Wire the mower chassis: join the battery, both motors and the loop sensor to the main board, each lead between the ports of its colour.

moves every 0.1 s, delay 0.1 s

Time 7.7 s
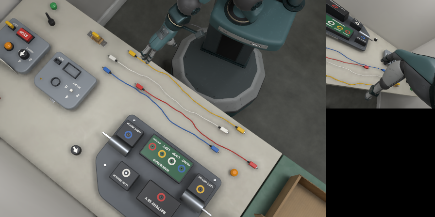C574 R501796385500600500414500449096t515488623i521606624m504606625e591704444

hold
Rm500498500
Ri498500500m500481499
Ri496500500m500456485
Ri495500500m501445462
Rm502459456
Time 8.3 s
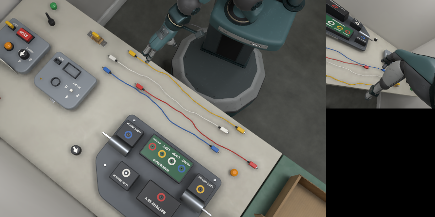C574 R501796385500600500414500449086t515488623i518605624m504573618e591704444

Ri498500500
hold
Rm501498493
Rm500500495
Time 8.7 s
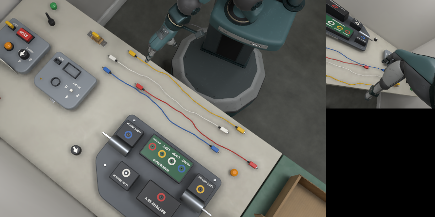C574 R501796385500600499414500449072t515488623i516605624m506543578e591704444

B495500500
B484500500
B473500500
B472500501
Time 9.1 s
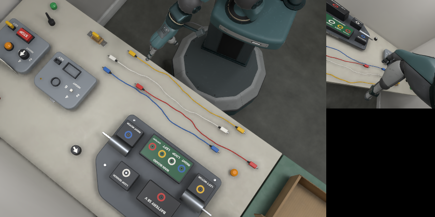C574 R502796388500600500414500449072t515488623i516605624m506544575e592704446

B483500501
hold
hold
hold
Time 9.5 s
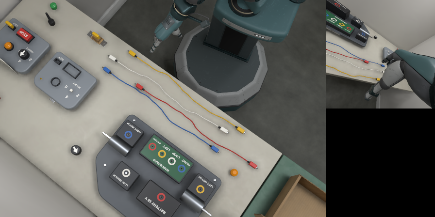C574 R505796393500600500414500448072t515488623i516605624m506544575e595704453

hold
hold
hold
R492505499t500509501i499491501
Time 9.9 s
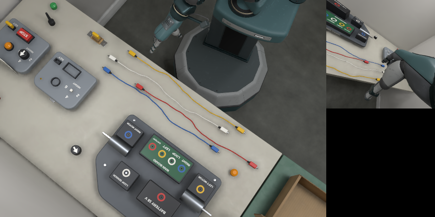C574 R505796393500600500414500448072t515488623i516605624m506544575e595704453

R483510498502499501500t500512501i499489501
R474515495505494503500t500514501i500486501
R470516494507490506500t500512500i500487500
R467517494509487507500t500513500i500487500
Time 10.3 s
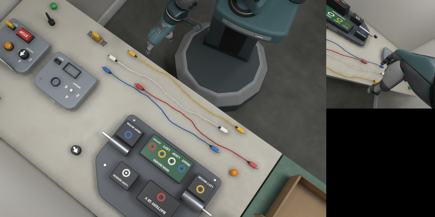C574 R497800392497600504417500444052t515501624i515592625m506544575e589704449

R465517494510486508500t500513500i500488500
R463518494510486509500t500512500i500488500
R463518495509486510500t500511500i500495500
R463518495509486511500i500495500
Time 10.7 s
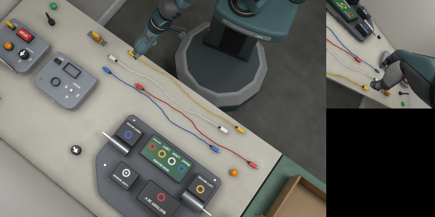C574 R480808390482597517432500427027t515517624i515576625m506544574e570705439

R463518494508487512500t500502500i500496500
R463519494508487512500t500498500i500499500
R463520495508488512500t501509498i501489498m500500498
R463522495508488513500t500501500i500499500m501500500
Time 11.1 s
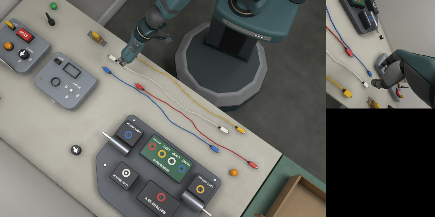C574 R464816388463590524446500416022t515521624i515572625m506543574e556710432

R464525495508489514500t501511498i501490498m500500499
R468528495507490515500t499497501i499504501m500500501
R473528496506491514500
R482525497505493512500
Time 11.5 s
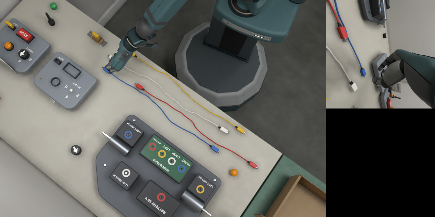C574 R450827386443578526459500409018t515524624i515570625m506543574e542718426

R490520499503495508500
R496515500501498505500t500499500
R499510500500499502500
R500505500
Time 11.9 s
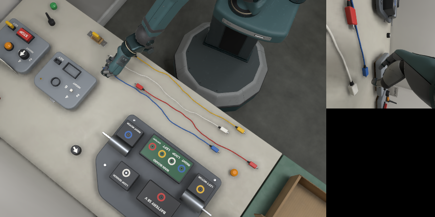C574 R446833386436572525463500407021t515522625i515572626m506543574e537723424

hold
R500500500500500500500
hold
R500502500t500505500i500495500
R500507500t501508499i501492499m500500499
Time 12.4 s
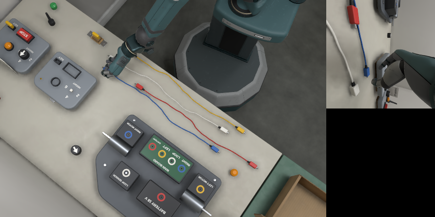C574 R446833386435572525463500407021t515522624i515572626m506543574e536723423

R500513501t500504500i500496500m500500501
R500517501t501510498i501490498m500500499
R500518501t500499500i499500500m500500501
R500516501
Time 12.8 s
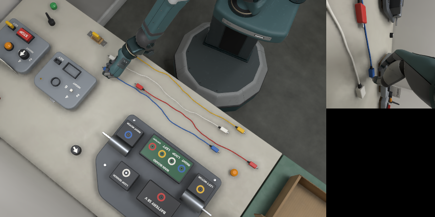C574 R446839386436572526463500407008t516531624i516563625m506543574e534725422

R500511500t499496501i499504501
R500506500
hold
hold
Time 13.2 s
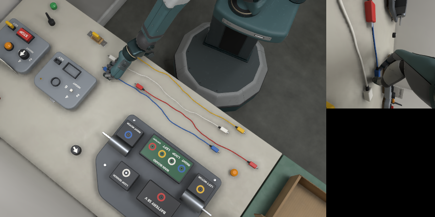C574 R446843386435572526463500407013t515527624i515566625m506543575e531728421

Rt500505500i500495500
hold
Rt501505500i501494500
R500500500t501505500i501494500
Ri501493500
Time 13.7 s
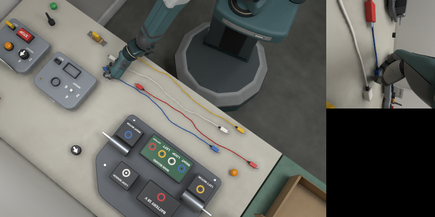C574 R446843386435572526463500407006t515532624i515562626m506543575e531728421

Rt500500499i500496499
Rt501511496i502487495m500500498
Rt502522492i504478490m500500497
Rt502520494i503482493m500500497
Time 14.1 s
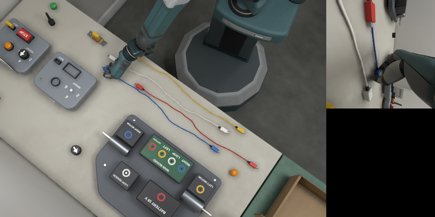C574 R446843386435572526463500407003t515533624i516558625m506543574e531728421

Rt502514496i502488496m500500497
Rm500500497
Rm500500497
Rm500500497
R500499500
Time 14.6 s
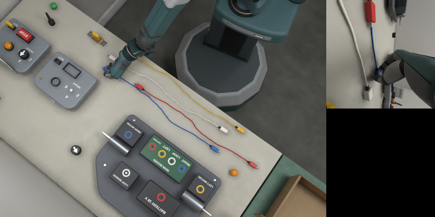C574 R446843386436572526463500407003t515533624i516558625m506544569e531728421

R500492498499501500500m500500497
R501484495497502499500
R502481493492504499500m500500497
R503482491488507498500
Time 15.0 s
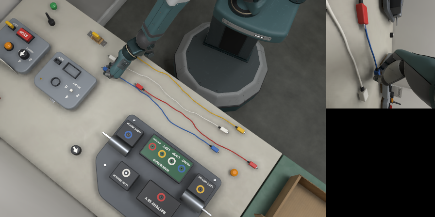C574 R447839385437573524462497408003t515533624i516558625m506544566e533726422

R504483488484508497500m500500497
R505484486483508497500
R506484485482508498500
R506485483482507498500
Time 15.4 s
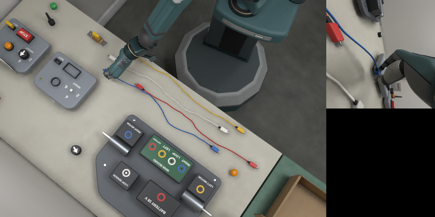C574 R449831378442580512449476417003t515533624i516558625m507544563e537723422

R507486482482506498500
R507486481482506498500
R507486479482505497500
R508487477481504497500
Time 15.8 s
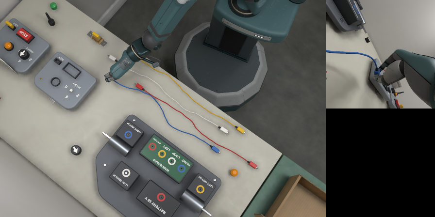C574 R451826371445583498443460429003t515533624i516558625m507544563e540721422

R509487476481504497500
R510488474481503496500t503516495i502487495m500501500
R510488473482502494500t503514495i502488495
R510488471483502493500t503517494i502485494
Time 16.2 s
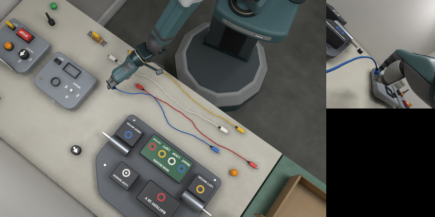C574 R456820359450583476436445446003t515534624i516558625m507545563e542721419

R510488469483502491500t503520492i503482493
R511489468483501490500t504523491i504479491
R511491468485501489500t504525490i504476490
R510492469486501487500t504527488i505473487
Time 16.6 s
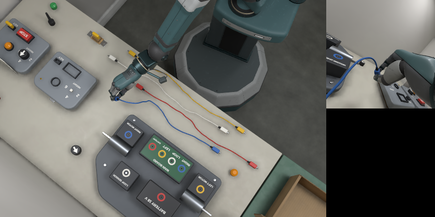C574 R460816346461582457427444461002t515535624i517558625m507545563e544721416

R509493470487502486500t504529487i504472486
R510495471487502485500t505529487
R509497472488503485500t506529487
R508498473489503484500
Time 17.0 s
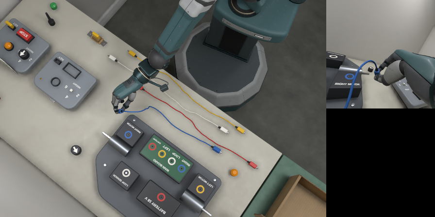C574 R465814333476579444415455473002t514535624i517558625m507545563e545722412

R508500475490504484500
R508501477490504484500t506522491i503479491m500500499
R507504479491505484500t506523490i503478490
R506507481491505485500t506517494i502485494
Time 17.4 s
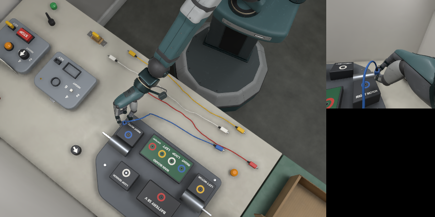C574 R468814323490574434405473484002t514535624i518558625m507545562e545724409

R505510484491506486500t505513496i500488496
R504511488492505488500
R502511493496503492500
R501509497498501497500
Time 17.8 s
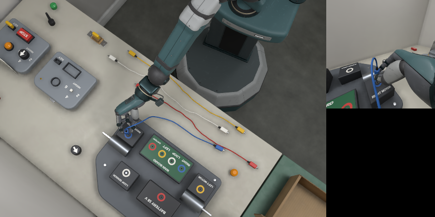C574 R470818317497568427401488493003t517534624i516559626m507545562e544727405

R500506500
R500502500500500500500
hold
hold
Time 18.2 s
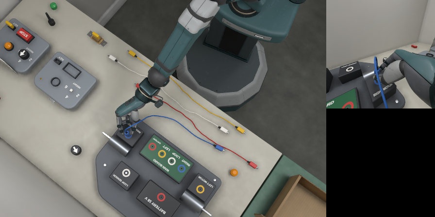C574 R470820317498568427401489493003t518534624i516559626m507545562e543728405

R500501501501498503500
R501502502502497507500t500513496i502487495m500500501
R501503502502496508500
R501502501502497508500
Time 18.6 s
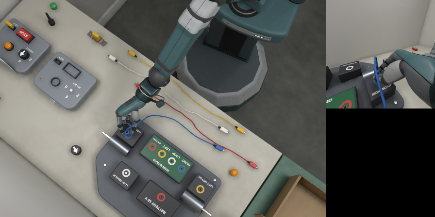C574 R470820318495569428402482489003t517534624i516559625m507545563e543728404

R500501500501498505500
hold
hold
R500501500500501497500
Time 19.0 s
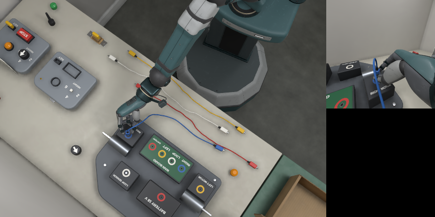C574 R470821318493570429403477487003t516534624i516559625m507545563e543728404

R500502500499502494500
R500502500499502495500
R500502500
R500502500
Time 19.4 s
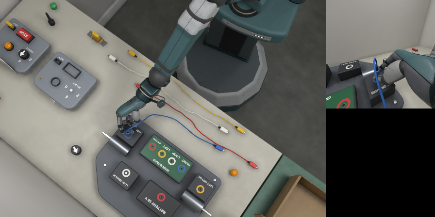C574 R470821318495569428402483490003t516534624i516559625m507545563e543728404

R500503500
hold
R500503500
Rt502516494i503484494
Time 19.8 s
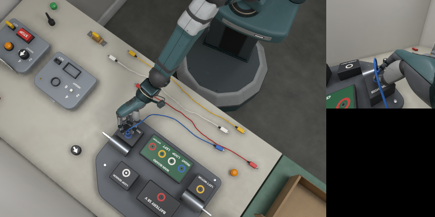C574 R470822318495569428402483490003t516534624i516559625m507545563e542729404

Rt501519493i503481493
Rt502522491i504479491
Rt502525489i505476489
Rt502528487i505472486
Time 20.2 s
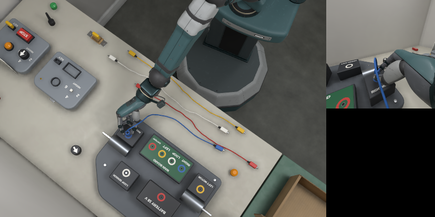C574 R470822318495569428402483490002t517535624i518559625m507545563e542729404

R499503500i504471486
R500506500
R500507500
R501509500501500499500
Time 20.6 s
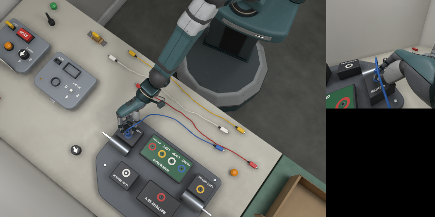C574 R470823318495569428402483490001t517536623i516559625m507545563e542729403

R501510500
R501511500
hold
Rt500526489
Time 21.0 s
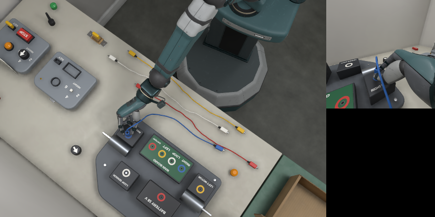C574 R470824318495569428402483490000t519537623i516560625m507545563e542730403

hold
hold
R501511499t498525488
R502513498
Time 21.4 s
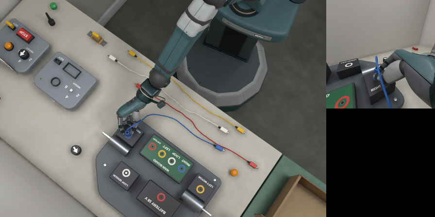C574 R470824318495569428402483490000t519537623i516560625m507545563e542730403

Rt500526488i506470485
hold
hold
hold
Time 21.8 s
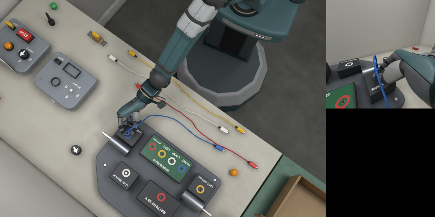C574 R471825318495569428402483490000t520538623i516560626m507545563e542730403

R500508499
R500505499
R499502499
R499500500t499519492i504476490
R499500500t500507498i502492498
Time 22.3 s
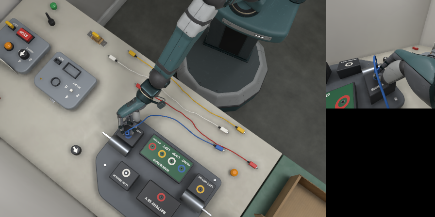C574 R470824318496570428402483490000t520537623i516560626m507545563e542730403

Rt500499500i499501500
Rt500498500i497503500
Rt500496500i498505500
Rt497492501i498506499m500498503
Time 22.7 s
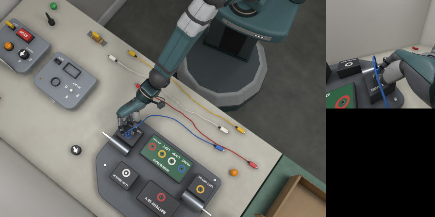C574 R470824317496570429402484490004t520535623i516563626m507545563e542730403

Rt496491501m500499507
Rt496494501i499502500m500499505
R500499500m500500503
R500495500m500500502
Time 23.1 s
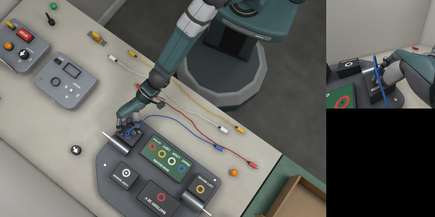C574 R470824317496570429402484490014t517527624i515568626m507543568e542730403

R500491500501500500500
R500489499506498499500m500500502
R499490498511497497500m500500502
R499490497515495496500m500500502
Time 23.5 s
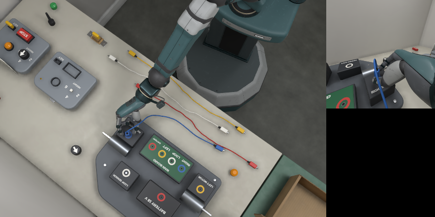C574 R470821317497572431402485488015t516526624i515568626m507543570e543728404

R499489497517494496500i500499499m499500502
R499490497516493496500m499500502
R499491498515493497500t500505500i501494500m500501503
R499494498512493498500i500495500m500501502
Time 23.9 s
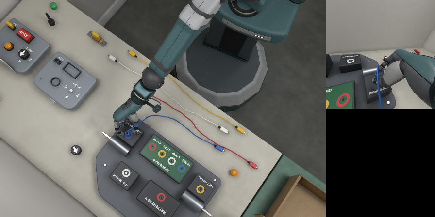C574 R470817317508587451403495476014t516526624i515567625m506543573e545726405

R500496499509495498500
R500498499505497499500t500508498i501493498m500500499
Rt499500500i500499500m499500500
Rt500507498i501492498m500500499
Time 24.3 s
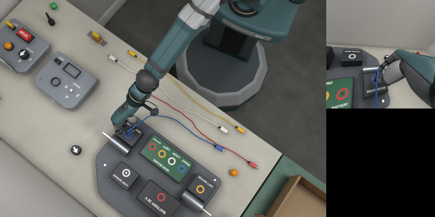C574 R470816317512591461405500470006t516532624i515561625m506544574e544727405

R500500500500500500500t501512496i502487496m500500497
Rt500498501i500503501m500500501
R499501499i499508502
R499501498t500500501i500501500m500500502
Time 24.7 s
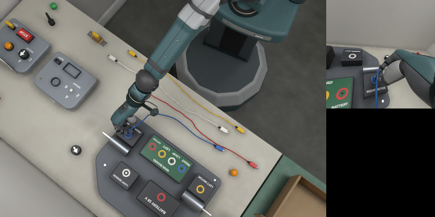C574 R470816317512591461405500470000t516536623i516557624m506544573e544727405

Rt501506498i501493498m500500498
Rt500508498i501491498m500500497
Rt499501500i499500501m500500501
Rt501514496i502490496m501500500
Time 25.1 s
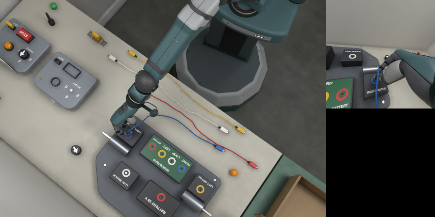C574 R470816316512591461405500470000t516537623i516555624m506544572e544728404

R500501500t503529487i505476487m500500497
Rt505535481i507469481m500500497
R500504501t504531483i506471483m500500497
R501507501t504529485i506473485m500500497
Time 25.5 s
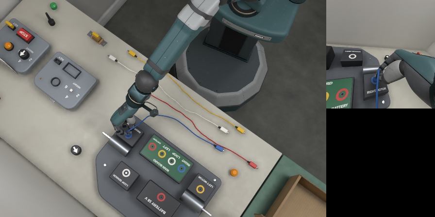C574 R470816316512591461405500470000t516540623i516555624m506544571e544728404

R502510502t503527487i505474487
R502512501t503525488i505476488m500500497
R502515501t502523490i504478490m500500497
R502517501t502520492i504481492m500500497
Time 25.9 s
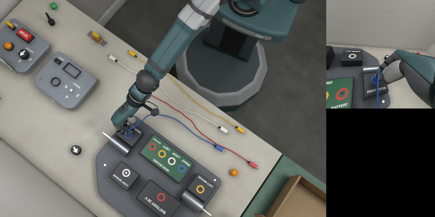C574 R470817317511591460405499470000t516540623i516555624m506544567e544728404

R502519501t502518493i503482493m500500497
R502518501t501517493i503484493
Rt501516494i503485494m500501498
Rt501515495
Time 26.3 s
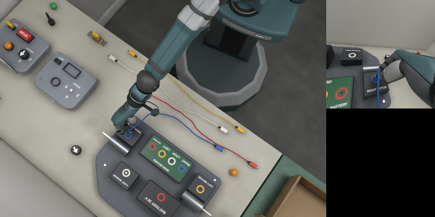C574 R470818317511591460405498470000t516540623i516556625m507544564e543728404

Rt501518493i503481492
Rt501520492i503480491
R502515500t501519492
R501511500i503481492
R501507500t501518493i503482493
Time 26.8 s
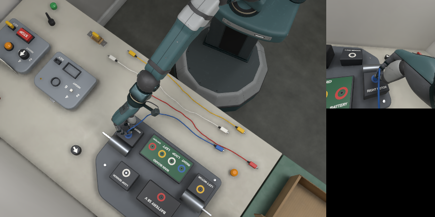C574 R470818317511591460405498470000t516540623i516556624m507545563e543728404

R500502499t500511496i500487495m500499502
R499497499t498499499i496497498m500500506
R499498500t500488501i499508500m500499509
Rt500487501i499510500
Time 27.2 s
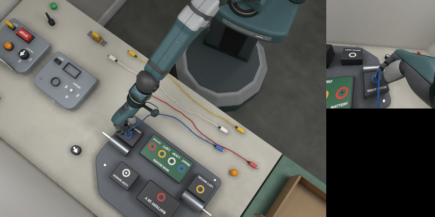C574 R470818317512591461405500470000t515540623i516557625m507544565e544728404

R500499500t500488501i499510501m500500505
Rt500495501i499504501
Rt500499500m500500502
R500499501t500499500i500502500
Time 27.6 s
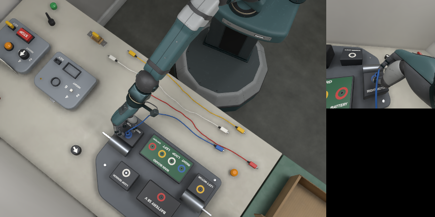C574 R470818317512591461405500470014t515526624i515567626m507544573e544728404

R500496502
R499491504500501500500
R497484508t500499500
R499479510500501500500
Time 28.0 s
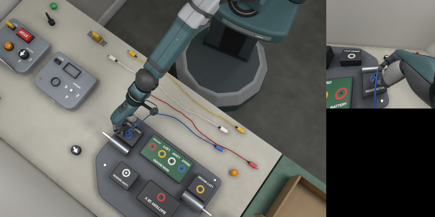C574 R470815318512591461404500471015t515526624i515568625m507544574e544727405

R509477509501500500500
R521478506501497500500t500496500i500504500
R536484502501495500500
R547494500501493500500
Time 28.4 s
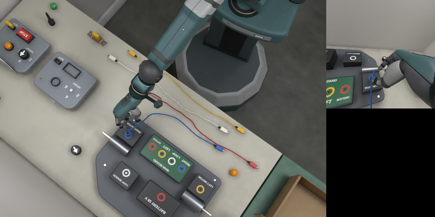C574 R475806321512592462405500469018t515524624i515570626m507544574e549721410

R552501498501492500500
R553505497501491500500
R553508495502491500500
R553510494501490500500
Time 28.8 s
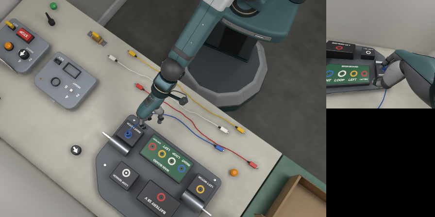C574 R496807321516592465409500458021t515522624i515572626m507544574e558715414

R553512494501490500500
R553513494501490500500
R552514493501490500500
R552515493501490500500
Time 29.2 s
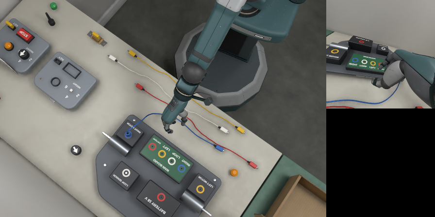C574 R520812319520593469417500444021t515522624i515572626m507544574e567712415

R551517493501490500500
R551518492501489500500
R550521491501489500500
R549523492501489500500
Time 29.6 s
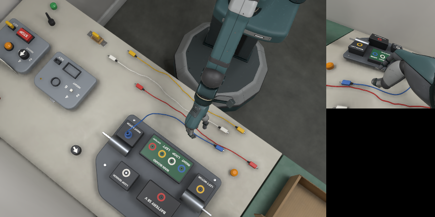C574 R540820316524594474427500432021t515522624i515572626m507544574e571712412

R543523493500491500500
R536523493500492500500
R525519493500494500500
R516516495500496500500
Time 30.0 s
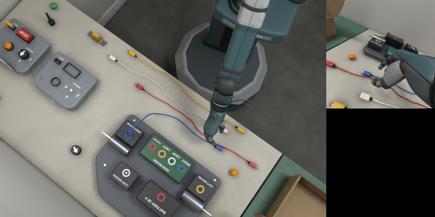C574 R555829314526594478435500424021t515522624i515572626m507544574e573715406

R509512497500498500500
R504509498
R502505498
hold
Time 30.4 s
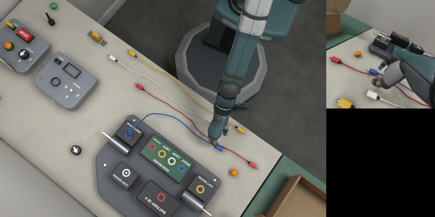C574 R557833312527594478436500423021t515522624i515572626m507544574e573717402

R500500500
hold
Rt500505500i500495500
R499500494
R499503488500499500500t500502500i500499500
R499510485t501509498i501492498m500500499
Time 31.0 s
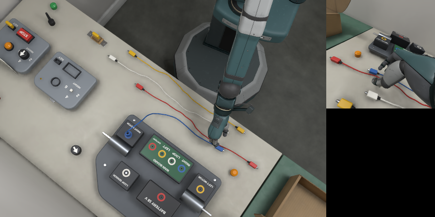C574 R557833312527594478436500423016t515525624i516569626m507544574e573717402

R499516486t500499500i500499500m499500500
R499517490t501508498i501490498m500500499
R499515494t501515496i502484495m500500497
R500512498t499497501i499502501m500500501
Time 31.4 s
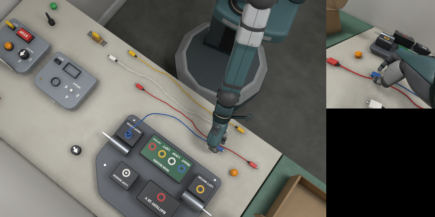C574 R557840306527594479437500422007t516531623i516562624m506544573e572723395

R500509500t499493502i498509502
Rt499493502i498509503
Rt500505499i500495499m500500499
Rt501508498i501491498m500500497
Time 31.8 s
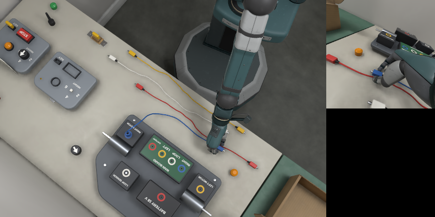C574 R557843306527594478437500422011t515528624i515565625m506544575e571724393

Rt500509498i501491498
Rt500507498i501493498m500500497
Rt500508498i501493498m500500497
Rt501508498i502492498m500500497
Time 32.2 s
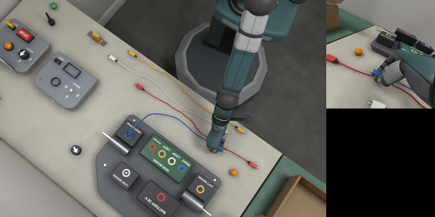C574 R557843306527594478437500422004t515533623i516560624m506544571e571724393

R499500500499502499500i501493498m500500497
R499500501498504497500m500500497
R499501501496507495500t500506499i500494498m500500497
R500501502494509493500t500505499i500496499m500500497
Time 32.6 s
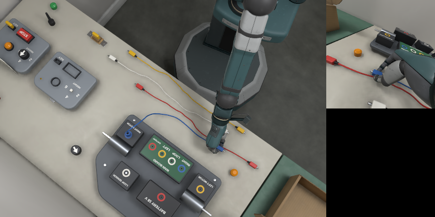C574 R557842306529593475434500425003t516534623i516559625m506544567e571724393

R500501502492510492500t500504499m500500497
R499501502491510492500t500503499i500497499
R499502503491510492500t500502500i500498500m500500501
R499502503490509492500m500500502
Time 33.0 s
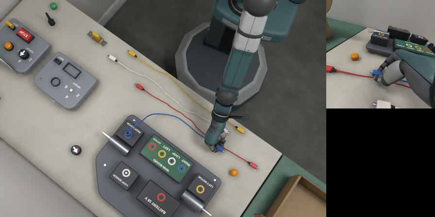C574 R557842306534585461424500435004t515533624i516560625m507544564e571725393

R499502503490509493500m500500503
R499502502491507493500i501496499
R500502501492506494500m500500502
R500502501494504496500i500497499m500500502
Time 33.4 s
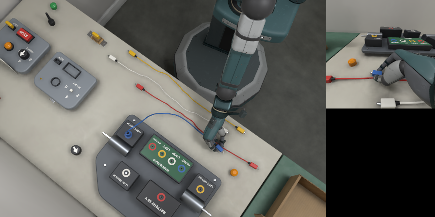C574 R556843306536577447418500443004t515534624i516561626m507544567e570726391

R500501501496502498500t500501500m500500502
Ri500498499m500500502
Rm500500502
Rt501502499i501496499m500500502
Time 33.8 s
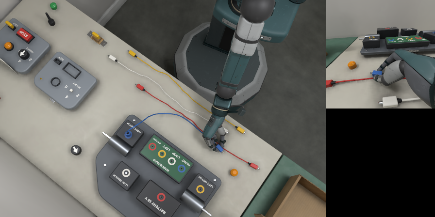C574 R557843306537572441415500447004t515534624i515561625m507544569e570727390

Rt501509497i502490497m500500501
Rt501513496i502486496m500500497
hold
hold
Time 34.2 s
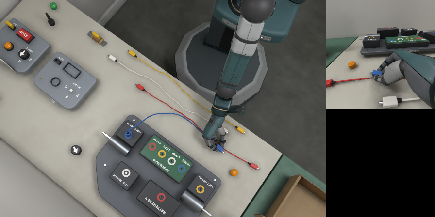C574 R557843306537572441415500447003t515534624i516559625m507544570e570727390

Ri502487495m500500497
Rt501513496
R499499500m500500497
R499494499500499501500
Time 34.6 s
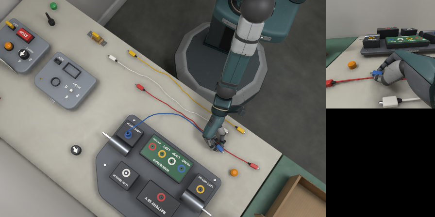C574 R557843306537572441415500447002t515534624i516559625m507544565e570727390

R498488499500498503500m500501498
R498485498500496507500
R497484497500493511500
R496485497500491515500
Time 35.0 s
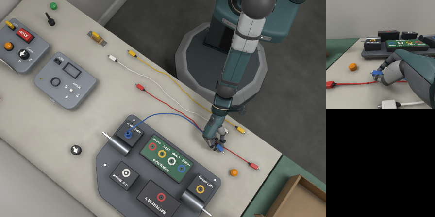C574 R556838306534574443418494443003t515534624i516559625m507545563e570724393

R495486497499491516500
R495487496498491516500
R494487495498492516500
R493487495498492517500
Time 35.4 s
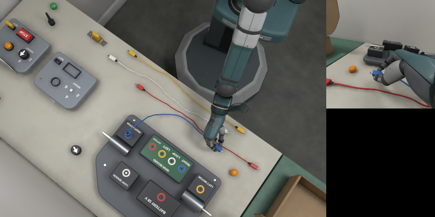C574 R554833305525580445428478435003t515534624i516559625m507545563e570723395

R493487495498493517500
R492488494498493517500
R492488494498494517500
R491488494498494517500
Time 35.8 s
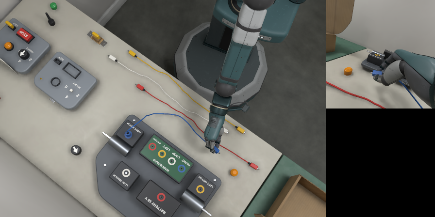C574 R549828302509583445445458428003t515534624i516559625m507545563e570721397

R490488493498494517500
R488489492499495518500
R487489492500495518500
R486489491501495518500
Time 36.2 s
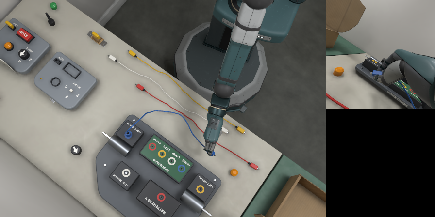C574 R545823299495582444461446425003t515534624i516559625m507545563e570721397

R486489491502496517500
R485490490504496517500
R485491490505496517500
R485492490506496517500
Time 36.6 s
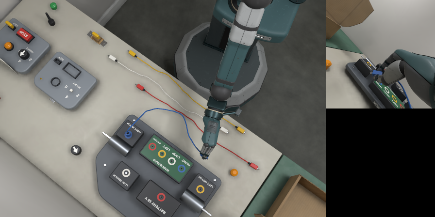C574 R539819296478581445480441422003t515534624i516559625m507545563e569721397

R485494490507496517500
R485494490508496516500
R485496490509495515500
R486497490510495515500
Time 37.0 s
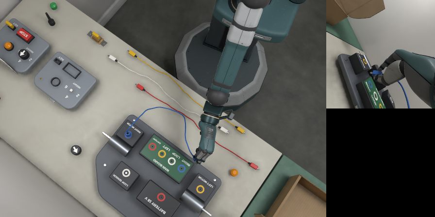C574 R531816291460578452501448414003t515534624i516559625m507545563e567722397

R487499491510495515500
R488501492510494514500
R489504493510494514500
R490506493510493514500
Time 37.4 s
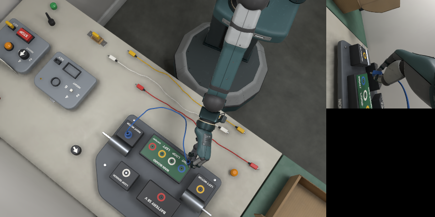C574 R526815288449575459516461409003t515534624i516559625m507545563e566723395

R492508494509493514500
R494510496509493513500
R496512497508494511500
R498511498505496507500
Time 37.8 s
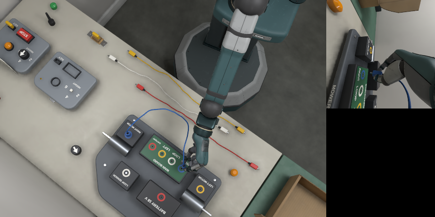C574 R522819286437569464532481407003t515534624i516559625m507545563e565727392

R499509499502498504500
R500504500
R500502500500500500500
hold
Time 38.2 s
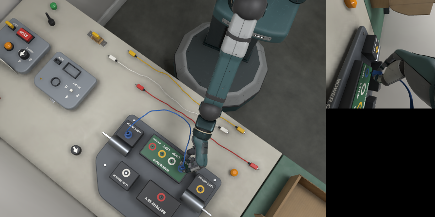C574 R521822285434566464536485408003t515534624i516559625m507545563e564728391

R500500500
hold
R500501500501499501500
R500504500502499502500
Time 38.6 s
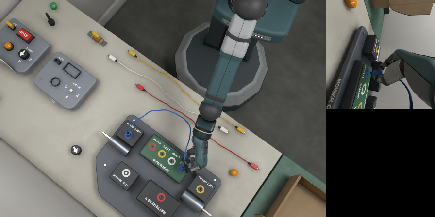C574 R521822285435567464536485408003t515534624i516559625m507545563e564728391

R499505500502499502500
R499504500
R500503500
R500502500
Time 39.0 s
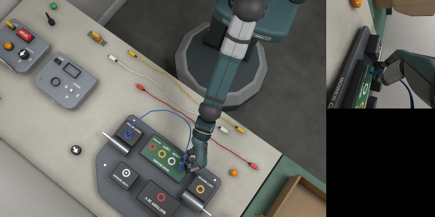C574 R521824285434566465537488408003t515534624i516559625m507545563e564729390

R500502500
R500502500
R500502500
Rt502515495i502486495
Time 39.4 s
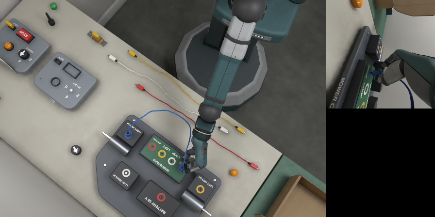C574 R521825285434566464537488408003t515534624i516559625m507545563e564729389

Rt503518494i503483494
Rt503521493i504480492
Rt504525490i505475489
R500503501499501499500t504527489i505472487
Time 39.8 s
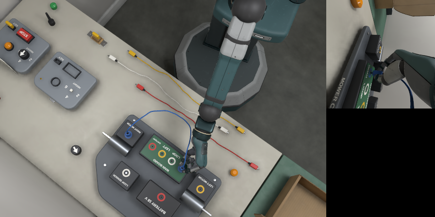C574 R521825285434566464537488408002t515536624i518559625m507545563e564730389

R500506501498501499500t504527487i504471485
R500507501498501499500i506471486
R500508501498501499500
R499510502498501499500
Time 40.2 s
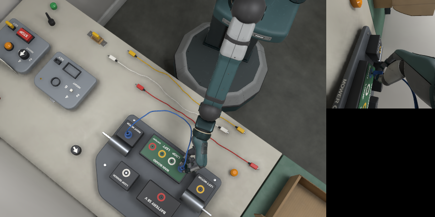C574 R521826285434565463536484408001t513536623i516559625m507545563e564730389

R499510502498501499500
R499510502t507526489i506471486
hold
hold
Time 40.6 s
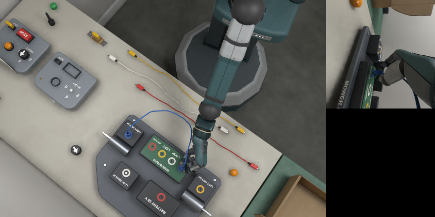C574 R521826286434564461535481408001t512537623i516560625m507545563e564731388

hold
hold
R498510500
R498512500
R498512500
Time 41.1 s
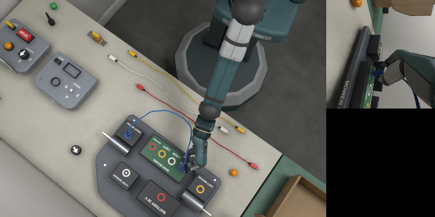C574 R521827286434564461535481408000t511537623i516560625m507545563e563731388

Rt507526489
hold
hold
hold
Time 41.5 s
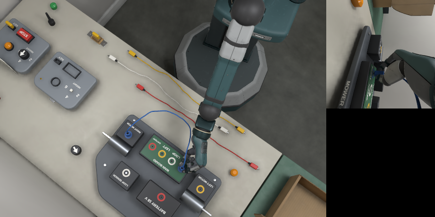C574 R521828286434565462535481408000t510537622i516560625m507545563e563732388

hold
hold
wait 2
R498504500503500500500
R498501499504499500500
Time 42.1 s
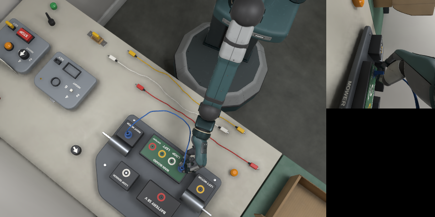C574 R521828286434565462535481408000t510537623i516560625m507545563e563732388

R498498498505499501500
R499497498504498501500t505521492i504478490
R499497498503499501500t501508498i501492498
R499498499t499500499i499502500
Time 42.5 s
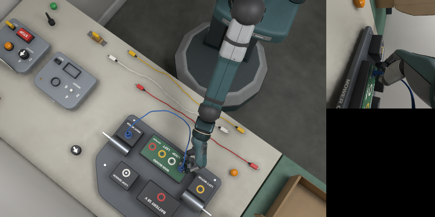C574 R521827285434566465537487408001t513536623i518559625m507545563e564731388

Rt497498499i497504500
Rt498497499i499505500
Rt501495501i499506500m500498503
Rt503495501i499503500m500498505
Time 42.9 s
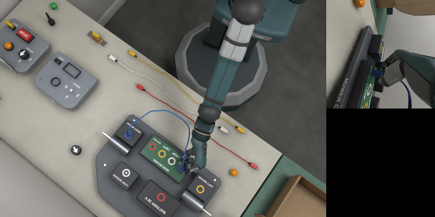C574 R521827285434566465537488408006t511533623i516563625m507545563e564731389

Ri500501500m499499508
Rt502496501i500502500
R503497502m500500504
R506492504500499500500t501497500m500500502
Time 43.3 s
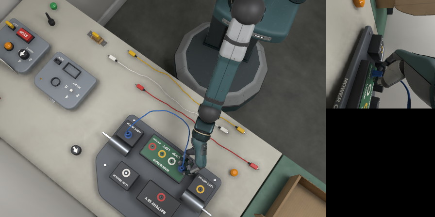C574 R521827285434566465537488408013t514527624i515567626m506543571e564730389

R511486506m500500502
R514482508500498500500t501499500
R511473509m500501502
R505465512501500500500t501496500i500504500
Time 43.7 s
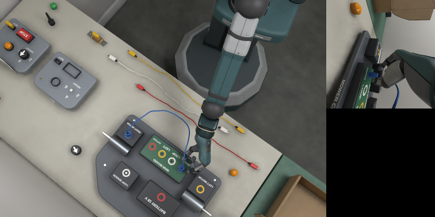C574 R525820288435566463539488409016t515525624i515568626m506543573e567724394

R496462522502502500500
R488464532502504500500t500497500i500503500
R481472541502506499500
R475481545502507499500
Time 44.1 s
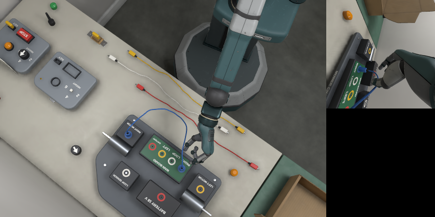C574 R524807296434567466537490408021t515522624i515572626m506544574e569717404

R471490546502508500500
R468495546502509500500
R467499547502510500500
R466502547501510500500
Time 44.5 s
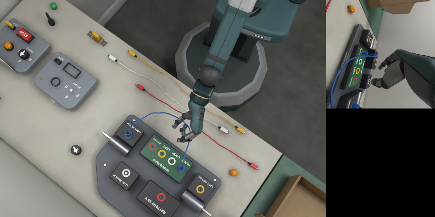C574 R512801317431568476525492404022t515521624i515572626m506544574e570710419

R466505546501510500500
R466507546502511499500
R466508546502511499500
R466509545502511499500
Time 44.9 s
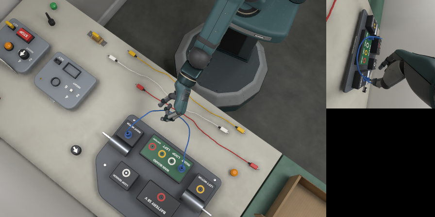C574 R501803334429569486513493401022t515521624i515572626m506544574e569708424

R465511545502511500500
R465513545501511500500
R465514544501512500500
R465514544501512499500
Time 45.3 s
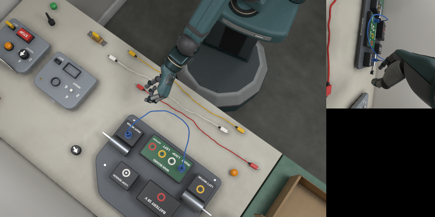C574 R487808352428570498497495400022t515521624i515572626m506544574e566708428

R465515544502511499500
R466517544502511499500
R466518543501511499500
R466519543501511499500
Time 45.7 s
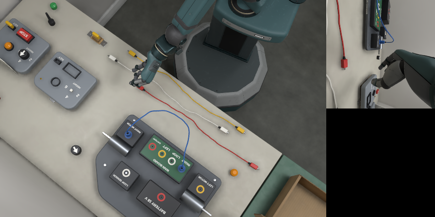C574 R472815372430571513479497402022t515521624i515572626m506544574e558710428

R467521542501511499500
R468522541501510499500
R470523538501509499500
R474523533501508500500
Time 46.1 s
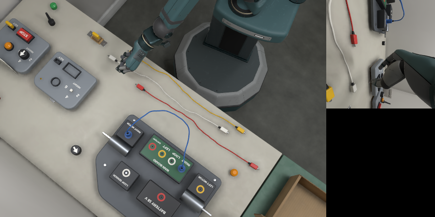C574 R461823387434572523466498406022t515521624i515572626m506544574e550713429

R482520524501505500500
R488516516501503499500
R493512509501502499500
R497509505
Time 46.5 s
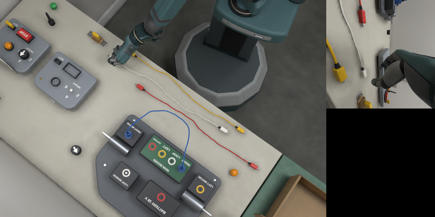C574 R453831398437572529458500409022t515521624i515572626m506544574e541718429

R499505502
hold
hold
R500506500t500505500i500495500
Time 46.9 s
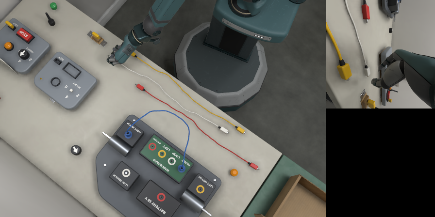C574 R452833399437572530457500410022t515521624i515572626m506544574e539719429

R500513500t501508499i501492499m500500499
R500518500t500505500i500495500m500499500
R500518500t500510498i501490498m500500499
R500516500t499498500i499500500m500500501
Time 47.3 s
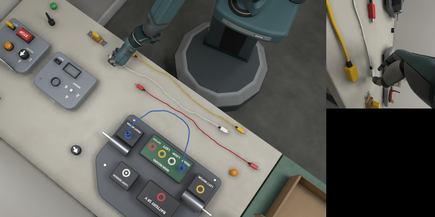C574 R452839399437572530457501410012t516528624i516566625m506543574e536721427

R500511500t499498500i499502500
Rt500496501
R501501500
hold
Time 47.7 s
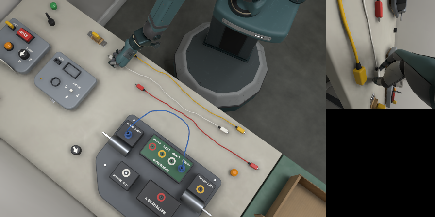C574 R452843399437572530457500410013t515527624i515566625m506544575e533724426

Rt500505500i500496500
hold
Rt500505500i500496500
Rt500504500i501496500
Rt500503500i501496500
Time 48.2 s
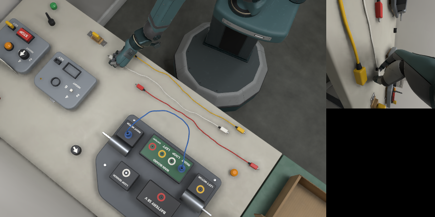C574 R452843399437572530457500410006t515532624i515562625m506544575e533724426

Rt500504500i501496500
Rt500505499i500495499m500500499
Rt501516494i502484494m500500497
Rt503526489i505474488
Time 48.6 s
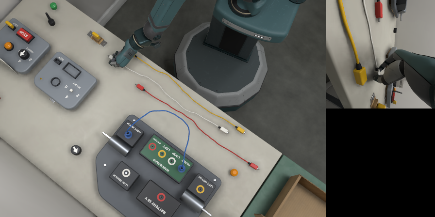C574 R452843399437572530457500410003t515534624i516560626m507544574e533724426

Rt504528487i506472486m500500497
Rt504529487i506472486m500500497
Rm500500497
Rm500500497
Rm500500497
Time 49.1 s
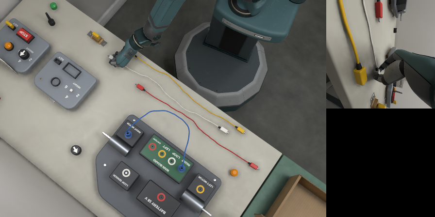C574 R452843399437572530457500410001t515535624i516559625m507544569e533724426

hold
R500495499m500500497
R502486497
R504477493496501500500m500500497
R507472488491504499500
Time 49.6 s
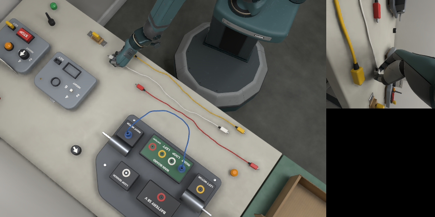C574 R452839398437572529457500409001t515536624i516559625m507544565e537721427

R510470482486506498500
R512471478483506498500m500501498
R514472474482506498500
R516473472482505498500
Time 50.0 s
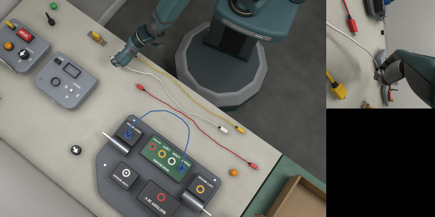C574 R457827390441579519450483415001t515536624i516559625m507545563e546715428

R518474469481504498500
R519475467481503498500
R520477465481502497500
R521477463481501496500
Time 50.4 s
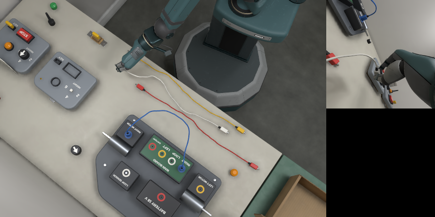C574 R464817377444583500445463425002t515535624i516559625m507545562e554712428

R522477460481500496500
R524478458482498495500
R525480456483498494500
R525482455483497492500
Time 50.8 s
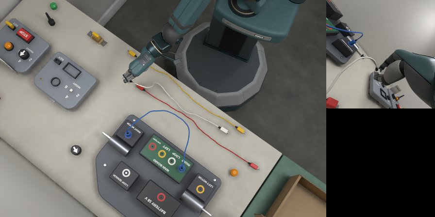C574 R472809362449584480443450435002t515536624i516559625m507545562e558710427

R525483454484497491500
R525485454486496490500
R526487453487496488500
R526490452488497487500
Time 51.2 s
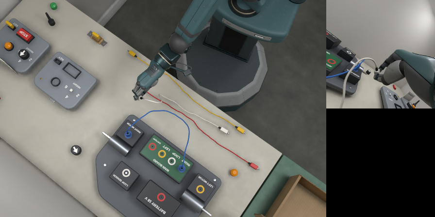C574 R482801343461583460438444445002t515536624i516559625m507545562e562710425

R526493452489497486500
R526496452490498484500
R525499453492498483500
R524503455493499482500
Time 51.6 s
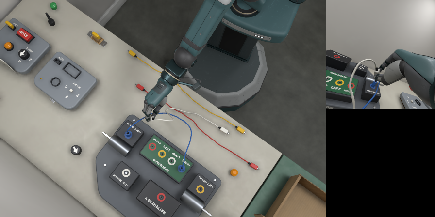C574 R495798321482581444428451451002t515536624i516559625m507545562e562712417

R522508458493500482500
R520513462494502482500
R518519466494503482500
R516525470495504482500
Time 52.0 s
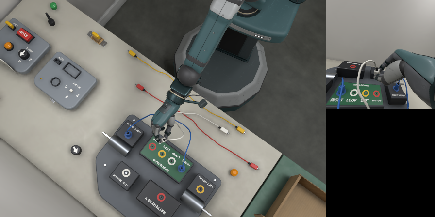C574 R503801305500578438418465455002t515536624i516559625m507545562e561716410

R513531475495505483500
R510535482495506484500
R506533489496505487500
R503526495498503492500
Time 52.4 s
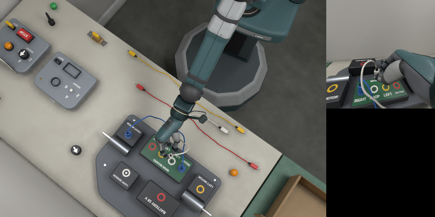C574 R509813294515572432409483463002t515536624i516559625m507545562e558723400

R501519498
R501513500
R500509500500500500500
hold
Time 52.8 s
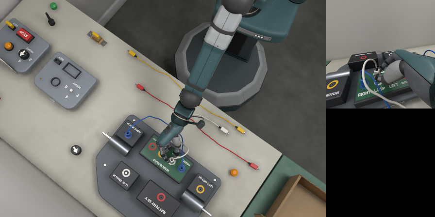C574 R510822293518569430407489466002t515536624i516559625m507545562e556728395

hold
hold
hold
R500501501499500500500
R501502501
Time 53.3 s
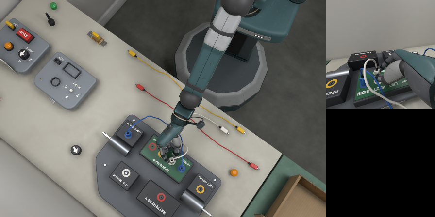C574 R510823293517569430407489466002t515536624i516559625m507545562e556728395

R501503501499500500500
R500503501
R500504500
R500503500
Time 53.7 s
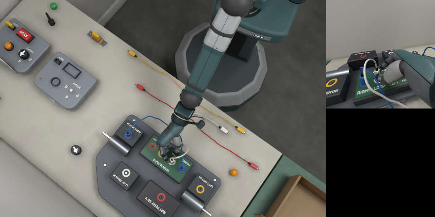C574 R510824293517568429406489467002t515536624i516559625m507545562e556729394

R500503500
hold
R500502500
hold
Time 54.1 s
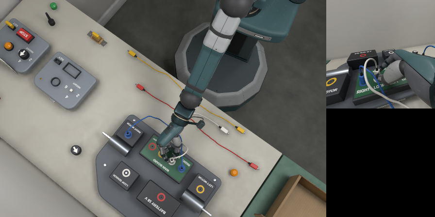C574 R510825293517568429406489467002t516536624i516559625m507545562e555729394

hold
R500504500
R501506500
R501508500
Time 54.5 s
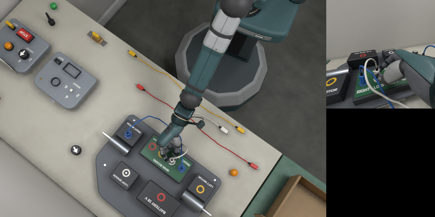C574 R510825293517568429406488467001t516536624i516559625m507545562e555730393

R501510501
R501511501
R502512501
R502512500
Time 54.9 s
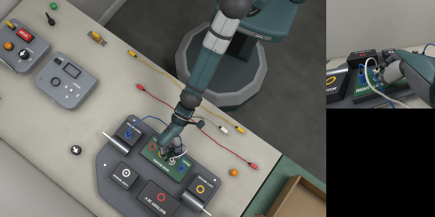C574 R510826293517568428406488467001t517536624i516559625m507545562e555730393

hold
Rt500527488i506471486
hold
hold
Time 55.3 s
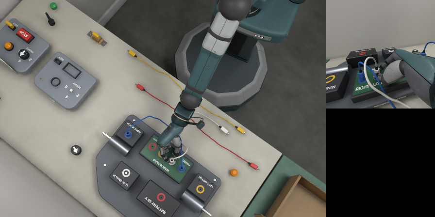C574 R510828293517568428406488467001t518537623i516560625m507545562e555731392

R501504500
R501501500
R500499499
R500498499t499520492i504477490
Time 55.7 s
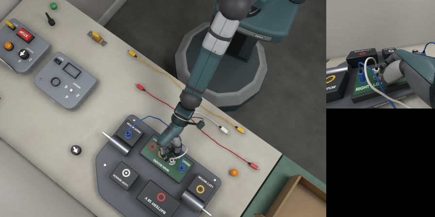C574 R510827293517568429406488467001t518536624i516560625m507545562e555730393

R500498500t500507498i501492498
Rt501499500i499501500
R500498499t501497500i498503500
Rt501496499i499505499
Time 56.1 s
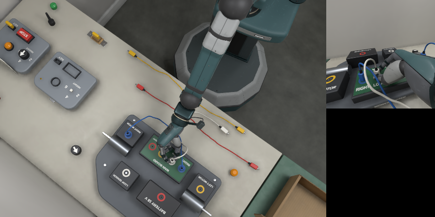C574 R510827293517568429406489466005t517534624i516562626m507545562e555730393

Rt500494500i499505500m500499505
Rt498495500i499503500m500499506
Rt498497501m499500507
R500499501t498496501i500502500m500498505
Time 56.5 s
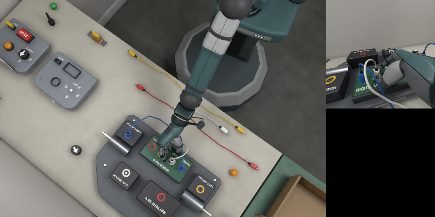C574 R510827293517568429406489466012t516528624i515566625m507544568e555730393

R499496503m500498504
R498492507500501500500m500499504
R497487512
R497482516500502500500
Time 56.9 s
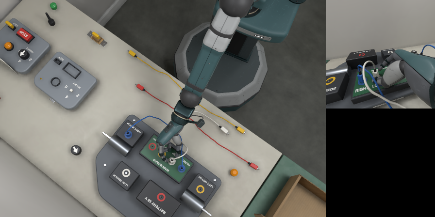C574 R510824296516568429406489467015t515525625i515568625m506542573e556727395

R498477520500502500500m500501501
R501473522501502499500t500496500i500504500
R509471527
R519473531501500498500
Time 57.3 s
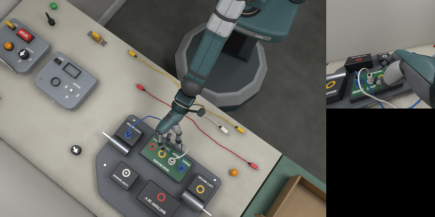C574 R510815303515569429405489470018t515524625i515570625m506543574e558721402

R529481533502499498500
R537490530502497498500
R542500526502496498500
R545506523502495498500
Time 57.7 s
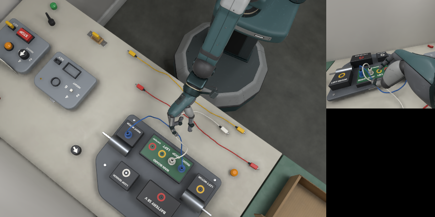C574 R524808318519570431406493467021t515521625i515572625m506543574e569710418

R546511519502494498500
R546515517501493499500
R545519514501493499500
R544521513502492498500
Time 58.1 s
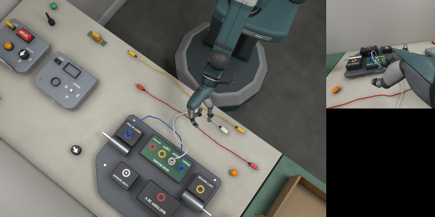C574 R540813325525570433409494460021t515521625i515572625m506543574e573708421

R543525511502492498500
R542527509502492498500
R536528506502493498500
R528527504502494499500
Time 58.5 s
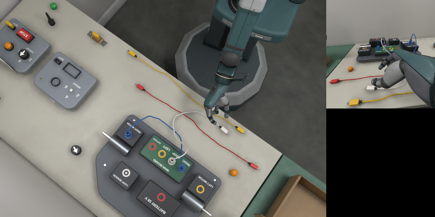C574 R557823330534571439413498450021t515521625i515572625m506543574e575709417

R518522501501496499500
R511517499
R506513499500499499500
R503510499
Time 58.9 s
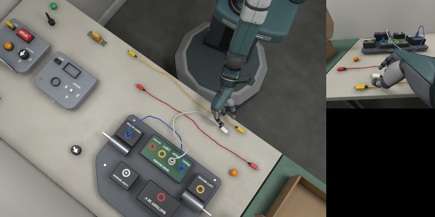C574 R564832331537572441416499446021t515521625i515572625m506543574e575713409

hold
hold
hold
hold
R498501494501500500500t500505500i500495500
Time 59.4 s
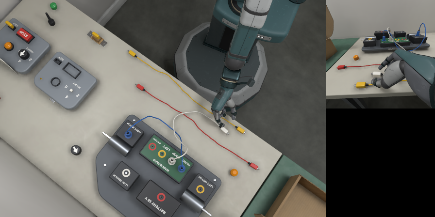C574 R565834330538572441416500446021t515521625i515572625m506543574e574715406

R495503489t500510499i500493499
R494510486t500505500i500496500
R494516487500501500500t501511498i501490498m500500499
R496518490t500499500i499500500m499500500
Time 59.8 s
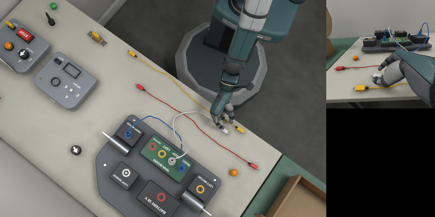C574 R563835327538572442416500446012t515528624i516567625m506543574e574717403

R497516495m500500501
R499512499t499495501i499504501m500500501
R499508500
hold
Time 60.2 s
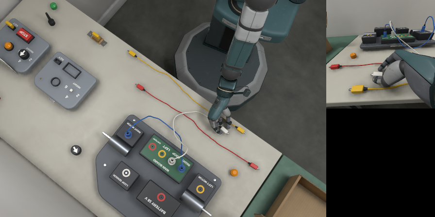C574 R562842324537572442416500446012t515528624i515566625m506543574e572722396

hold
R500501500t499506500i500495500
hold
Rt499506500i500495500
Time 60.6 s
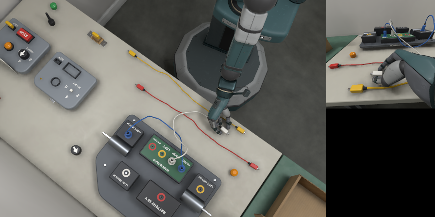C574 R562843324537572441416500446010t516529625i515565626m506543574e571723395

Rt499506500i501494500
Rt499506500
Rt499502499i500497499
Rt500513496i502488496m500500498
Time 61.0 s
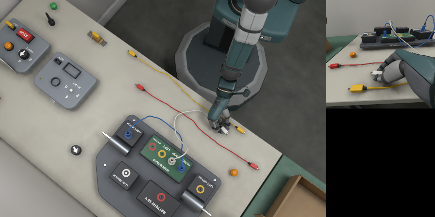C574 R562843324537572441416500446004t516533626i516561626m506543574e571723395

Rt501524490i504478490m500500497
Rt503532485i506471486m500500497
Rm500500497
Rt501524490i504477490m500500497
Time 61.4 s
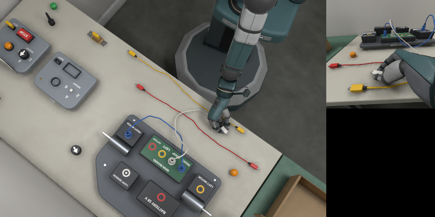C574 R562843324537572441416500446001t517535624i516559625m506544572e571723395

Rt500516494i503484494m500500497
Rt500514495i502487495m500500497
R499499500m500500497
R498491500t500515495m500500497
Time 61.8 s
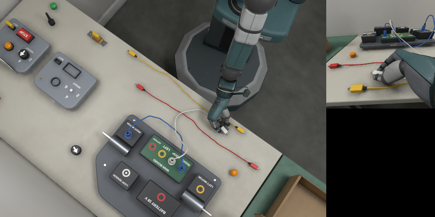C574 R562843324537572441416500446002t516535624i516559625m507544568e571723395

R496481498500500501500m500500497
R492472496500497506500m500500497
R488470493500494512500
R483469491500493516500m500501498
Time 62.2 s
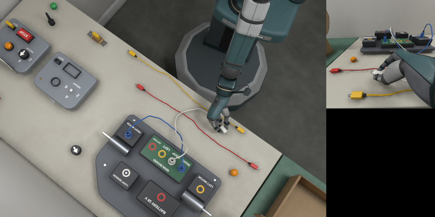C574 R559833322533575443418493443002t516535624i516559625m507544564e572717403

R481469490500493517500
R478470489500493518500
R476471488499494519500
R474472487499494519500
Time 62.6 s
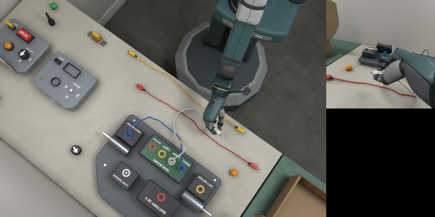C574 R549821318519582445428473436002t516535624i516559625m507545563e573713411

R472472486499495519500
R470472485500496519500
R467473485501496519500t501516495i503485495
R465474483501497519500t500515495i502486495
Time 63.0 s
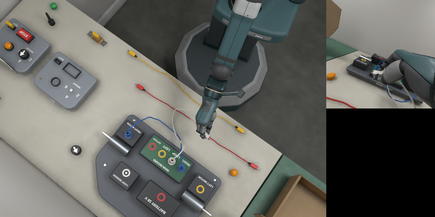C574 R537810312499584446443456431002t516535624i516559625m507545563e571711414

R463474482502497519500t501518494i503483494
R460475480503498519500t501521492i503480492
R457476480505498518500t502524491i504477491
R456478479506498518500t502526489i505474489
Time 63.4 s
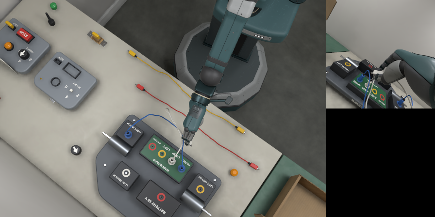C574 R522800305481584449457446427002t516535624i516559625m507545563e569712413

R455480478508498517500t503529487i505472486
R455484478509497517500t503530486i504470485
R455488478511497516500
R457493479512497515500
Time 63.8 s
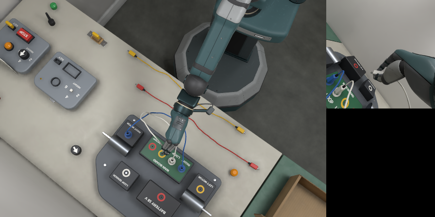C574 R501792295461583460475449418001t516535624i516559625m507545563e562717407

R459497480512496514500
R462503481513495513500
R465508482513495513500
R469514484513494512500
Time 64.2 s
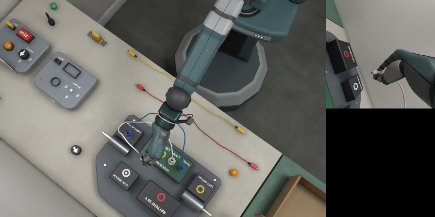C574 R486792288449581471488460409001t516536624i516559625m507545563e556723400

R472520486513493512500
R477526488513493512500
R482531490513492512500
R487535493512492511500
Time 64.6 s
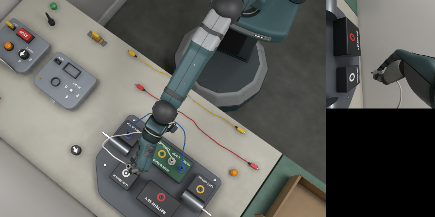C574 R475801283438576481503478403001t516536624i516559625m507545563e549734392

R491536495511492510500
R495531498507494507500t503527488i505474487
R498523499503497504500t502520492i504480492m500501499
R499516500t501514495i502486495
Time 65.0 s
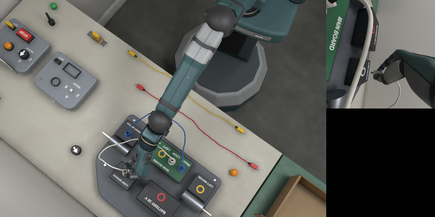C574 R471815281430570484514492401001t516535624i516559625m507545563e545744386

R499511500
R500506500
R500501500500500500500i502486495
hold
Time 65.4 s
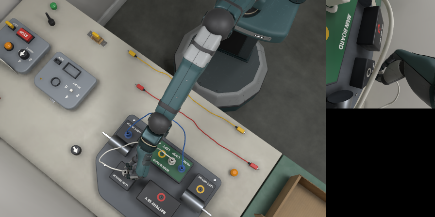C574 R471819281430570484514492401003t516535624i516559625m507546562e545746385

hold
hold
hold
hold
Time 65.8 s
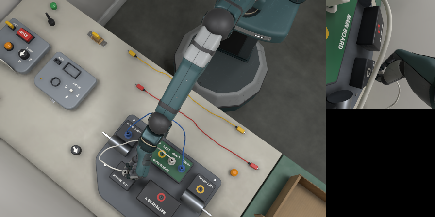C574 R471819281430570484515492401003t516535624i516559625m507546562e545746385

hold
hold
hold
R502490501
R503480502
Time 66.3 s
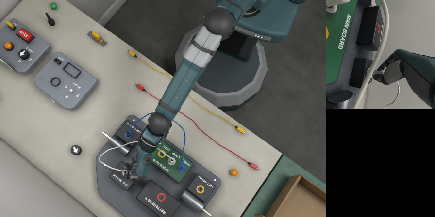C574 R471818281430570484515492401003t516535624i516559625m507546562e545745385

R507473504496503496500
R512473506492506492500
R517476509488508489500
R521479511487508488500
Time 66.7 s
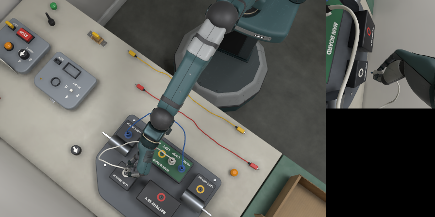C574 R474808283434573482509484402003t516535624i516559625m507546562e548737390

R525484513487507488500
R528488514487507488500t502514496m500499501
R530492516486506488500
R531495517486506488500
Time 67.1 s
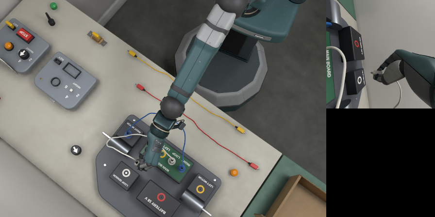C574 R486802288445579473494464407003t517534625i516559625m507545562e555727397

R533499518486505488500t501516494i503485494
R536502519487504487500t501519493i503482493
R538505519488504486500t501522491i504479491
R539507520488503485500t502525490i505476490
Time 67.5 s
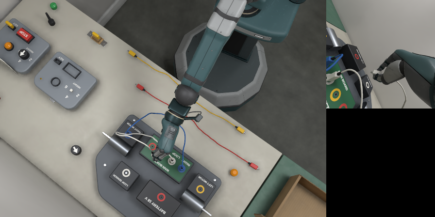C574 R498801294456581462482450415002t517535624i516559625m507545563e559721402

R541509521489503485500t502528488i504473487
R542511521491502484500t503530486i505471485
R542514521492502483500
R541516520494502482500
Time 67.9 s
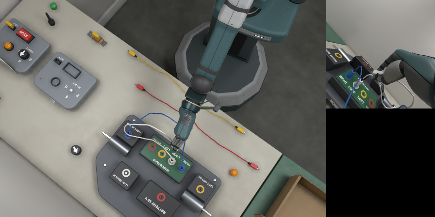C574 R516805302472582451466443425001t517535624i516559625m507545563e565716408

R539518520495502481500
R538518518496502481500
R536520517498502481500t502526488i505473487
R534520516499503481500t501519493i504480492m500501499
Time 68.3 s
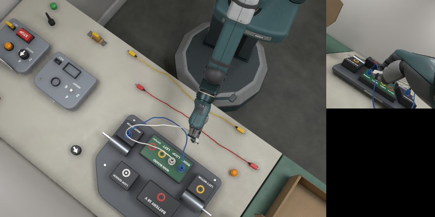C574 R535813311494582444447450431001t517536624i516559625m507545563e570713410

R531520515500503481500t500513496i502486495
R529521514500504481500
R527522513501504481500
R525523512501505481500t504515495m500499501
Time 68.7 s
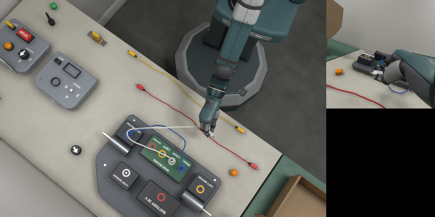C574 R546820317511581443434463434003t515535624i516559625m507546562e572714409

R522524511501506482500
R520525510501506482500
R518526509500507482500
R515527508500507483500
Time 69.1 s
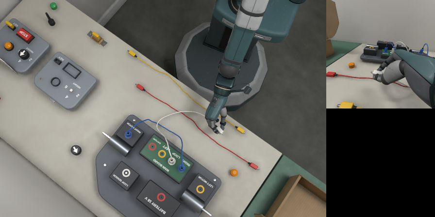C574 R556830322528577442422483440002t517535625i516559625m507545563e572716405

R511524505500506487500
R507520503500504491500
R503515502
R501511501t500511497i502489497
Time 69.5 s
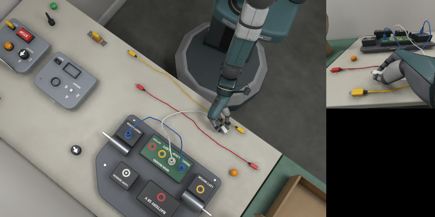C574 R562840324537570439415499447002t517535625i516559625m507545563e572721397

R500506500500500500500t500504499i501496499
Rt500499500i500501500
Rt500497500i499503500
Rt500495500i499505500
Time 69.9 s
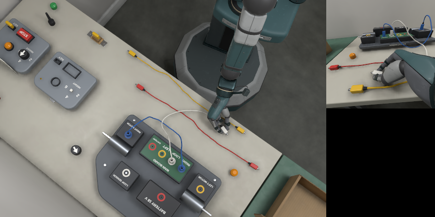C574 R562843324537570439415500448004t517533625i516560626m507545563e571723394

hold
hold
hold
Rt500496500i500504500m500500502
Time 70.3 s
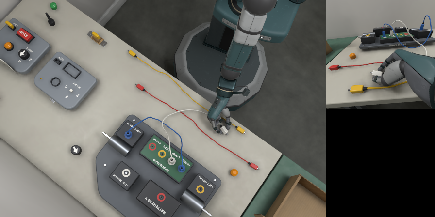C574 R562843324537570439415500448011t517529625i515565626m507545563e571723394

Rt499496500m500498504
Rm500499507
Rt499499500
Rm499500505
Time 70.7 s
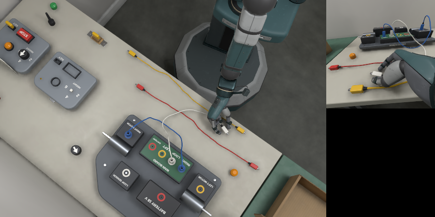C574 R562843324537570439415500448016t516525625i515568626m507543567e571723394

Rm499500505
R500499501m500499503
R501494501m500500502
R501488503t499497500i500503500m500501501
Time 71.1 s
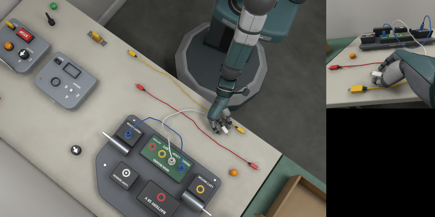C574 R562843324537570439415500448016t516525625i515569626m506543573e571723394

R503481508
R505479512
R506481513500499500500
R506487512
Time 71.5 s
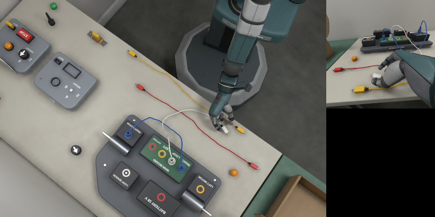C574 R563836327538569439415500448020t515523625i515572626m506544574e573718401

R504493507
R502498502
hold
hold
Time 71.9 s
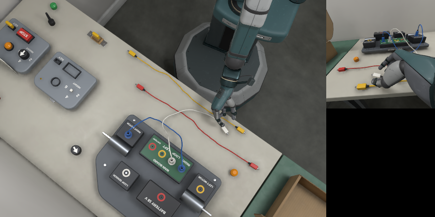C574 R565832330538570439415500447021t515522625i515572626m506544574e575715406

R498502495t500503500i500497500
R496506490499501499500t501510498i501491498m500500499
R495513487498501499500t500504500i500495500m500500501
R496519488498501499500t501512497i501489497m500500499
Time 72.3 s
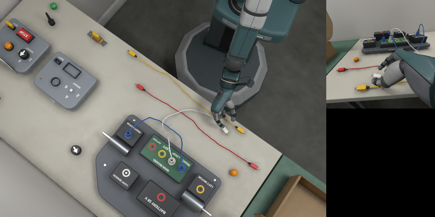C574 R564834327538569438415500448013t516528624i516566625m506544573e573717402

R497519492499501499500t499498500i499502500m500500501
R498516497499501499500i499502500
R499512499
R499509500i500502501
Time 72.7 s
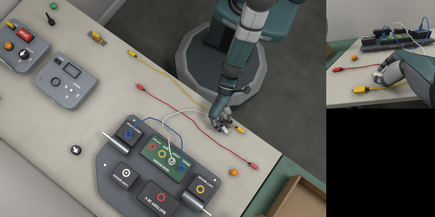C574 R563841325538567437414500449010t515529624i515565624m506544574e572722395

R500505500
hold
hold
Rt500504501i500495500
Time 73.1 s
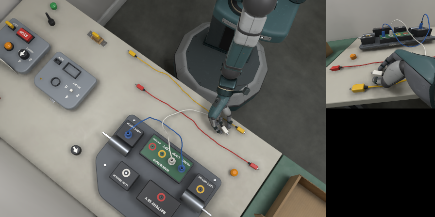C574 R563843325538567436414500449013t515527624i516567625m506544574e571724393

hold
Rt500504500i500495500
Rt499506500i500494500
Rt499506500i500494500
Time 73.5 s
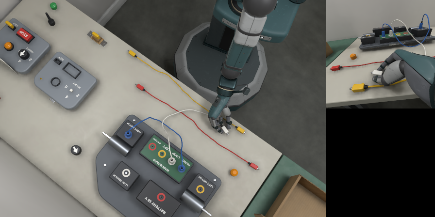C574 R563843325538567436414500449008t516530625i516562626m506544574e571724393

Ri500494500
Rt500506498i501493498
Rt501517494i503482493m500500497
Rt502528488i505473487
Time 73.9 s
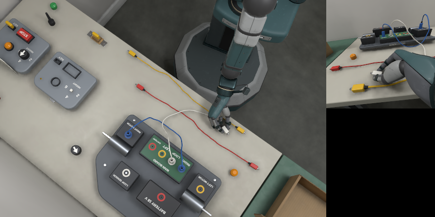C574 R563843325538567436414500449003t516533625i516558626m506544574e571724393

Rt503531486i506471485m500500497
Rt502529487i505473487m500500497
Rt501521492i503480492m500500497
Rt500515495i502485495m500500497
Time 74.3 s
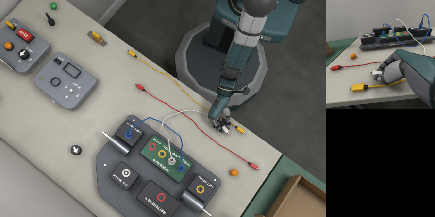C574 R563843325538567436414500449002t516534624i516558626m506544570e571724393

Rt501517494i503484494m500500497
Rt501520493i504481492m500500497
R499499500t502524490i505476489m500500497
R498490499t501523491i503477490m500500497
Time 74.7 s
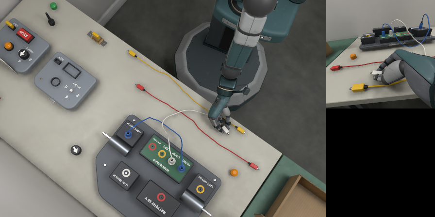C574 R563843325538567437414500449002t516534624i518558626m506544566e571724393

R495480498500500501500t502520493i502481492m500500497
R491472496500498506500t501515495i502485495
R487469493500495512500m500501498
R482468490501494516500i501485494
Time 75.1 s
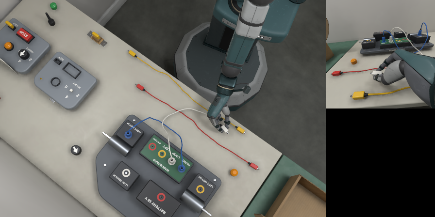C574 R559833323534570438416493446002t516534624i516559626m506544563e572718402

R479468489501494518500
R476468488501494518500
R474469487501494519500
R473471486501495519500
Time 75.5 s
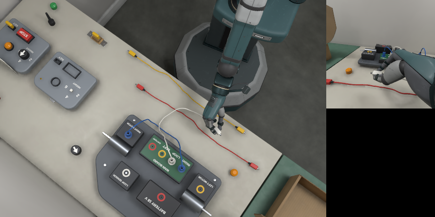C574 R549820318520579441426473439003t516534624i516559626m507545563e573713411

R471472485501496519500
R468472484501496519500
R466472483502497519500
R464473482503497519500t502518494i503481493
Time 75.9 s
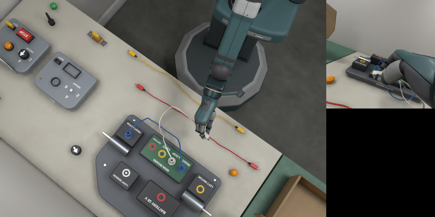C574 R538810312504582444437458434003t516534624i516559626m507545563e572711414

R461474481504497519500t502521492i504479491
R459475480505497518500t503524491i505476490
R457476479507498518500t503527489i505473488
R456478478508497517500t504530487i506471486
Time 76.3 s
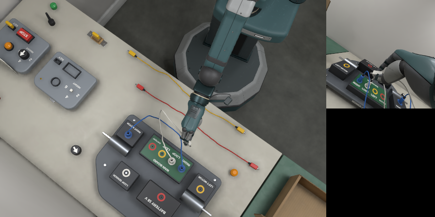C574 R519798303482585450455448427002t516535624i516558626m507545562e568713413

R456481478509497517500t503531486i506469484
R456485478510497516500
R456489479512497515500
R458494479513496514500
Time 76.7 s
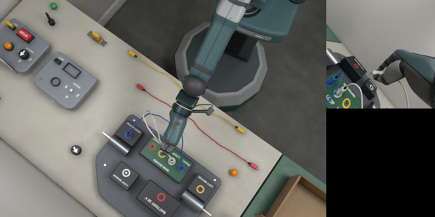C574 R502792295467585460469450419002t516535624i516558626m507545562e564716408

R460498480513495513500
R463503481513495512500
R465508483513494512500
R469514484514493512500
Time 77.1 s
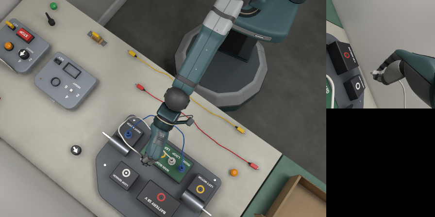C574 R486792288454585474483463409002t516535624i516558626m507545562e556724400

R473519486514492512500
R477526488513492511500
R481531490512491511500
R486535492512491511500
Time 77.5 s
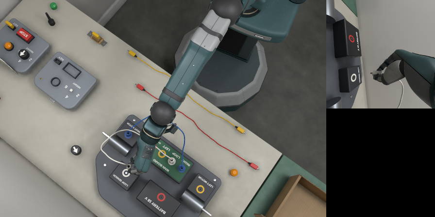C574 R475801282443580484499480402002t516535624i516558626m507545562e549736391

R491536495510491510500
R495531498507494507500t503524491i504475489
R498523499503497504500t503520492i503479491
R499515500t502514495i502485494
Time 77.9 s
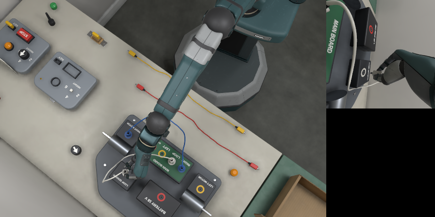C574 R471815281434574488511494401002t516535624i516558626m507545562e544746385

R500511500
R500505500500500500500
hold
hold
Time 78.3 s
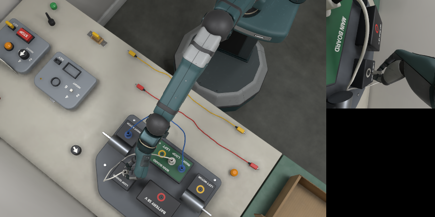C574 R471818281434574488512494401003t517534624i516558626m507545562e544747385

R501501500500499502500
R501503500500498503500
R501504500500498503500
R500504500
R500504501
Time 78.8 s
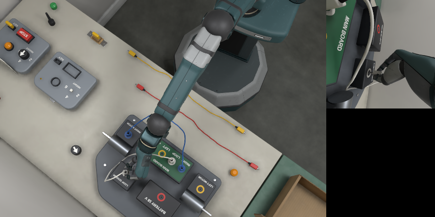C574 R471819281432572486514494401003t517534624i516558626m507545562e544747385

R500503500
R500502500
R500503500
hold
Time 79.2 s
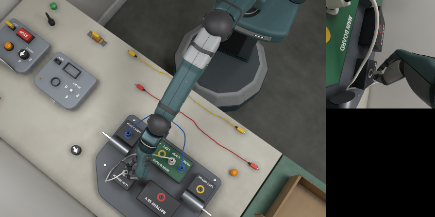C574 R471820281432572486514494401003t516534624i516558626m507545562e544748384

Rt502516495i503483494
Rt502519493i504480492
Rt502522492i504477491
Rt503525490i504474488
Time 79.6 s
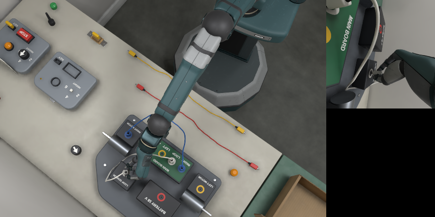C574 R471820281432572486514494401002t516534624i518558626m507545562e544748384

Rt504527489i503471486
Rt504530487i504469484
hold
hold
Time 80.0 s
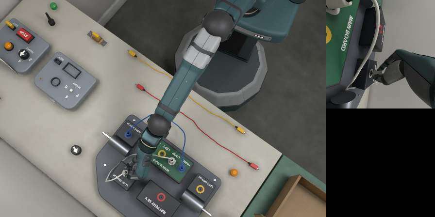C574 R471821281432572486514494401002t516535624i516558626m507545562e544748384

R500499500t505530486
R499497500
R499497500498502499500t504527488i505472486
R499497501495503498500t503520493i504479491
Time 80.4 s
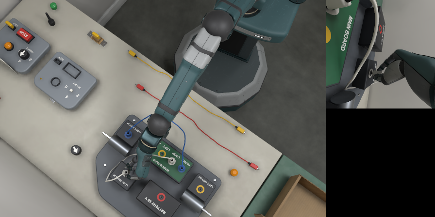C574 R471820281432572486514494401002t516535624i516558626m507545562e544747385

R499498501494503498500t502514496i502484494
R499498501494503498500
Rt505514496i493483493
Rt506516495i500485494
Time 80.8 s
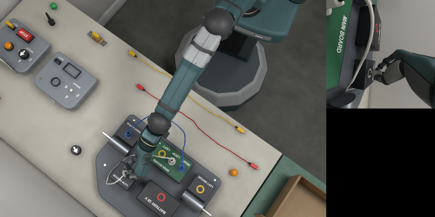C574 R470819281433573484509487401003t514534625i518558626m506545562e544747385

hold
hold
Rt500516494i502486495
hold
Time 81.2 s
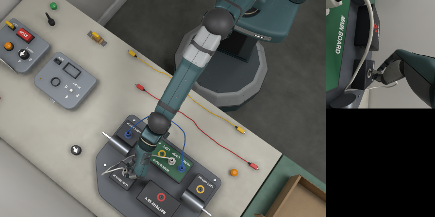C574 R470819281433573484509486401003t519533625i516558626m507545562e544746385

hold
R500499500502499501500
R500498500505497502500t499515495
R501497499508495503500
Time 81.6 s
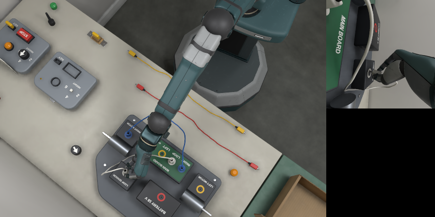C574 R470819281433573484509487401003t519534624i516558626m507545562e544746385

R501496498511494503500
R501497498512493504500
R500498499511493504500
R501501499509494504500t498515495i503485494
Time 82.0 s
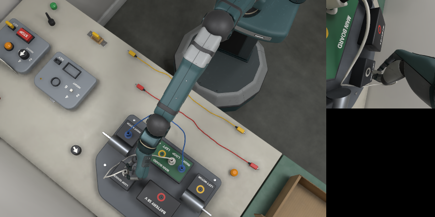C574 R471818280431571488518501402003t519534624i516558626m507545562e544748384

R501501499507495503500
R500501500504497502500
hold
hold
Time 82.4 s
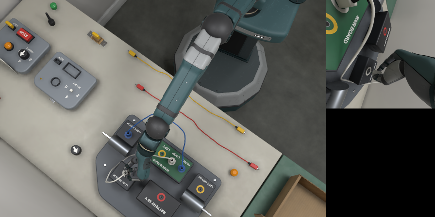C574 R471818280429569490525512404003t517534624i516559626m507545562e544750383

R500500500500500500500
hold
hold
R500500500497501500500
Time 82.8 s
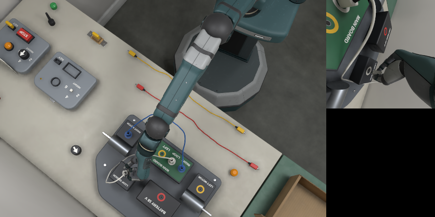C574 R471818280429569490525512404003t516534624i517559626m507545562e544750383

R500501500494503499500
R500501501493504498500
R500501501493504498500
R500501501492504499500
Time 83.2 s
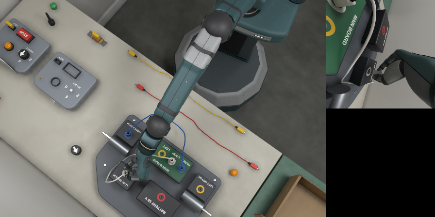C574 R471818280429570488521505402003t516534624i517559626m507545562e544749384

R500501501492504499500
R500502501
R500503501
R500504500
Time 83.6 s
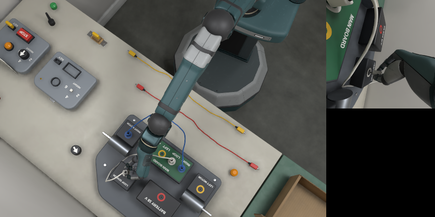C574 R471819281430569485517496401003t516534624i517559626m507545562e544747385

R500503500
R500502500t502514495i502484494
R500502500
R500503500
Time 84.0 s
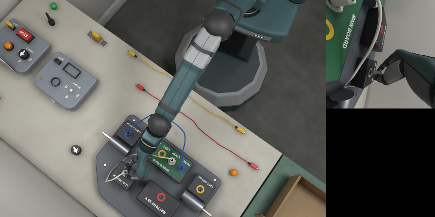C574 R471820281429569485517496401003t516534624i516558626m507545562e544748384

R500502500
Rt502518494i503481493
Rt502521493i503478491
Rt503525490i505474488
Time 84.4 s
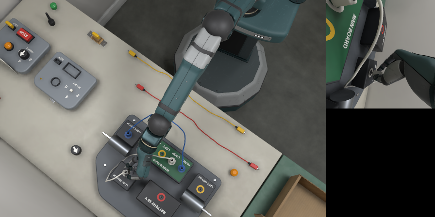C574 R471820281429569485517496401003t516534624i517558626m507545562e544748384

R499502500t503527489i501470485
R498502501499501500500t508524490
R499502500t512517494i500479491
R500503500499501500500t513513496i501485494
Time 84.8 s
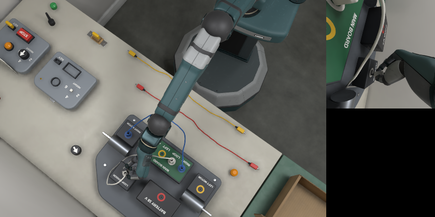C574 R470821281430569485516495401001t510535624i517558626m507545562e544748384

R501505501498501499500
R501508501t511518494i502482493
R500508501498501500500t504522492i503480492
R500508501498501500500t498525490i504476489
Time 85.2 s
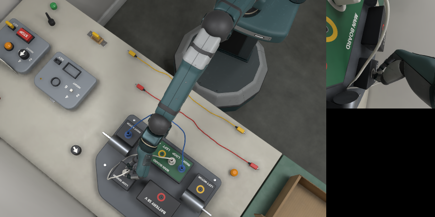C574 R470823281430569484515492401002t520534624i516558626m507545562e544748384

R500509501498501499500t498527489i504473487
R501510501499501499500t500529487i506470485
Rt502522490i504479489
Rt503521490
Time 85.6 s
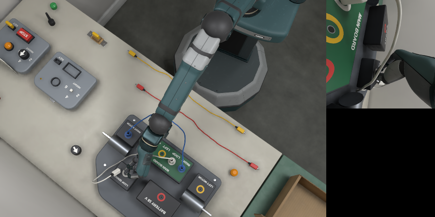C574 R471825281430569483514490401000t515542622i517551623m507545562e544749384

Rt500496502i499503502m500498509
Rt501499502i500502502m500498512
Rt501500502i500501502
Rt502503501i500500501
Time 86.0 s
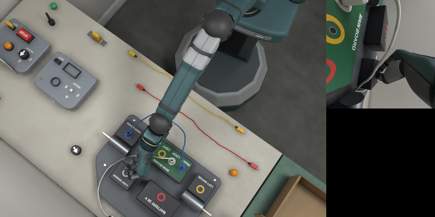C574 R471824282430569483514490401000t513540624i517550625m507543573e544748384

Rt502505499i500497499
Rt504518493i503485493m500500498
Rt505529486i505474486m500500497
R499503499499501499500t506531484i506472484m500500497
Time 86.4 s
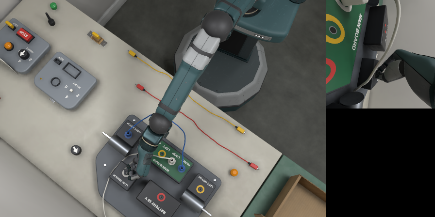C574 R471825282430569483514490401000t513541624i517550625m507543573e544748384

R500497499498502498500t507530485m500500497
R500491499496503496500t507527487i505475486
R499487499493506493500t506513494i502488494m499500500
R499487500489508491500t505492500i499510500m500500503
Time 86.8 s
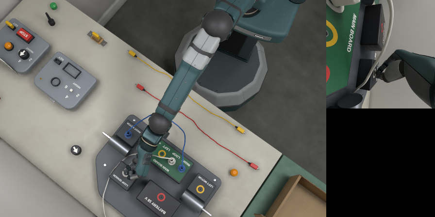C574 R470822281433572482508484402000t511542623i517549624m506543570e544747385

R499488501488509489500t504480501i498522501m500500504
R499489501487509489500t502481501i498521501m500500502
R499489500486509489500t501486501i499515501m500500502
R499489500486508489500
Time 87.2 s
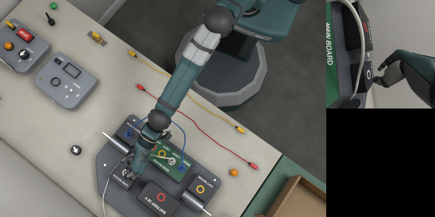C574 R470818281442578476492466406018t515524624i515570625m506543573e544745387

R499489500486508489500
R499489501486508489500t500499500
R499490501486508488500
R499491501487507488500
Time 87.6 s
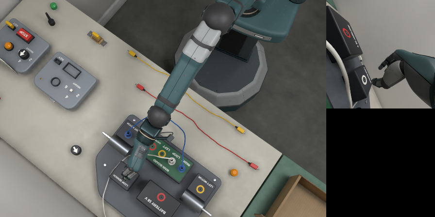C574 R470814281451581468477452415021t515522624i515572625m506543574e544743388

R499490500488507487500
R499490500488507486500
R499491500489507486500
R499492500490507485500
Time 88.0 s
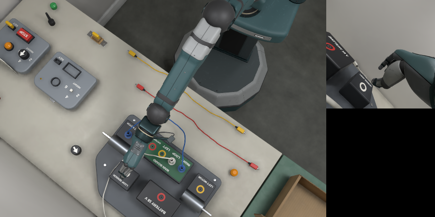C574 R471809281464583456456444430021t515522624i515572625m506543574e544741390

R499492500491507484500
R499493499492507484500
R499494499493507484500
R500495498494507483500
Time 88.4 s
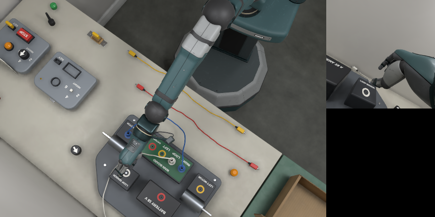C574 R471807280477584450439448440021t515522624i515572625m506543574e544740390

R500495498495507483500
R499497498495508483500
R499498498495508483500
R499500498496508483500
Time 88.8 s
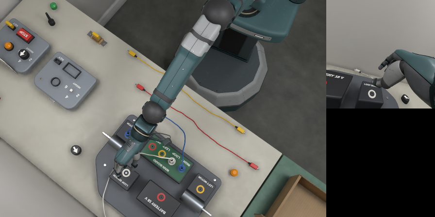C574 R471805279492583445422461452021t515522624i515572625m506543574e544740390

R499501497496509483500
R499502497495509483500
R499502498495509484500
R499501498495509485500
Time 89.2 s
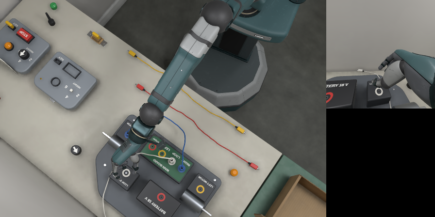C574 R472806278505580440409479465021t515522624i515572625m506543574e543742389

R499502499495509485500
R499503498496509487500
R499502498496507489500
R498501498497505493500
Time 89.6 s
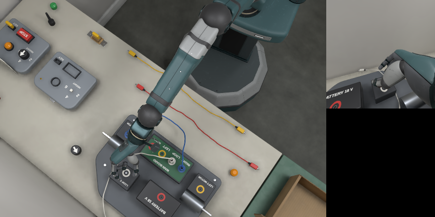C574 R472806277512574434403496477021t515522624i515572625m506543574e542744388

R499500499
R499500500500501499500
hold
hold
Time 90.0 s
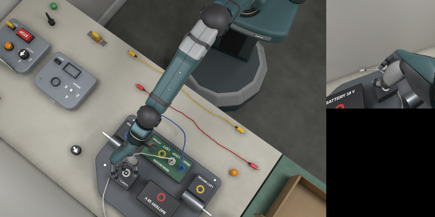C574 R471806276514572432402501481021t515522624i515572625m506543574e542745388

B502500500
B512500500
B527500500
B543500500
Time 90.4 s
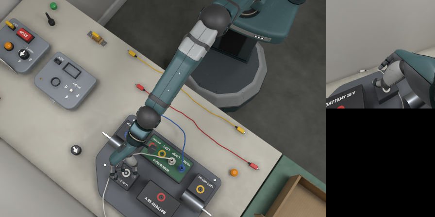C574 R470805274513572432402500481021t515522624i515572625m506543574e541745387

B552500500
B553500500
B547500500
B535500500
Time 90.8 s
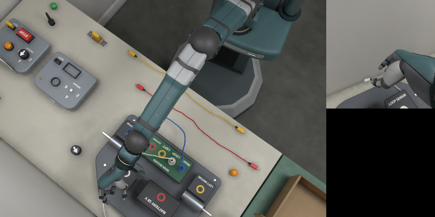C574 R460807252514572432402501481021t515522624i515572625m506543574e531745365

B519500500
hold
hold
hold
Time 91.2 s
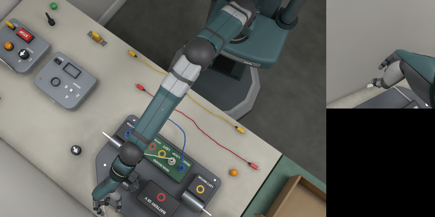C574 R458806249514572432402500481021t515522624i515572625m506543574e529745360

R500501499
hold
hold
hold
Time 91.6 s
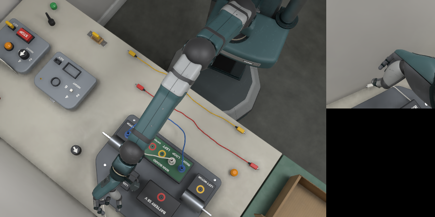C574 R458806248514572432402501481021t515522624i515572625m506543574e529745360

R497507501501500500500t500502500i500498500
R493515503502500500500t500504500i500496500
R488525505502500501500t501513497i501487497m500500498
R484530507502501501500t500504499i500495499m500501500
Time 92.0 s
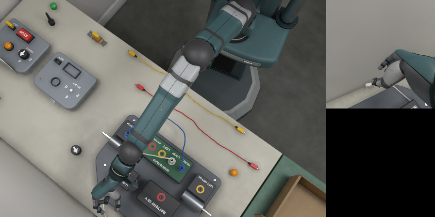C574 R456812249513574434402500481013t515527624i516567625m506543574e527748359

R484530508503501501500t501514496i502486496m500500498
R487525506t500499501i500500501m500500501
R491520504502500501500t500510498i501490498m500500498
R494516503t499492503i498509503m500500501
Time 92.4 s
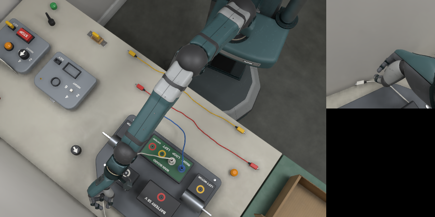C574 R451822252512576436402500482003t516534622i517559624m506543573e524753359

R496510502501500500500t499493502
R498508502i499509502
R499504501
hold
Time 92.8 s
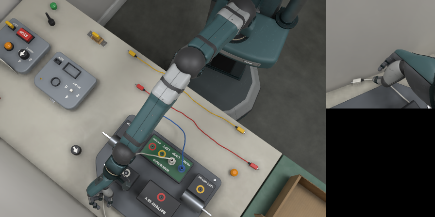C574 R450827252512576437402500482012t515528624i515566626m506543574e523757358

hold
hold
R499505497501499500500t500501500
R498511494
R498520493502499500500
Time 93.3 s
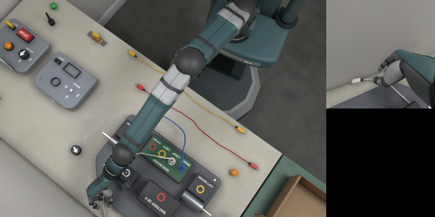C574 R449829251512577438402500481012t515528624i515566626m506543574e522759357

R498523493502498501500
R498522495
R499519497
R500514499
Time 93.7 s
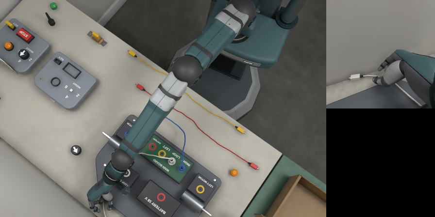C574 R448837249513578439402500479012t515528624i515566626m506543574e521766355

R500509500501500500500
Rt499499500
Rt498498500
Rt497497500
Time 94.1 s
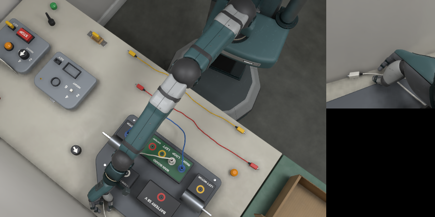C574 R448839249513579440402500479010t517530624i515566626m506543574e520769354

Rt497503500i500495500
hold
Rt498503500i500494500
Rt498503500i500494500
R500501500t498503500i500494500
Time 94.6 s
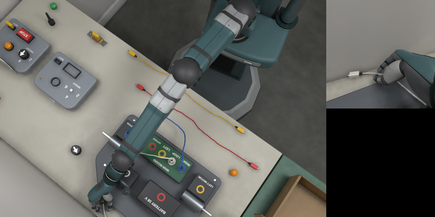C574 R448840249513579440402500479003t517534624i516560626m506543574e520769354

Rt498503500i501494500
Rt498503500i501493499
Rt499503500i501494499
Rt499504500i501495499
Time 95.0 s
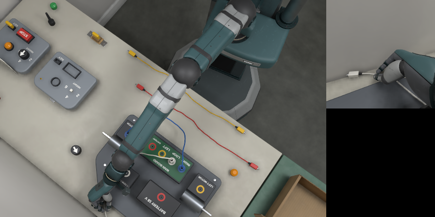C574 R448840249513579440402500479000t516537624i516553626m506543574e520770354

Rt499504500i500496499
Rt499505500
Rt500506500i501496499
Rt500507499
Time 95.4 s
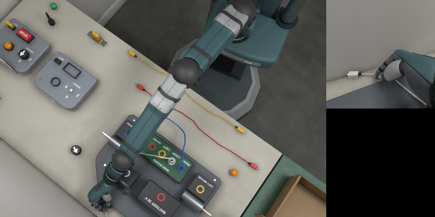C574 R448840249513579440402500479000t515539625i517551626m506543574e520770354

Rt500507499i500498499
Rt500505498i500497499
Rt501510496i501491497m500500498
Rt502516494i503485494m500500497
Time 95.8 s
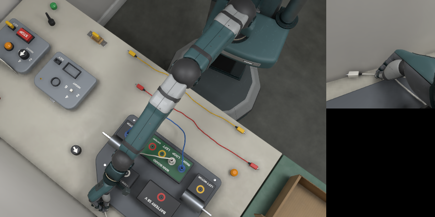C574 R448840249513579440402500479000t515542625i516552626m506543574e520770354

Rt502517493i503483493m500500497
Rm500500497
Rm500500497
Rm500500497
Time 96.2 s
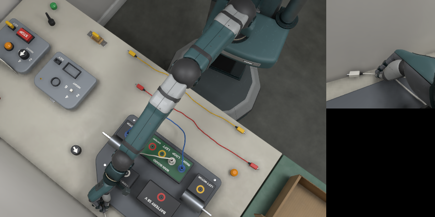C574 R448840249513579440402500479000t514543624i519551626m506543569e520770354

Rm500500497
Rm500500497
Rm500500497
Rm500500497
Rm500501498
Rm500501498
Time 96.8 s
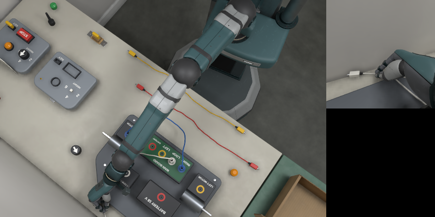C574 R448840249513579440402500479000t514543624i519551626m507544564e520770354

Rm500501499
Rm500501499
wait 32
R500499501
R501492505
R501484510
R501479515500501500500
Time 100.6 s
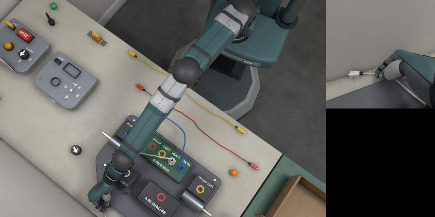C574 R449839250513579440402500479000t514543624i519551626m506545563e521768355

R502482518500501500500
R502490512500501500500
R501496505t503515494
Rt502507497i499492497m500501498
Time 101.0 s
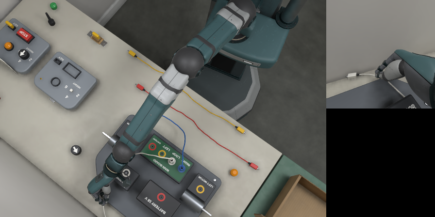C574 R449832256512579439402500480000t514543624i519551626m506545563e522757358

Rt501502499i498497499m500500499
Ri499498499m500499503
Rt501503498
R499500501502499501500t501499499i500502500m500499505
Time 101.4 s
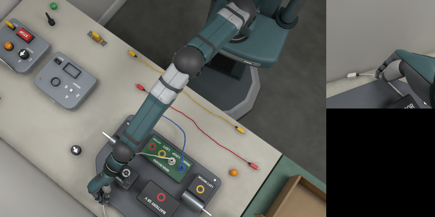C574 R449832256512579440402500481000t514541624i518551626m506545563e522757358

R497499503505497501500t501492499i499511501m500499507
R497499504507496501500t501487500i498520502m500499508
R497500505507496502500i498514500m500500506
R497500505506496502500t500493500m500500504
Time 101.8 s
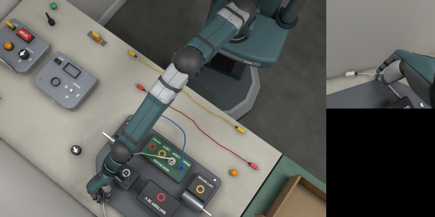C574 R448832257513582445403500477002t514534624i517559627m506543571e521757358

R497500504506496501500t500498500
R498504502
R499509501
R499511501
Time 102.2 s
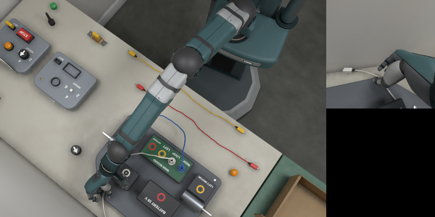C574 R447833259514587452404500472013t515527624i516566626m507543574e521759358

R499511500t500501500
R500509500
R500511500
Rt499503501i500494500
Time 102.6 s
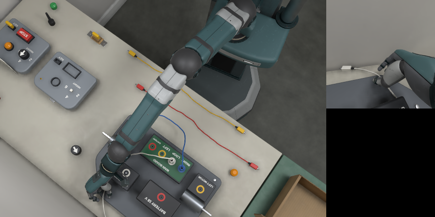C574 R447835259514586452404500473013t516528624i516566626m507543574e520760358

hold
Rt497502501i500494500
R499510500t497503500i501495500
Rt496504500i500497500
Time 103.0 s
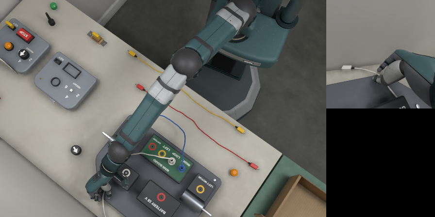C574 R447835259514586452404500473006t518531624i516561626m507543574e520760358

Rt497504500i500497500
Rt497504500
Rt496500500i500498499
Rt496504499i501492498m500500499
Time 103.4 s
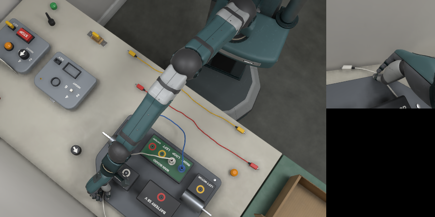C574 R448836259514586452404500473000t519536624i516557626m507543574e520760358

Rt495502500i500499499m499500500
Rt494502500i500501500
Rt493502500
Rt492502500
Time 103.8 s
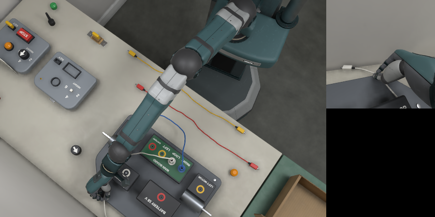C574 R448836259514586451404500473000t520537624i516554625m506543574e520760358

R498507501t492502500m501500500
R498502501t491502499
R497495502t490502499
R497486504
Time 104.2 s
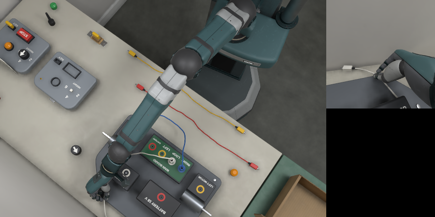C574 R448835259514587452404500472000t516539624i516556625m506544574e520760358

R496478506500501501500t496500500
R496474508t504499500
R495475510500501500500t505499500
R494476512500502500500t505499500
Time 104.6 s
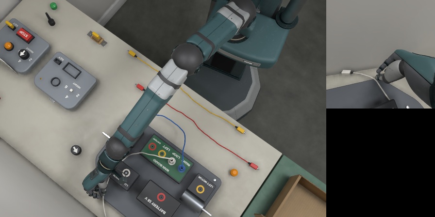C574 R446825262513587452404500474000t513539624i516556625m507544574e521753361

R493479514500502500500
R492483516500502500500
R493488515500502500500
R494492514500502500500
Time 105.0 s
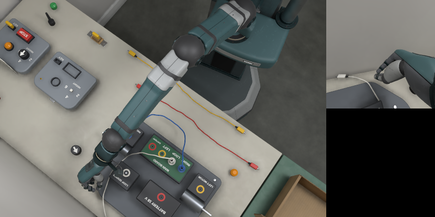C574 R443818268511586451403499477000t515538624i516556625m507544574e521747365

R496496510
hold
hold
hold
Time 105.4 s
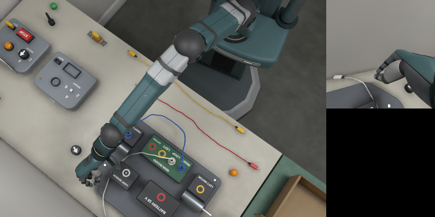C574 R442817271511587451402500478000t515538624i516556625m507544574e521745366

B504500500
B513500500
R499501499 B522500500
B521500500
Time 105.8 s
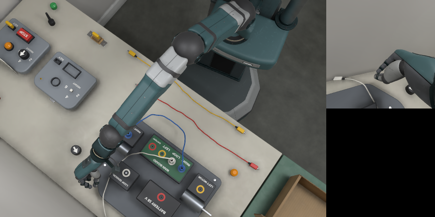C574 R440816268511587451402499478000t515538624i516556625m507544574e521745365

hold
hold
hold
hold
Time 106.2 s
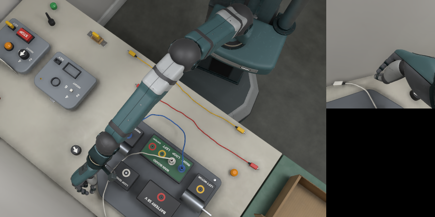C574 R438816264511587451402499478000t515538624i516556625m507544574e518745360

hold
hold
R504502497501499499500t500497500i499503500
R507506492t500492500i499508500
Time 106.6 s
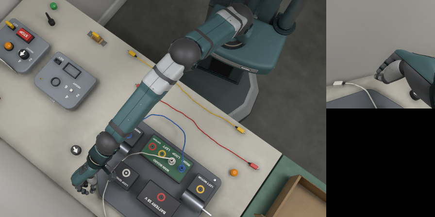C574 R439817264511587452403500478000t515538624i516556625m507544574e518746360

R509512487502498498500
R510514483502498497500
R511519480503498497500
R510521480503498497500
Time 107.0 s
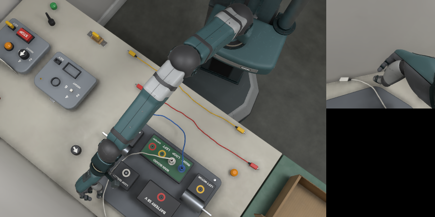C574 R442822258515588454403504475008t515531624i515563625m507544574e518750357

R509524482503498497500
R507525485502498498500
R505526488502499498500
R504526491502499498500
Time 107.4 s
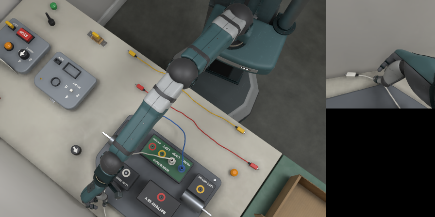C574 R446832252520589458404509472008t515530624i515563625m507544574e517761351

R503522494502500498500
R502517496
R501512498501500499500
R500509499
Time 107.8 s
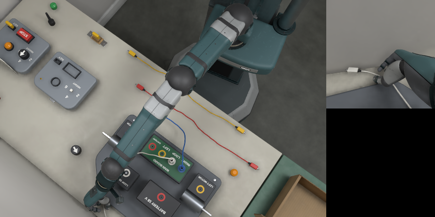C574 R447840249522589460405512472008t515530624i515563625m507544574e516770348

R500505500
Rt499499501
hold
Rt498497501
Rt498502500i500496500
Rt499505499i501496499m500500499
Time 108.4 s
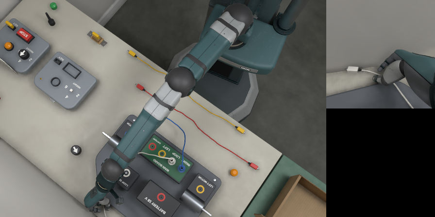C574 R447841249523589461405512472007t517531625i515563625m507544574e516773348

R499502500t499510497i501491497m500500497
R499501500t500513496i502488496
Rt501513496i502488496m500500497
Rm500500497
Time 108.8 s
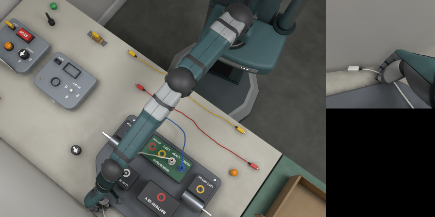C574 R447842249523589461405513472000t516540622i517555623m507544572e516774348

Rm500500497
Ri501491497m500500497
Rt501509497m500500497
Rm500500497
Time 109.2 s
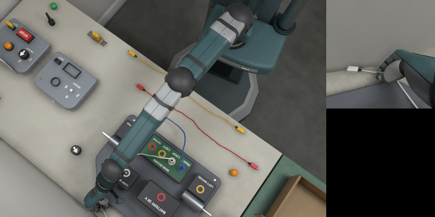C574 R447842249523589461405512472000t516541622i517554623m507544569e516773348

Rt501510496i502490496m500500497
Rm500500497
R500496500
R500491501499500501500m500501498
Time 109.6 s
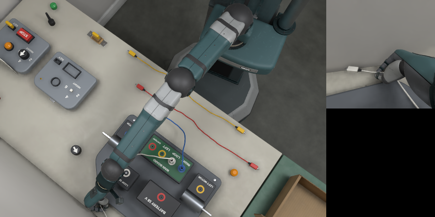C574 R447842249523589461405512472000t516541623i517554624m507544565e516773348

R500485502499499502500
R499481504499499502500
R498478507498500503500
R497478510498500503500
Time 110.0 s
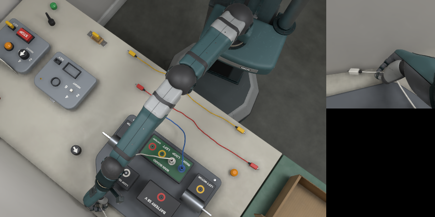C574 R446836250521589460405509471000t516541623i517554624m507545563e517765350

R496479512498500503500
R496482513498500503500
R495484515498501503500
R495486516498501503500
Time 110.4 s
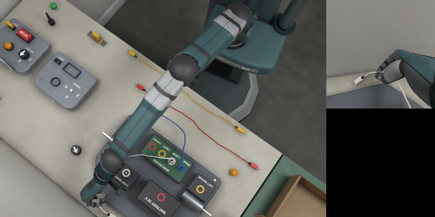C574 R445828255517589457404504471000t516541623i517554624m507545563e518754354

R496490514
R497494510499500502500
R498497505
R499499503
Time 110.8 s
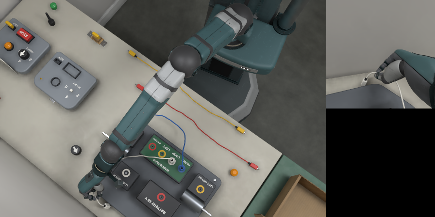C574 R443824260513588455404500472000t516541623i517554624m507545563e519749356

hold
R500499500
hold
hold
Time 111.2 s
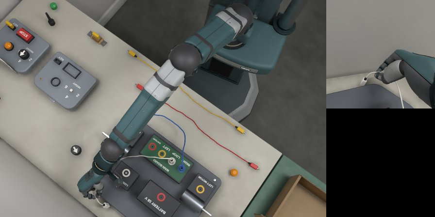C574 R443824261513588455404500472000t516541622i517554624m507545563e519749357

hold
R499495501
R497490502500501500500
R493485506
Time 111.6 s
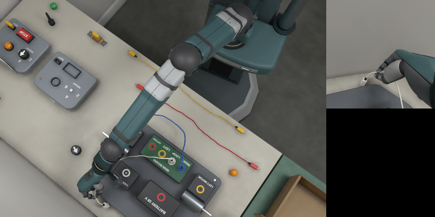C574 R443822261513588455404500472000t516541622i517554624m507545563e519748357

R489485509500502500500
R485488513500503500500
R482492515500504500500
R480496518500504500500
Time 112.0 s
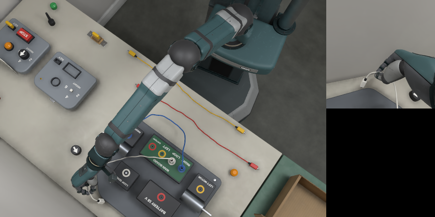C574 R438817265511588454403500476000t516541622i517554624m507545563e518746359

R479500519500504500500
R480504518500504500500
R481507518500504500500
R483510518500504500500
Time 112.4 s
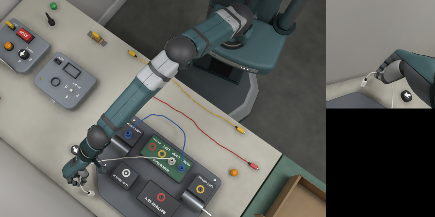C574 R429818273509588454402500482000t516541622i517554624m507545563e514747363

R485514518500503500500
R488518517500503500500
R491521515500502500500
R494522515500502500500
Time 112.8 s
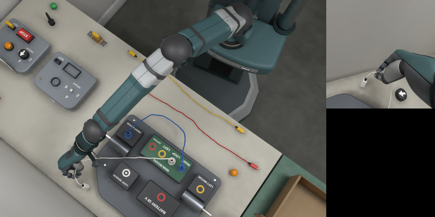C574 R424824279507588453401500486000t516541622i517554624m507545563e512748364

R497522516500502500500
R501521517500502500500
R503520518
R505518518500501500500
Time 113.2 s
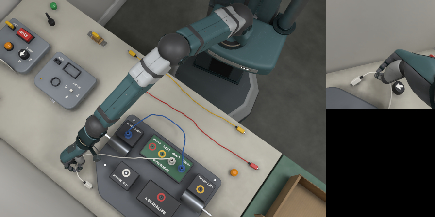C574 R423833285505588453401500489000t516541622i517554624m507545563e510749366

R506515516500501500500
R506512513500501500500
R506509511
hold
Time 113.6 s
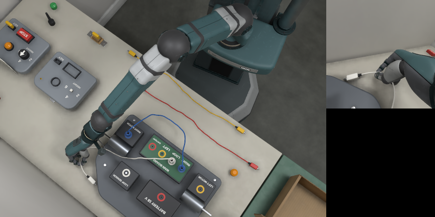C574 R425839292504588453400500490000t516541622i517554624m507545563e510747367

R501501502
hold
hold
hold
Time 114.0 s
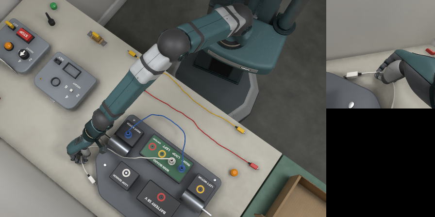C574 R426840293504588453400500490000t516541622i517554624m507545563e510746368

R500497500499501500500t501513495i502487495
R499495500498502500500t502522490i504479490
R497492500496504500500t502524488i504477488
R494492499494505499500
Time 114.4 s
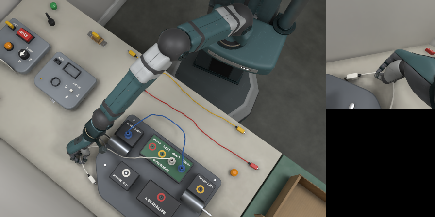C574 R425838293503587450400500493000t516542622i517553623m507545563e511745368

R491495499494506500500
R489500498493506500500
R491506498494505500500t502524488i504477488
R493509499494504500500
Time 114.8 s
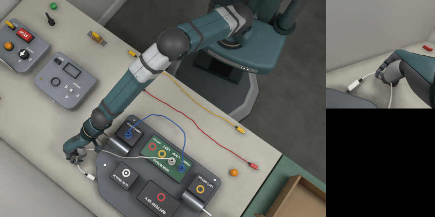C574 R422837292500582443400500500000t517542622i517553623m507545563e510746368

R496509500495504500500
R498508501
R499504500498501500500t501516493i502485493m500500502
R500501500t500500499i500500499m499500504
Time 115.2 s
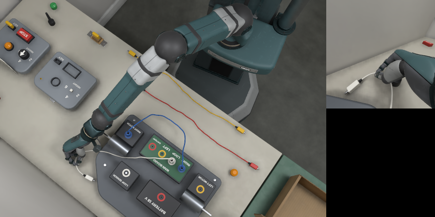C574 R420840291497579439400500505000t516542622i517553623m507545563e508749368

Rt499488502i499511502m499497508
Rt499486502i498512502m500499509
Rt499487502i498511502m500500506
Rt499494501i499504501m500501503
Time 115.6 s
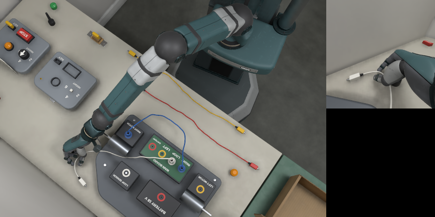C574 R420840291497579438400500505009t515530624i515564625m506543573e508749368

Rt500499500i500501500
Rt500497500i500503500m500500501
hold
hold
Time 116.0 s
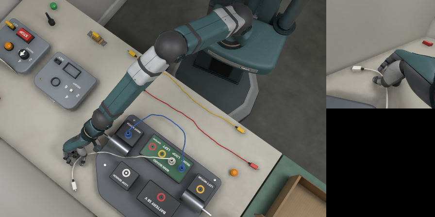C574 R420840291497579438400500505014t515527624i515567625m506544574e508749368

hold
R500499500t500496500i500504500
R500494500
R501487498501499500500
R503480495502498500500
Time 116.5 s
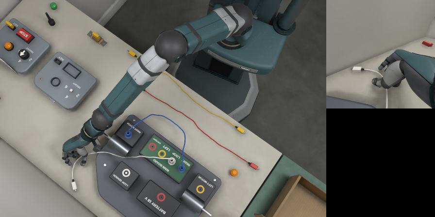C574 R420838291497579439400500504020t515522624i515571626m506544574e509748368

R505476491502497500500
R506479490502497500500
R505485490502497500500
R504493493
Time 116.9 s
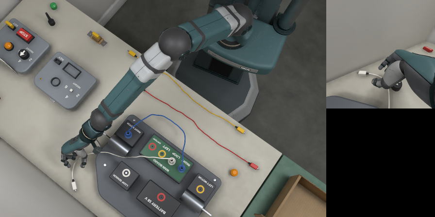C574 R423829288500581441400500500021t515522624i515572626m506544574e512745368

hold
hold
hold
R498501493500499500500t501504500i501496500
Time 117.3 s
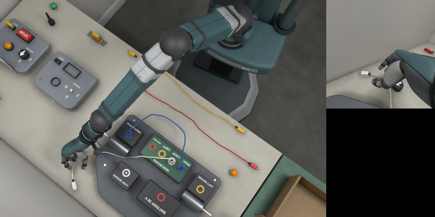C574 R423829287500581441400500500021t515522624i515572626m506544574e512744368

R496502486501498500500t501513497i501487497m500500498
R494507478502497500500t501505499i500495499m499500500
R493511474503496500500t501514496i501487496m500500498
R493518473503496500500t500499501i500500501m500500501
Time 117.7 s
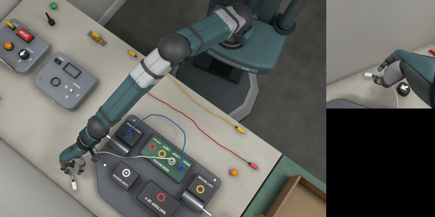C574 R421831280502582443400500496008t516530623i516563624m506544573e511749365

R493521476502496501500t501509498i502490497m500500498
R495522484502497501500t500497501i500502501m500500501
R497518491501498501500t499493502i498508502m500500501
R499514497501499500500i498510503m500500502
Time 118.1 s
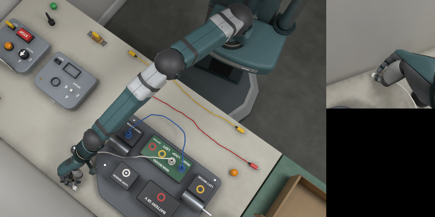C574 R419839272505584446400500491001t516535622i517558623m506544573e507763360

R500510499
hold
hold
Rt500504500i500496500
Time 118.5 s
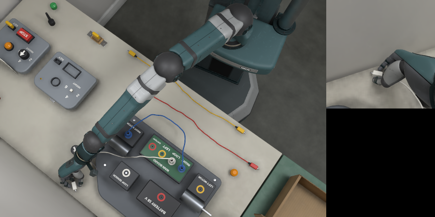C574 R419842271505585447400500490013t515527624i515566625m506544574e507767359

Rt501509498i501493498m500500499
Rt502519495i503483495m500500497
Rt503527489i504475489
Rt503526489i504475489m500500497
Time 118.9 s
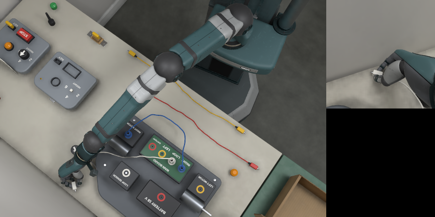C574 R419843271505585447400500490002t516535623i519559624m506544572e507767359

Rm500500497
Ri499476488m500500497
R500501500498502500500t505522491i502478490m500500497
R500501501494504500500t504517494i502483493m500500497
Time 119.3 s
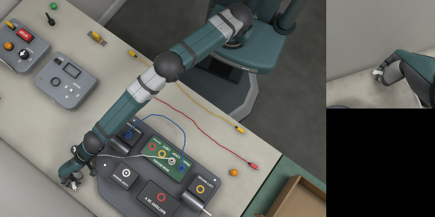C574 R419843271505584447400500491001t514536623i517559624m506544569e507767359

R501501502491506500500t504512496i502488496m500500497
R501501502488508500500t503508498i501492498m500500497
R501502502488507500500t502505499i500495499m500500497
R501502501491505500500t501503499i500497499
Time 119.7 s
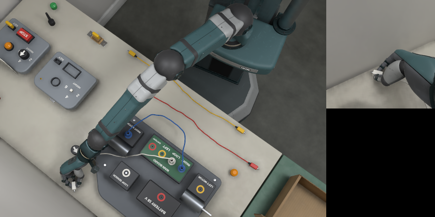C574 R419843271500576435400500500002t516535623i516560625m506544565e507765359

R500501501495503500500t500501499i500498499m500501498
Rt499500500i500500499m500501500
Rt500502499i500498499m500500502
Rt500508498i501493498
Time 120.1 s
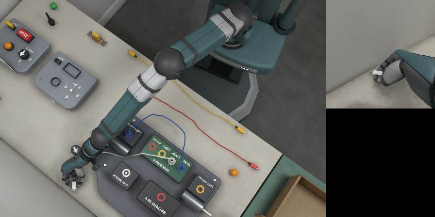C574 R419843272497572430400500503005t516533624i516561624m506545563e507764360

Rt502518494i503483494
Rt503526489i505475489
Rm500501499
Rt503525489i505475488m500501498
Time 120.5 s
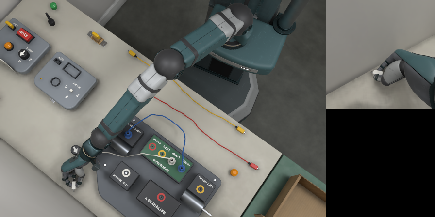C574 R419843272497572430400500503001t516536623i516560624m506544565e507764360

Rt502525489
hold
R500498500
R501491500
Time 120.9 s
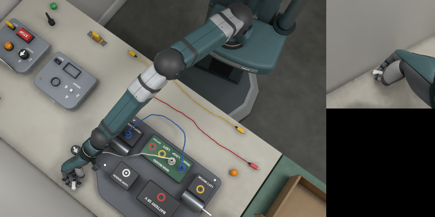C574 R419843272497572431400500503001t516536623i516560624m507545563e507764360

R502483500501499501500
R504478500504495505500
R506477500507492509500
R507478500508490512500
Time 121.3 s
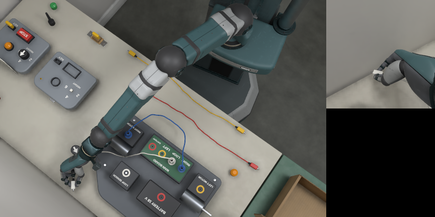C574 R420836272497574433400495499001t516536623i516560624m507545563e508760360

R509478500508490513500
R510478501508490513500
R512478501508490513500
R513479501507490514500
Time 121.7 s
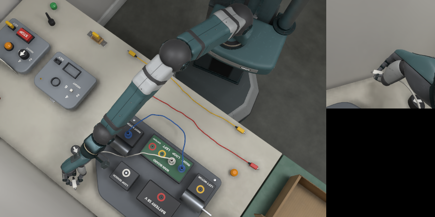C574 R423827273492580441404478483001t516536623i516560624m507545563e512751362

R514480500507490514500
R515480501507491514500
R515480502507491514500
R516479502507491515500
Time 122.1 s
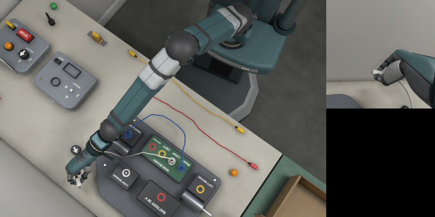C574 R429818274481584449415460466001t516536623i516560624m507545563e517741365

R518479501508491515500
R520480501508491514500
R521481502508491514500
R521481503509491513500
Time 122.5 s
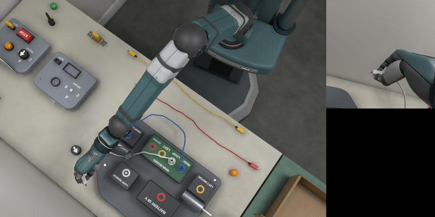C574 R437809275469584455431448450001t516536623i516560624m507545563e523733367

R522481503510491513500
R524482502510491513500
R524484502510491512500
R524486503511491511500
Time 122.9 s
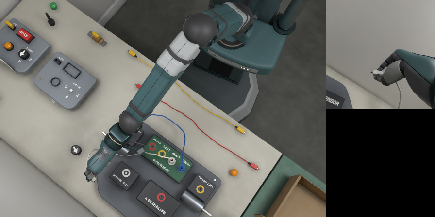C574 R446802276458583463448444435001t516536623i516560624m507545563e530726371

R525488503512491511500
R525491503512491511500
R524494503512491510500
R522497502513491510500
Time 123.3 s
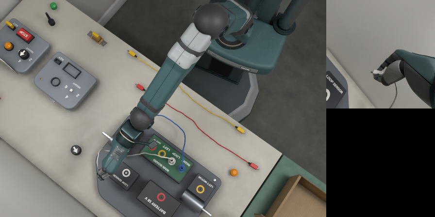C574 R454798278450581470464449422001t516536623i516560624m507545563e535721374

R521500502513491509500
R521504502513490509500
R520507502513490509500
R517511502513490509500
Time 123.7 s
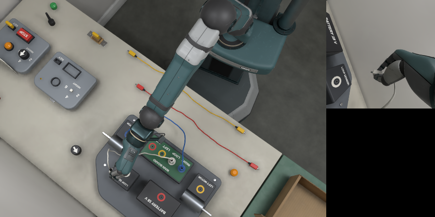C574 R464799280441578478484463409001t516536623i516560624m507545563e541717376

R515514502513490509500
R512518501513490510500
R510521501513490510500t501525489i505474488m500500499
R508524501512490510500
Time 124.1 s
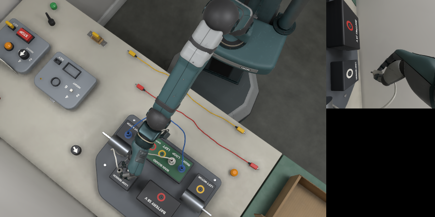C574 R468806280433573484502480402001t516536623i516559624m507545563e541718375

R507526501511491509500
R505524501509493507500
R502520500506495505500
R501515500
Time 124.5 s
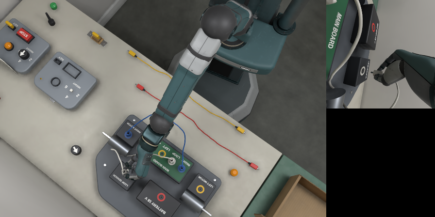C574 R470814281428567485513492401001t515536623i516559624m507545562e540720372

R501511500
hold
hold
hold
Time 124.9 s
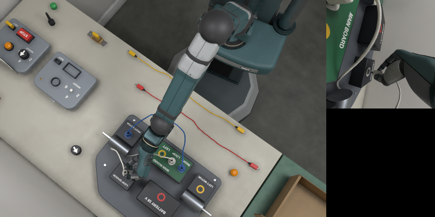C574 R470818281427567485514494401001t515536623i516559624m507545562e539722369

hold
R500502500498501500500
R500504501496501500500
R500505501497501500500
R500504501
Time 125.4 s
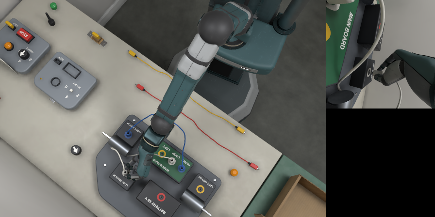C574 R470820281427566484513490401001t515536623i516559624m507545562e538722369

R500503500
R500503500
R500503500
hold
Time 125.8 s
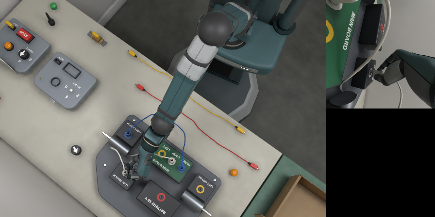C574 R470821281427566484513490401001t515536623i516559624m507545562e538723368

R500502501
hold
hold
hold
R500504501499501500500
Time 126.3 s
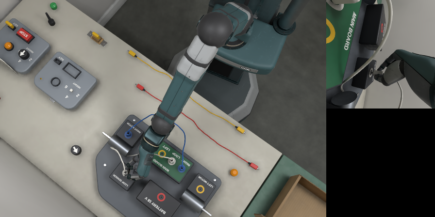C574 R471821281427566484513490401001t514536623i516559624m507545562e538723368

R500506502497501499500
R500507502496502499500
R500508502496502499500
R499508502t506524490
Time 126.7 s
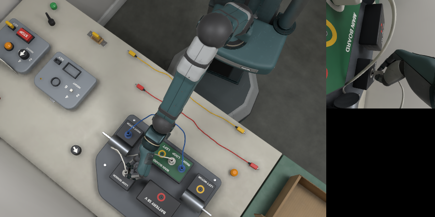C574 R471822281427566482511485402001t512536623i516560624m507545562e538723368

hold
hold
hold
R498508501
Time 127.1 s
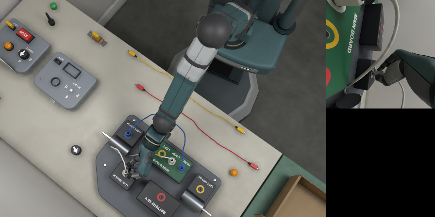C574 R471822281427565481511484402001t512536623i516560624m507545562e537724368

R497510501
hold
Rt508524490
hold
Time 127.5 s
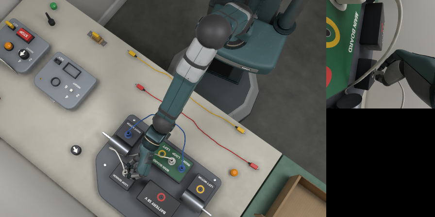C574 R471823281426565481511483402001t512537623i516560624m507545562e537724367

hold
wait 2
R498510501
R498512501t509524489i505474488
Rt507525489i505475488
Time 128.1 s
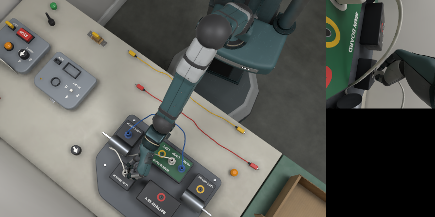C574 R471823281426565481511483402001t512537623i516560624m507545562e537724367

hold
hold
hold
hold
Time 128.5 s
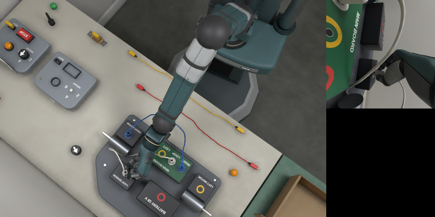C574 R471823281426565481510483402000t510538622i516561624m507545562e537725367

R498507500503500499500
R498504499505499500500
R499501498505498500500
R499500498505498500500t506518493i504480492
R499500499t501507498i501493498
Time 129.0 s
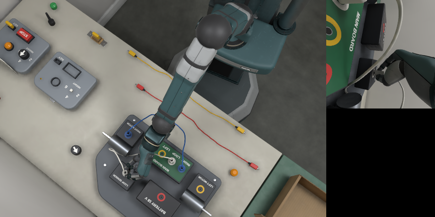C574 R471823281427566483512488401000t511538622i516561624m507545562e537724367

Rt499499500i499501500
Rt499497500i498503500
Rt500497500i500504500
hold
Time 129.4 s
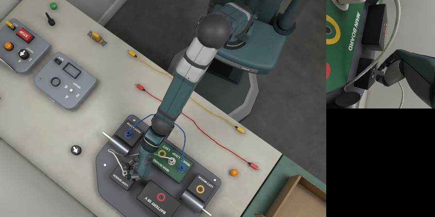C574 R471823281427566484513490401003t510536622i515563625m507545562e537724368

Ri500501500
Rt502495501m500499505
R500499500t503494501i499501500m500498507
R500495500t504494502i500501501m500499508
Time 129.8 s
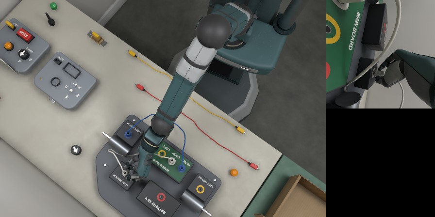C574 R470823281427566484513490401008t511532623i515565625m507544565e537724367

R500491500500500499500i500502501
R499490499502502495500t502498501m500500505
R498492499503504491500t501499500m500500502
R498492498504506487500m500500502
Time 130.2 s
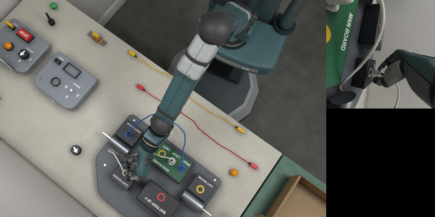C574 R470820281430570486511491401013t515527624i515567626m507543572e538723369

R498491498504507486500m500500502
R498491498504508486500
R498492499503508486500
R498493499503508487500
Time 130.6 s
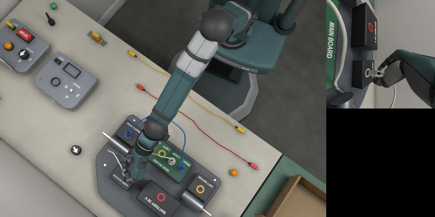C574 R470816281446584498498496400014t515527624i515567626m507543574e538722370

R498494499502508488500t500505500i500495500
R498496499502507490500
R498497499501506493500t500501500i500498500
R499499499500503496500t501508498i501491497m500501499
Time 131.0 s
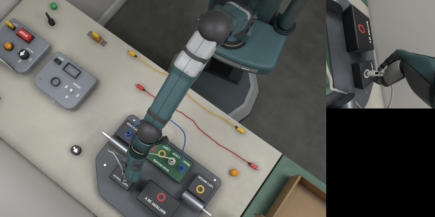C574 R470815280459591505487500401008t515530624i515563626m507543574e537723369

Rt500499500i500498500m499501500
R500500500t501507498i501491498m500500499
R500500500500500500500t501514495i502486495m500500497
Rt499499501i499503501m500500501
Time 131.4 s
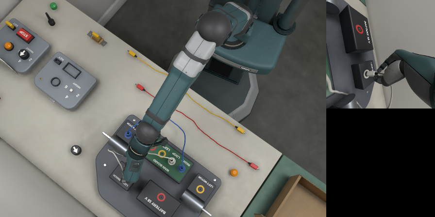C574 R470815280460591505486500401000t516538622i517553623m506544573e537723369

R499500499t499494502m500500501
R498500498t499496503i499505503
Rt500500501i500500501
Rt502514496i503485495m500500499
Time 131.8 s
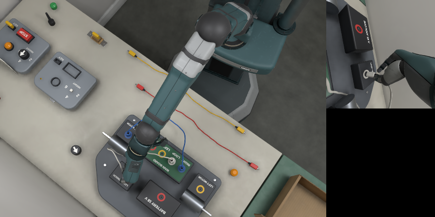C574 R469815280460591506486500401002t515534624i516559626m506544574e537723369

Rt500502499i500498499m499500500
R500501500t501513496i502488496m500500499
R500504501t500505499i500496499m500500497
R501507502t500501500i500499500
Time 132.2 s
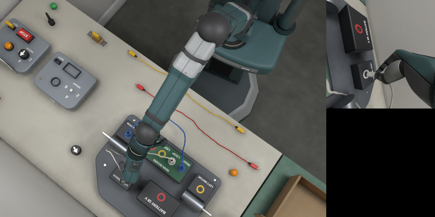C574 R469815280460591505486500401000t516542622i517551623m506544573e537723369

R501508504t500501500m500500497
R501511504t500502499i500498499
R501514504t500496502i499505502m500500502
R502516504i499506502
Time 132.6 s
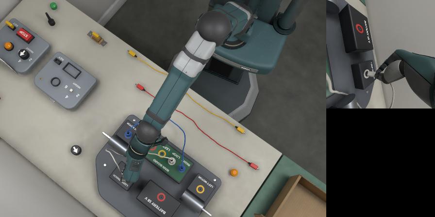C574 R470815281459591504486498401000t515540623i517553624m506544570e537723369

R501519504t500497501i499506502
R500517503m500500502
R500517503
Ri500499500
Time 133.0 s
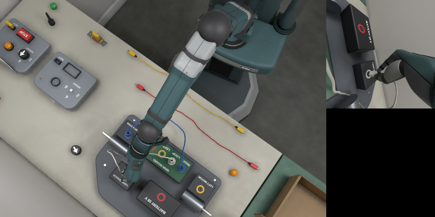C574 R470817281458591503486497401000t515537624i515560626m506544574e537723369

Ri500498500
Ri501497500
Ri501496499
R499516505
R500516506i501495499
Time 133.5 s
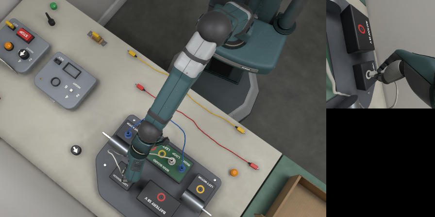C574 R470817280458591503486497401000t515537624i515560626m506544574e537723369

R500516507
R500516506i501493499
Ri501491498
hold
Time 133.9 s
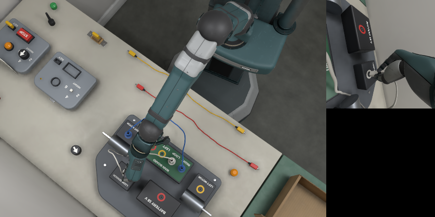C574 R471817281458591503486497401000t515537624i515561627m506544574e537723369

Ri502490498
hold
Ri502491498
Ri501493498
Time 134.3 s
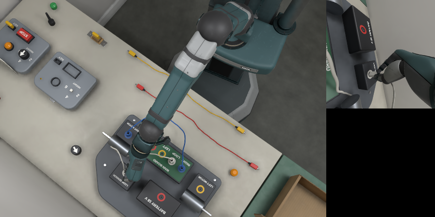C574 R471817281458591503486497401000t515537624i516556626m506544574e537723369

hold
R497513504t500501500i501494498
R496510503
R496507502i501495498
R496507502i501495498
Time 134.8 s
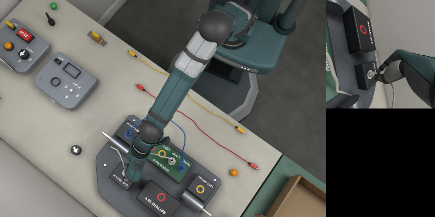C574 R471817281459591504486498401000t515536625i516555625m506544574e537723369

Rt500502500i501496498
hold
R499500500500500500500i500497499
Rt500502499
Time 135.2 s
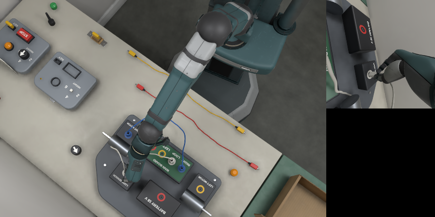C574 R471817281459591505486499401000t515537625i517555625m506544574e537723369

Rt500502499
Ri500499499
Ri500499500
Rt500492500i499509500
Rt501490500i499511500
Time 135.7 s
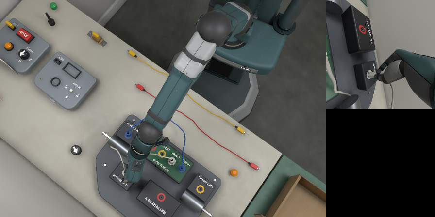C574 R471817281459591504486499401000t515537624i516555625m506544574e537723369

Rt500491500i498512500
R500500500t500496500i499506501
Ri500501501
R500499500
Ri500500501
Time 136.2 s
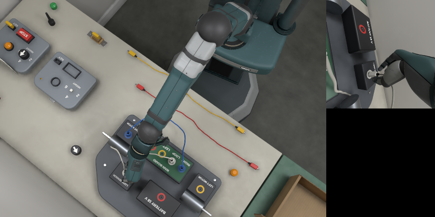C574 R471817281459591504486499401011t515528624i515565625m506544574e537723369

Ri500501500
R501498500t500497500i500503500
R503495500
R505490499500499500500
R509483499
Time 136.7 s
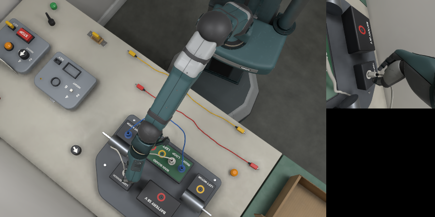C574 R471816281459591504487499401014t515526624i515567626m506544574e538722369

R512479502500498500500t500496500i500504500
R516481512
R518482521
R519476526
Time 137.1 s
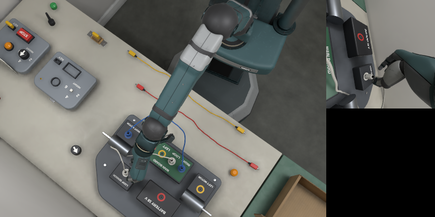C574 R477808283459591503489499401020t515523624i516571626m506544574e544716376

R518468525
R514465520
R510466514
R505470508
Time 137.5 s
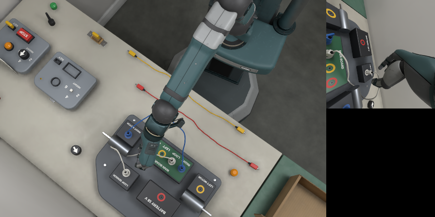C574 R483797292459591503489498401021t515522624i516572626m506544574e550710385

R503477504
R501488501
R500496500
R499500500
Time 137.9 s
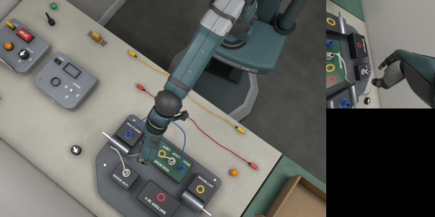C574 R485787294459591503489499401021t515522624i516572626m506544574e553708390

hold
hold
hold
B494500500
B482500500
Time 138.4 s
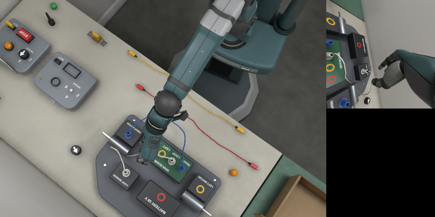C574 R485787294459591504489499401021t515522624i516572626m506544574e554708390

B466500500
B452500500
B444500500
B442500500
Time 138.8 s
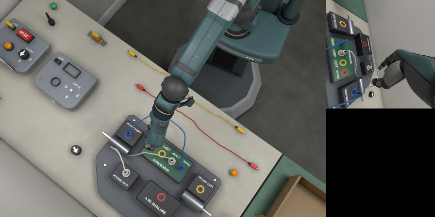C574 R493787311459591504489499401021t515522624i516572626m506544574e561708406

B446500499
B455500499
B469500500
B486500500
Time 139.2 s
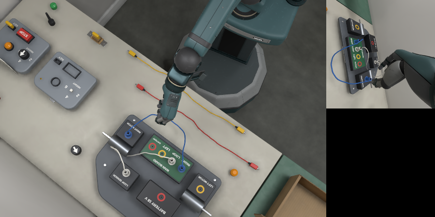C574 R500787328459591503489499401021t515522624i516572626m506544574e568708421

hold
hold
hold
hold
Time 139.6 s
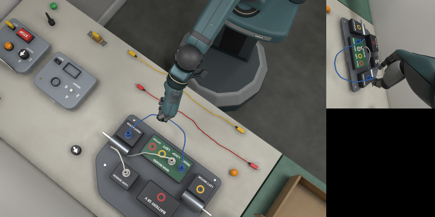C574 R501787329459591504489499401021t515522624i516572626m506544574e569708424

hold
hold
R497504508500500501500
R494510517500501502500
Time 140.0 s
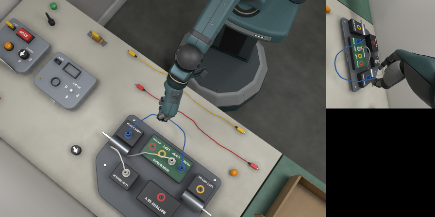C574 R501787329459591504489499401021t515522624i516572626m506544574e569708424

R490516528500502503500
R487519536501502504500
R484521542501503505500
R483522545501504505500
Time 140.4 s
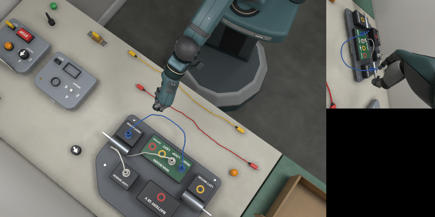C574 R496794341455589505486499401021t515522624i516572626m506544574e570707428

R482523546501505505500
R482522546502505505500
R481522546502505505500
R481521546502506505500
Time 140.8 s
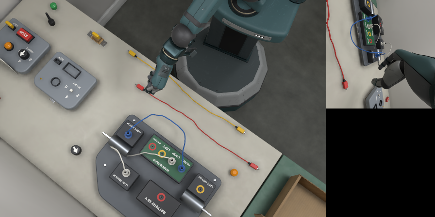C574 R489803360449585510480499402021t515522624i516572626m506544574e571706433

R482522546502506505500
R482522546502507505500
R482523546502507505500
R482524545502507505500
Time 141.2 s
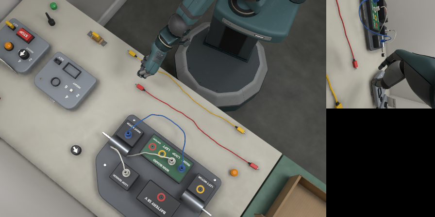C574 R482812378444581516471499404021t515522624i516572626m506544574e569706435

R482527545503507505500
R482528543503507505500
R485528538503506505500
R488527531502504505500
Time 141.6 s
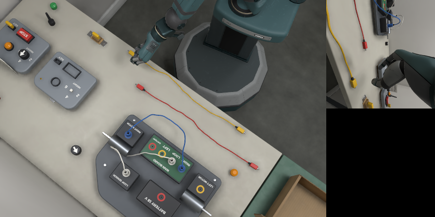C574 R475823396441577524462500408021t515522624i516572626m506544574e561708434

R492523521502502504500
R495518513502501503500
R498513507501500502500
R499510504501500502500
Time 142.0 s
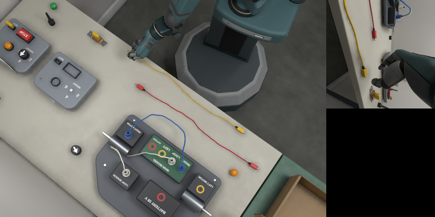C574 R472832403437573528459500409021t515522624i516572626m506544574e552712432

R499506502
hold
hold
hold
R500506499t501504500i500496499
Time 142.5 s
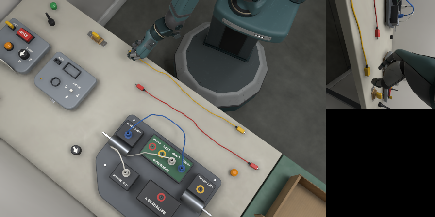C574 R472834404436572528459500409021t515522624i516572626m506544574e548713431

R500512499t501513498i501487497m500500498
R501517500t500505499i500495499m500500501
R501518500t501514497i501487497m500500498
R501516500t500501500i500500501m500500501
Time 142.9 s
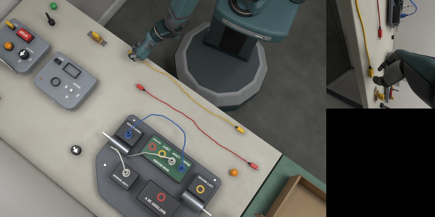C574 R472838404436572528459500409008t516530623i516563624m506544573e545716430

R500511500t501511497i501490497m500500498
R500506500t500493502i499507502m500500502
Rt500492502i499508502
Rt500490502i499509502
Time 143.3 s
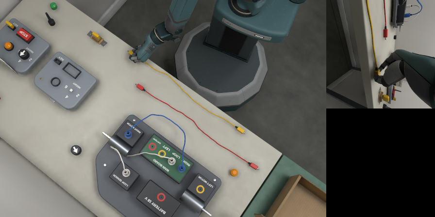C574 R472843404436572528459500409007t515532623i516563625m506544573e540719428

Rt500503501i500497501
hold
Rt500507500i500493500
Rt500507499i501491499
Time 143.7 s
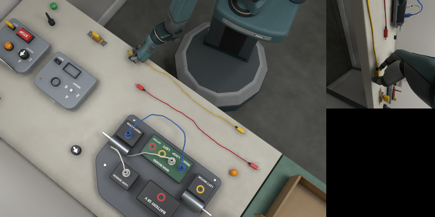C574 R472843404436572528459500409010t515530625i515565626m506544575e540719428

Ri501492499
Rt500501499i500497499
Rt501512496i502487495m500500498
Rt502523491i504477490m500500497
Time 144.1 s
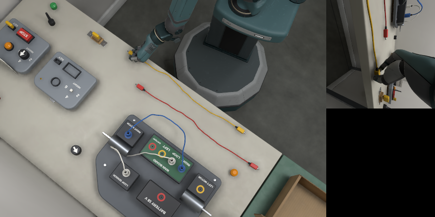C574 R472843404436572528459500409004t515533624i515560626m506544575e540719428

Rt502520493i503481493m500500497
Rt502516495i502485495m500500497
Rt504518494i502482493m500500497
Rt504514496i502487495m500500497
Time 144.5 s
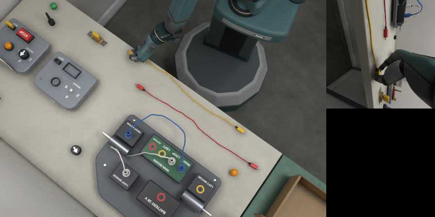C574 R472843404436572528459500409002t514534624i516558626m506544571e540719428

Rt504517494i502484493m500500497
R500499499t504522492i503479491m500500497
R501490498t503515495i502486495m500500497
R502481495499500500500i501487495m500500497
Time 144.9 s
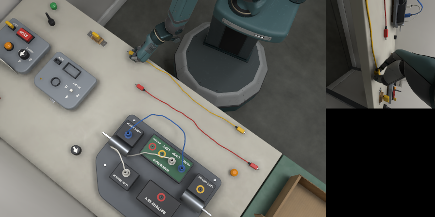C574 R472843404436572528459500409002t515534624i517558625m507544568e541719428

R503475490494502499500m500500497
R504472485488505498500
R505472481484507497500
R506472477483506497500t503514495m500501499
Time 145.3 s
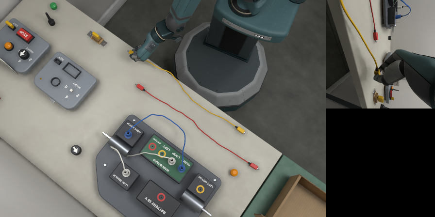C574 R473834400438575524457493410002t515534624i516558625m507544564e549713430

R507473473482505497500
R508475471482505497500
R509476469482504496500
R510477466482503496500t503516495i502486495
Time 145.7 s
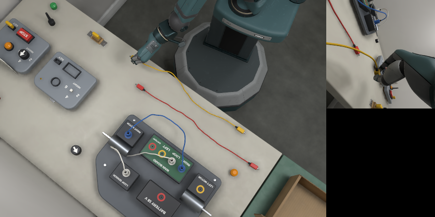C574 R476823389443582509449473418003t515534624i516558625m507545563e558709432

R510478463481502496500t503514496i502487496
R511479461481501496500t504516495i503486495
R512479459482500494500t504519493i503482493
R513480457482500493500t504522492i504479491
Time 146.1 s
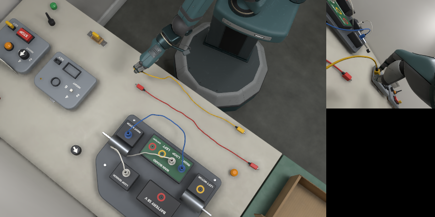C574 R480814374448585489444456430003t515534624i516559626m507545563e563708432

R513481454483499492500t504524490i504476489
R513483452484499490500t504527488i503474487
R513484451485499488500t506529487i500471485
R514486450486499487500
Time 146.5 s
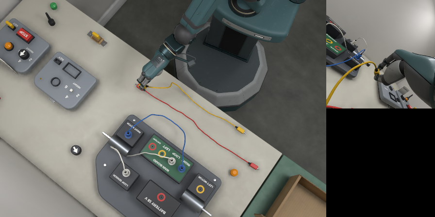C574 R485806355459585468439448441002t514535624i518558625m507545563e565708429

R513489450487499486500i505472486
R513493451489500485500t507530486
R512496454490500484500
R512499456491501484500
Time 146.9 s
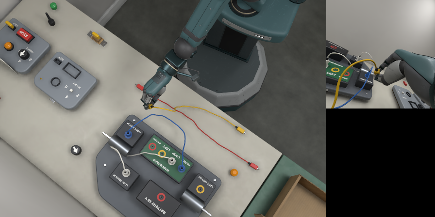C574 R492801332479584451427453451002t515535624i517558625m507545563e563710422

R511502458492502483500
R510505460493503483500
R509510464493504482500
R509514467494505482500
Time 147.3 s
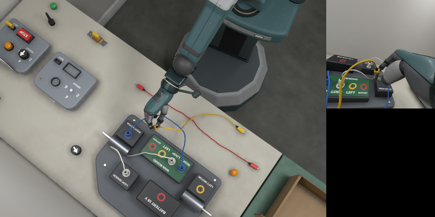C574 R496802316495582443417465457002t516535624i517558625m507545563e561713415

R507519471494506483500
R506523476494506484500
R505528481494507484500
R504530486495507486500t505523491i503478490m500500499
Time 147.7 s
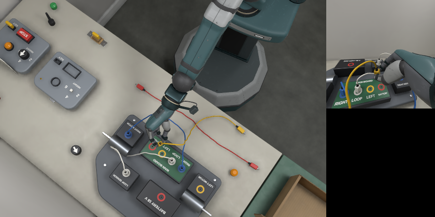C574 R500809304510576436407484466002t516535624i517558625m507545563e557719406

R502527492496506490500t504515494i501485494
R500521497497503495500t504513496i501487496
R500515499499501498500
R500511500
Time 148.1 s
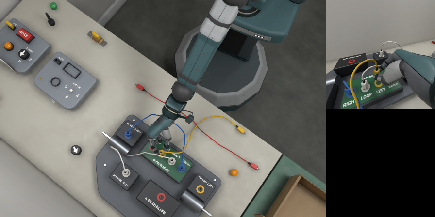C574 R501820299516570430403496475003t518534624i516559625m507545562e554725399

R500505500500500500500
Rt500514495i502487495
R500500500
hold
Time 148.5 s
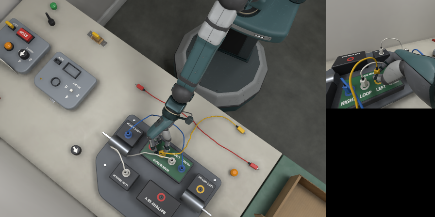C574 R501823299516570430403497475003t518534624i516559626m507545562e553727398

hold
hold
R500501501499499503500
R500501501499497506500
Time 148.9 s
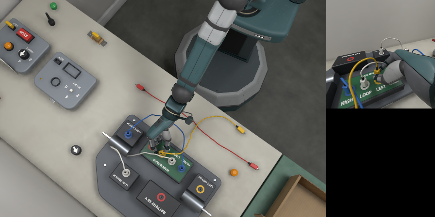C574 R501823299516570430403497475003t518534624i516559626m507545562e553727398

R500502501499497507500
R500501501498497507500
R500502501498497508500
R500501500498497507500t499513496i502486495
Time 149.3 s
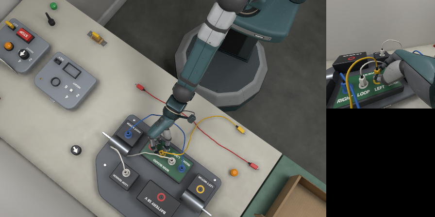C574 R501823300511570429406485470003t518534624i516559626m507545562e553728397

R501501500499498504500
hold
hold
R500500500500500500500
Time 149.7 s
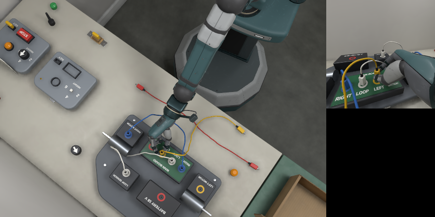C574 R501824300509570429407481469003t516534624i516559626m507545562e553728397

hold
R500501500500501498500
R500501500500502496500
R499501499500502495500
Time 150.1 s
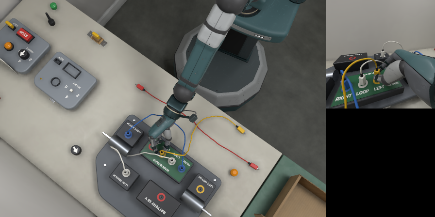C574 R501824300510569429406483470003t516534624i516559626m507545562e553728397

R499500499500502495500
R500501500
R500501500
R500502500
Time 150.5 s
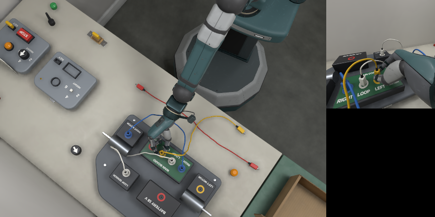C574 R501824299512569429405488472003t516534624i516559626m507545562e553728397

R500503500
R500503500
R500503500
Rt502517494i503483494m500500501
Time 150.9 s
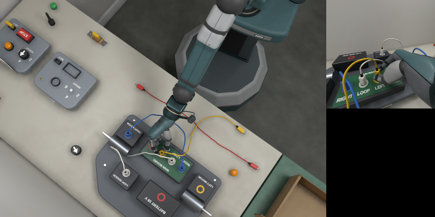C574 R501825299512569428405487472003t516534624i516559625m507545562e552729396

Rt502520492i504480492
Rt502523491i504478490
Rt502525489i504475488
Rt502528488i502472486
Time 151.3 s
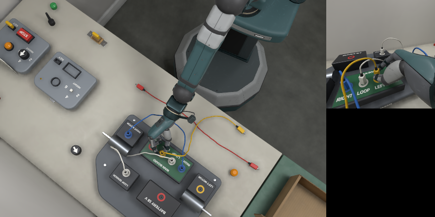C574 R501825300512569429405488472002t517535624i519558626m507545563e552729396

Rt503529487i503471485
Rt503529487
hold
R500504500
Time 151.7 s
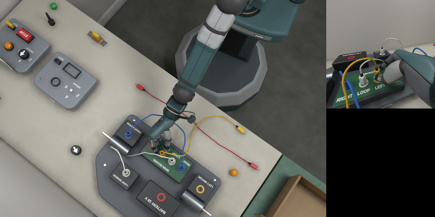C574 R501825299512569428405487472002t516535624i516558625m507545563e552729396

R500506501
R500508501
R500508500
R500509500
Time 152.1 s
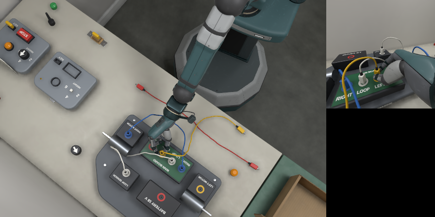C574 R501826300512569428405487472002t517535624i516558625m507545563e552730396

R501510501
hold
hold
hold
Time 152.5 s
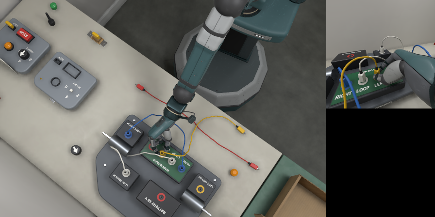C574 R501827300512568428405487472002t518535624i516558625m507545563e552730395

R500504500
R500502499
R499500499t500529487
R499499499t500522491i504478490
R499499499t500508498i501492498
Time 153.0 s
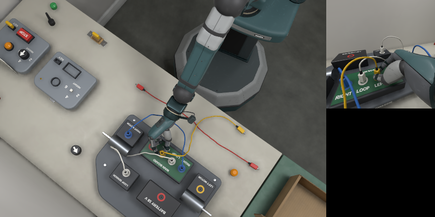C574 R501827300512569428405487472002t517535624i516558625m507545563e552730395

Rt501499500i500501500
Rt501498500i500503500
Rt501496500i500505500
Rt500495500i500507500m500498503
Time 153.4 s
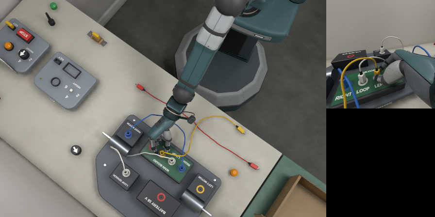C574 R501827299512569429405488472006t517531624i516560625m507545563e552730395

Rt499495500i499505500m500497505
Rt498498500m500499507
R500499501t499497500i500503500
R500496503t499498500i500502500m500500504
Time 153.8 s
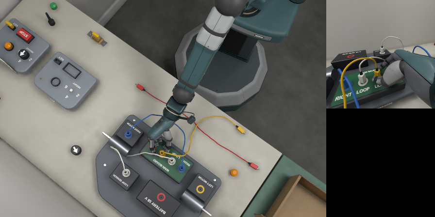C574 R501827299512569429405487472013t516527624i515566625m507543569e552730395

R499492507500501500500
R498487512m499500502
R498482516500502500500m499500502
R502474518500502499500
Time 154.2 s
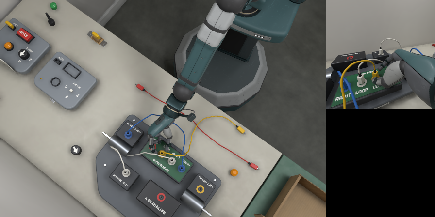C574 R501824302511569429405487473015t515525624i515568625m507542572e553727398

R508468520t500496500i500504500m500501502
R519466522501500499500
R529468524502498498500t500497500
R540475524502497498500
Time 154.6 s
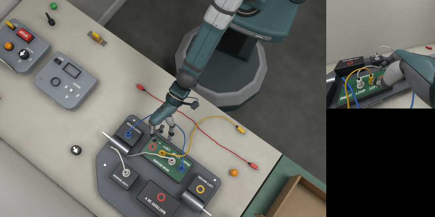C574 R505810312511569429404489474020t515522624i515572626m506543574e562715412

R546484523501495498500
R551494520501494498500
R552502516501493498500
R554508514502492498500
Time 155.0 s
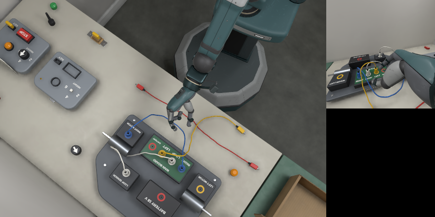C574 R521804320517570430405491469021t515522624i515572626m506543574e570709421

R554512511502491498500
R554515509502490498500
R553518507501490498500
R552521506501490498500
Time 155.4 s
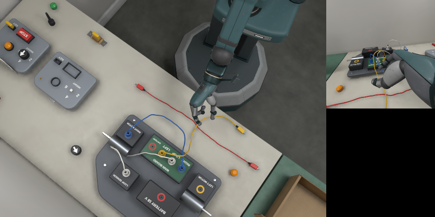C574 R543809326526571434410494458021t515522624i515572626m506543574e576707425

R551524505501490498500
R551527504502489498500
R548529503502489499500
R542530502501491499500
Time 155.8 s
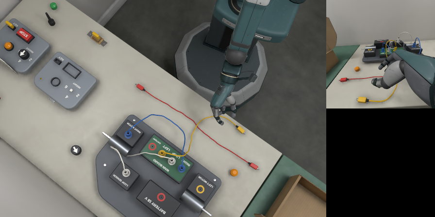C574 R566820329538572441417497444021t515522624i515572626m506543574e579709418

R535529501501492498500
R525525500501495498500
R515519499501497499500
R507513501
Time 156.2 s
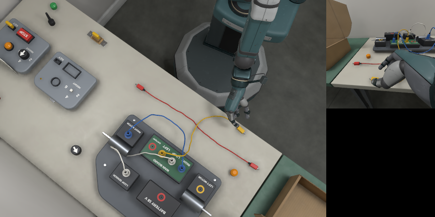C574 R578830330544572446423499437021t515522624i515572626m506543574e580713409

R503507504
R502503504
hold
hold
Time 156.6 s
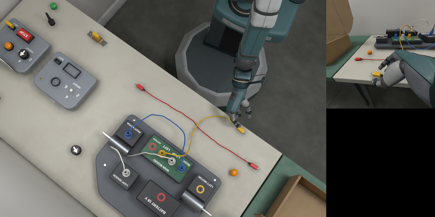C574 R580834331545572447424500436021t515522624i515572626m506543574e580715405

hold
R498501494t500504500i500497500
R497503489t501513497i501488497m500500498
R496510486t500504499i500496499m500501500
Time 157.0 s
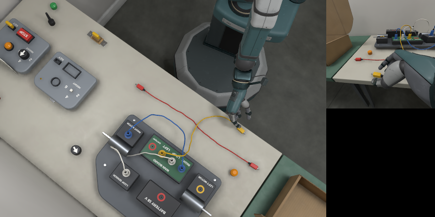C574 R579834328545572447423500436015t515526624i516568625m506543574e580715404

R496515486t501513497i501487497m500500498
R497517490t499497502i499502502m500500501
R498515495t500506499i500494499m500500499
R499512499t499494502i499506502m500500502
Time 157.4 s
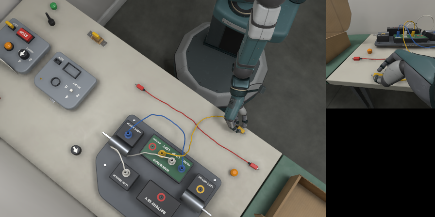C574 R578841324544572447423500436007t515531624i516563625m506543573e578721396

R499509500m500500501
Rt500494501
hold
Rt499505500i500495500
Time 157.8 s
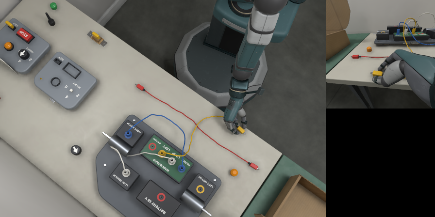C574 R578843324544572446423500436012t516528624i515566626m506543574e578722394

Rt499505500
Ri500494500
Rt499504500i500493500
Rt499504500i501494500
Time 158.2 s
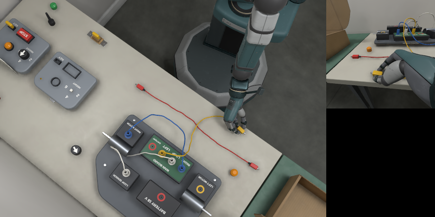C574 R578843324544572446423499436006t516532624i515561626m506543574e578722394

Rt499500500
Rt500511496i502487495m500500499
Rt502522491i504477489m500500497
Rt503531486i506470484
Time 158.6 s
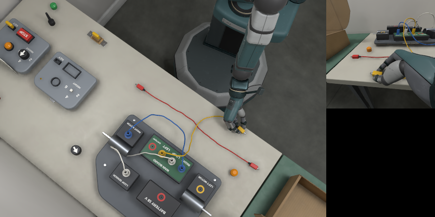C574 R578843324544572446423500436003t516532624i516557626m506544574e578722394

Ri506472485m500500497
Rt502524491i504478490m500500497
Rt501516495i503485494m500500497
Rt500514495i502487495m500500497
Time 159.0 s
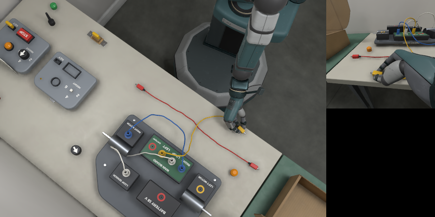C574 R578843324544572446423500436002t516533624i516557625m506544570e578722394

R500499500m500500497
R499491499t500514496m500500497
R498481497500499502500
R496475495499496507500t501514496m500500497
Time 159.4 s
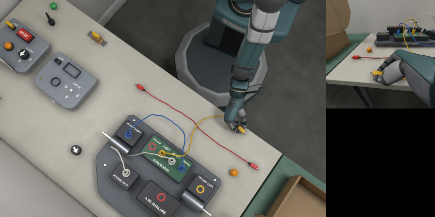C574 R578841324544572446423499436003t515533624i516558625m506544566e578721395

R495474493499493512500
R494475490498491515500
R493475488497491517500m500501498
R492476486497491517500
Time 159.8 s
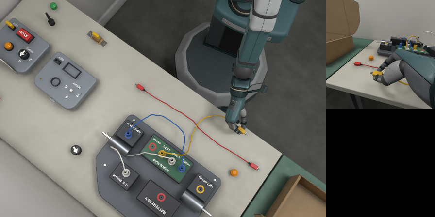C574 R576830321536578449432485429003t516533624i516558625m507544564e579716404

R491476485497491517500
R490477484497492518500
R489477483496492518500
R488478481496493518500
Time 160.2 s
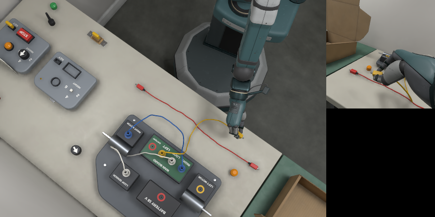C574 R570820313520584449449464421003t516533624i516558625m507545562e579712410

R487478479496493518500
R486479478497494518500
R485479477498494518500
R483480475499494518500
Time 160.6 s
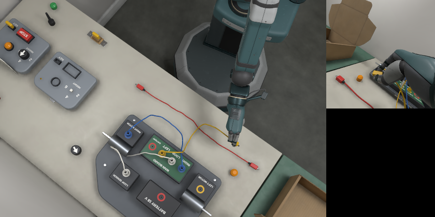C574 R565812305505585447466451420003t516533624i516558625m507545562e579712410

R482480474500495519500
R482482472501495519500t502518494i503483494
R481484471503495518500t502516495i503485495
R481486471504495518500t502519493i503482493
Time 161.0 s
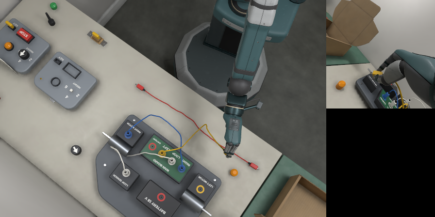C574 R557804294486584447487446417003t516534624i516558626m507545562e577713408

R481489471505494518500t503522492i504479491
R481492472507494518500t503524490i504476489
R482496473508494517500t503527488i505473487
R484499474508494516500t503530487i504471485
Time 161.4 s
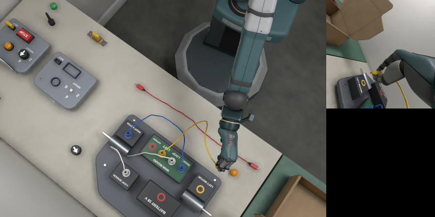C574 R548800281467583454509454411002t516534624i517558626m507545562e575718401

R485503476508493516500t503529487
R486508478508493516500
R487512480509492516500i505471485
R489517483509492515500
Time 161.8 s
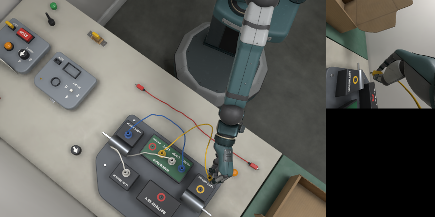C574 R542802273455579459525467409002t516534624i517558626m507545562e573722395

R491520486508492515500
R493525489508491515500
R495527492507491514500t503526488i505473487
R498525495505493511500t503523490i504476489
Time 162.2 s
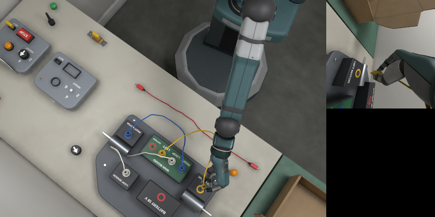C574 R537812267442572462544488411002t516534624i516558626m507545562e570731386

R499521498503495507500t502517494i503482493
R500515499502497504500t501513496i502486495
R500510499
R500506500500500500500
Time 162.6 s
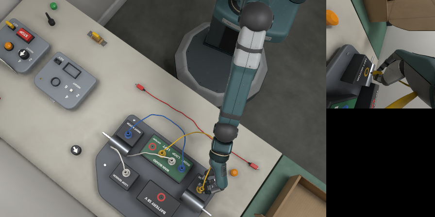C574 R537819266439569462549495413003t516533624i516558626m507545562e570734383

hold
hold
hold
hold
R500500500501500499500
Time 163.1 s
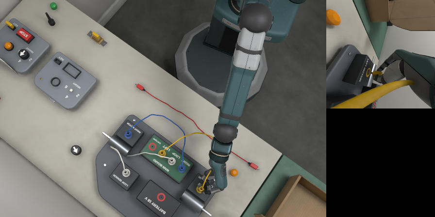C574 R537820266439569462548494413003t516533624i516558626m507545562e570735383

R501502500502500499500
R501503500
R500504500
R500503500
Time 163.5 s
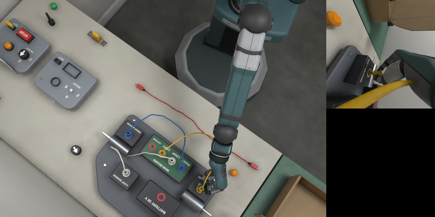C574 R537821266439570463548496412003t516533624i516558626m507545562e570736382

R500503500
R500503500
hold
R500502500
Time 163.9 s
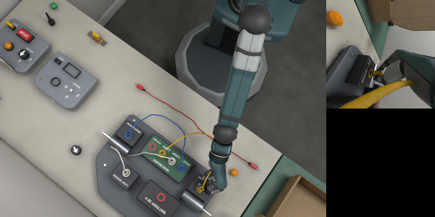C574 R537822266439570463548495412003t516533624i516558626m507545562e570736382

hold
Rt502516495i503485495
Rt502519493i503482493
Rt503523491i504477490
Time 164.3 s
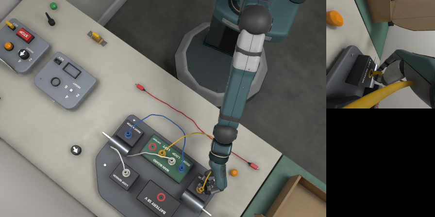C574 R537822266439570463548495413003t516534624i516558626m507545562e570736382

R499501501t504526489i505474488
R499502501t503522491i504477490
R499503501499501499500t504525490i505474488
R500505501t503527488i505471486
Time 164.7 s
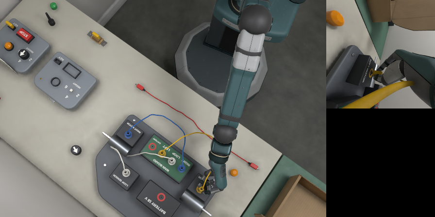C574 R537822266439570463548495412002t516535624i517558626m507545562e570736382

R500506502498501499500t504529487i505470484
R499508502498501498500i506470485
R499509501498502498500
R499510501499501498500
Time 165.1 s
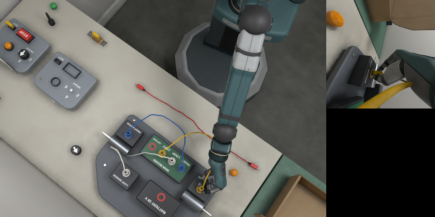C574 R537823267440570461546491412002t515535624i516558626m507545562e570736382

R499509501499501499500
hold
hold
R499504500503499501500
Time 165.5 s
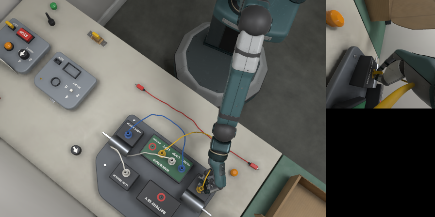C574 R537824267440570460545489412002t515535623i516558626m507545562e569737382

R500501499504499501500
R500499498504498501500
R500498498504498502500t504522492i505477490
Rt501508498i502492498
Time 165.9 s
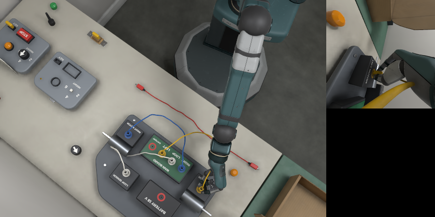C574 R537824266440570463547494412002t516535624i516558626m507545562e569737382

Rt499499500i500501500
Rt499498500i500504500
Rt499496499i499505499
Rt499494499i499508499m500499505
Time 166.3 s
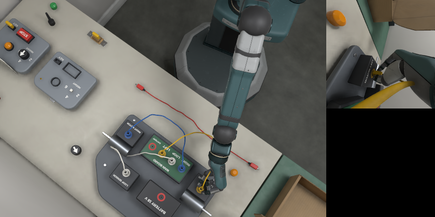C574 R537824266439570463548496412006t516532624i516561626m507545562e570737381

Rt499494500i499505500m500499504
Rt499498501m500499507
R500499500t500498501i500502500m500500504
R502496502
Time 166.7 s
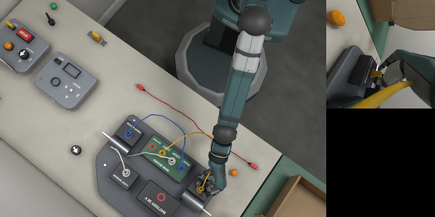C574 R537823266439570463548495412014t515526624i515567626m507543569e570737381

R506492503500499500500t500499500m500500502
R515488505500498500500m500500502
R523483505500497500500m500500502
R529475506500496500500m500500502
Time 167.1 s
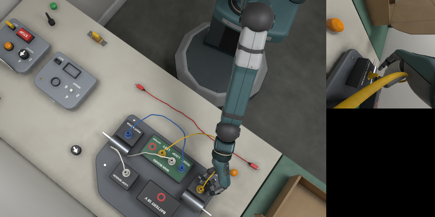C574 R543819268440570461550495414015t515526624i515568625m507544571e572733384

R531467507500495500500t500496500i500504500m500500502
R528461511501496500500m499500502
R521459515501497499500t500501500i500499500m499500502
R511463520501500498500t500502500
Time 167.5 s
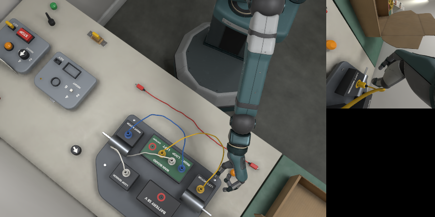C574 R553806271442571459555496417020t515523624i515572625m506543573e576726390

R500470526502502497500t500499500i500501500m500500501
R487479534504505496500i500502500
R478487541504508495500
R472494544503509495500
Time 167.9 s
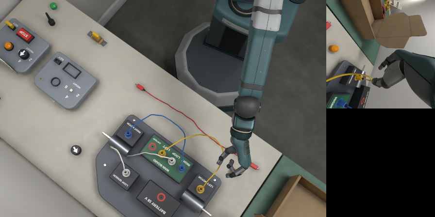C574 R552795283444574464551496414020t515523624i515571625m506543574e578717402

R469499543503510496500
R467503542503511496500
R465506541503511496500
R464508541503512496500
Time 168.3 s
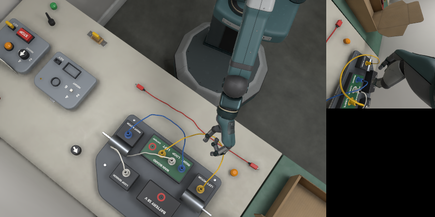C574 R538795304444579475536496407021t515522624i515572625m506543574e576710416

R464510540503512496500
R464512540502512496500
R464512539502513496500
R463513539502513495500
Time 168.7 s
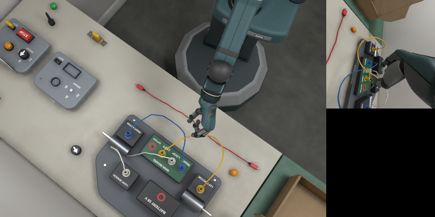C574 R526799318446583486522497402021t515522624i515572625m506543574e575708422

R463514539501514496500
R463516538501514496500
R463516538501514496500
R463518538501514496500
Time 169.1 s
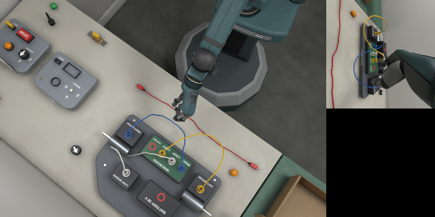C574 R510806336451587498499498400021t515522624i515572625m506543574e571707426

R463519538501514496500
R463520537500515496500
R463521537500515495500
R464523536500515495500
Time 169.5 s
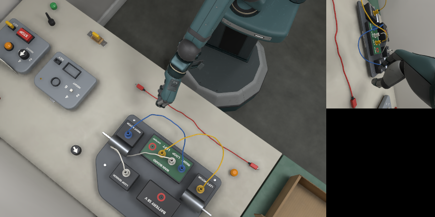C574 R496815351457590508478499402021t515522624i515572625m506543574e566709426

R465524535500515495500
R468525531499514496500
R473524526499512496500
R481520519499509497500
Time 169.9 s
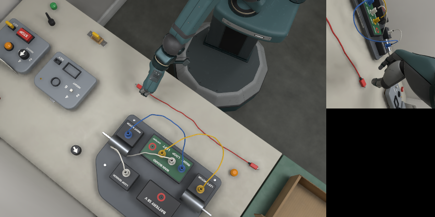C574 R485824363465593514461500408021t515522624i515572625m506543574e559711424

R488516513499506498500
R493512507499504499500
R496509504500502499500
R498505502500501499500
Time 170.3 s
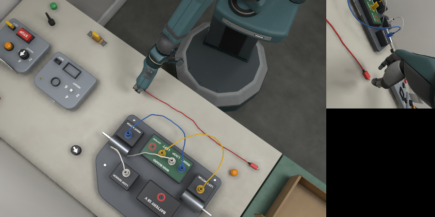C574 R480830367469594516454500411021t515522624i515572625m506543574e553714422

hold
hold
hold
R500505500t500503500i500497500
R500511500t501513497i501488497m500500498
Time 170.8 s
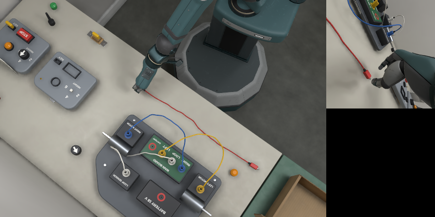C574 R480831368470594516453500412021t515522624i515572625m506543574e552714422

R500517500t500504499i500497499m500501500
R500519500t501513497i501488497m500500498
R501518500t499497502i499503502m500500501
R501515500t501505499i501494499m500500499
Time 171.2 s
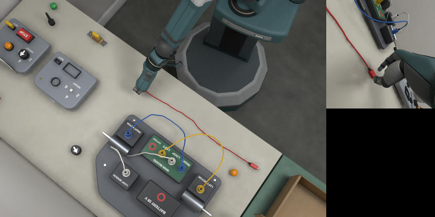C574 R480838368470594516453500412005t516533622i516562623m506544573e549717419

R500510500t499495502i499505502m500500502
R500507500t500496501m500500501
R500504500
hold
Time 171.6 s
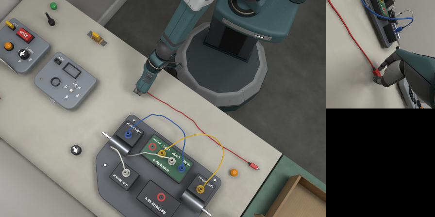C574 R480842368470594516453500412011t515529624i515566626m506543574e546719417

hold
Rt500501500i500498500
Rt501509498i501491498m500500499
Rt501517495i502484495m500500497
Rt501516495i502485495
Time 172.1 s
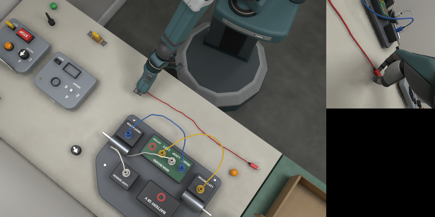C574 R480843368470594516453500412003t516534623i516560624m506543573e546719417

Rt501511497m500500497
Rt501512496i502489496m500500497
Rm500500497
R500500500501498502500m500500497
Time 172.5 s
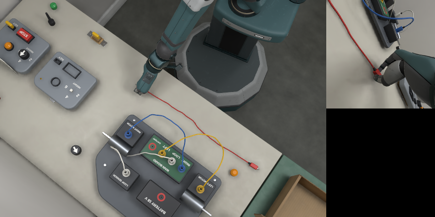C574 R480843368470594516453500412002t515534623i516559624m506544570e546719417

R500500500502495504500t502511497m500500497
R501500500503492507500m500500497
R502501500503491508500t501510497i501490497m500500497
R503501500504490510500i501491497m500500497
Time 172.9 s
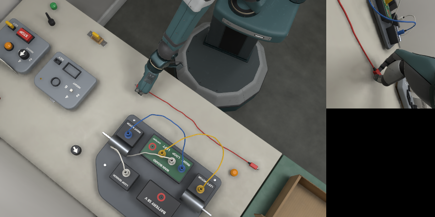C574 R480842368462591516461500408002t516534623i516559624m506544566e546719417

R503501500504489511500t501509497m500501498
R502501500504489512500t501508498i501492498m500501498
R502502501503490512500t501507498i501493498
R502502501503491512500
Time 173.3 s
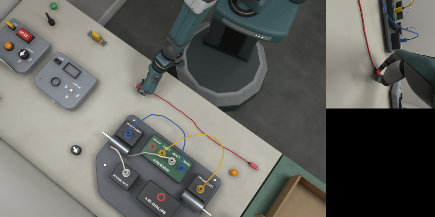C574 R481842367446583514475500403003t516534623i516560625m507545563e546719416

R502502501502492511500t501506498i501494498
R502502500502494509500
R501501500501495507500t500505499
R501500500501497504500t500506499i501493498
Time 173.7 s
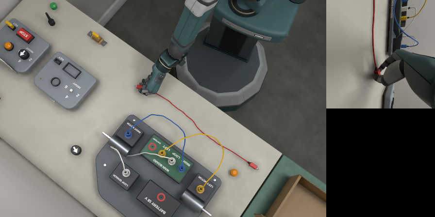C574 R481843368432573510486500401003t516534623i516560624m507545563e545721414

Rt500508498i501492498
hold
Rt501510497i502489497m500500501
Rt502519493i504480492
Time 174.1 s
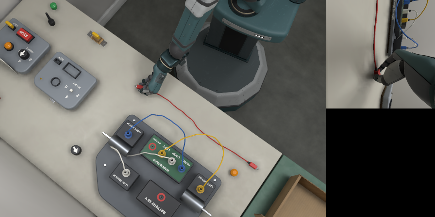C574 R481843368431572509487500401003t516534624i516560625m507545563e545721414

Rt503527488i505473487
hold
Rt503527488i503473486
Ri504473487m500500499
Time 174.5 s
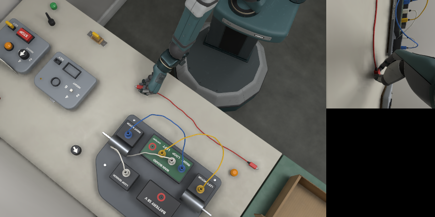C574 R481843367431572509487500401001t516536623i517559625m507545563e545721414

hold
R500499500
R499492499499500500500
R500483498498501499500
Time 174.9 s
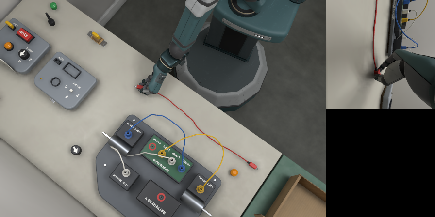C574 R481842367431572509487500401001t515536623i516559625m507545563e545721414

R501477495494504497500
R501475493489507495500
R501476491486509494500
R501476490484509494500
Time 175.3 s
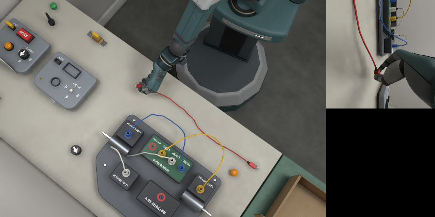C574 R482832365437577505478488403001t515536623i516559625m507545563e552716419

R502477488484509493500
R502478486483508493500
R502478484483508494500
R503478483483507494500
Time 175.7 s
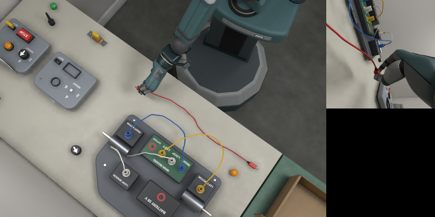C574 R483823359444583493464468412001t515536623i516559625m507545563e556713421

R503479481483506493500
R504479480483506493500
R504479478483505493500
R504480477483504492500
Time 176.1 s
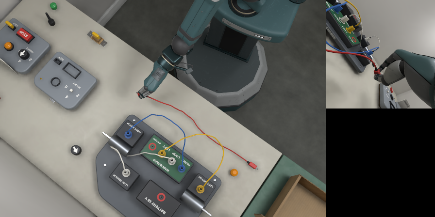C574 R484815351451584479454454424001t515536623i516559625m507545563e558712422

R504482475483504490500
R504482473484504489500
R505483471485503488500
R506485470485503488500
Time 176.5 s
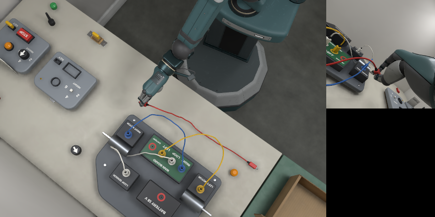C574 R486806338463584460441445440001t515536623i516559625m507545563e560712421

R505488470486503486500
R505491470488503485500t505527488
R504494470489503485500
R505497471490503484500
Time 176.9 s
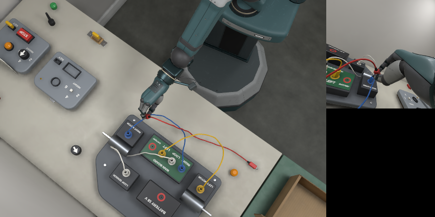C574 R489802325478581446428449453001t515535623i516559625m507545563e560713417

R504501473491504483500
R504505475492505483500
R503510478492505483500
R503514480493506483500
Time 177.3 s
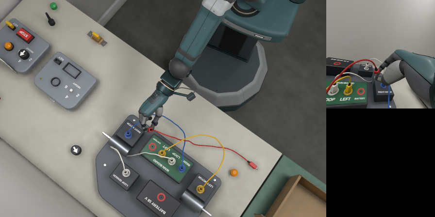C574 R491804316492579439416462462001t516535623i516559625m507545563e558715413

R502517483493506483500
R502522486493507483500
R501526490493508484500
R501528493493508485500
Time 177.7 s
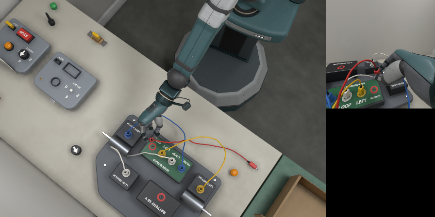C574 R492811309505572431405481474001t516535623i516559625m507545563e555720407

R500525496495506488500
R500521498496504492500
R500515499
R500511500499501499500
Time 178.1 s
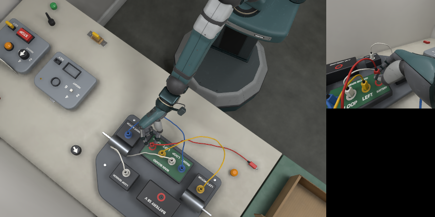C574 R493821307509566426402494482001t516535623i516559625m507545563e551725401

R499505500500500500500
hold
hold
hold
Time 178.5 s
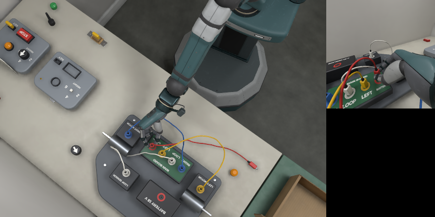C574 R492823307509566425402494483001t516535623i516559625m507545563e550727400

hold
R501501501496501501500
R501503502493502501500
R501504501
R500504500
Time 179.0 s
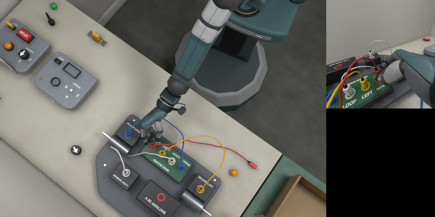C574 R493824307507562422401492485001t516535623i516559625m507545563e550728399

R500503500
R500503501
R500503501
R500503500
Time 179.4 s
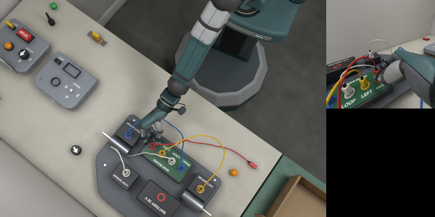C574 R493825307507561421401492485001t516535623i516559625m507545563e549729399

hold
hold
hold
R501503500
R501505500
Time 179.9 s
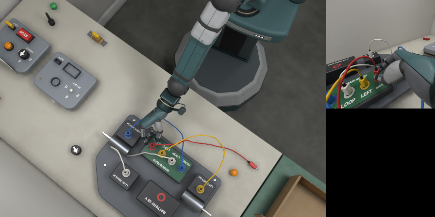C574 R493825307507561421401492485001t516535623i516559625m507545563e549729398

R501506500500500500500
R501507500
R502508500
R502509500
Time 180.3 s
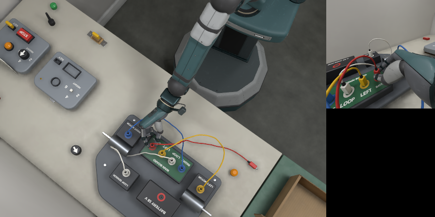C574 R493826307507561421402492485001t517536623i516559625m507545563e549730398

hold
R502507500
hold
hold
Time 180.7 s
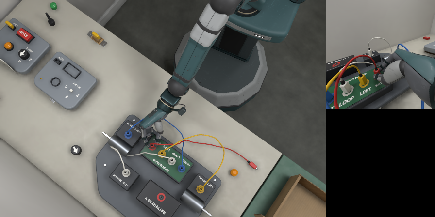C574 R493827307507561421402491485001t517536623i516559625m507545563e548730397

R501503500
R501501500
R501499500
R500498500t502520492i504479491
Rt501507498i501493498
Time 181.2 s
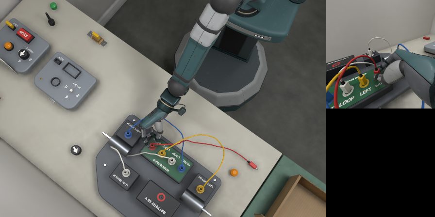C574 R493827307507561421401492485001t517536623i519559625m507545563e548730398

Rt501499500i498501500
R500497499t500497500i494503500
Rt501496500i499504500
Ri499502500
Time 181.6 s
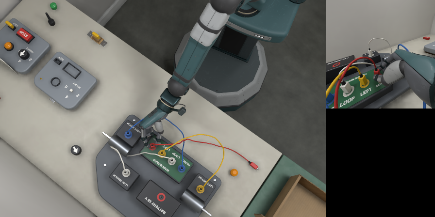C574 R493827307507561421402492485006t517533624i517563625m507545563e549729398

Rt500497500m500500501
Rt499497500i499501500m500499505
Rt499495501i499504500m500498507
R500497503m500499507
R500493507500501500500t499497501m500500504
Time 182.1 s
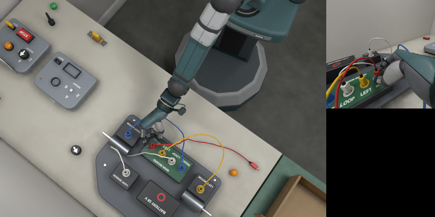C574 R493827307507561421401492485012t516528624i516566625m507543568e549729398

R499487513t499498500i500501500m500500502
R499483517500502500500m500500502
R503475518m500500502
R510469518t500496500i500504500m500500502
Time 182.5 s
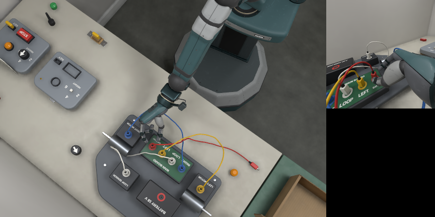C574 R492821313506561421401492487015t515525624i515568625m507543572e552723404

R517463518501500499500m500500502
R522461519501499499500
R528461518501498499500m500501501
R534465516502496499500
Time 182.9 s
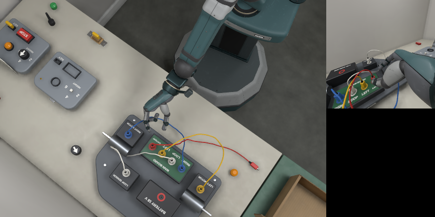C574 R500805321506562421401493486021t515522624i515572625m507543574e563712417

R540471511502495499500
R545478507501493499500
R549487501501492499500
R551494496501490499500
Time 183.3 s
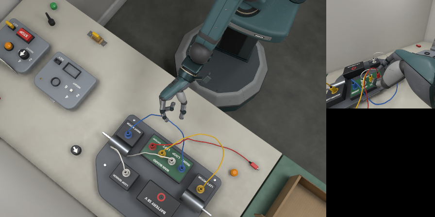C574 R517794325513563423402494479021t515522624i515572625m507544574e574706429

R551502492501490499500
R551508489501489499500
R550514486501489499500
R549517484501489499500
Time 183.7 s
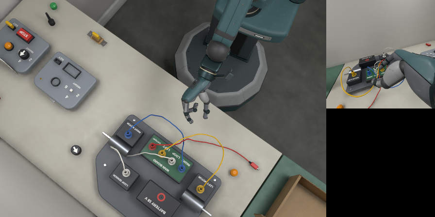C574 R537796322524564427406495465021t515522624i515572625m507544574e578706430

R547520483501489499500
R546522482501489499500
R544525481501490499500
R543527481501490499500
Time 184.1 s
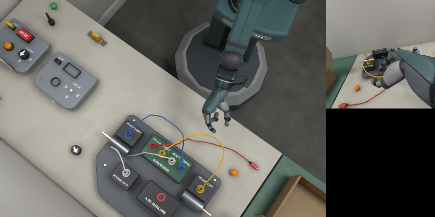C574 R554803317534565432412497453021t515522624i515572625m507544574e578707424

R541528481501491500500
R540530480501491500500
R537532480501492500500
R535533480501493499500
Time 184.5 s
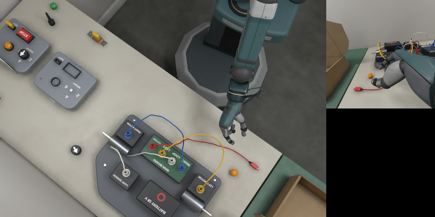C574 R573816308544566439420498440021t515522624i515572625m507544574e579714407

R530531482501494499500
R525529484501495500500
R517523488501496500500
R510517492
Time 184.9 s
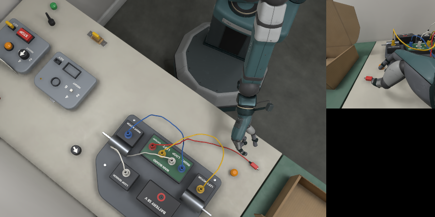C574 R583828302549567443425499434021t515522624i515572625m507544574e581720397

R505511495
R503508497500499500500
R501505498
hold
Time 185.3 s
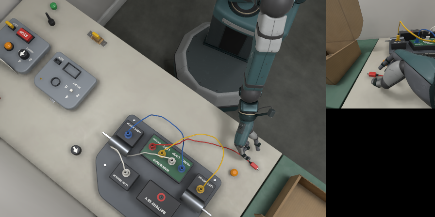C574 R586834299550567445426500433021t515522624i515572625m507544574e582724392

hold
hold
R501501494t500505500i500495500
R503502487
R505508480500499500500t500502500i500499500
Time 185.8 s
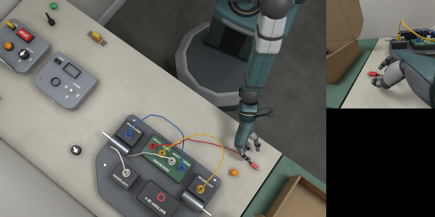C574 R586834298550567445426500433020t515522624i515571625m507544574e582725391

R505513478500499500500t501509498i501492498m500500499
R504516484t499500500i500499500m499500500
R502516491t500508498i501491498m500500499
R500513497500500500500t501514496i502485496m500500497
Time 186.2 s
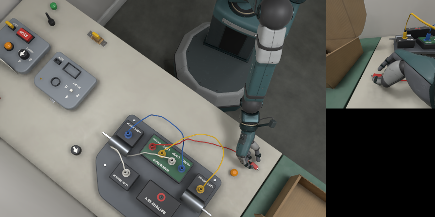C574 R589839290551567446427500432010t516529624i516565625m506544573e583730385

R500510499t500498501i499502501m500500501
Rt499493502i498508502
Rt499492502i498509502
Ri499504500
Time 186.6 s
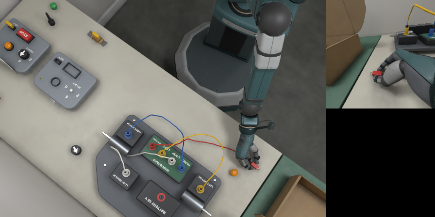C574 R589843289551567446427500431010t516529624i515565625m506544574e583733382

Rt499505500i500495500
hold
Rt499507500
Rt500506500i501494500
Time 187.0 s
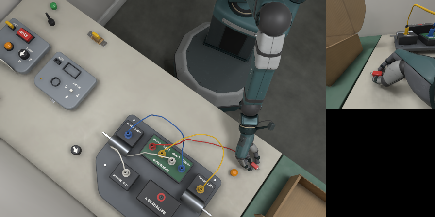C574 R589843289551567446427500431008t516530625i515563626m506544574e583733382

Rt500505500i501495500
Rt499502499i500498499
Rt500513496i502488496m500500498
Rt502523491i504478491m500500497
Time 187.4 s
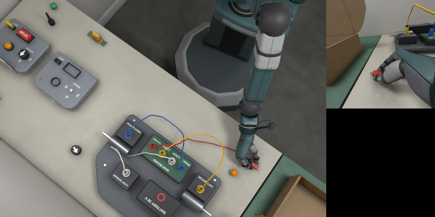C574 R589843289551567446427500431004t516533625i516560626m506544574e583733382

Rt501520493i503482493m500500497
Rt501514495i501487495m500500497
Rm500500497
Rm500500497
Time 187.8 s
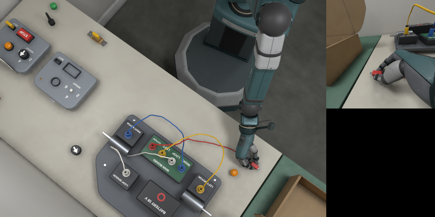C574 R589843289551567446427500431002t516535624i517559625m506544571e583733382

Rm500500497
R500499500
R500491502m500500497
R499480505500500501500
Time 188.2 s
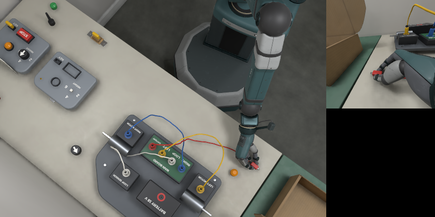C574 R589842289551567446427500431002t516535624i516559625m506544567e583733383

R497467510499498504500m500500497
R493460515499496508500
R487459520498495513500
R482461522497494516500m500501498
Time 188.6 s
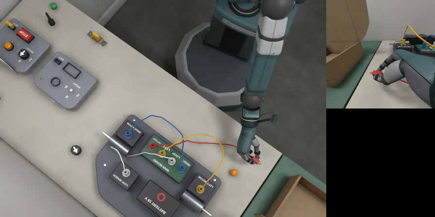C574 R585827295546571447431491428002t516535624i516559625m506544564e582722395

R477466524497495518500t502517494i502484494
R474468526497496518500t503520492i503481492
R470470527497497519500t503523491i504478491
R468471528497498519500t503525490i504475489
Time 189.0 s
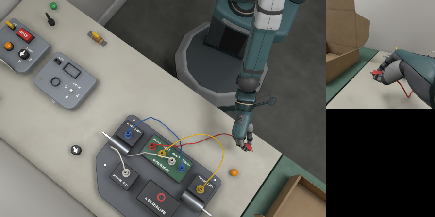C574 R576815305532578446439473425002t516535624i516559625m506545563e581714406

R465472528498499519500t503528488i505473487
R464472527499500519500t504529487i506472486
R461472523500501519500
R459472519501501519500
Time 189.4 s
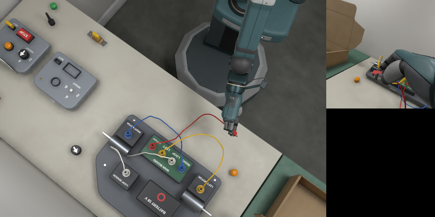C574 R561803316511582444450456425002t516535624i516559625m506545562e580708422

R457474510502502518500
R455475499503501518500
R455478486504500518500
R456481476506499517500
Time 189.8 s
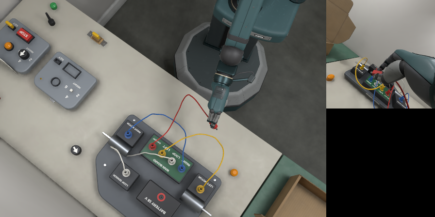C574 R543793318488584447462447424002t517535624i516559625m506545562e579705431

R459485468507498515500
R462488462507497514500
R465491458508496514500
R469495455509495514500
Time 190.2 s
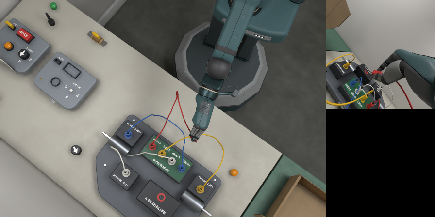C574 R526787305471585455476448418002t517535624i516559625m506545562e575708423

R473499454510493514500
R476503453511492514500
R479507454511492513500t502529487
R481512455511492513500
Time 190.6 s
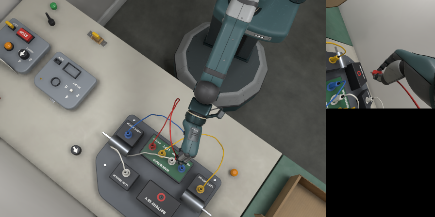C574 R513787284457584466496461408002t517535624i516559625m506545562e566718403

R482517456511491513500
R484521458510491513500
R486527461510490512500
R488532466510490512500
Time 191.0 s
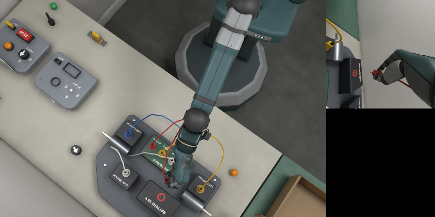C574 R505795267446580473514477404002t517535624i516559625m506545562e559734387

R491537474509491512500
R495538482507492510500
R498531491504494507500
R500523497502497503500t500522491i504477490
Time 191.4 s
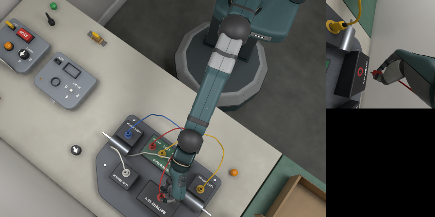C574 R502809259438575475527491404002t517535624i516559625m506545562e556748378

R501515501t499515495i503485494m500500499
R501511502t499512496i502487495
hold
Rt501513496m500500501
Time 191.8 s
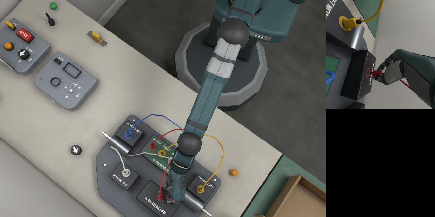C574 R502814260438574475528491404003t515535624i517559625m507545562e556749378

hold
hold
R501502500499500501500
R501503500
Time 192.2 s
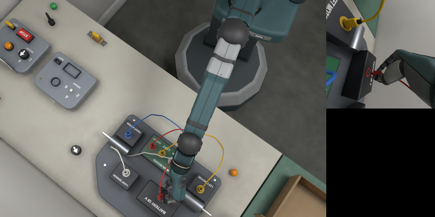C574 R502814260438574474528491405003t515534624i516559625m507545563e556749378

R501504500
R500504500
R500504500t503514495
R500503500
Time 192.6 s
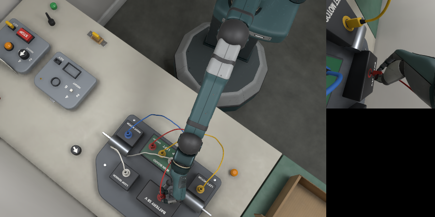C574 R502816260438574474528490405003t515534624i516559625m507545563e556749377

R501502500
R501502500500500500500
R500502500
hold
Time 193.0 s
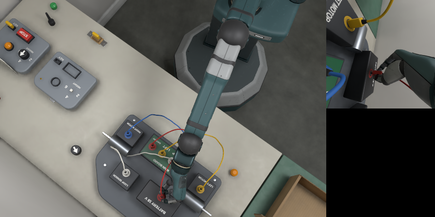C574 R502816260438574474528490405003t516534624i516559625m507545563e556749377

Rt502515495i502485495
Rt502518494i503482493
Rt503523491i504478490
Rt503525490i505475489
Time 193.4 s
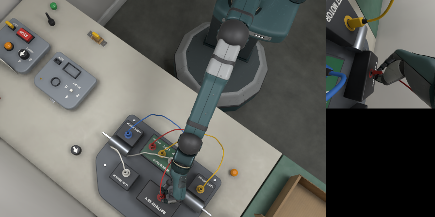C574 R502817260438574474528490405002t516535624i516559625m507545563e556750377

R499502499t503528488i505473487
R499504500499500500500t504529487i506472486
R500505500498501500500
R500507501497501499500
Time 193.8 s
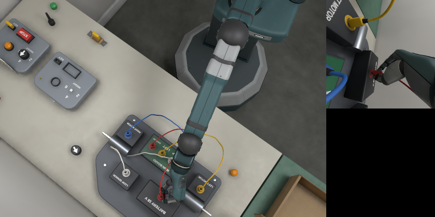C574 R502817260437573473528489405002t515535624i516559625m507545563e556750377

R500508501498501499500
R500509501498501499500
R500510501498501499500
R499510500
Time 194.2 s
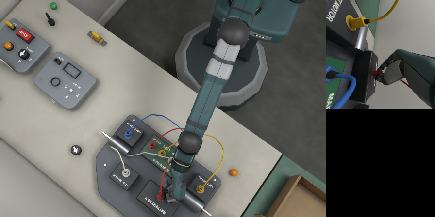C574 R502818260438573471527485405001t515536624i516559625m507545563e556749378

hold
hold
hold
R500504500502500500500
R500502499504499500500
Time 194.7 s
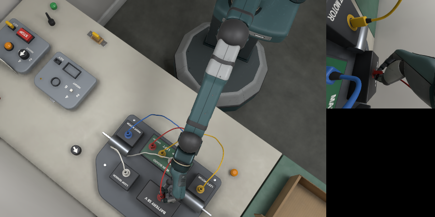C574 R502819260438573471526484405001t514536624i516559625m507545563e556749377

R500500498505498501500
R500498498504498501500t504521492i504478491
Rt501508498i501492498
Rt499499500i500501500
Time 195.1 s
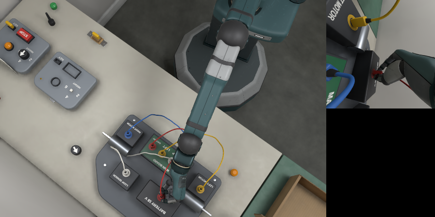C574 R502819260437573474528490405002t516535624i516559625m507545563e556750377

R500499500500500500500t499497500i499503500
Rt499496499i499505499
Rt499494500i499506500m500498503
Rt500495500i500504500m500499504
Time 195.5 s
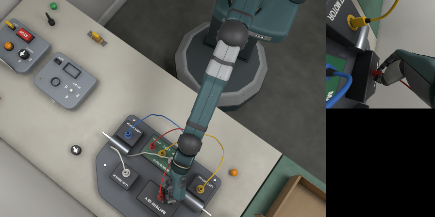C574 R502818260437574474529490405008t515532624i515563625m507545563e556750377

Ri500501500m500499508
R501499500t501497500i500502500m500500505
R503496501
R507492502500499500500m500500502
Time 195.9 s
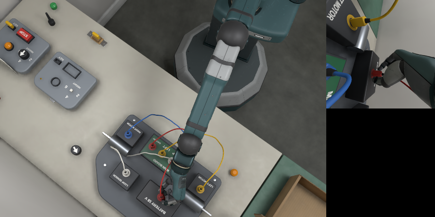C574 R502818260438574474529490405014t515527624i515567625m507543570e556750377

R515488505500498500500m500500502
R523483506500497500500m500500502
R529475507500497500500m500500502
R531468508500496500500t500496500i500504500m500500502
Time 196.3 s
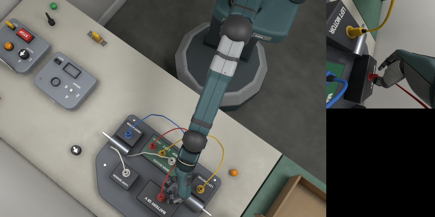C574 R508813261438573472531490405015t515526624i515568625m507543572e559744379

R527461511500497500500m500500502
R523459513501498499500i500503500
R521464512502499498500
R522470510502499497500
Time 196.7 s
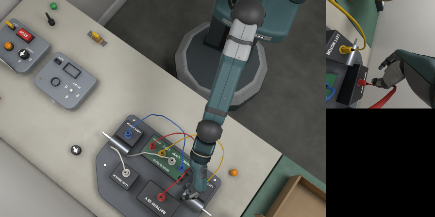C574 R519798265439573469535490407020t515522624i515572625m507543574e565732387

R528474508503499496500
R533476508503498495500
R537478508503498495500
R539481508503498495500
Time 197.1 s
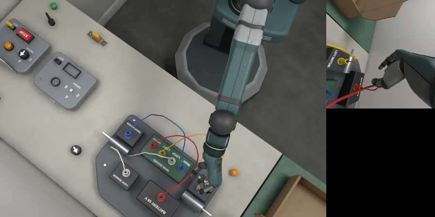C574 R530787269444577471537491407021t515522624i515572625m507543574e570725393

R538484508503498495500
R536486507503498496500
R530490505502498496500
R524493504502499497500
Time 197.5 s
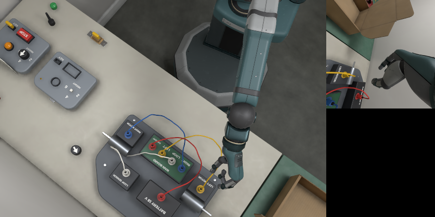C574 R546780273450582472539492408021t515522624i515572625m507543574e575720398

R514497502
hold
R501500500500500500500
R500500500
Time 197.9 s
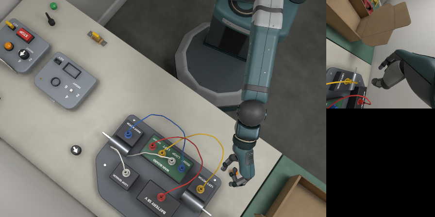C574 R552778274453584473540493409021t515522624i515572625m507543574e577719399

hold
hold
hold
hold
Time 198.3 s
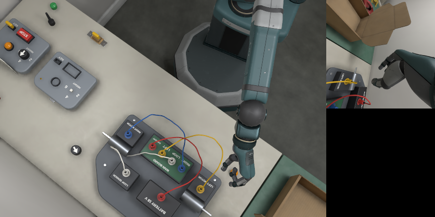C574 R552778274453584473540493409021t515522624i515572625m507543574e577719399

hold
hold
hold
hold
hold
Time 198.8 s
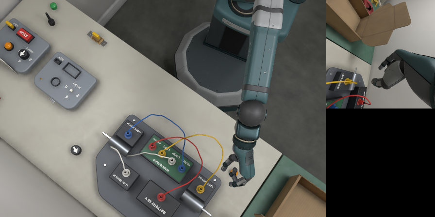C574 R552778274453584473540493409021t515522624i515572625m507543574e577719399

hold
hold
hold
hold
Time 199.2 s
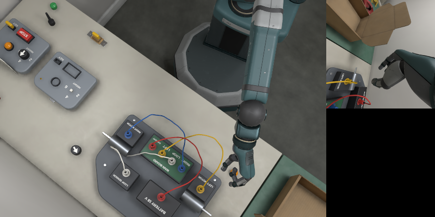C574 R552778274453584473540493409021t515522624i515572625m507543574e577719399

hold
hold
hold
hold
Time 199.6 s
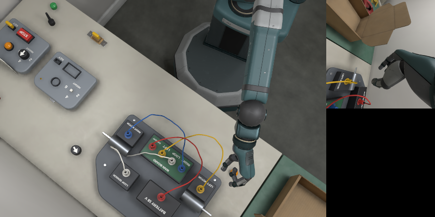C574 R552778274453584473540493409021t515522624i515572625m507543574e577719399

done
